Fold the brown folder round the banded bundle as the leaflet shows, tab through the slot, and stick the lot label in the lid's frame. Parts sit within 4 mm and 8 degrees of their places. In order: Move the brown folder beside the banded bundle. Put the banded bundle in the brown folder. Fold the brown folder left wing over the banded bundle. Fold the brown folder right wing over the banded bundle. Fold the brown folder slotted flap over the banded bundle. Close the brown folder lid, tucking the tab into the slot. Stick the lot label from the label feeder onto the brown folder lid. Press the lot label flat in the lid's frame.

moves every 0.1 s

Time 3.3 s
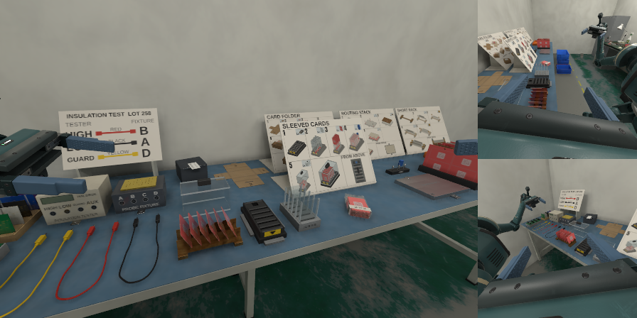C521 R570523302412519543541488590110e622585257 L443533326596520522518518403110e382579267 E497521

hold
E490510
E466533
E440559
E427572
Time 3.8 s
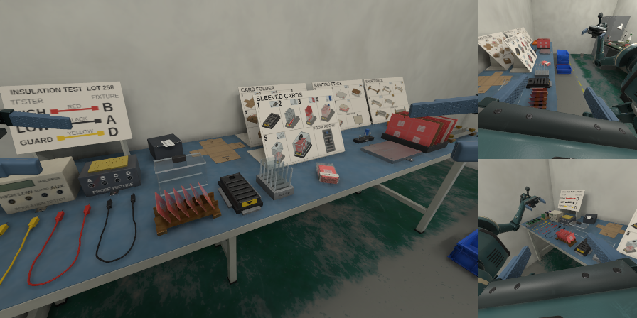C530 R557519313406519528526488596110e616581277 L427529316591520537534518408110e377576248 E488530

E438561
hold
hold
hold
hold
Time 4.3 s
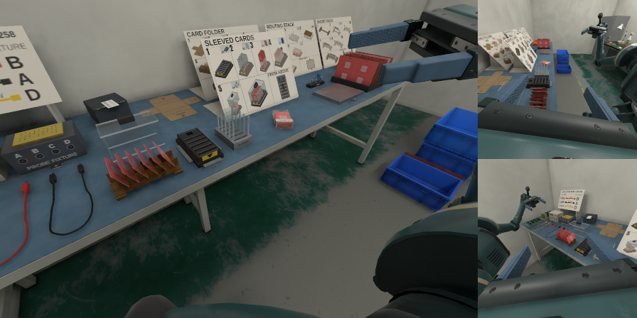C540 R542515323403519512510488599110e606577297 L413526304583520552549518415110e375572228 E478540

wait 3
R500498500 L500498500
R500492500e500492500 L500492500e500492500
R500485500e499485500 L500485500e500484499
R500478500e500478500 L500478500e500479500
R500475500e502474501 L500475500e499476502
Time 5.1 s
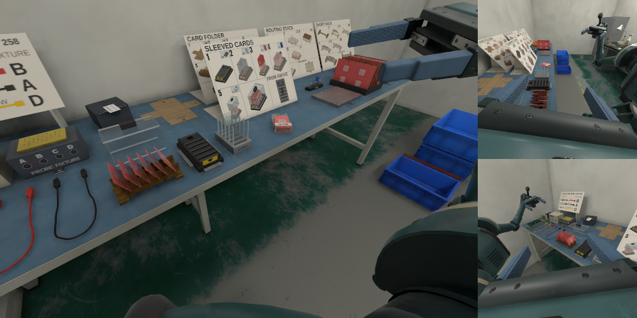C540 R542515323403519512510488599110e606577298 L413525304583520552549518415110e375572228 E478540

R500476500e502476501 L500476500e499477502
R500479500e501479500 L500479500e500480501
R500481500e499481500 L500481500e500481500
R500486500e497486499 L500486500e501484497
R500494500e497494498 L500493500e501491497
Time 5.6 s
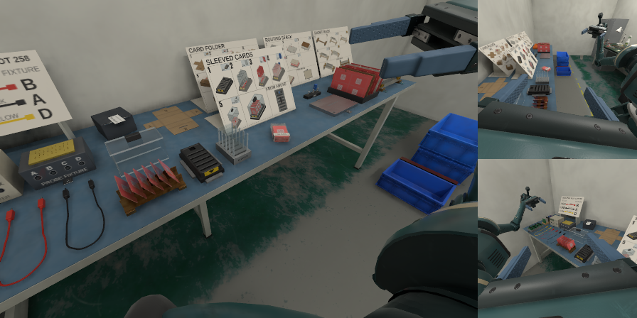C540 R542514323403519512510488599110e606577298 L413525304583520552549518415110e375572228 E478540

R500499500
hold
hold
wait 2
R500500501
R498501502
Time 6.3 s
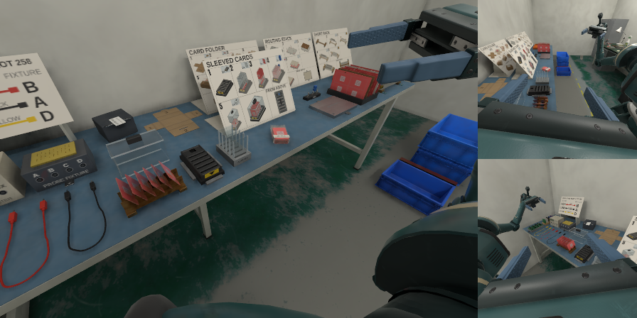C540 R542515323403519512510488599110e606577297 L413525304583520552549518415110e375572227 E478540

R496502505500500499500e498498503
R495503508500500498500e497497506
R493504511499500497500e497496507
R490506514499500496500e497495507
R488508516499500496500e496495508
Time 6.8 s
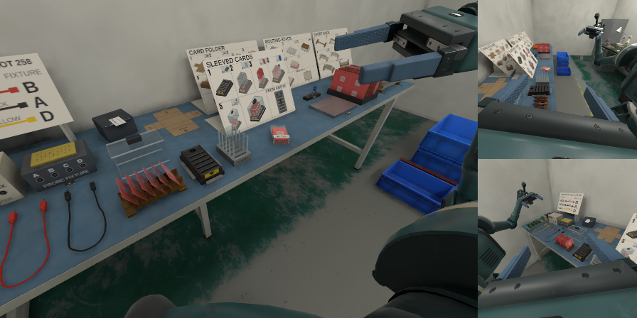C540 R538518328403524511509489599110e604576300 L413526304583520552549518415110e375572227 E478540

R487510518499500495500e495495510
R485511520500500493500e494493512
R483513521500501492500e494492511
R482516522500501491500e494492511
R481519523500501490500e494491512
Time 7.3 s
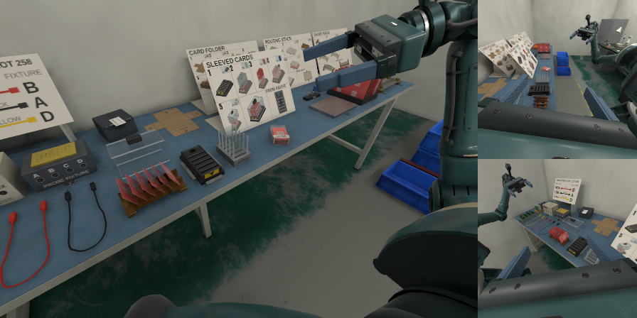C540 R529525340408537511508489599110e601572307 L413526304583520552549518415110e375572227 E478540

R481521524501501489500e494489512
R482522525501501488500
R483524525501502487500
R485527524502502485500e494486511
R488528524503502484500e495485510
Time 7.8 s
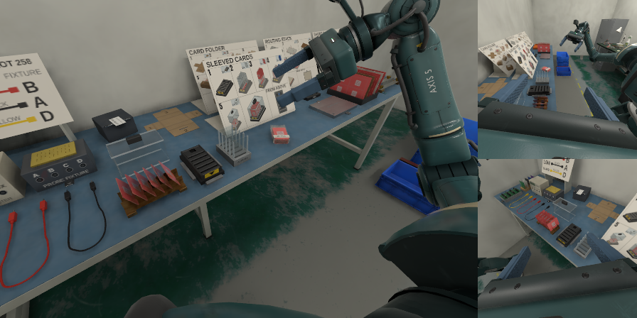C540 R520536352418555514507486599110e597565313 L413525304583520552549518415110e375572227 E478540

R491529525504503484500e495486509
R494530525504503483500e496485508
R498529524504503482500e496483508
R503528523504503482500e497482507
R507527523504503482500e497484506
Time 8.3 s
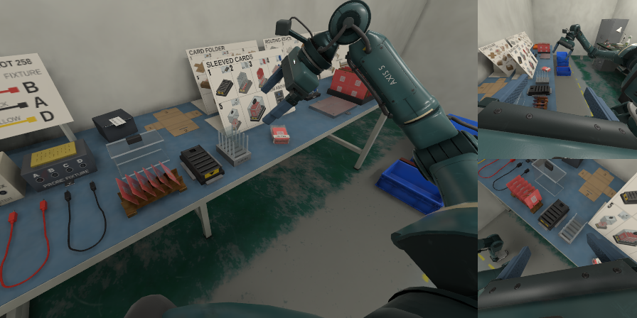C540 R517555367444580522505477597110e594556318 L413525304583520552549518415110e375572227 E478540

R511525523504503483500e497485505
R513523521505503483500e499486503
R516520520505503483500e497486504
R518517518504503484500e498488503
R518514517504503486500e499488502
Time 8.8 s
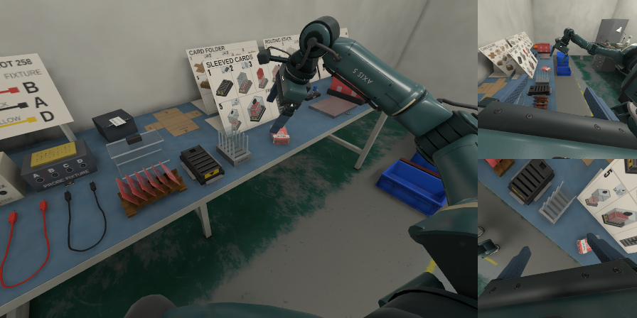C540 R524566378471591530502469595110e593549321 L413526304583520552549518415110e375572227 E478540

R519511515504503487500e500489501
R518509513503503488500e498490502
R516507511503502490500e498492502
R513505509502501492500e499494501
R512504507502502494500e501494500
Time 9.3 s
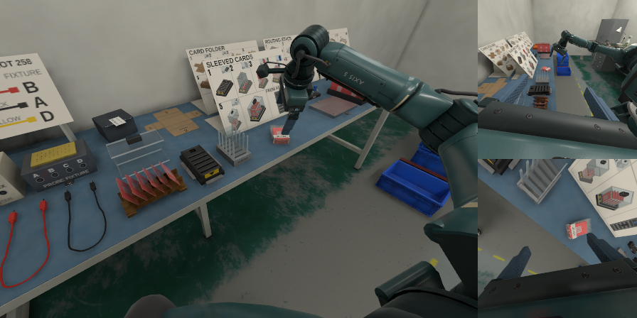C540 R535572386494593536499464593110e593544321 L413526304583520552549518415110e375572227 E478540

R508502505501501495500
R505501502
R501500501500500499500
R500500500
R500500500
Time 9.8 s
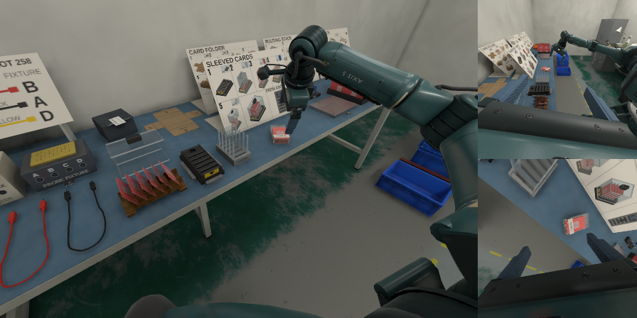C540 R537572387499593537498463593110e592542321 L413525304583520552549518415110e375572228 E478540

hold
hold
B503499506
B510496517
B517493530
B524491542
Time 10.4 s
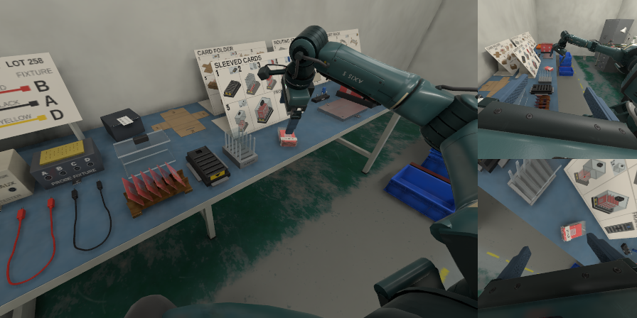C540 R537572387499593537498463593110e592542321 L413525304583520552549519415110e375572228 E478540

B530490552
B535489560
B538487567
B541486572
B542486574
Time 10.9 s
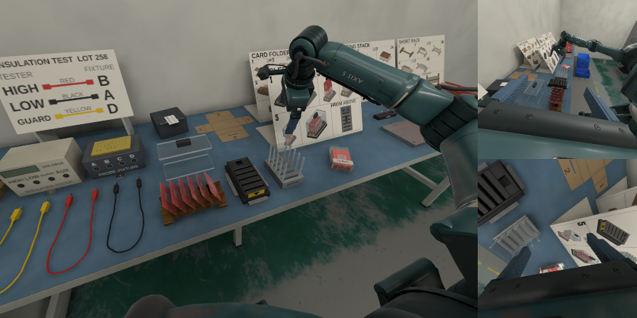C540 R537572387499593537498463593110e592542321 L413525304583520552549519415110e375572228 E478540

B542487573
B540487570
B538488566
B534489559
B528490550
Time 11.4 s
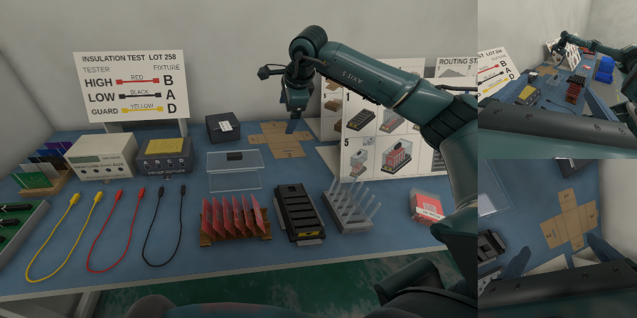C540 R537572387499593537498463593110e590542325 L413525304583520552549518415110e375572227 E478540

B522492540
B515494528
L500500499 B508497515
hold
hold
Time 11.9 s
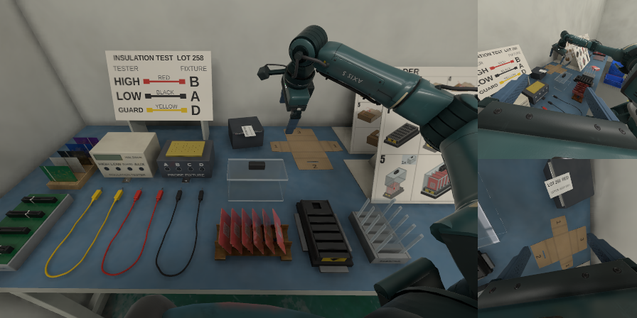C540 R537572387499593537498463593110e592542321 L413525304583520552549518415110e375572227 E478540

hold
hold
hold
hold
R504514509495500500478
R508529519490501500500
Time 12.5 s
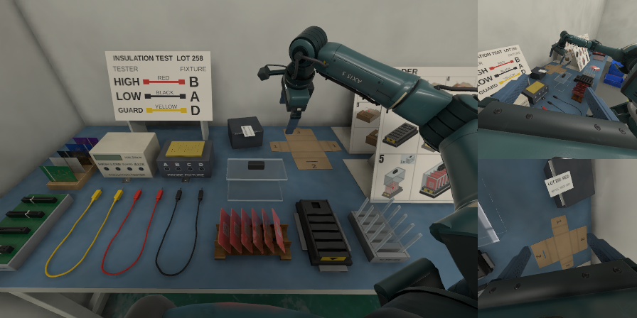C540 R538575389499594534498466594106e591543322 L413525304583520552549519415110e375572228 E478540

R509535522489501500500
R509533521490501500500
R509532521490500499500
R508532521489500499500
R507531519490501500500
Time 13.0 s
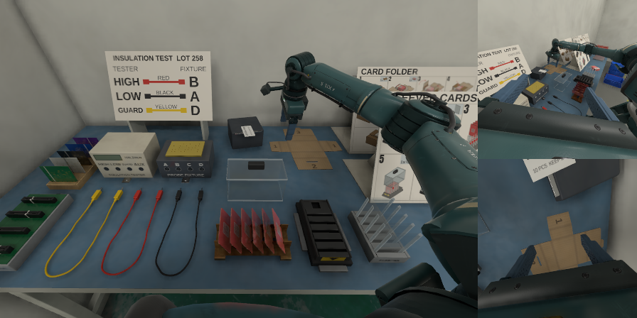C540 R543592399500599515499485599088e578547328 L413525304583520552549518415110e375572227 E478540

R506530515492501500500
R503529510494500500500
R501528506496500499500
R500524504497500499500
R500520503498500500500
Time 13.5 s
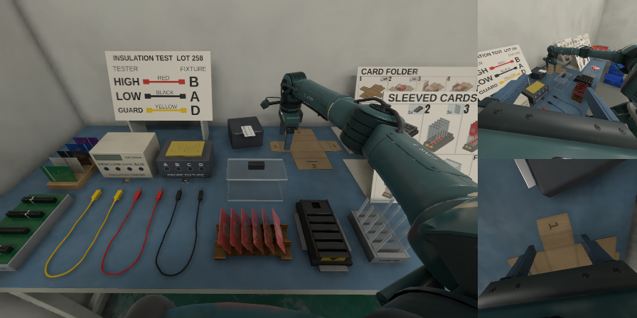C540 R545610405500600501500499600088e561551332 L413525304583520552549518415110e375572227 E478540

R500515501499500500500
R500511501
R500506501
hold
R500500500
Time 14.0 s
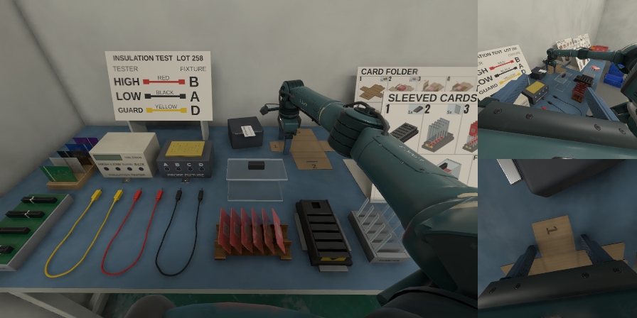C540 R545615405500600500500500600088e557553332 L413525304583520552549518415110e375572227 E478540

hold
hold
R500501499
R500502498499501501490
hold
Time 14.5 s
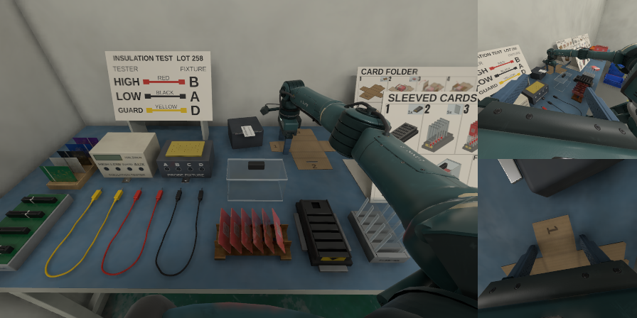C540 R545615405499600500501500600079e558553332 L413525304583520552549518415110e375572228 E478540

R500502499
hold
hold
hold
R500502499499500500485
hold
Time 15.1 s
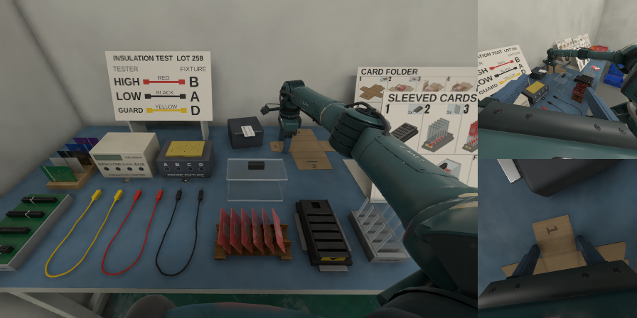C540 R545615405499600500501500600069e558553332 L413525304583520552549518415110e375572228 E478540

hold
hold
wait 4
R500498498
R500493498
R500486499
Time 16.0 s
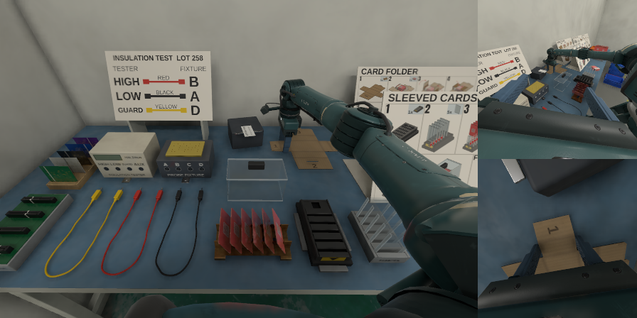C540 R545613405499600499501501600068e559552332 L413525304583520552549518415110e375572227 E478540

R500481499
R501479498
R500480498
R500488498
hold
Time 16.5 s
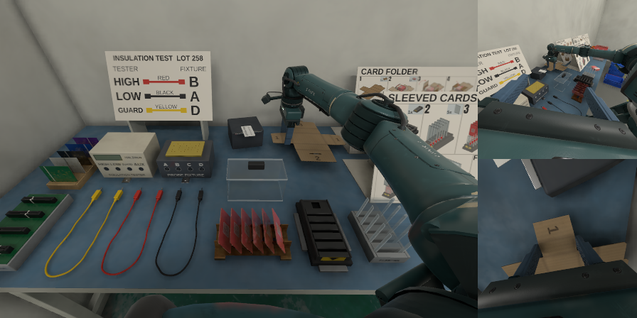C540 R545604404499600499501501600068e563548332 L413525304583520552549518415110e375572228 E478540

hold
hold
hold
R500485500
R500471499501500499500
R498465495502500499500
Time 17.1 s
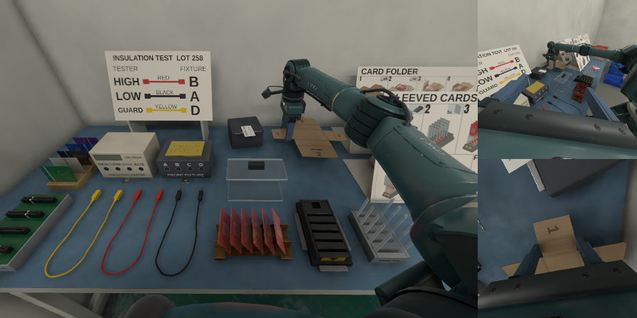C540 R545598404499600500501500600068e565546332 L413525304583520552549518415110e375572227 E478540

R495467490503500499500
R489468484505500500500
R483469477506500500500
R480471472506499500500
R477475469507498501500 L501502502499499500480
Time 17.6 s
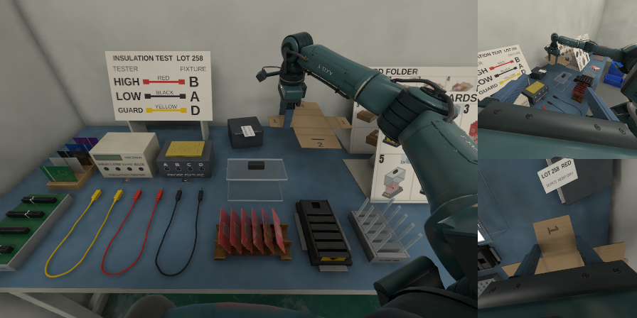C540 R538580394501599510500490599068e578542328 L413525304583520552549518415110e375572228 E478540

R474481467506497501500 L507514514496493501500
R473487466505496501500 L513527526492488503500
R472492466505496501500 L515532531490486503500
R472495465505495501500 L515533530490485503500
R471496465504494501500 L516533526491484503500
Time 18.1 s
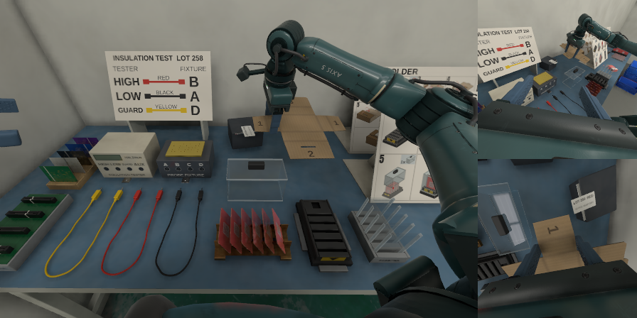C540 R523572375498597522493478597068e584541326 L420539316570532564565509425090e376573227 E478540

R470496465504494501500 L516533523491484503500
R470495464505494501500 L517534521490485503500
R471495465505495501500 L517533518490485503500e504503511
R471495465504495501500 L518533513490484504500e505505512
R471495465504494500500 L518534509490485504500e507506514
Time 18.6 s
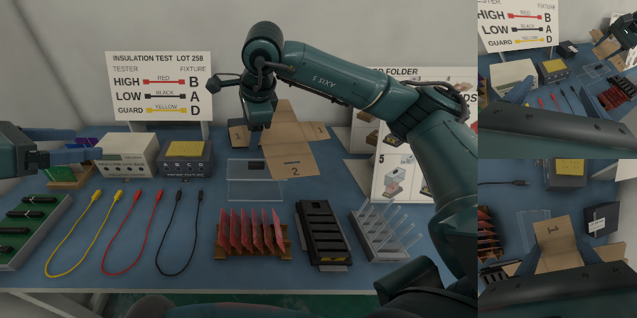C540 R506569355494595531483469593068e579541328 L429557327546548574584502446090e377574231 E478540

R471495465505494500500e483486506 L518533506490485503500
R473495468505495501500e483483505 L517530504491486503500
R484497480503497501500 L510518501495491502500
L503506500
R500500500
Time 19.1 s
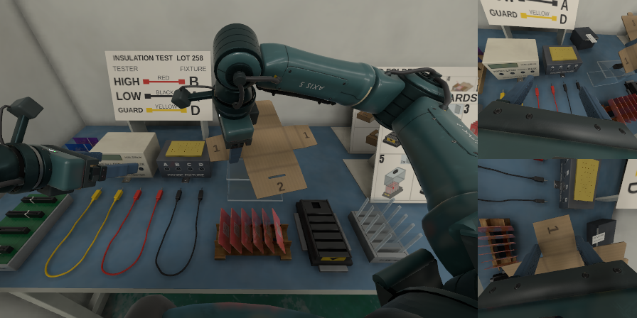C540 R495567342491593537477462590068e571536330 L436569329529559575593500464090e381577237 E478540

hold
hold
B498498499
B494493498
B490488496
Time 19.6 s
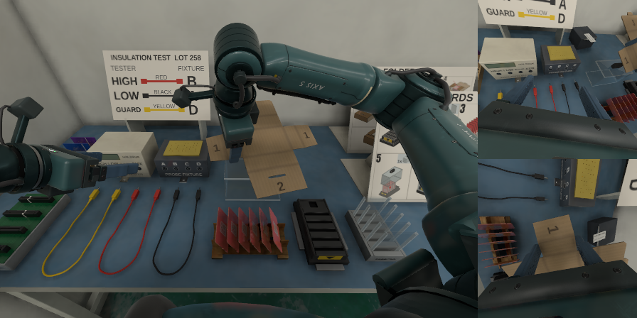C540 R495567342491593536477462590068e572536330 L436570329530559575593500463090e381577237 E478540

B486483495
B482479493
B479475492
B476472491
B474469491
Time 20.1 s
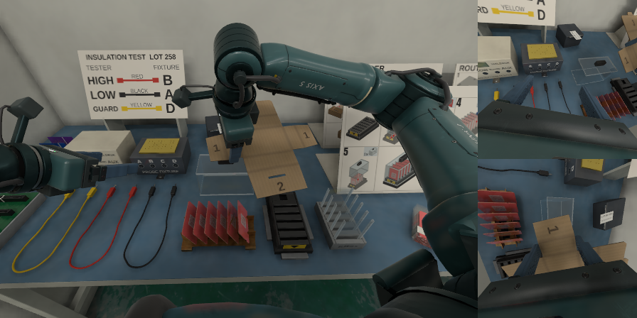C540 R495567342491593536477462590068e569536331 L436569329530559575593500463090e379577237 E478540

B473467490
B471465489
B470465489
B470465489
B471465489
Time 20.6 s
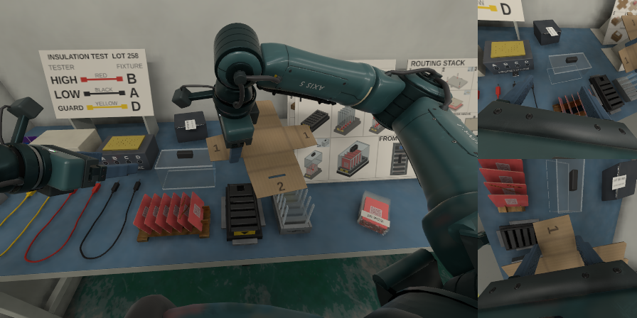C540 R495567342491593537477462590068e569536331 L436569329530559575593500463090e378577237 E478540

B472466489
B473468490
B475470491
B478473492
B481477493
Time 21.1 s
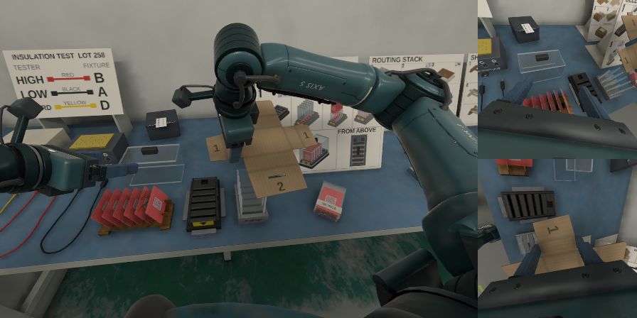C540 R495567342490593537477462590068e569536331 L436569329529559575593500463090e379577237 E478540

B485482494
B488486495
B492490497
hold
B499498499
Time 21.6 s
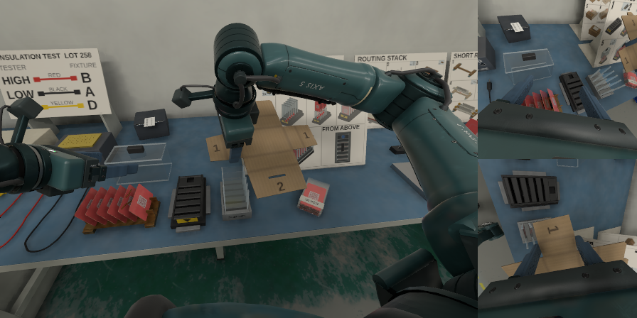C540 R495567342490593537477462590068e571536330 L436569329529559575593500463090e381577237 E478540

B498497499
B497493498
B496489497
B495485496
B494482496
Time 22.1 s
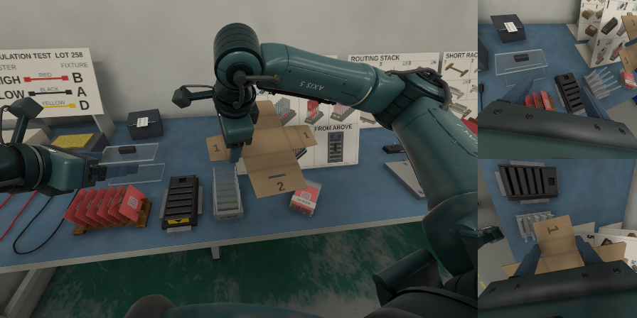C540 R495567342491593537477462590068e570536330 L436569329530559575593500463090e380577237 E478540

B492480495
B491477494
B490474494
B490472493
B489470492
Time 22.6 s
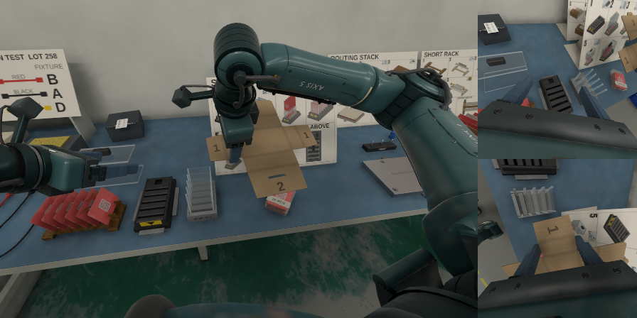C540 R495567342491593537477462590068e569536330 L436569329530559575593500463090e379577237 E478540

B488467492
B487465492
B487465491
B486464491
B486463491
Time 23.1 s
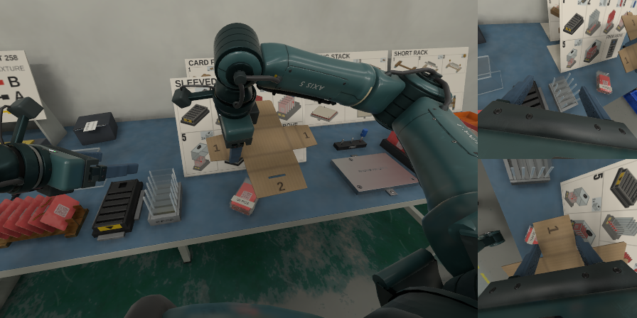C540 R495567342491593537477462590068e569536330 L436569329530559575593500463090e379577237 E478540

B486462491
B486462491
B486462491
B486463491
B486464491
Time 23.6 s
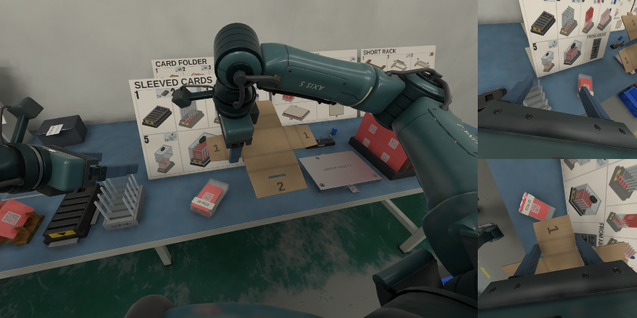C540 R495567342490593537477462590068e572536330 L436569329530559575593500463090e381577237 E478540

B487465491
B488467491
B488469492
B489471493
B490472493
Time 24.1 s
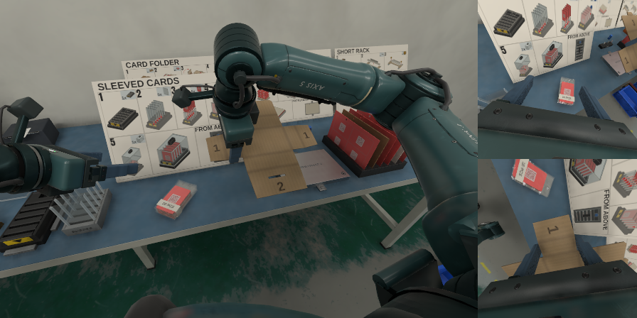C540 R495567342490593537477462590068e572536330 L436569329530559575593500463090e381577237 E478540

B491475494
B492478495
B493481495
B494484496
B495487497
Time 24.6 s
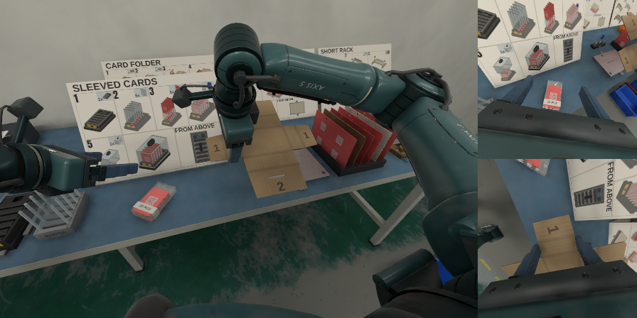C540 R495567342490593537477462590068e571536330 L436569329530559575593500463090e381577237 E478540

B496491498
B498494498
hold
hold
hold
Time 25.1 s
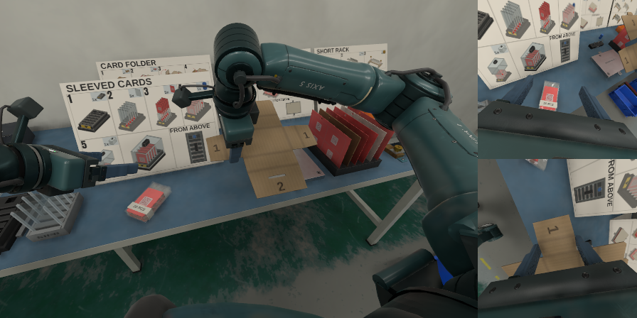C540 R495567342490593536477462590068e572536330 L436569329530559575593500463090e381577237 E478540

hold
hold
L504515515500498500500
L508530529500497500500
L511535534500496500500
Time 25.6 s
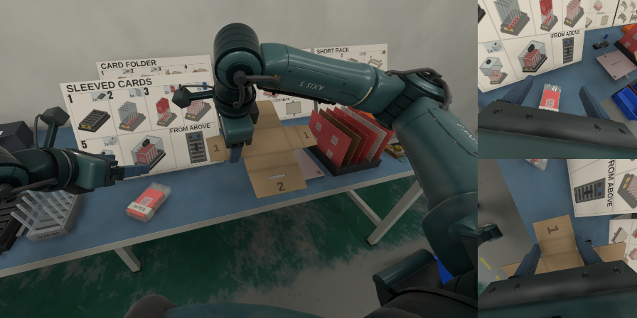C540 R495567342491593537477462590068e572536330 L438578337527559576594500466090e384581240 E478540

L511535534500496500500
L510535533500496500500
L510535533500496500500
L510533533501496500500
L509530532501496500500
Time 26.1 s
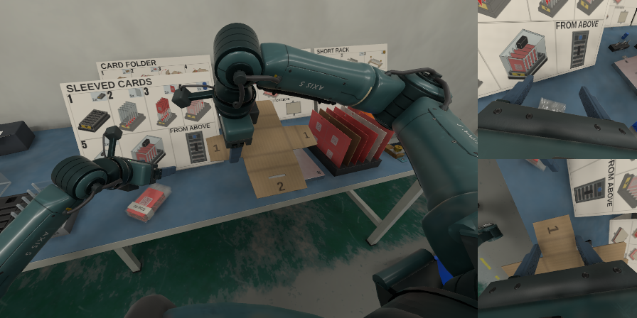C540 R495567342491593537477462590068e572536330 L444597355522559578596500473090e396589250 E478540

L508525529
L506520525
L503514521
L501509518
L499504515
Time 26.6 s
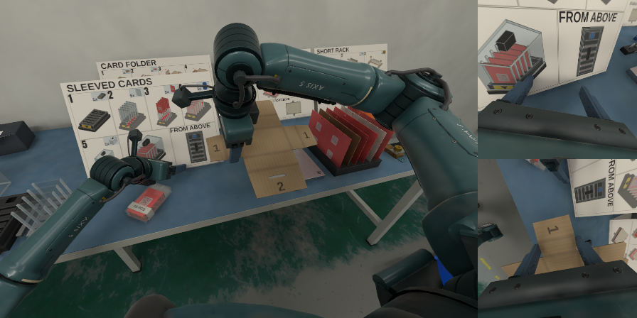C540 R495567342491593537477462590068e572536330 L446605368521559578597500474090e405590257 E478540

L498502512
L497502511
L496502511
L496501511
L497501510
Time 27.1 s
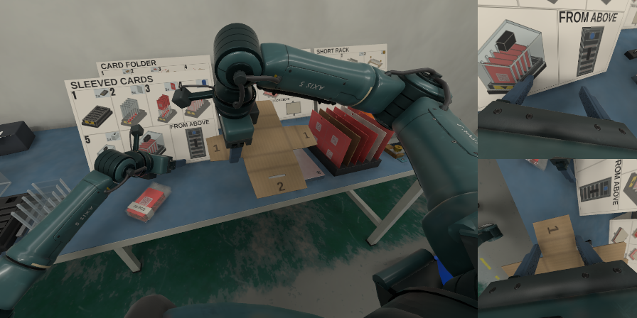C540 R495567342491593537477462590068e572536330 L444605374521558578597500474090e407588261 E478540

L498501507
hold
hold
L499496488
L498491475
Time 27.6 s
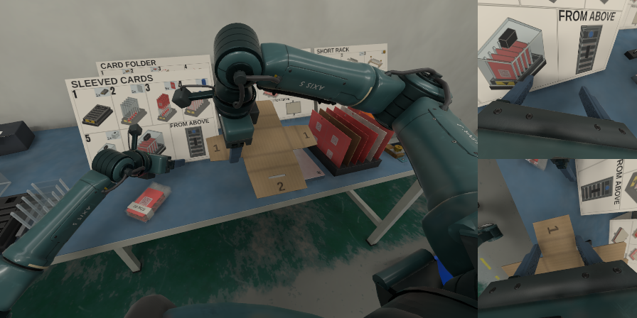C540 R495567342490593536477462590068e572536330 L444604372521559578597500475090e406588261 E478540

L497488467500501500500
L495489463500502500500
L492490460500503500500
L491490457500504500500
L492490457500504500500
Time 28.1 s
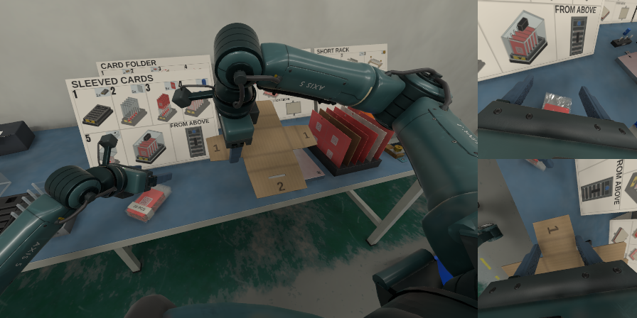C540 R495567342490593536477462590068e572536330 L440598352523559578596500471090e394590246 E478540

L491490457499504500500
L491490457499504500500
L492490460500504500500
L495494475
L499498491
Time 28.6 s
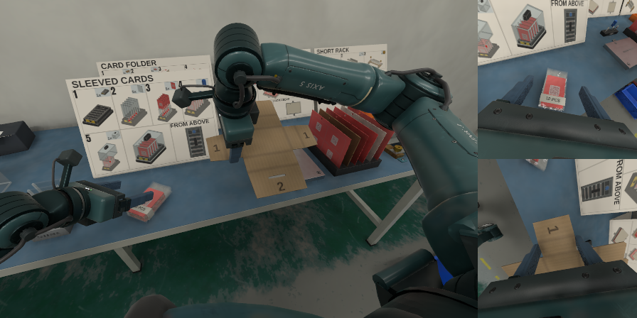C540 R495567342491593537477462590068e572536330 L436594331528559576594501465090e384586229 E478540

hold
hold
L502514506
L504529512500501499500
L505532513
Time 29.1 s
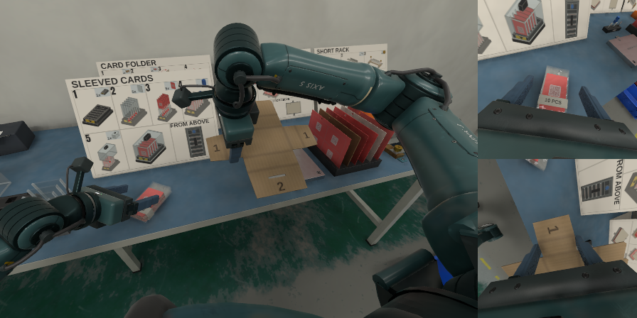C540 R495567342491593537477462590068e572536330 L437602334529559575593499464090e386589229 E478540

L505528512
L504523510
L503516508
L501508505
hold
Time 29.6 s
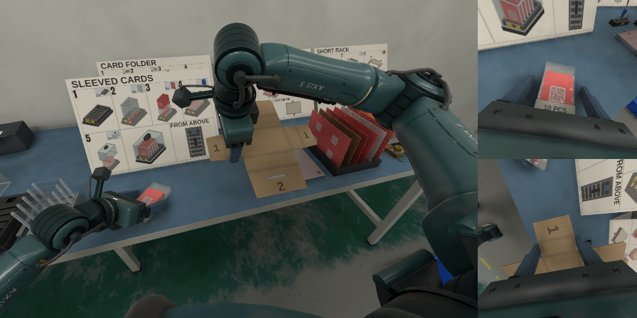C540 R495567342491593537477462590068e572536330 L439611339529559575593500464090e390593231 E478540

hold
L500500499500500500460
L500500500500500500460
L500500500500500500460
L500500500500500500460
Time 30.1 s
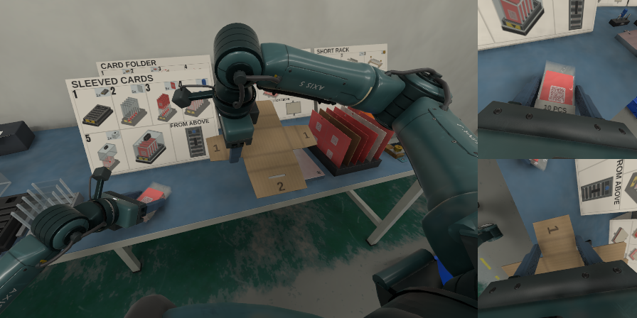C540 R495567342491593537477462590068e572536330 L439611338529559575593500464065e390593231 E478540

L500500500500500500460
L500500500500500500490
L500500500500500500490
L500500500500500500490
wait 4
L499483498e494492503
R498502499 L499466496e490487506
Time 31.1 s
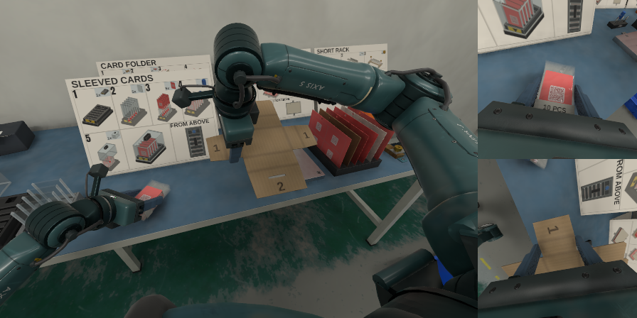C540 R495567342491593537477462590068e572536330 L439606338529559576593500464063e389592231 E478540

R487510497497499499500 L498460495e490486507
R475519494494499498500 L497462495e491486506
R470523493493499498500 L492465494500503500500
R470524493493498498500 L488470491500506500500
R471524493493498498500 L480477488500510500500
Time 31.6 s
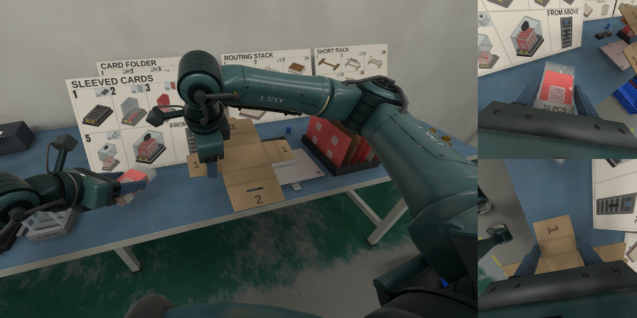C540 R483577340493596526474473593068e559540333 L435589334532559574592500460063e383583233 E478540

R471523493494499498500 L473484486500513500500
R472523493494499499500 L469487485500515499500
R474524493493499499500 L467488483500516499500
R476525494494499498500 L467488483500516500500
R476525495494499498500 L467489483501516500500
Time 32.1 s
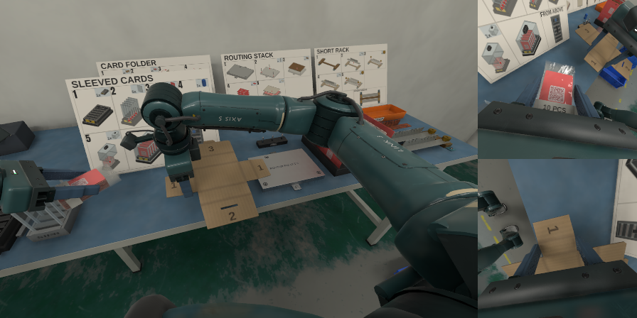C540 R466592336497599512471487595068e543546332 L417580325554559560575499433063e375573222 E478540

R477526495494500499500 L467489482501516500500
R479526495494500499500 L470490483500515500500
R480525495495500499500 L482493490500510500500
R481524495495500499500 L494497497
R485520497496500499500
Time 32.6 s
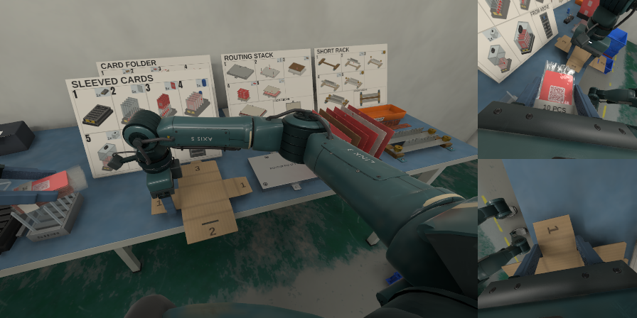C540 R456605333499600502471498596068e530553329 L406577319564558550561499421063e373570221 E478540

R491517498
R496513499
R499511500500500500500
R500511500
R500510500
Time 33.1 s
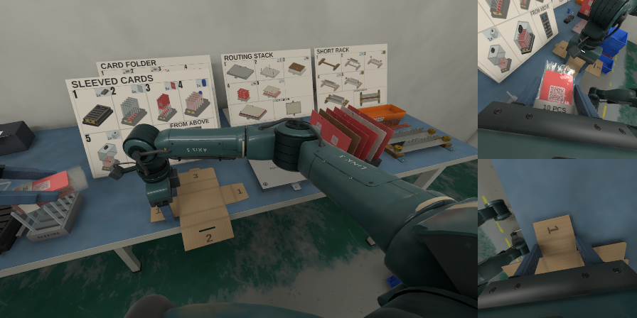C540 R454614333500600500471500596068e527557328 L406577319564559550562499421063e373570221 E478540

R500505500
hold
R500501499
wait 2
R501501498
R501501496500500500515
hold
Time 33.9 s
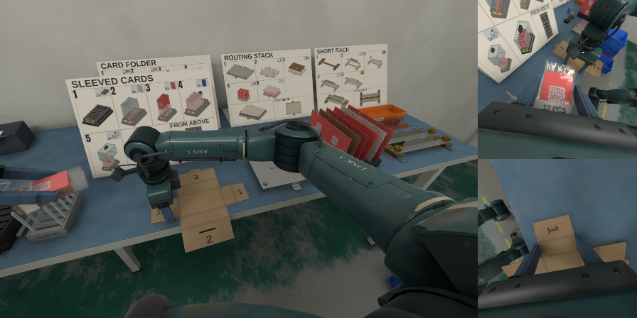C540 R454614332500600500471500596068e528558327 L406577319564559550562499421063e373570221 E478540

hold
hold
hold
hold
R501499499
R501490499
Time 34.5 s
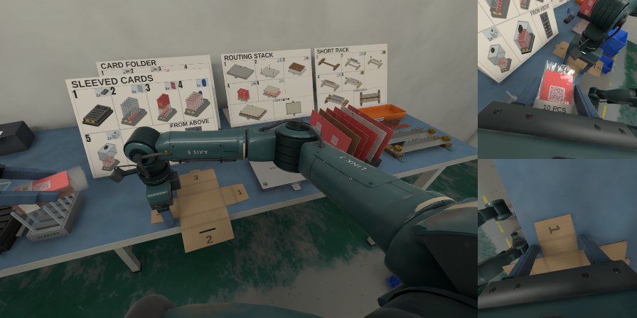C540 R454614332500600500471500596083e528558327 L406577319564559550562499421063e373570221 E478540

R502480501500501501460
R507480502501506503460
R513485504502510504460
R518490506503513506460
R521492506503515507460
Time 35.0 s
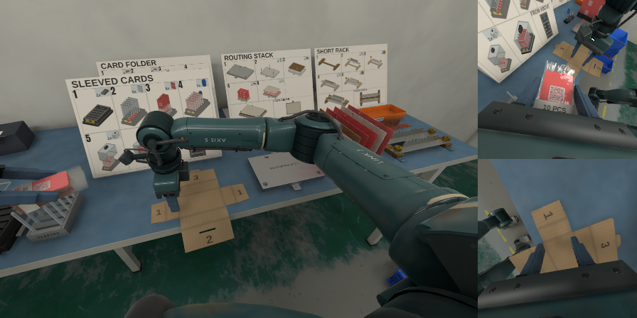C540 R461605334493600504488495599047e536555330 L406577319564559550562499421063e373570221 E478540

R522493506503516508460
R522493507503517508460
R523493507503517507466
R522493506503516507500 L503501500500501500500
R522493507503516508500 L519503505500504500500
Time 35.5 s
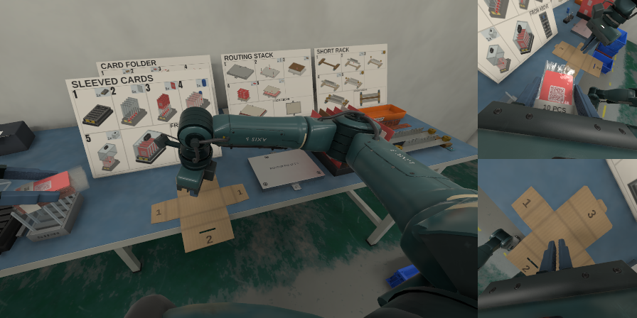C540 R473601337481597515521489597002e555555332 L408577319565559549561499420063e373570221 E478540

R523494507503517508500 L535506510500508500500
R523494507503517507500 L542507512500510500500
R523492507503516507500 L542507512500510500500
R523492507503516507500 L542507512500510500500
R523493507503516508500 L542507512500510500500
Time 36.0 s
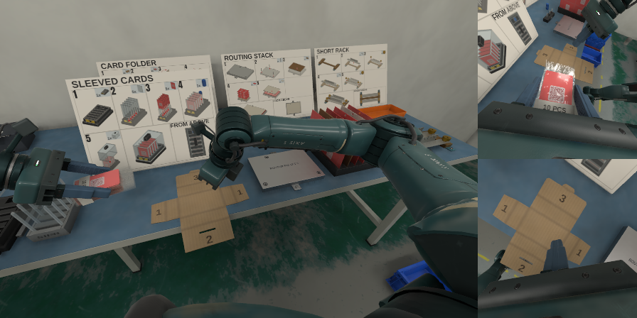C540 R485597341475593527550488586000e572556329 L428581325572559537546499411063e379575235 E478540

R523493507503516508500 L542507511500510500500
R524493507503517507500 L541508511500509500500
R524493508503517507500 L540511511500508499500
R523493508503516507500 L539514511500507500500
R523492507503516507500 L538516511501505500500
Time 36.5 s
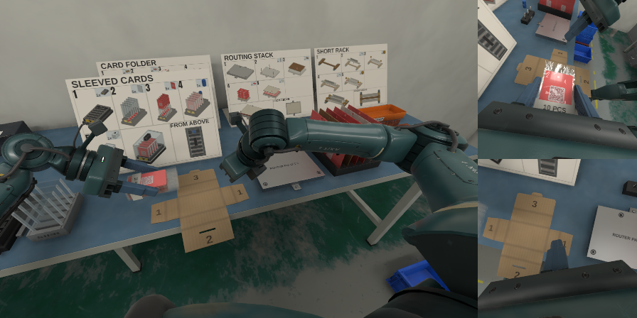C540 R499593345473586542578494563000e586556323 L454588332578559523529499404063e389579250 E478540

R524492507504517508500 L536518511501503500500
R524493507504517508500 L535521510
R523493507503515507500 L534523510
R514496504501509504500 L534525510500500500500
R504499501 L532524509
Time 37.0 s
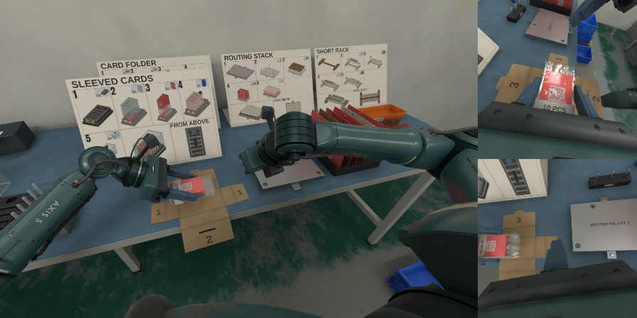C540 R510589349475581553591501542000e597555317 L473601338578559522527499404063e399584258 E478540

L519514506
hold
hold
hold
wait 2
L499510498500499499500
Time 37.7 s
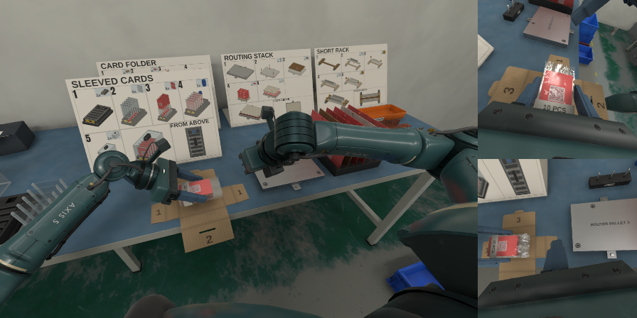C540 R510589348475581553591500542000e597555317 L476603339578559522527499404063e403586260 E478540

L498520497
L499519498501499499500
L500512499501499500517
L500506499
hold
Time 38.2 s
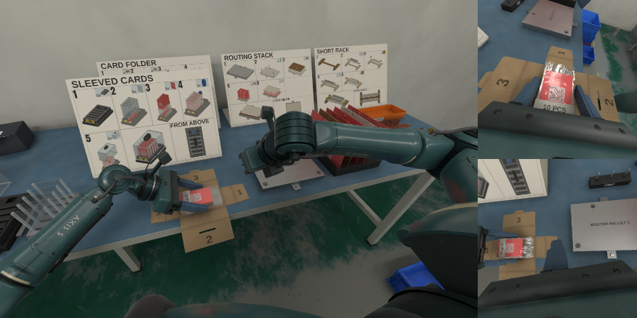C540 R510589348475581553591500542000e597555317 L476610338578558524529500404072e403589257 E478540

L500501500
hold
hold
hold
L491484497
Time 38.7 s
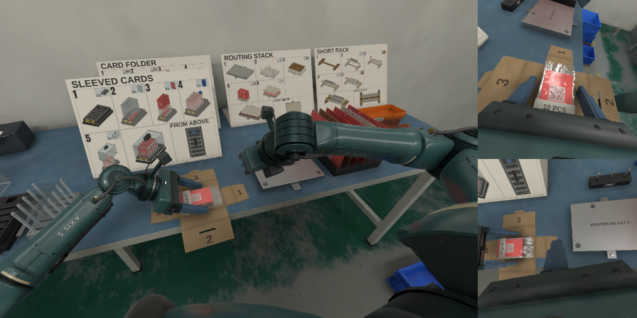C540 R510589348475581553591500542000e597555317 L476611338578558524529500404080e403589257 E478540

L482471495499500502460
L477477494498500507460
L476491493496500512460
L475500492495500515460
R498500500501500500500 L474503492495500517460
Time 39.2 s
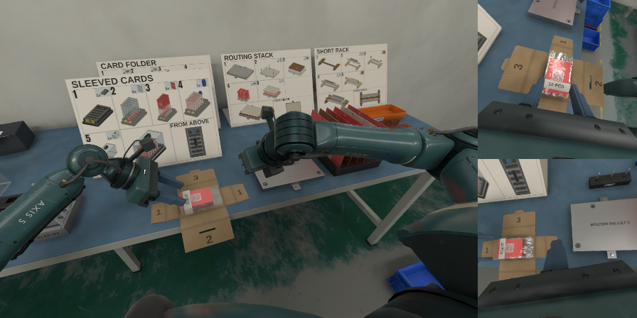C540 R510589349475581553591500542000e597555317 L462603334565573520530500404045e395580257 E478540

R487504498502500500500 L473504492494500517460
R476509495502499501500 L472505492494500517460e494486504
R471511495503499501500 L472505492494500518500
R470510495503499501500e473511513 L474504492495500518500
R470510495503499502500e473510511 L476506492495500518500
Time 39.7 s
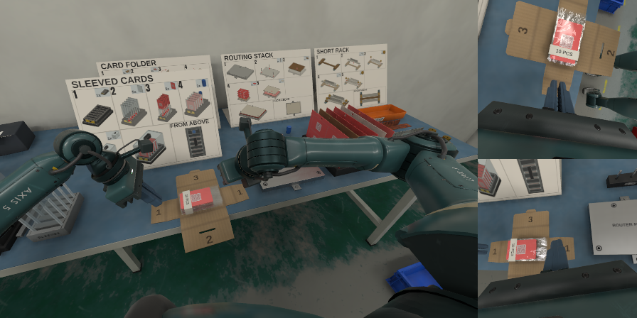C540 R497594346474578556590500543000e585560322 L448605330540591512530500405004e391572259 E478540

R471510495503499502500e473511509 L478509493494500518500
R471511494503498501500e473512508 L482511495494500517500
R472511494503498501500 L486512496495500517500
R479512496502499501500 L489513497495500515500
R488515498501500501500 L492513497496500512500
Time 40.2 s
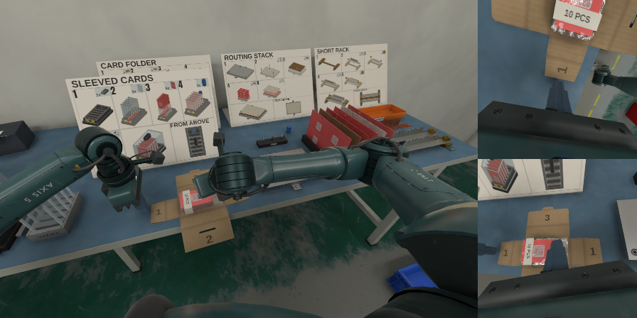C540 R483600344471575559589499545000e571566326 L439611327509600502530500405000e393567264 E478540

R494515499501500501500 L496512498498500508500
R498514499 L499510499
R500511500 L499506500
R500508500
R500505500 L500503500
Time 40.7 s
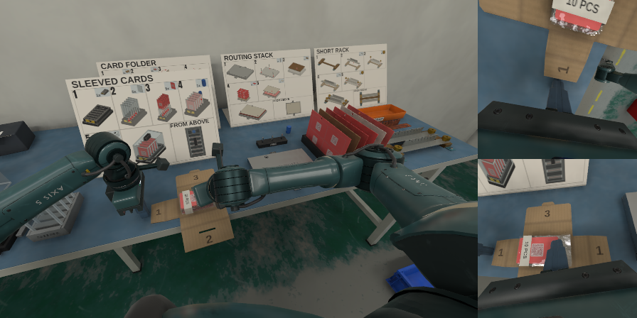C540 R481606344470574561589500545000e570570325 L438614327502600501530500405000e394567265 E478540

hold
hold
R500506500 L504502500
R500507500 L508502500
hold
L505500500499500499500
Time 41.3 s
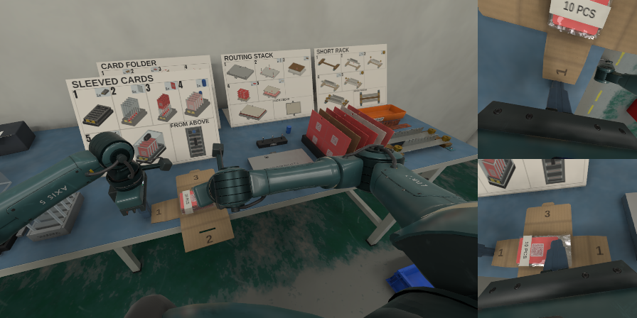C540 R481606344470573561589500545000e570570325 L439614327501600501530500405000e395567266 E478540

L503497500
L503494501500500499500
L501495500
L498499500
L497504500
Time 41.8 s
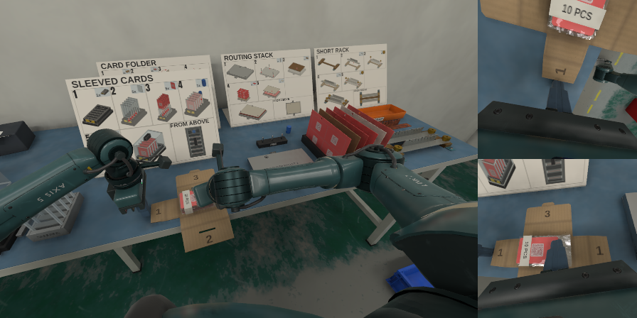C540 R481606344470573561589500545000e570570325 L439613326501600500530500405000e394566266 E478540

L499507500
L502505501
L503502502
L503501502
hold
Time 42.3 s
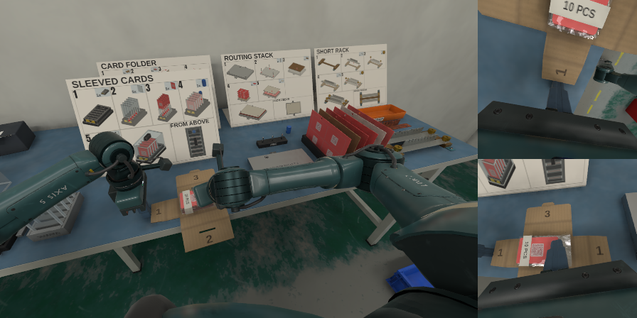C540 R481606344470573561589499545000e570570325 L439614326501600500531500405000e395567266 E478540

L502499501501500497500
L502497501502500493500
L503495501504500488500
L503494501505500484500
L504492502506501482500
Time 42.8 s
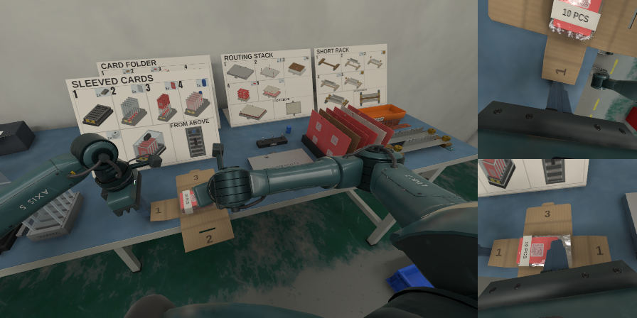C540 R481606344470573561589499545000e570570325 L440612326517598505531499405000e391569261 E478540

L505492502506501483500
L506493503505500484500
L507494503505500485500
L509496504504500487500
L510499504503500490500
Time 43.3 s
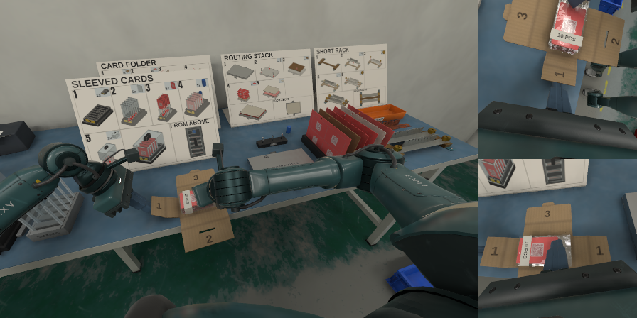C540 R481606344470573561589499545000e570570325 L443608328545588514530500405000e387574253 E478540

L507501503
hold
hold
hold
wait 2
L499501501
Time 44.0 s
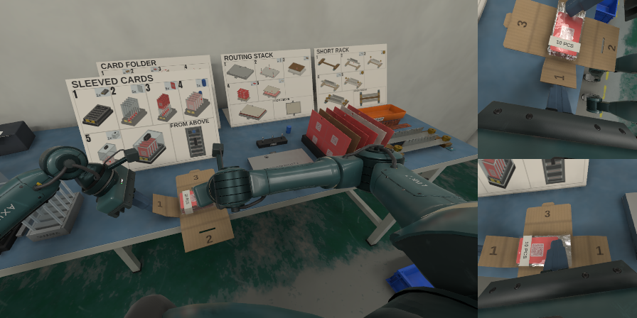C540 R481606344470573561589500545000e570570325 L445609328549586515530500405000e387575253 E478540

hold
hold
hold
L505495502500500498500
L510489504501500496500
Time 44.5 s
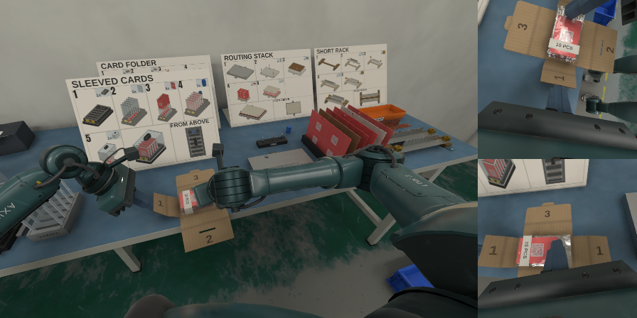C540 R481606344470573561589500545000e570570325 L446607329551585516530500405000e388575253 E478540

L513488505502500494500
L515490506502500494500
L516493506502500494500
L517495506502500494500
L517497506501500495500
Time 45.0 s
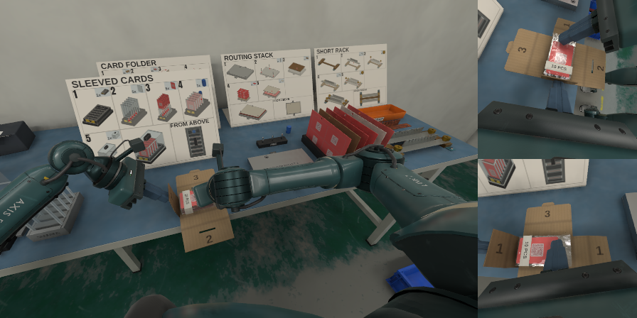C540 R481606344470573561589500545000e570570325 L455602332560578519530500405000e390576255 E478540

L517498506501500497500
L516498505500500498500
L514498505500500499500
L512501505501500498500
L512504505501500496500
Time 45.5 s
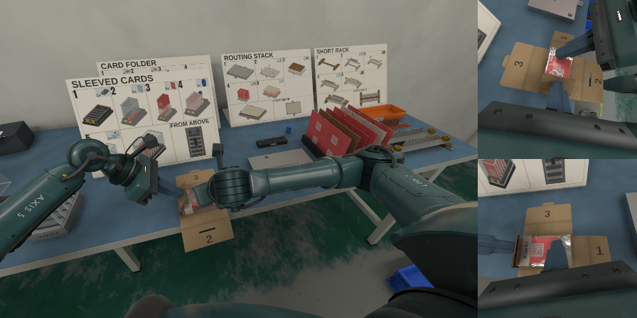C540 R481606344470573561589500545000e570570325 L463601334562576519530500405000e394577259 E478540

L510504504502499492500
L508502503504500488500
L507504502505500486500
L506506502505500485500
L503507502504500485500
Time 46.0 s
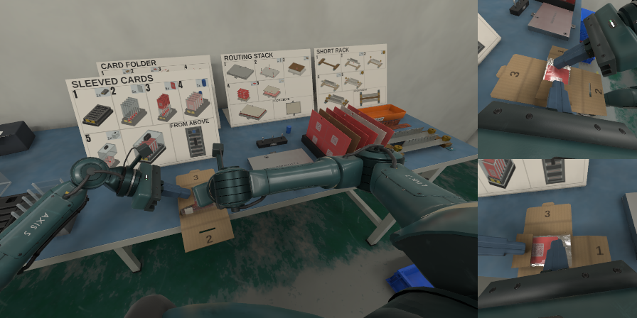C540 R481606344470573561589500545000e570570325 L467603335577559524530500405000e396585254 E478540

L501509502504500486500
L501509501503500492500
R500505500 L501510500
R501497500498500499500 L499510500
R503489501497500498500 L498510500498500501500
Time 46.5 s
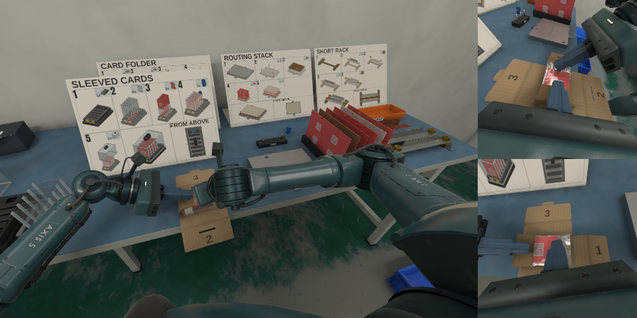C540 R481605344470574560589500545000e570570325 L468605336585545527530501405000e399591250 E478540

R507488506493501497500
R513494509489503496500
R517499512486504494500
R518502512484504493500
R519502512484504494500e505486502
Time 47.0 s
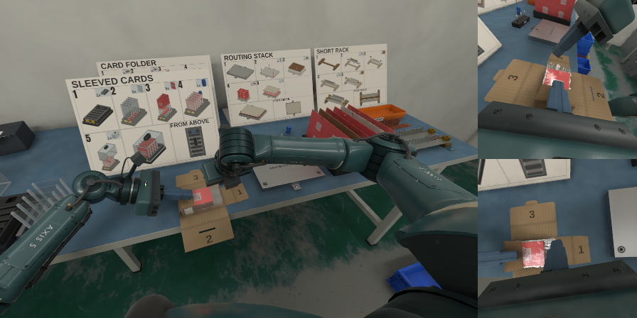C540 R488603348480587544592501540000e573564326 L468605336585544527530500405000e399591250 E478540

R520502512484504494500e506489501
R519502512484504493500e503494501
R519502512484504493500e499494502
R518501512484504494500
R518502511485504494500
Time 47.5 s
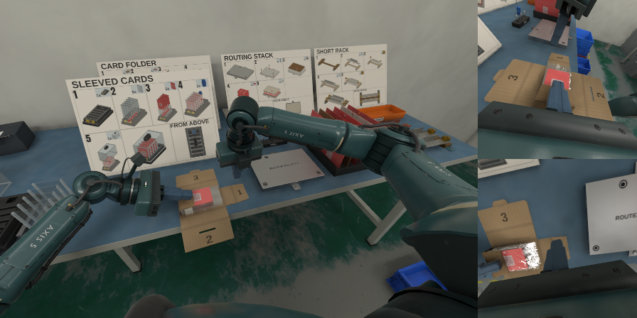C540 R500603355493599513595502532000e574560327 L468605336585544527530500405000e399591250 E478540

R518509509488503495500
R516515508492502497500
R513519506
R509520504
R505517502
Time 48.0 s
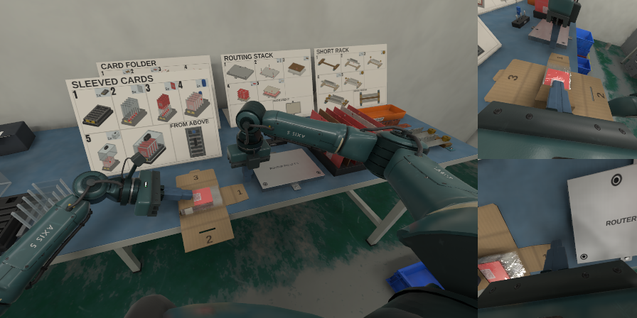C540 R507611358497600503596502529000e576562326 L468605336585544527530500405000e399591250 E478540

R501513501
R500507501
hold
hold
R495502499
R491501497
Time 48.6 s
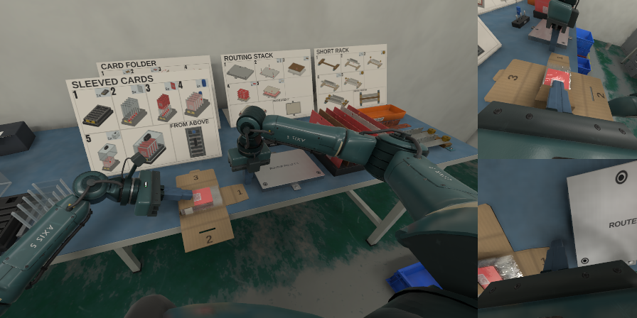C540 R507614358498600504596501529000e576563326 L468605336585545527530500405000e399591250 E478540

R492501497
R496500500
R497497500
R498494500
R500495501
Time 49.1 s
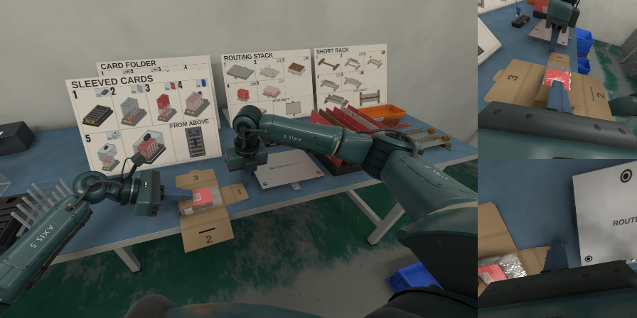C540 R506613357498600504596501529000e575563326 L468605336585544527530500405000e399591250 E478540

R502498501
R502503502
R501507501
R498506500
R496502500
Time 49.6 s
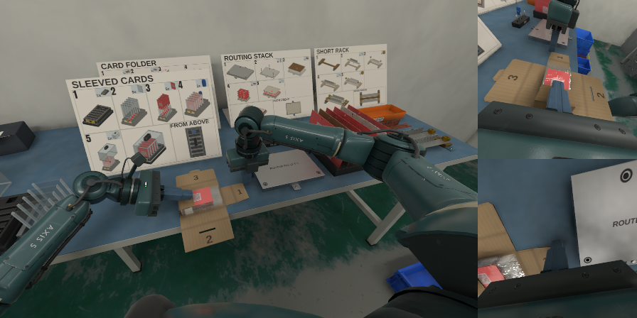C540 R506614358497600504596501529000e575563326 L468605336585544527530500405000e399591250 E478540

hold
R498500500
R498499500499500503500
R498497500498500506500
R498495500496500511500
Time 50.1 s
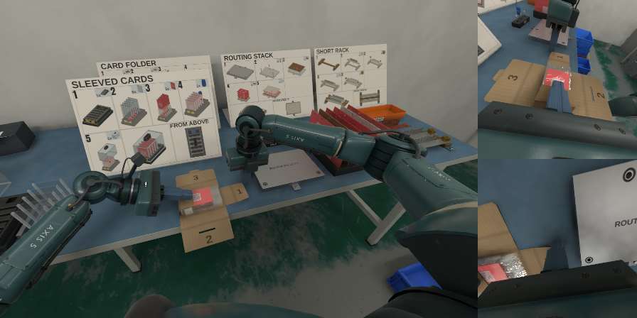C540 R506613357493600502596506529000e576563326 L468605336585544527530500405000e399591250 E478540

R498494499494500516500
R497493499494500518500
R495493498495500517500
R493493498495500516500
R491494497495499515500
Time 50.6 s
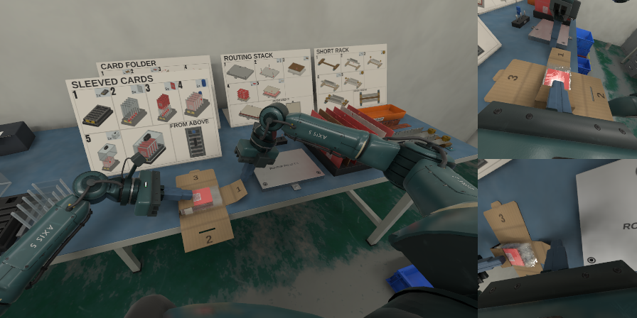C540 R504609357463593493589538527000e586565321 L468605336585545527530500405000e399591250 E478540

R489498496496499512500
R489500497497500509500
R493500499498501505500
hold
hold
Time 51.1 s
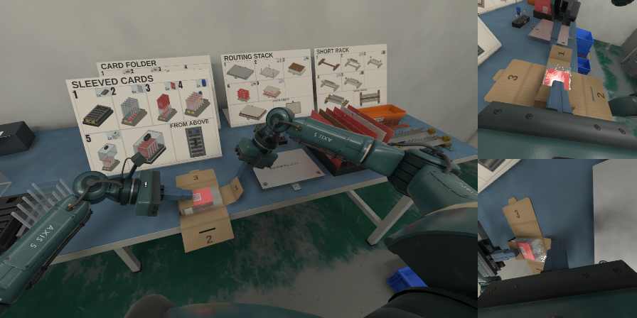C540 R500608356450586489582551525000e588567319 L468605336585544527530500405000e399591250 E478540

hold
hold
hold
R499502501
hold
R499501501
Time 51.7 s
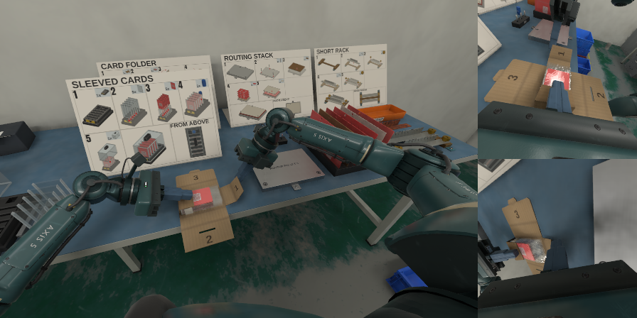C540 R500608356450586489582551525000e588567319 L468605336585545527530500405000e399591250 E478540

hold
hold
hold
R495495499500500498500
R490490498501500496500
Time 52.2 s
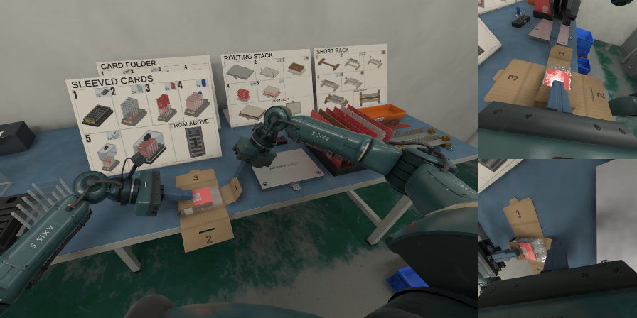C540 R499607356452587489583549525000e587567320 L468605336585545527530500405000e399591250 E478540

R487489497503500492500
R485490496504500489500
R484492495504500487500
R483494495504500487500
R483495496504500488500
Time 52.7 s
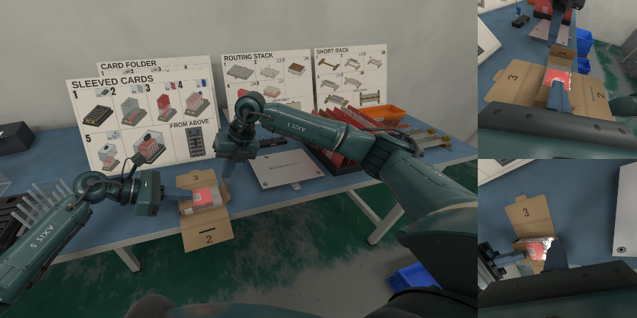C540 R491602353469595495591531528000e575563326 L468605336585545527530500405000e399591250 E478540

R484496496504500488500
R486498496503500490500
R487500497503500491500
R490503498503500492500
R492506498502500493500
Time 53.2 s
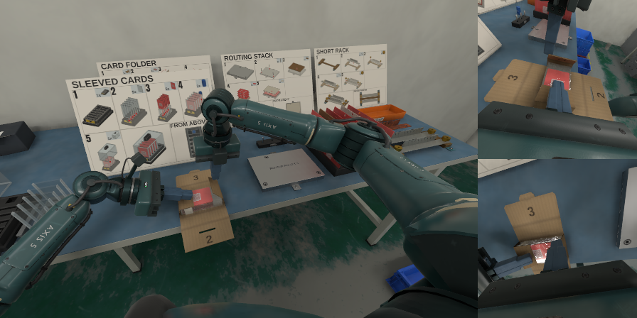C540 R483602351489599501595510529000e560560331 L468605336585544527530500405000e399591250 E478540

R493507499502500494500
R494507499502500494500
R495507499502500495500
R496506500501500496500
hold
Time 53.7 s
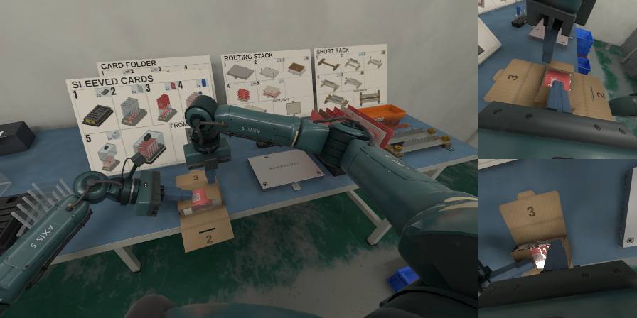C540 R481605350499600504596500529000e553559331 L468605336585545527530500405000e399591250 E478540

R499502501500500499500
hold
hold
hold
R496501499500500500514
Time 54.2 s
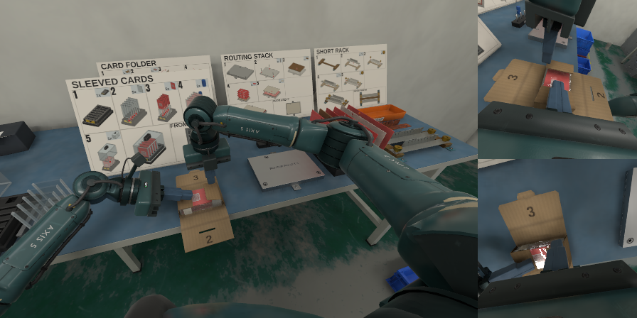C540 R481605350499600504596499529000e552559331 L468605336585545527530500405000e399591250 E478540

R492501497500500500526
R490501496
R490500497500500500529
R491500499
R492501499500500500524
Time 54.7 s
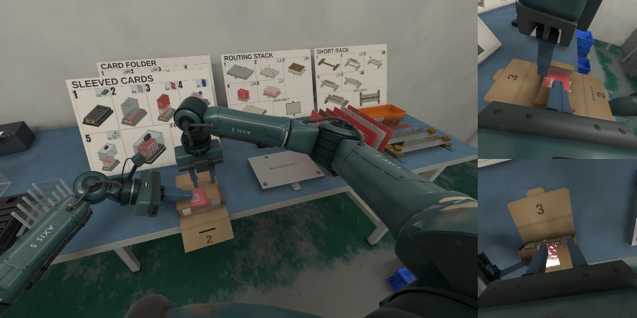C540 R476605348500600504596499529042e548559331 L468605336585545527530500405000e399591250 E478540

R492501498
R491501499500500500519
R491501499
R492501498 L497507499
R495503499 L497504498
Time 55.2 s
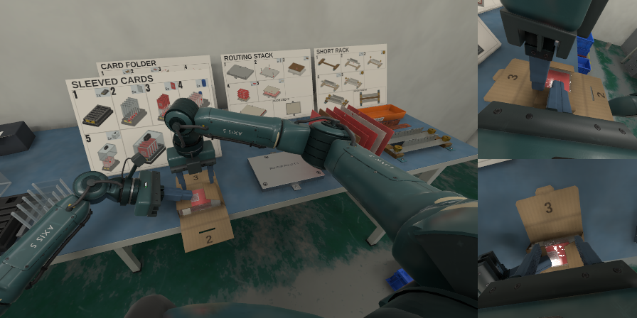C540 R471605347500600504596499529066e544559331 L468605336585545527530500405000e399591250 E478540

R498505500 L497501498
R499507500 L497500499
R500507500
R500505500
hold
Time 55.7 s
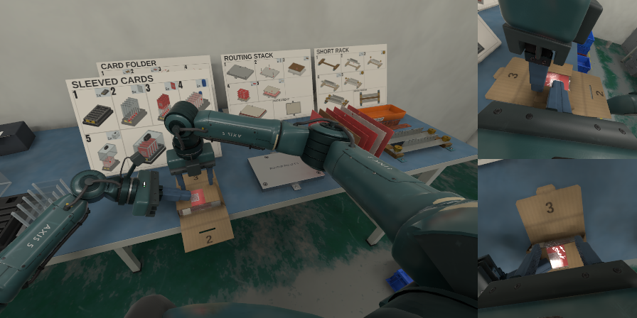C540 R471606347499600504596500529066e544560331 L467605335584547526530499405000e398590250 E478540

R500505500500500500500
hold
L500501501
L500500500500500501500
L497494495499500504500
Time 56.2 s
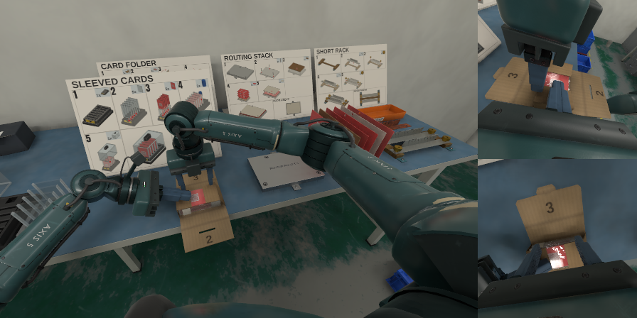C540 R471606347499600504596500529066e544560331 L467605335584548526530500405000e398590250 E478540

L494487489498499507500
L499490478496499511500
L506497468495500515500e487489495
L509499464494501517500
L510500465494500518500
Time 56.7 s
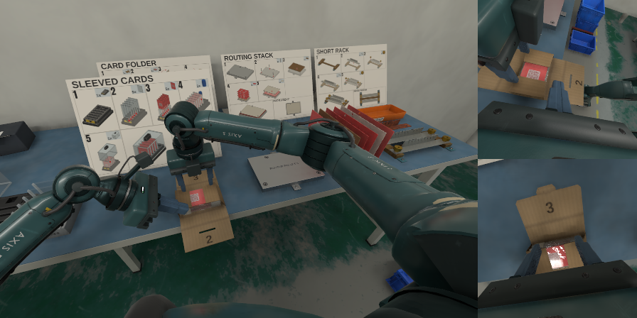C540 R471607347499600504596500529066e544560331 L468601322570567523531500405000e391584248 E478540

L510502468494500518500
L509503472493500517500
L508505478493499517500
L507507484493499517500
L508509488493499517500
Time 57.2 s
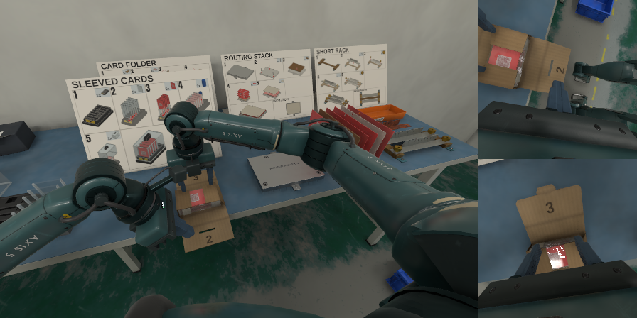C540 R471607347499600504596500529066e544560331 L473603307543589514532499405000e392577257 E478540

L508510491494499517500
L507510492494499517500
L506510492493498517500
L507510492493498517500
L507510492494498517500e524481526
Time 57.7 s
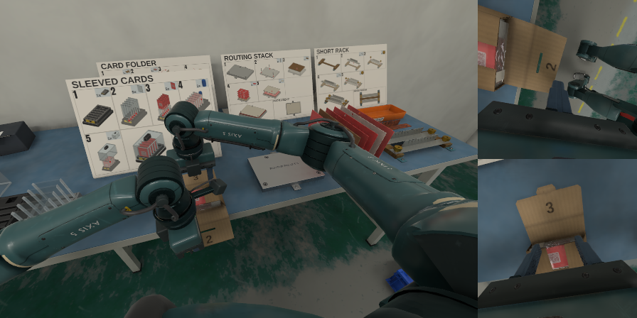C540 R471607347499600504596500529066e544560331 L478609302508600502536499407000e404573271 E478540

L506509493495499515500e520475524
L504509495495499512500e518480518
L503511497497499507500e512492509
L501512498499500503500
L500508499
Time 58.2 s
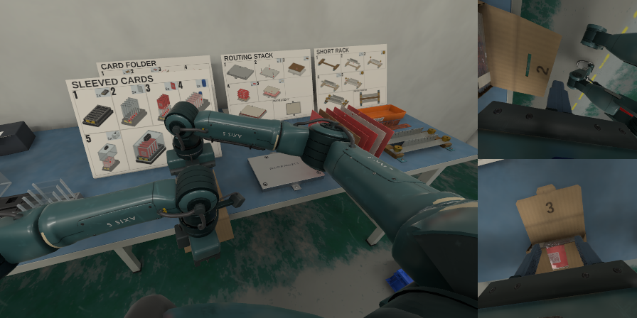C540 R471607347499600504596500529066e544560331 L479615299492600497537500407000e412565279 E478540

hold
hold
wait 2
R503505501
R505505502
R507505502
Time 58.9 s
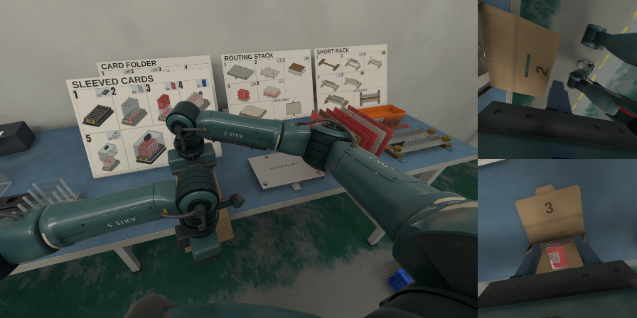C540 R472607348499600504596500529065e545560331 L479615300492600497537500407000e412566279 E478540

R507505502
R505505502
hold
hold
hold
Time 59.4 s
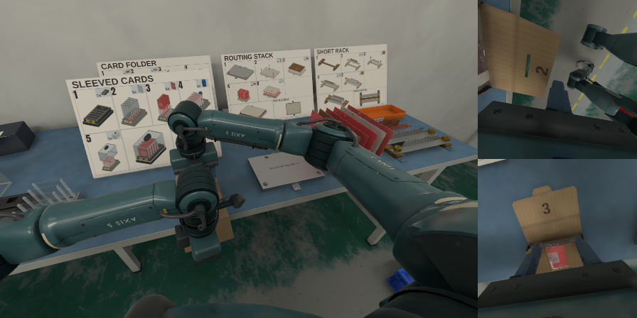C540 R473606348500600504596499529065e545560331 L479615300492600497537500407000e412566279 E478540

hold
R501505501500500500509
R501505500
hold
R501505500499500501500
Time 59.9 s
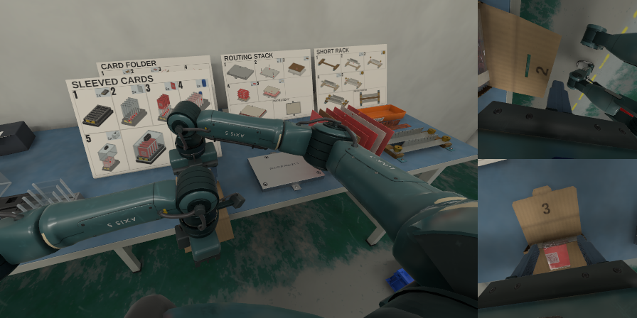C540 R473606348500600504596499529074e545560331 L479615300492600497537500407000e412566279 E478540

hold
hold
hold
L498503503506500500500
L496505506512501500500
L496504507513501498500
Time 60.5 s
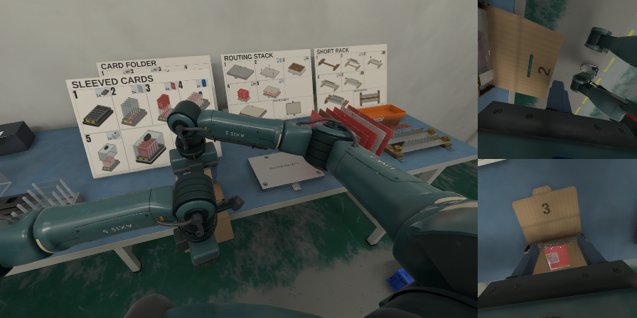C540 R473606348500600504596499529074e545560331 L479616301492599506537509407000e410566278 E478540

L498502506511501497500
L499497504507501495500
L499492503505501492500
L499489504505502490500
L499489504505502489500
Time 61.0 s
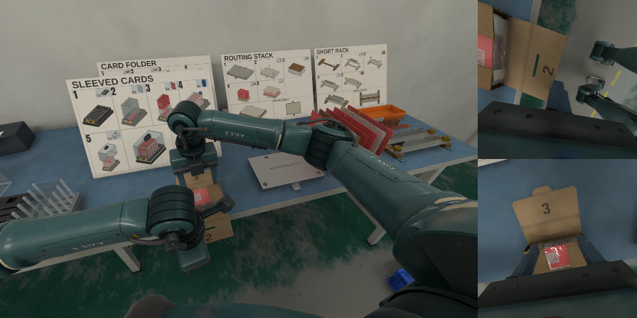C540 R473606348500600504596499529074e545560331 L478614302503598519536517408000e403566273 E478540

L498489504505503488500
L498489504506504488500
L498489504506505489500
L498488504505506489500
L498490504506505492500
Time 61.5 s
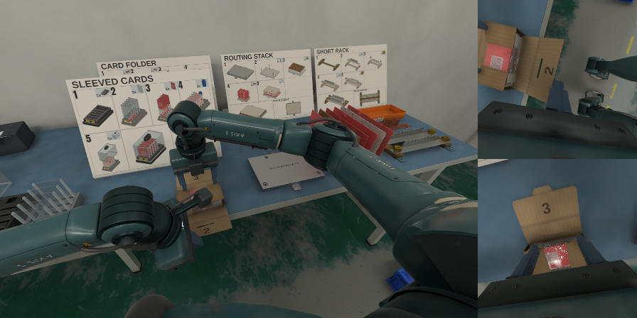C540 R473606348500600504596499529074e545560331 L477607304528592529532519407000e392567263 E478540

L499493505508503496500
L499494506509503497500
L498494506509503497500
L497493508511503495500
L497493511511503493500
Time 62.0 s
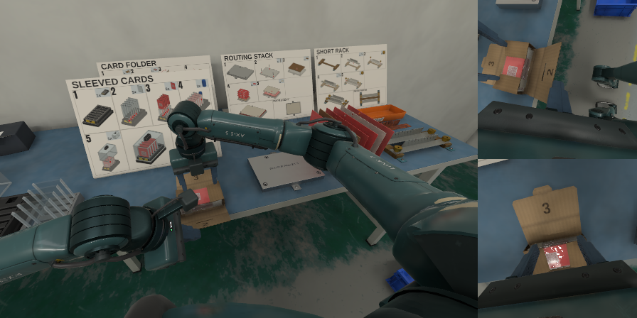C540 R473606348500600504596499529074e545560331 L477604306537584540528531409000e387568256 E478540

L497496508507502495500
hold
hold
hold
L497499507501500494514
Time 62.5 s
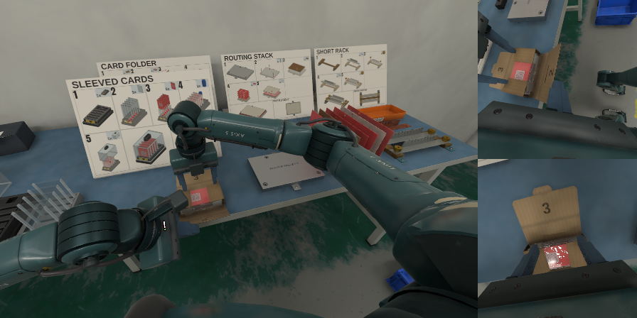C540 R473606348500600504596499529074e545560331 L476602309543578546528538412000e385569253 E478540

L494497513502501489525
L493499514504504488500
L494502513505508488530
L492506513505511490500
R500506500 L490506514505512492521
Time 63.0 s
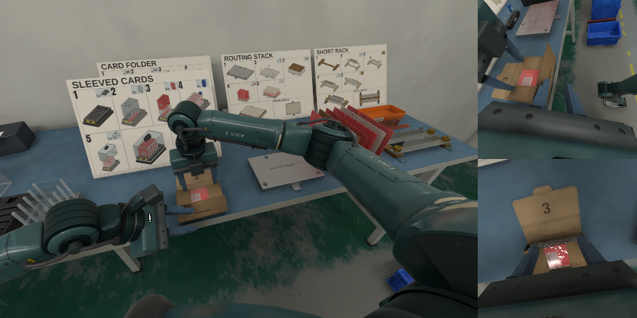C540 R473606348500600505596499529074e545560331 L474601314561565546526538411030e380570244 E478540

L492506513504511494500
L493506512503510495500
L494506511501508497500
L495504512500505499500
L496504511500503500500
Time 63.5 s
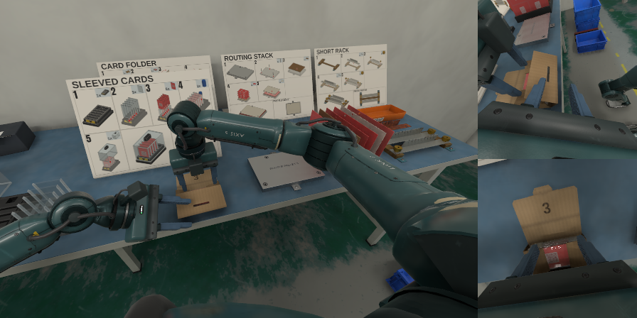C540 R473606348500600504596499529074e545560331 L470604321575556535512541410045e381571244 E478540

L497505508500502501489
L497504507501502501500
L498501507503503502479
L498501507504504502500
L498501507504505502490
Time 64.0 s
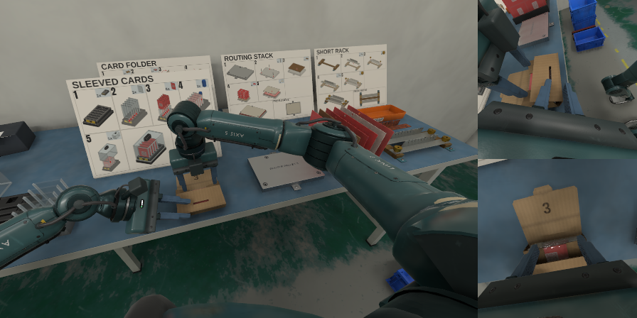C540 R473606348500600504596499529074e545560331 L469604325576556533505545411025e382572247 E478540

L499501504504504502500
L501501502504502502496
L501501501503502502500
L501501500
L501503500
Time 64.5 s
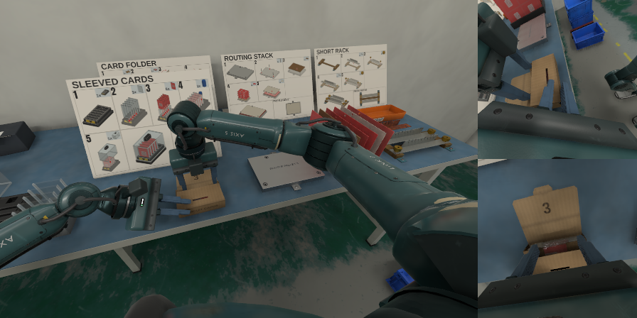C540 R473606348500600504596499529074e545560331 L469604325576556532499550414015e383572247 E478540

L500505500501500500500
L500505500
hold
L500504500
hold
R500505500
R500503501499501501500
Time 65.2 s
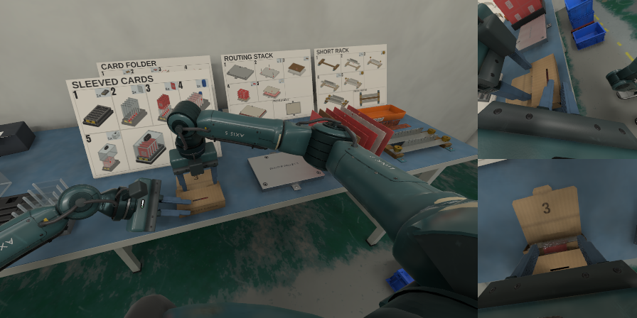C540 R473606348500600504596499529075e545560331 L469605325577555533499552415015e383573247 E478540

R500500501499502501500
R499497502
R499495502
R499492504
R497490508500500500460
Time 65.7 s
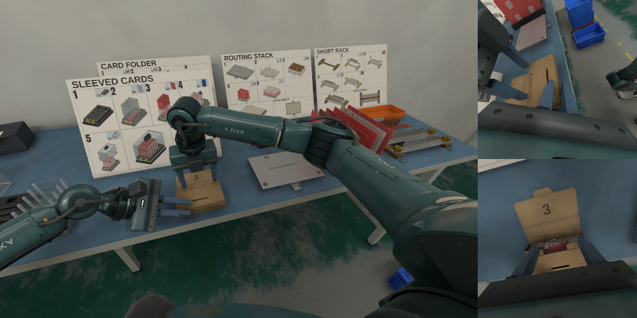C540 R473605349500600503596499528074e545558331 L469605325577555533499552415015e383573246 E478540

R490490519500500500460
R484492530500500500460
R483500539500500500460
R484510544499500500460
R487517542499500500460
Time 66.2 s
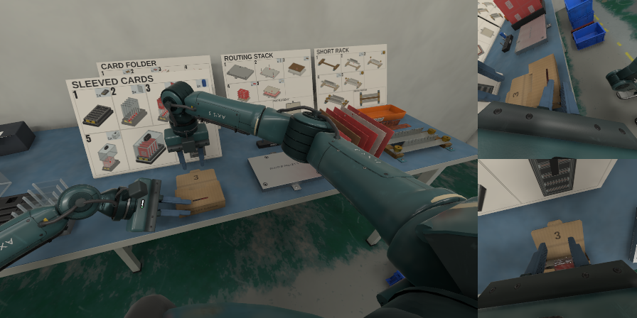C540 R466602364500600502596500528042e531553329 L469605325577555533499552415015e383573247 E478540

R490519534500500500463
R494520522
R497520511
R499518505
R499513503
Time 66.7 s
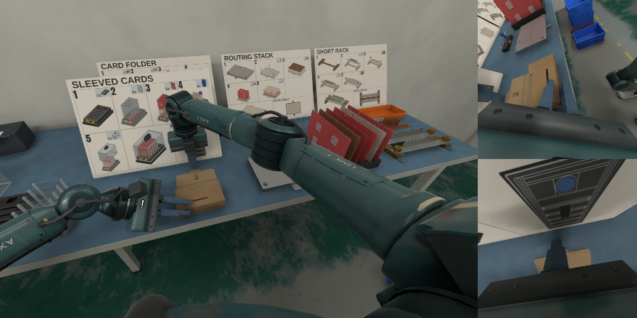C540 R463613376500600501596500527000e517554324 L469605325577555533499552415015e383573246 E478540

R500507501
hold
hold
hold
R500501501
R500502501
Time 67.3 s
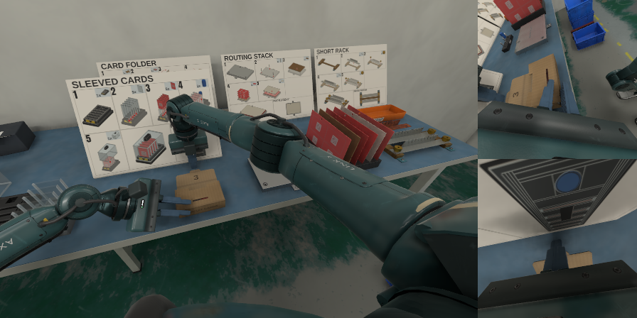C540 R463615376500600502596500527000e517554324 L469605325577555533499552415015e383573246 E478540

R499502500
hold
hold
R501502496
R502502492
R502502493
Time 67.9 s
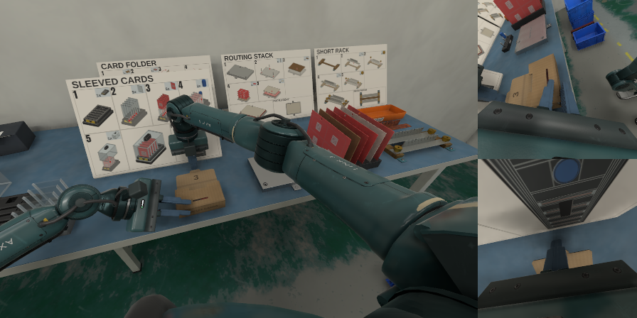C540 R463615376499600502596500527000e520555325 L469605325577555533499552415015e383573246 E478540

R501501497
R500498499
R500495499
R499495501
R499498503
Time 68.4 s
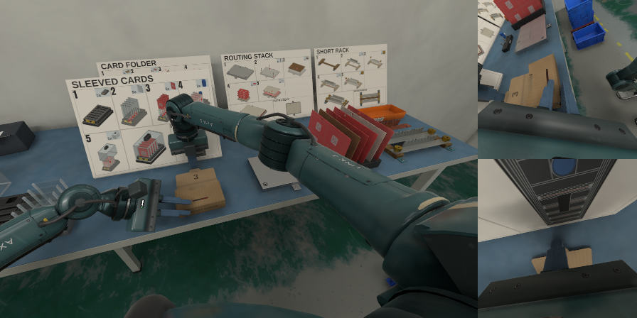C540 R463614375500600502596500527000e520555326 L469605325577555533499552415015e383573246 E478540

R499503503
R499507501
R501506499
R502502497
hold
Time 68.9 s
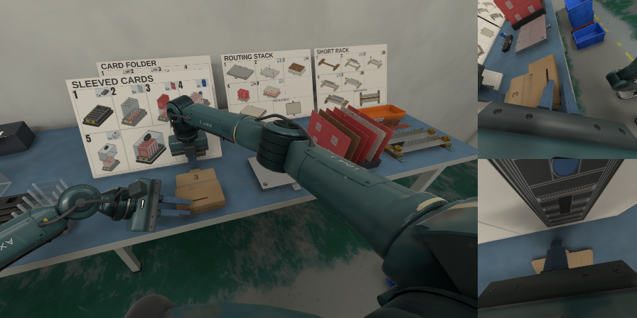C540 R463615375499600502596500527000e520556325 L469605325577555533499552415015e383573246 E478540

R500501499
R500497499498499499500
R500492498496499498500
R501487497495500498500
R501485496495500499500
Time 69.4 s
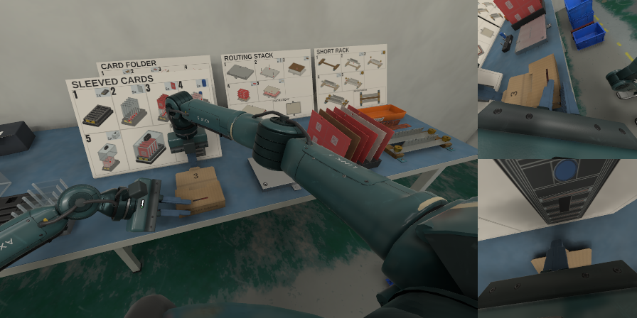C540 R464612374501600498596500528000e518553324 L469605325577555533499552415015e383573246 E478540

R502482494495500499500
R502480491496500498500
R503480489497500498500
R504480486
R505482484500500501500
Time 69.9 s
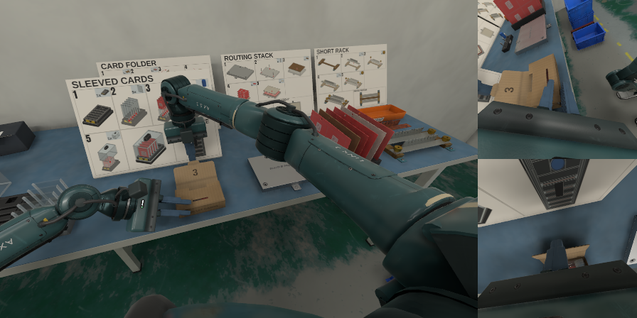C540 R465601369503600492596499528000e521549327 L469605325577555533499552415015e383573246 E478540

R504484486504500502500
R500490500509500502500
R495497517512500503500
R493507524512500504500
R493515523511500504500
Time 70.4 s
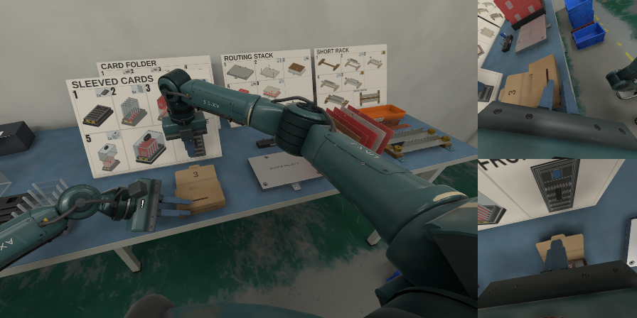C540 R464596371499600507596499528000e529549330 L469605325577555533499552415015e383573247 E478540

R494523518510500503500
R495528513508500503500
R497529507506500502500
R500526502504500502500
R500515500502499501500
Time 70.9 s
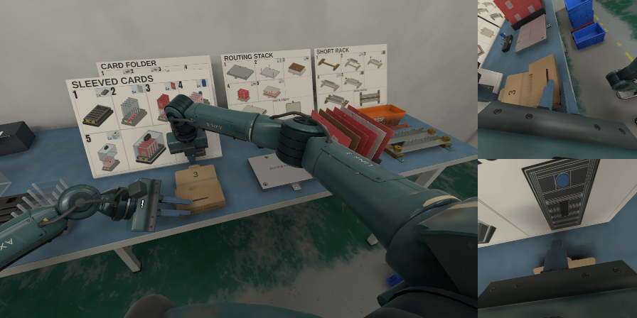C540 R462610378494597522596499527000e530556329 L469605325577555533499552415015e383573246 E478540

R500505500
hold
hold
R502500496501500500500 L499504502
R503499492502500501500 L499504503
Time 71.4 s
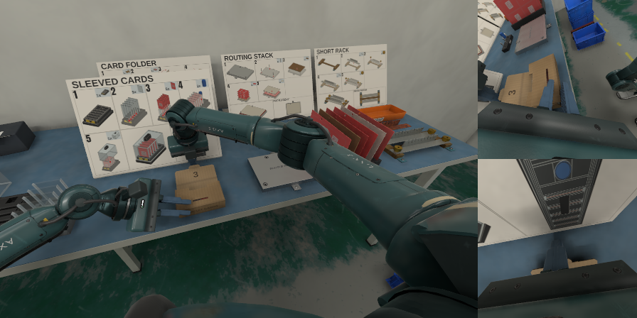C540 R463612377494597524596499528000e532557329 L469605325577555533499552415015e383573247 E478540

R502500492 L499504504
R501501494 L499504503
R501501496501500500500 L499504502
R501502495502500500500
R501504494507500502500
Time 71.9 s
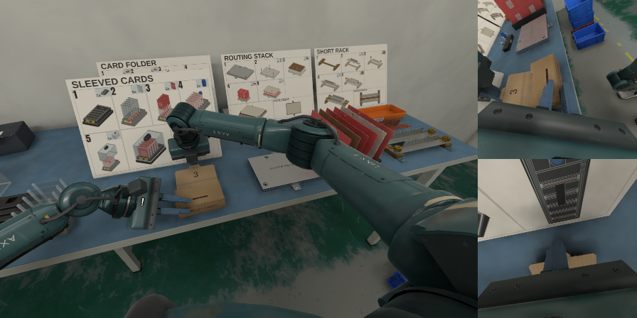C540 R463612375492596528596500528000e536558330 L469605326577555533499552414016e383573247 E478540

R501505494511500504500
R500505493510499504500
R499504493509499503500
R499504492508499502500
R499502495508500503500
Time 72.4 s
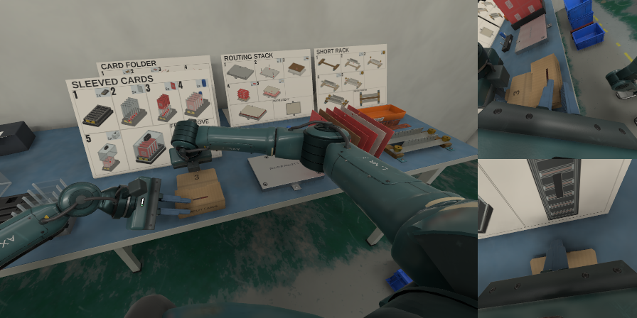C540 R464613373487587548596499528000e543560330 L469605326577555532499551414016e383573247 E478540

R500501498509500503500
R500500499509500503500
R500500499509500503500
R500501499509500503500
R500500499509500503500
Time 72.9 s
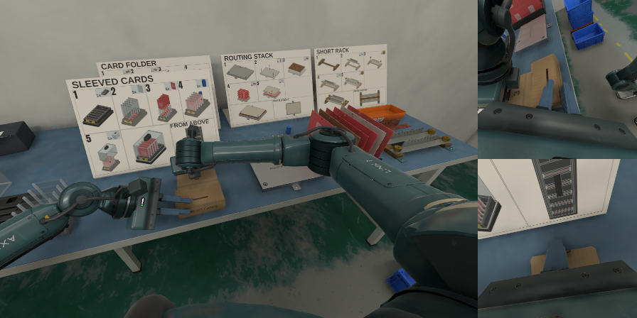C540 R464613372482576563596500527000e547563330 L469605326577555532499551414016e383573247 E478540

R500499498510500503500
R500500498510500503500
R501500498507500502500
R500502502498500499500
R499503506488500496500
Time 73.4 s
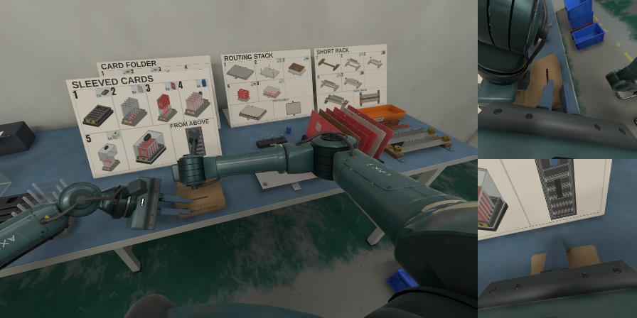C540 R464612372480568571596500527000e548565330 L469605326577555532499551414016e383573247 E478540

R499503506483500494500
R499502503481500494500
R499502501481500495500
R500501501483500495500
R500501500489500497500
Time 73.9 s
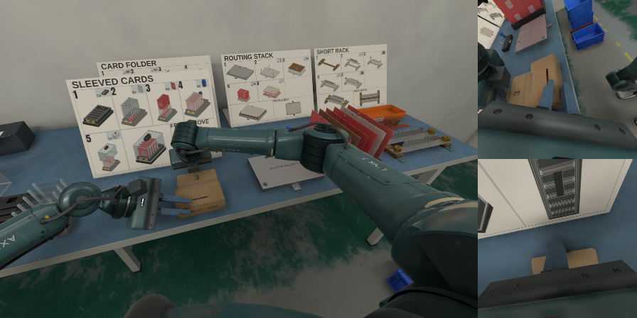C540 R464613373487588547596500528000e542560330 L469605326577555532499551414016e383573247 E478540

hold
hold
hold
hold
R503501500493501497500
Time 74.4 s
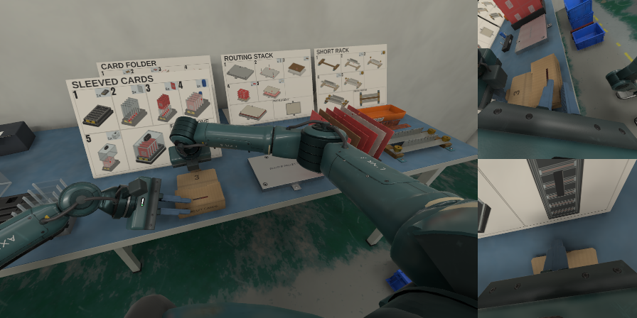C540 R464613373488590541596500528000e541560330 L469605326577555532499551414016e383573247 E478540

R505500498485502495500
R504494497483502495500
R503488495483501495500
R503484493484500495500
R503483491487500496500
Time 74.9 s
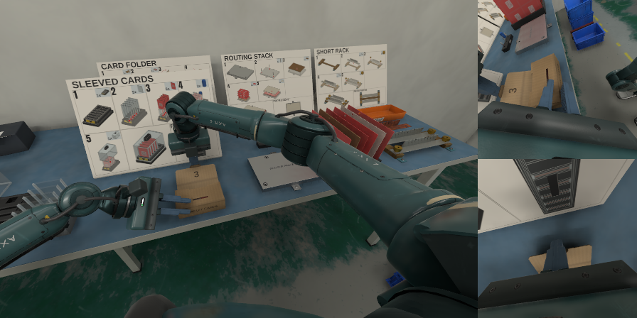C540 R466607370498600510597500526000e533555330 L469605326577555532499551414016e383573247 E478540

R503484488490500497500
R504485486492500498500
R504486485
R505487484
R505490483502500500500
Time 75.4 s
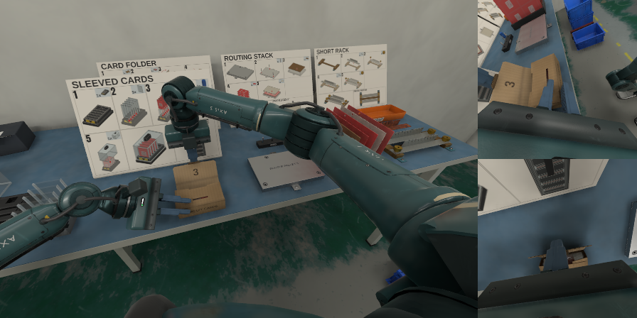C540 R467599363500600501597500526000e534552331 L469605326577555532499551414016e383573247 E478540

R505493484503500500500
R504501486503500501500
R503508487
R504510487
R504508486
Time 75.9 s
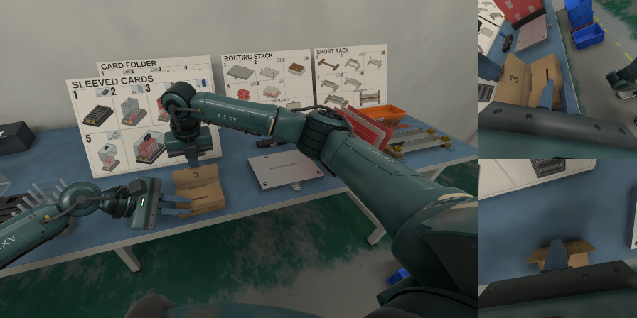C540 R470599354498600506597500526000e541554332 L469605326577555532499551414016e383573247 E478540

R505507484502500500500
R504503485506500502500
R504498486510500503500
R504495488514500503500
R503497489516500504500
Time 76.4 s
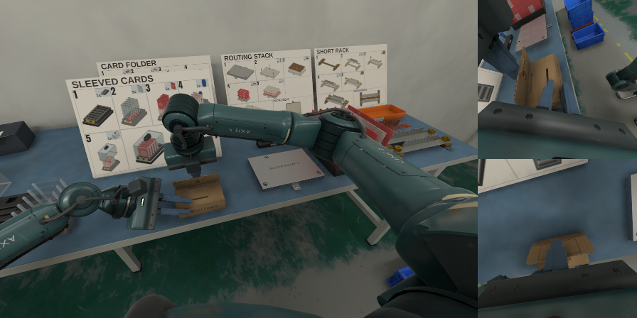C540 R472598347495598521597499525000e548555332 L469605326577555532499551414016e383573247 E478540

R503502489516499505500
R502507491516499505500
R501509494514500504500 L499504502499500501500
R500508497510500503500 L499504500499502501500
R500507499505500502500 L499503497500504501500
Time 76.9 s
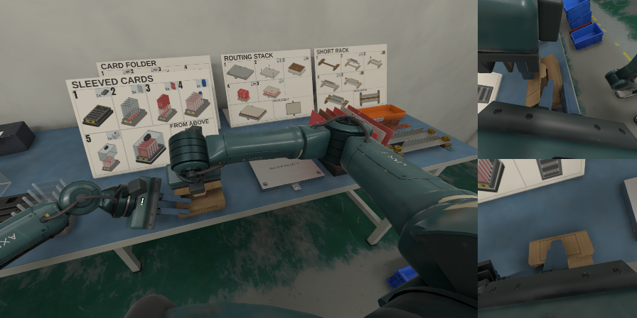C540 R473600343487587548597500526000e552557332 L469605326577555530497551414016e383573247 E478540

R500506500502500500500 L500503495
R500504500 L500504494e497497498
R500503500 L501504495
L500503496
R500502500
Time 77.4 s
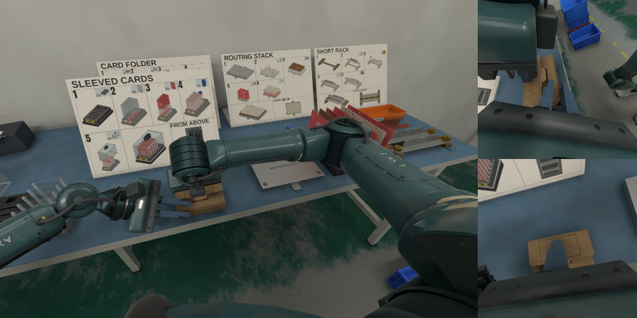C540 R473601342487586549597499526000e552558331 L469604324578555529495552415015e382572247 E478540

hold
hold
hold
R500501500
R500502499
R500503499
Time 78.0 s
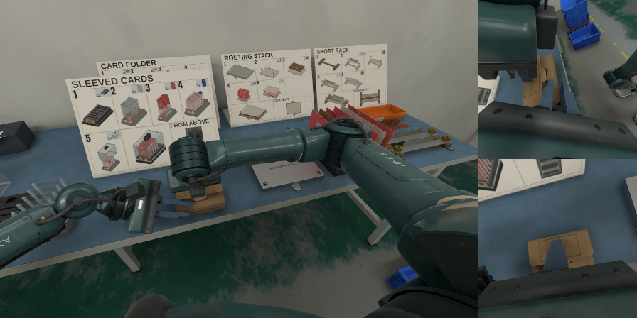C540 R473602342488586549597499526000e552558331 L469604324578555529495552415015e382572246 E478540

hold
L500503501
L499503502
R500502500 L499503503
L499503503
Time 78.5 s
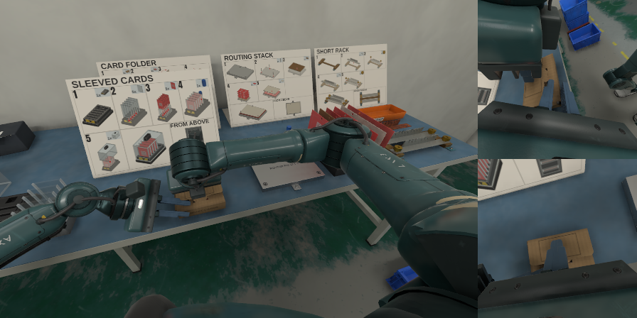C540 R473602342488586549597499526000e552558331 L469604324578556529495552415015e382572247 E478540

L499503504
hold
R500502500 L499503502
hold
R500502500 L500503502
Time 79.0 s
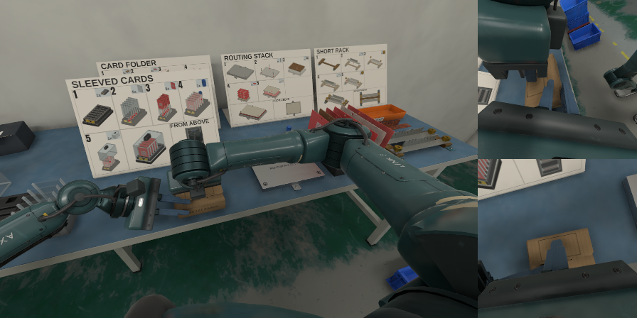C540 R473603342488586549597499526000e552559331 L468604325578556529495552414015e383572247 E478540

hold
R500502500 L500502502
R500503500
R500505500
R500506500
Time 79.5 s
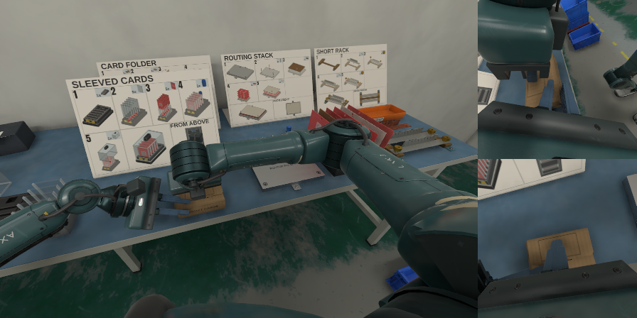C540 R473603342487586549597499526000e552559331 L468604325578556529495551414016e383572248 E478540

R500506500
R500505500499500500500 L500502501499500500500
R500502500 L500501500
R501498500 L500500500
hold
R500498500 L500500500
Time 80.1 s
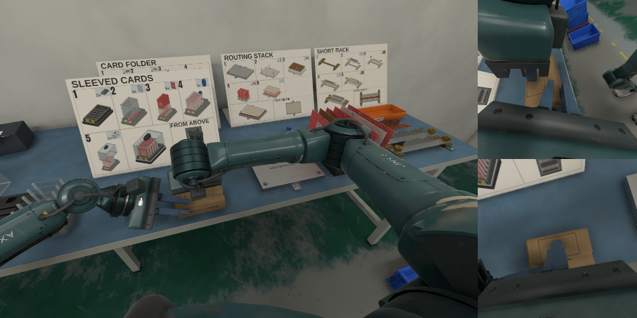C540 R473603342487586549597500526000e552559331 L468604325578556528495551414015e383572248 E478540

hold
hold
hold
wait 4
R509494503500500501500 L500492496
R519489507500500503500 L499484492498499500485
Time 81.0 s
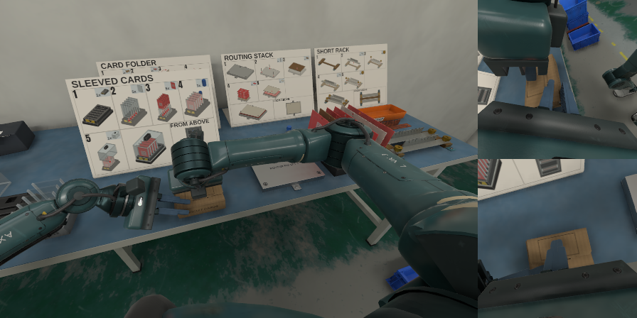C540 R474602342487587548597500526000e554558331 L469604325578556528495550414014e382571247 E478540

R531493508499501506500 L495487495494497499500
R540500506499501509500 L489495501490494499500
R540505505499500510500 L484499505487492498500
R535507504499500509500 L483501505485492498500
R521514502499500505500 L482502505485492498500
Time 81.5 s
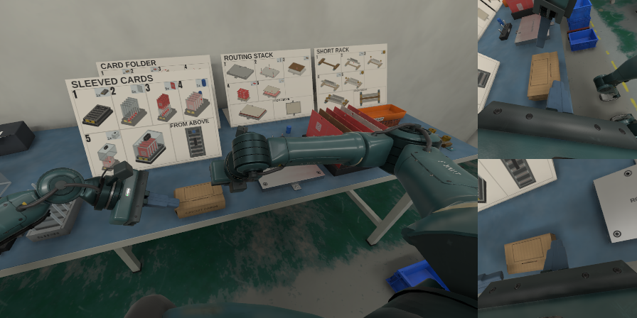C540 R494601345474584548596515525000e582559324 L462600325576560526507532406000e380567247 E478540

R508518501500500502500 L483502506485491498500
R501513500 L482502506485491498500
L483503505486491498500
L486506505488492499500
L489511506490494499500
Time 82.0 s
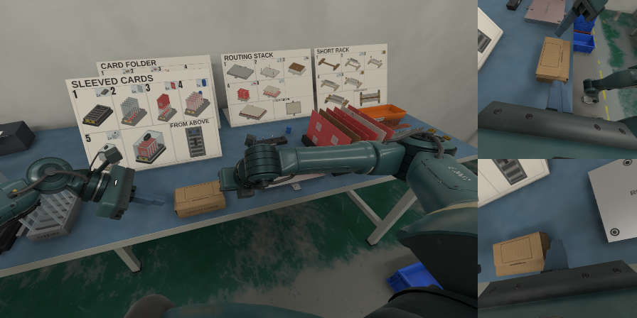C540 R496606346473583548595517525000e585561322 L453601328574564521523505403000e380565248 E478540

L495518507494497499500
R499500500 L501523507
R495500499 L507515506
R491500498e491499505 L511505504
R490500497 L511501503
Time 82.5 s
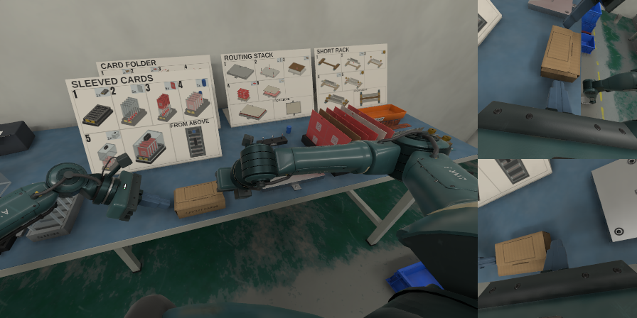C540 R494606345473583548595517525000e583561323 L454609331574564520526500403000e383568251 E478540

R492500498 L509500503
R494500499 L507499502
L504500501
R502500500 L498500499
R506500501 L492500498
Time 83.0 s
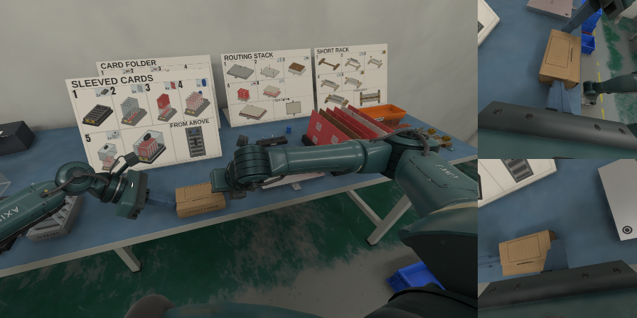C540 R492606345473583548595517525000e581561324 L457609332574564520526500403000e384568253 E478540

R505500501 L493500498
R502500501
hold
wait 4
L501499500
hold
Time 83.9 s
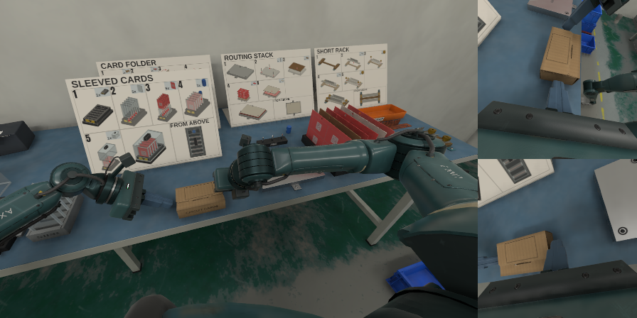C540 R493606345473583548595517525000e582561324 L455609331574564520526500403000e384568252 E478540

L500500500
hold
hold
R506486502 L493485498
R511472504500499500500 L484470498500499501530e490481496
R511471503501496500500 L478465501502498504500
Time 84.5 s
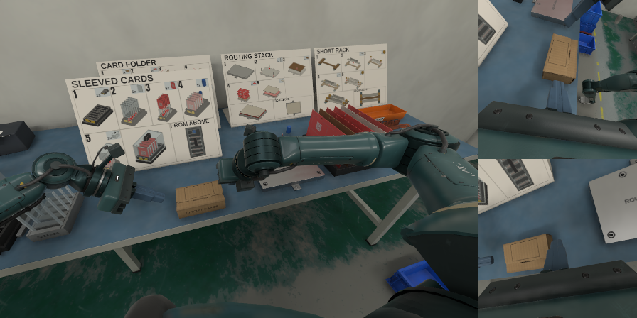C540 R496598346472583548595517526000e585558324 L450600331573565521527501404003e381564250 E478540

R509478502502493500500 L473468504503497508500
R506484501504490501500 L467470509505496511500
R504488500505486501500 L463470512506494514500
R504491498505484501500 L461471513507494515500
R504492499506484501500 L460472514507494516500
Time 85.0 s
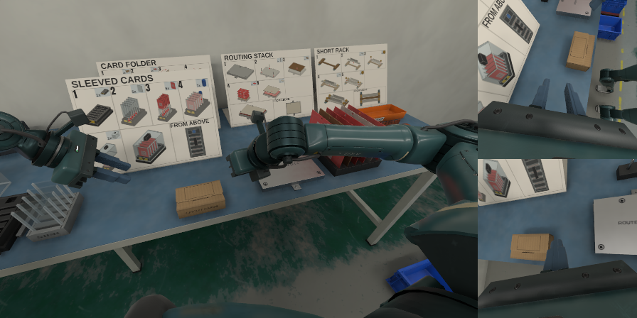C540 R499590346459579546585515550000e595553319 L431584336553577535534519408030e376551247 E478540

R503492498506484501500 L458475514507493516500
R504492498506484502500 L457478514507493515500
R504492498505484502500 L455481514507494515500
R504492498505484501500 L453483514507494515500
R503492499506484501500 L450487513507494515500
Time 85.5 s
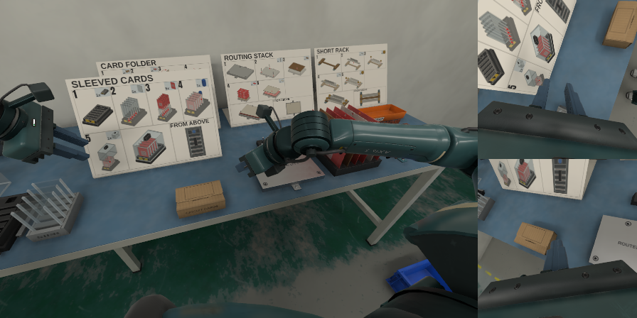C540 R501586345444573540566509575000e605550311 L405573344524583551536541416030e375542245 E478540

R503492498506484501500 L449490513507493516500
R504492497505484501500 L448492514507493516500
R505492498505484501500 L446493514507494515500e499493496
R504492498505484501500 L446494513507494515500
R504492497505485501500 L446493513507493515500
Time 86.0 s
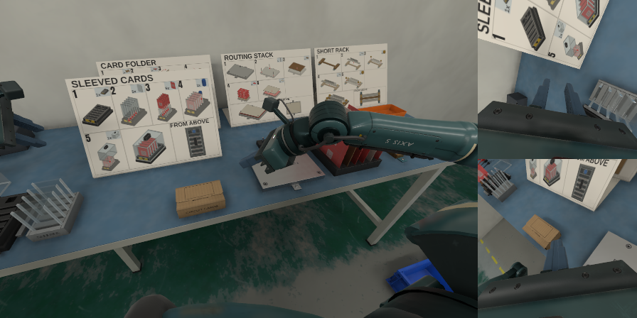C540 R503581344433568529542503591000e611547305 L379569351496579562531560426030e374538243 E478540

R503495499504491501500 L447493513507493515500
L450493512507494515500
L470496507504497509500
L491499502502499503500
L500500501
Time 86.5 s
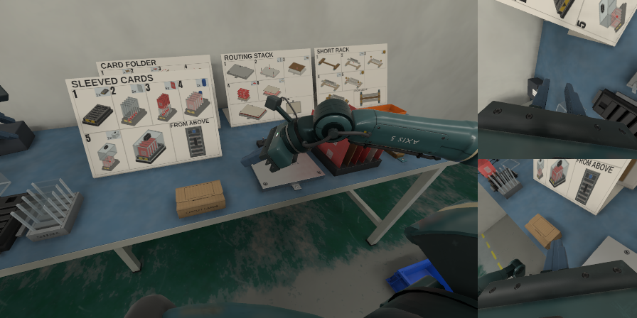C540 R504580344430566527535499594000e612546303 L359566356476570568523572435030e374538244 E478540

hold
E502500
E518500
E547500
E579500
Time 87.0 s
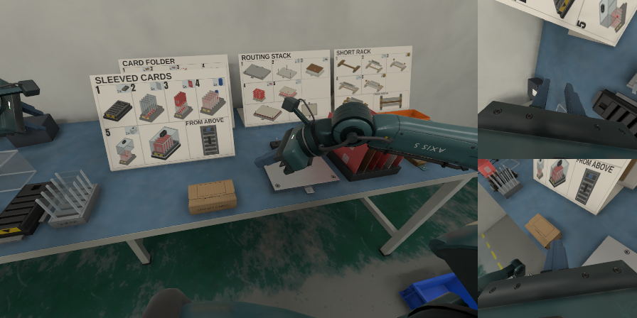C540 R517580342434567534546500589000e620546290 L374566371484569570516572432030e377538259 E485540

E601500
E604500
E586500
E554500
hold
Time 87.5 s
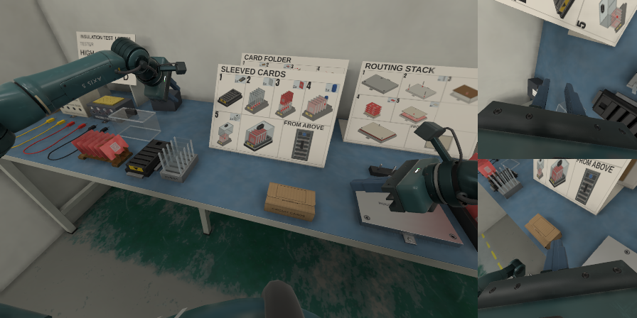C540 R565580323456567560580500560000e634546231 L450566412517570570484572432030e403538310 E511540

hold
hold
hold
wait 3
B502503500
B505507500
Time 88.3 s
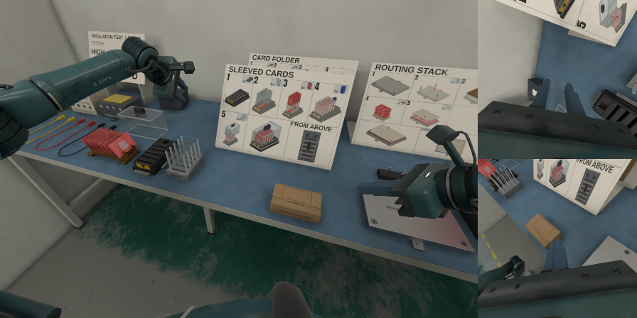C540 R567580322457567561581500558000e634546229 L454566413518569570483572433030e404538312 E512540

B509512499
B513517499
B516522499
B519525499
R499500500 B521528499
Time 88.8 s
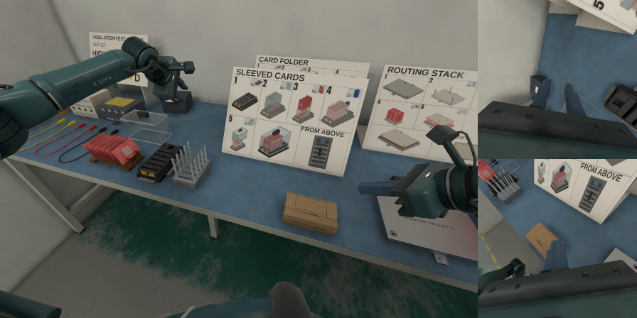C540 R567580322457567561581499558000e635546228 L454566413518569570483572433030e404538312 E512540

B523531498
B525534498
B526535498
B527536498
B527536498
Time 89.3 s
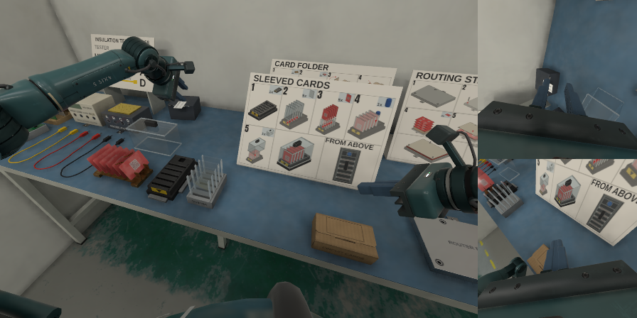C540 R567580322457567561581500558000e634546228 L454566413518570570483572433030e404538312 E512540

B526535498
B525534499
B524532499
B522529498
B520526498
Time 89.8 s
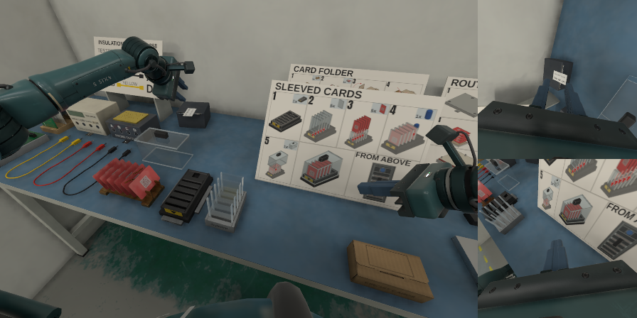C540 R567580322457567561581500558000e633546229 L454566413518570570483572433030e403538313 E512540

B517523499
B514519499
B510514499
B507509500
B503504500
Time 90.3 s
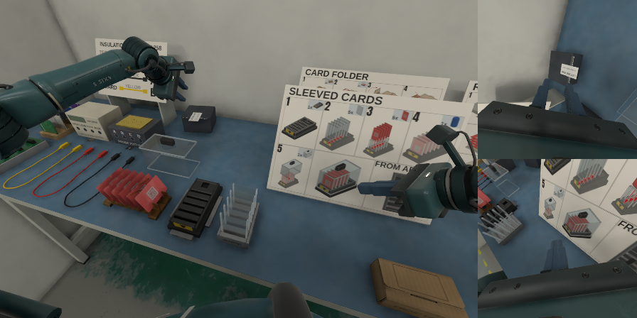C540 R567580322457567561581500558000e634546228 L454566413518570570483572433030e404538312 E512540

hold
hold
hold
hold
hold
hold
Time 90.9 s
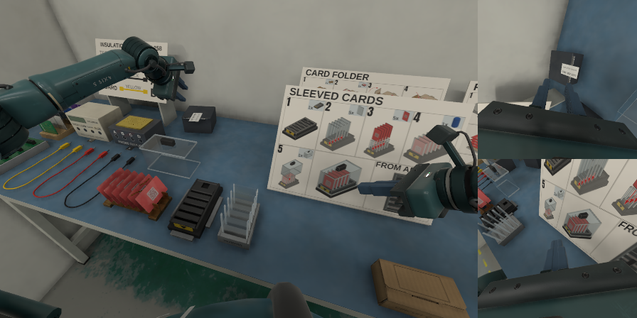C540 R567580322457567561581500558000e635546228 L454566413518570570483572433030e404538312 E512540

L500517502
L501535504
L501542505
L501539504
L502534506500499500500
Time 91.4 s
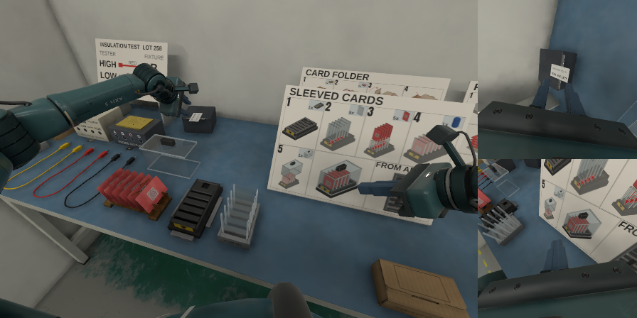C540 R567580322457567561581500558000e635546228 L454582415518570570483572433030e405545312 E512540

L502528510
L503521512
L503515512
L503512512
L503510511
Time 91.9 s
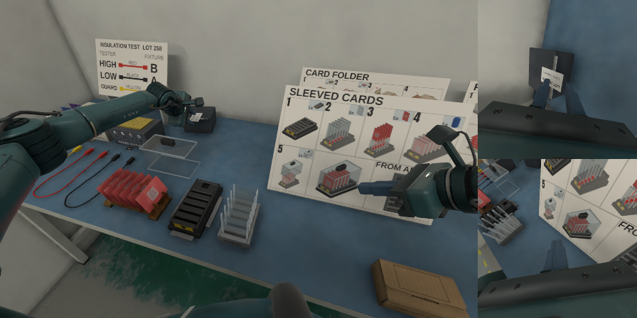C540 R567580322457567561581500558000e635546228 L456594421517570570484572432030e413550316 E512540

L502506506
hold
L499500500
hold
L500500500500500500470
L500499500
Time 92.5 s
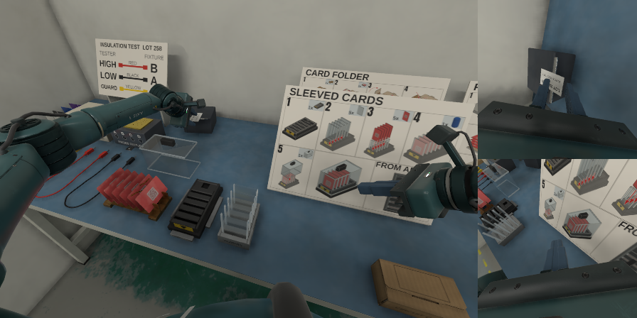C540 R567580322457567561581500558000e635546228 L456595423517570570484572432030e415551317 E512540

L500498500
L500497500
L500497503
L500500503
L500504500
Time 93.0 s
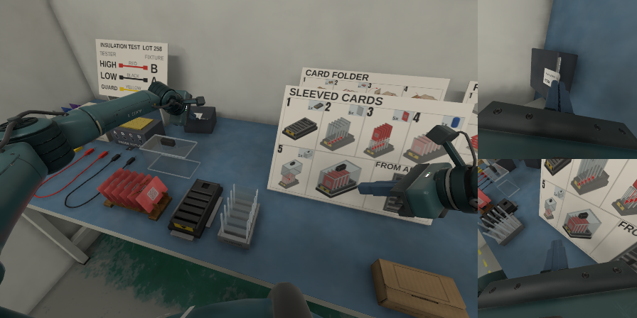C540 R567580322457566561581499558000e634546228 L456593423518569570484572433001e414550317 E512540

hold
hold
hold
L501493500
L501482500
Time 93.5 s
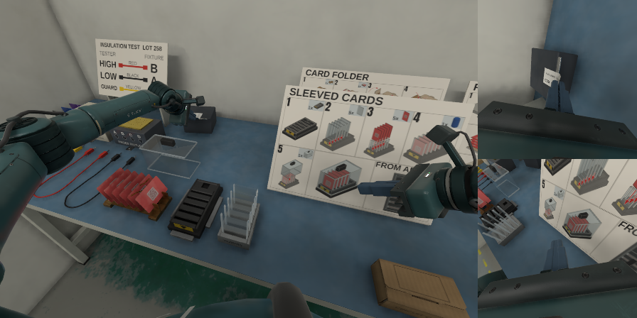C540 R567580322457567561581500558000e635546228 L456592423517569570485572432001e414549316 E512540

L500471498
L499467495500501501500
L501469491500503501500
L505474485500506500500
L509482476500511499500
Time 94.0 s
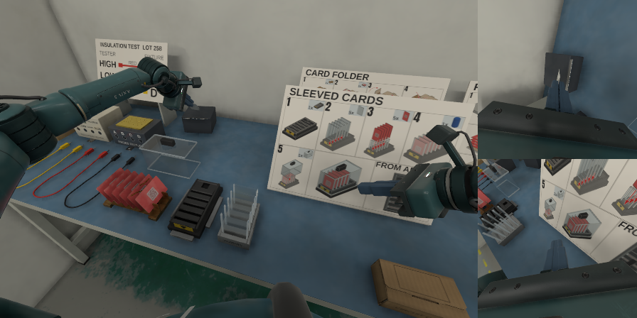C540 R567580322457567561581500558000e634546228 L457576418520570569480572433000e409543315 E512540

L513489468500516498500
L515494464499518498500
L516496463499518498500
L516497462499518498500
L516497462500519499500
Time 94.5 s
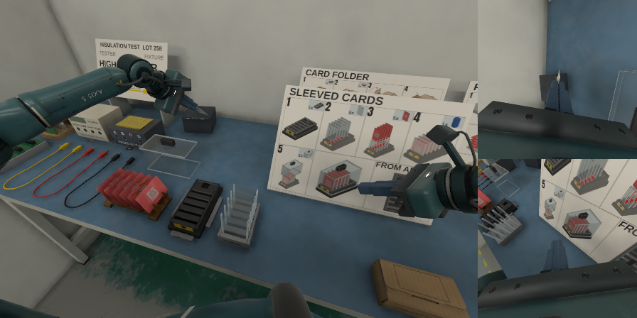C540 R567580322457567561581500558000e634546228 L465572399543569558463572442000e397544307 E512540

L516496462500519499500e485498488
L516496462499519498500
L517496462499519498500
L519497463499519498500
L522497466499519498500
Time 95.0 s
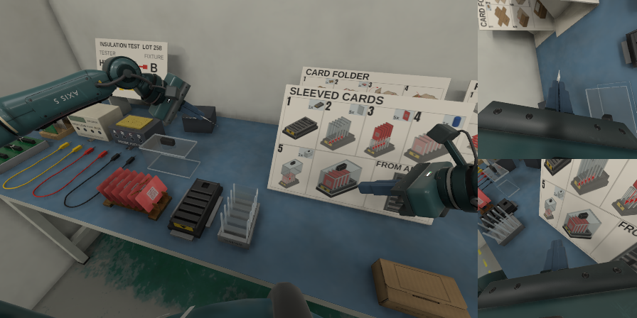C540 R567580322457567561581500558000e635546228 L474569378563568539447574458000e390544301 E512540

L524498468499519498500
L527498470499519498500
L530498472500519498500
L533499474500519499500
L535498477499518499500
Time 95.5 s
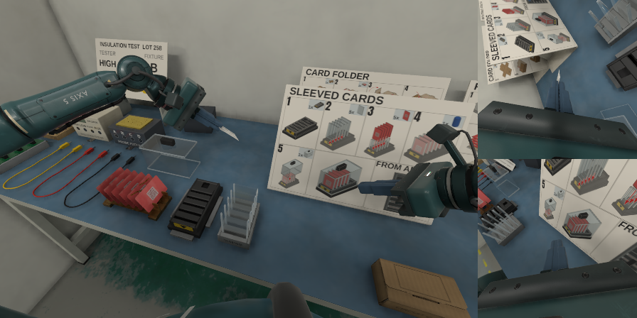C540 R567580322457567561581500558000e635546228 L490568361574566513437575480000e394546304 E512540

L536498478499518498500
L536499478499518498500e524502517
L536499478499518498500
L537499478500518498500
L537500479500519499500
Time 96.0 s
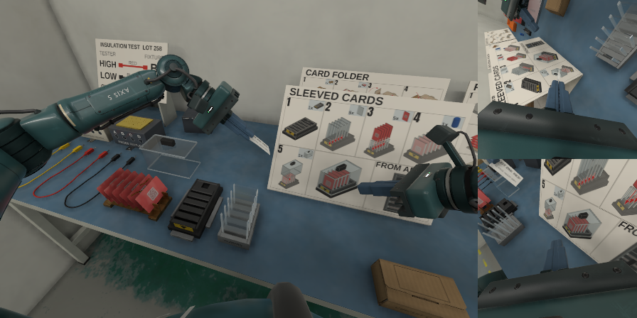C540 R567580322457567561581500558000e635546228 L510568349576563485436577501000e409549314 E512540

L536499479500519499500
L535498478500518498500
L532499480500516498500
L520500488500510499500
L507500496
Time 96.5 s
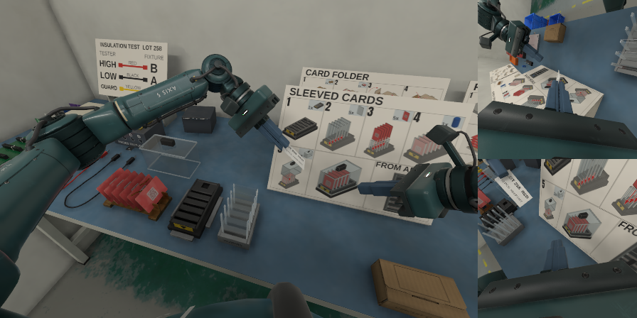C540 R567580322457567561581500558000e634546228 L527567339570561462442579520000e426551321 E512540

hold
hold
hold
B498497500
B495493500
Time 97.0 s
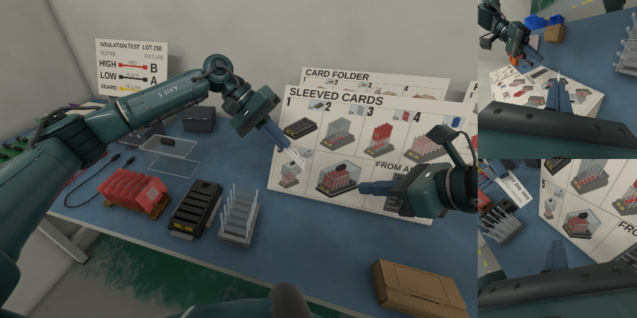C540 R567580322457567561581500558000e635546228 L527567339570561462442579520000e427550320 E512540

B491488501
B488483501
B485479501
B482475501
B479471502
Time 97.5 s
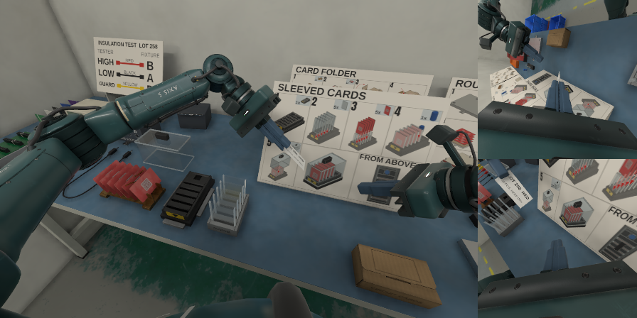C540 R567580322457567561581500558000e635546228 L527567339570561462442579520000e427551321 E512540

B478469502
B476467502
B475465501
B474464502
B475464502
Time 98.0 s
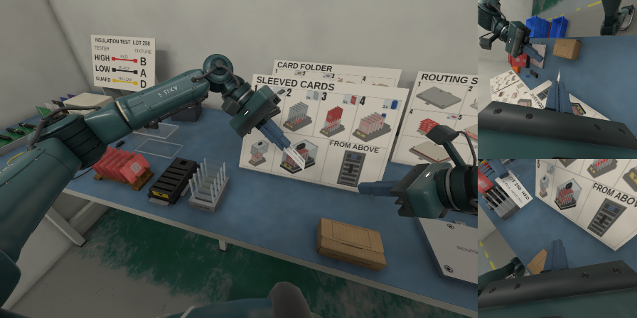C540 R567580322457567561581500558000e634546228 L527567339570561462442579520000e426551321 E512540

B475465502
B476466502
B477468502
B478470501
B481473501
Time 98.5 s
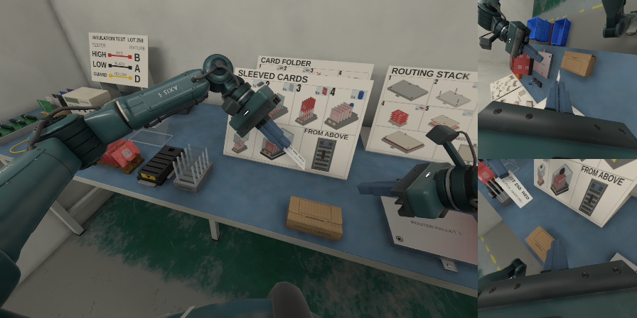C540 R567580322457567561581500558000e634546228 L527567339570561463442579520000e426551321 E512540

B484477501
B486482501
B489486501
B493490501
B497495500
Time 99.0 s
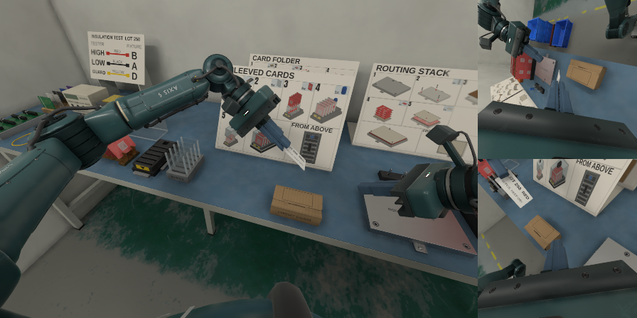C540 R567580322457566561581500558000e634546228 L527567339570561463442579520000e426551321 E512540

hold
hold
hold
hold
R494508501 L503514498
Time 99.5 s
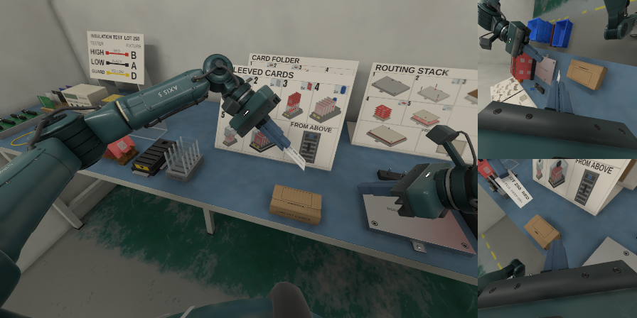C540 R567580322457567561581500558000e634546228 L527567339570561463442579520000e426551321 E512540

R487515502 L506528497
R485518503 L507533497
R485518503 L507532496
R485518502 L507531496
R487516502 L506530497
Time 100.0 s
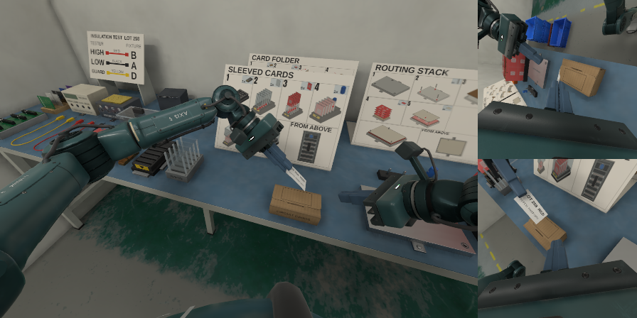C540 R560589323457567561581500558000e633551235 L530582337570561462442579520000e428559320 E512540

R492509502 L503518498
R497503501 L501505499
R500500500499499500500 L500500500
hold
R500500500500500500500
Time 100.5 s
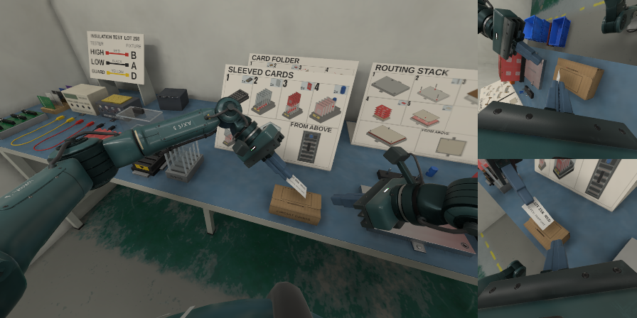C540 R557592324456567560581500559000e633552237 L532589336570561462442579520000e429561319 E512540

hold
hold
R495502506500499500500 L505507499
R490504511500497500500 L509514498500499499500
R487506514500497500500 L508516498
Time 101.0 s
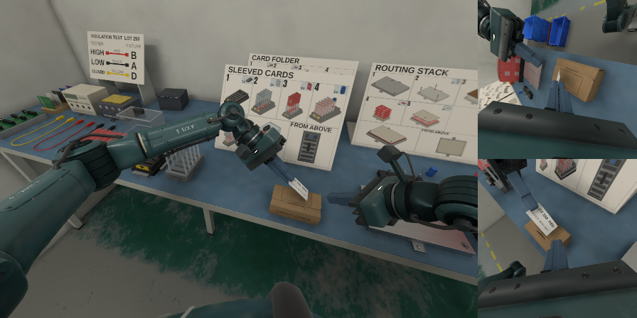C540 R555593326455567559580500560000e632554241 L534592336570561463442579519000e430563319 E512540

R487505514500497500500 L504512499500499499500
R488505513500497500500 L500510500
R488505513501497500500 L498510501
R488507511 L497510502
R489509509500498500500 L496510502
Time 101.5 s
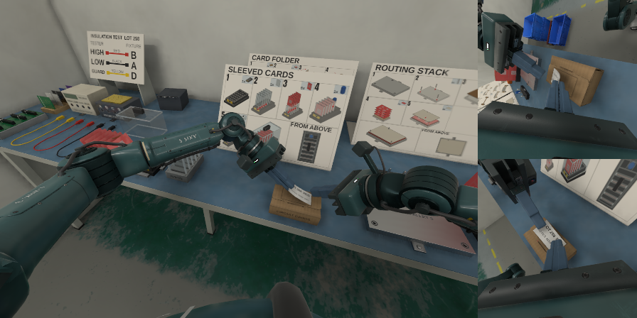C540 R548596333452567557577500564000e628558250 L534598336571560463443580519000e430566318 E512540

R491511506e495504510 L496510501
R492511503e496504507 L496510501
R495509501e497504504
R498507500 L499502500
R500504500
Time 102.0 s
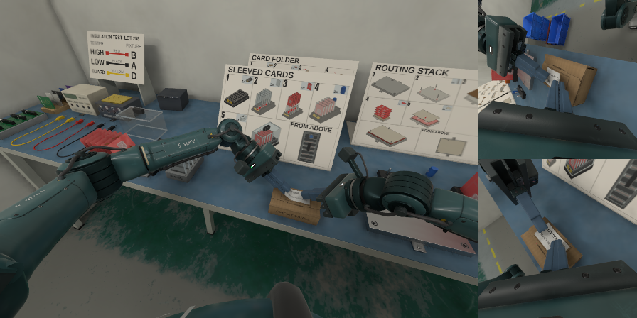C540 R545602335451567556576500565000e626560254 L532602336571560463443580519000e429568317 E512540

L500500500
L500500500500500500500
hold
L500499500500500500514
L501498500500500500513
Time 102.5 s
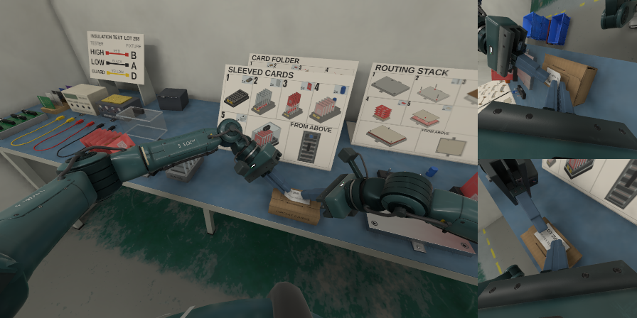C540 R545602335451566557576500565000e626560254 L533601336571560464443580519007e429568317 E512540

L502496499
L501499500
R500502500 L499500500
L495500502
L490500504
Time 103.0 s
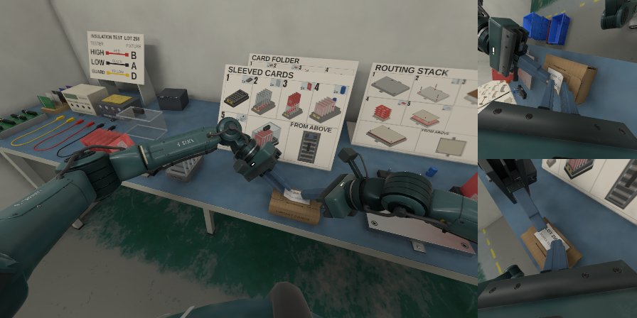C540 R545602335451566557576500565000e626560254 L532601336571560464443580519013e429568317 E512540

L488499504
L487498504
L484495506e488494499
R500501500 L481491507
R498497501 L477485508
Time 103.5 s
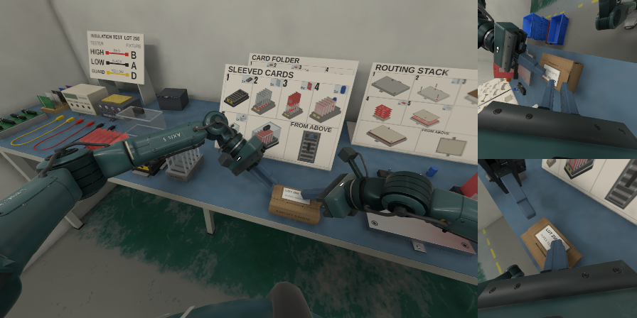C540 R544601335451567556576500565000e626560254 L522597340571560464443580519013e423566316 E512540

R494494502 L473479509
R490495503 L470472510
R488499504 L470470510
R491504503 L482481506
R495506501 L495495502
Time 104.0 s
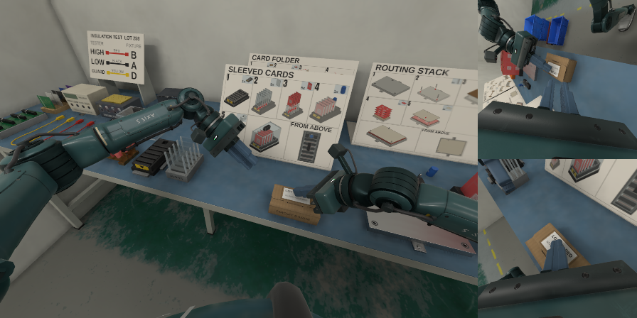C540 R540601337451567556576500565000e623562258 L510585344571560464443580519013e414560315 E512540

R497500501 L500500500
R495492502
R488492504
R483498506
R488503505
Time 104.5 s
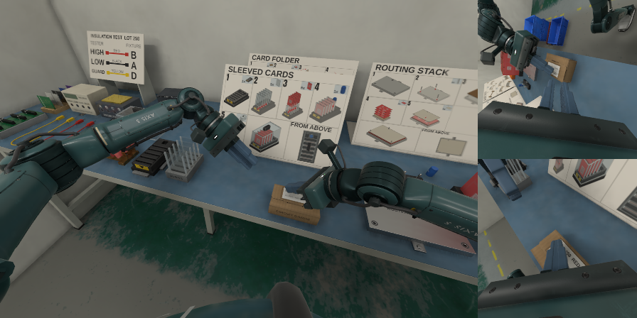C540 R534599339451567556576500565000e620563263 L509585344571560464443580519013e414560315 E512540

R495505501
R499507500
R500507500
hold
hold
R502496499 L500500500500500500540
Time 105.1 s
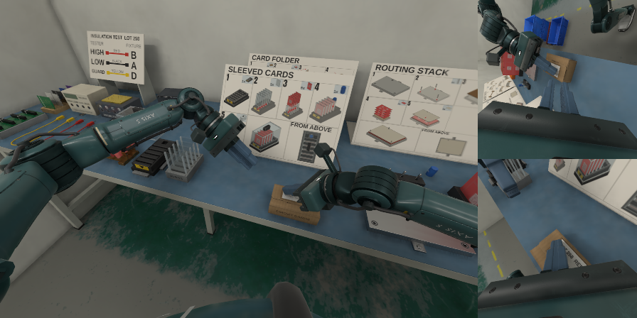C540 R533602339451567556576500565000e619564263 L509585344571560464443580519013e414560315 E512540

R506489497500501500540e505491497 L500500500500500500540
R513484493500501500540e510487490 L500500500500500500540
R519485488500502500540e515486482 L500499500500500500534
R524485485500503500540e517487476
R526485483500503500540 L500500500
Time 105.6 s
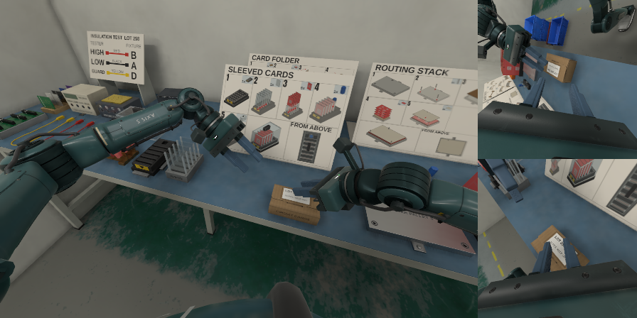C540 R541594334453567558578500563028e625558256 L509585344571560463443580519053e414560315 E512540

R527484482500502500532
R527484483500502500500
R527484483500503500500
R524486484500503500500
R515492490
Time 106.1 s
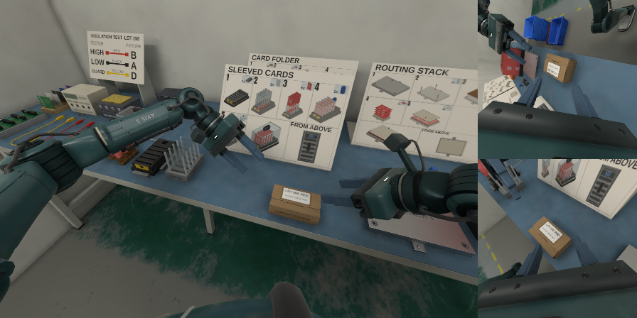C540 R556585324456566561581500559060e633551238 L509585344571560463443580519060e414560315 E512540

hold
hold
hold
hold
R500500500
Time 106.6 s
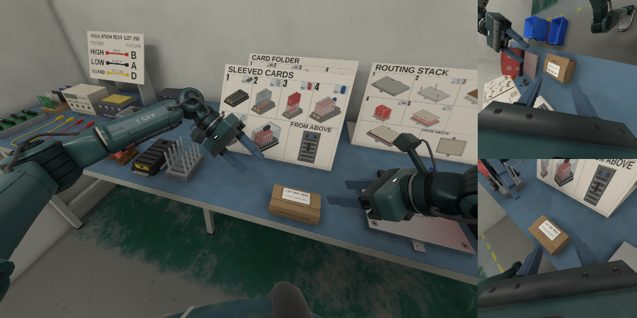C540 R557585324457566561581500558060e633550237 L509585344571560464443580519060e414560315 E512540

hold
hold
hold
hold
hold
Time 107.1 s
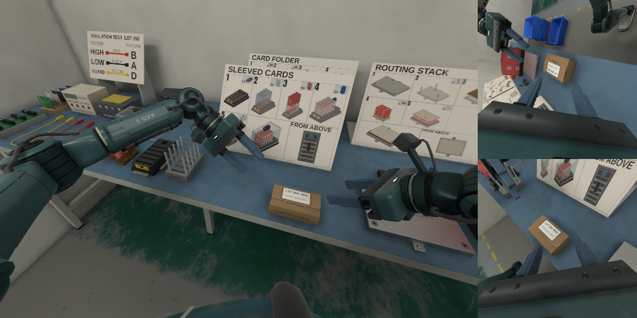C540 R557585324457567561581500558060e633550237 L509585344571560464443580519060e414560315 E512540

hold
hold
hold
hold
hold
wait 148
done
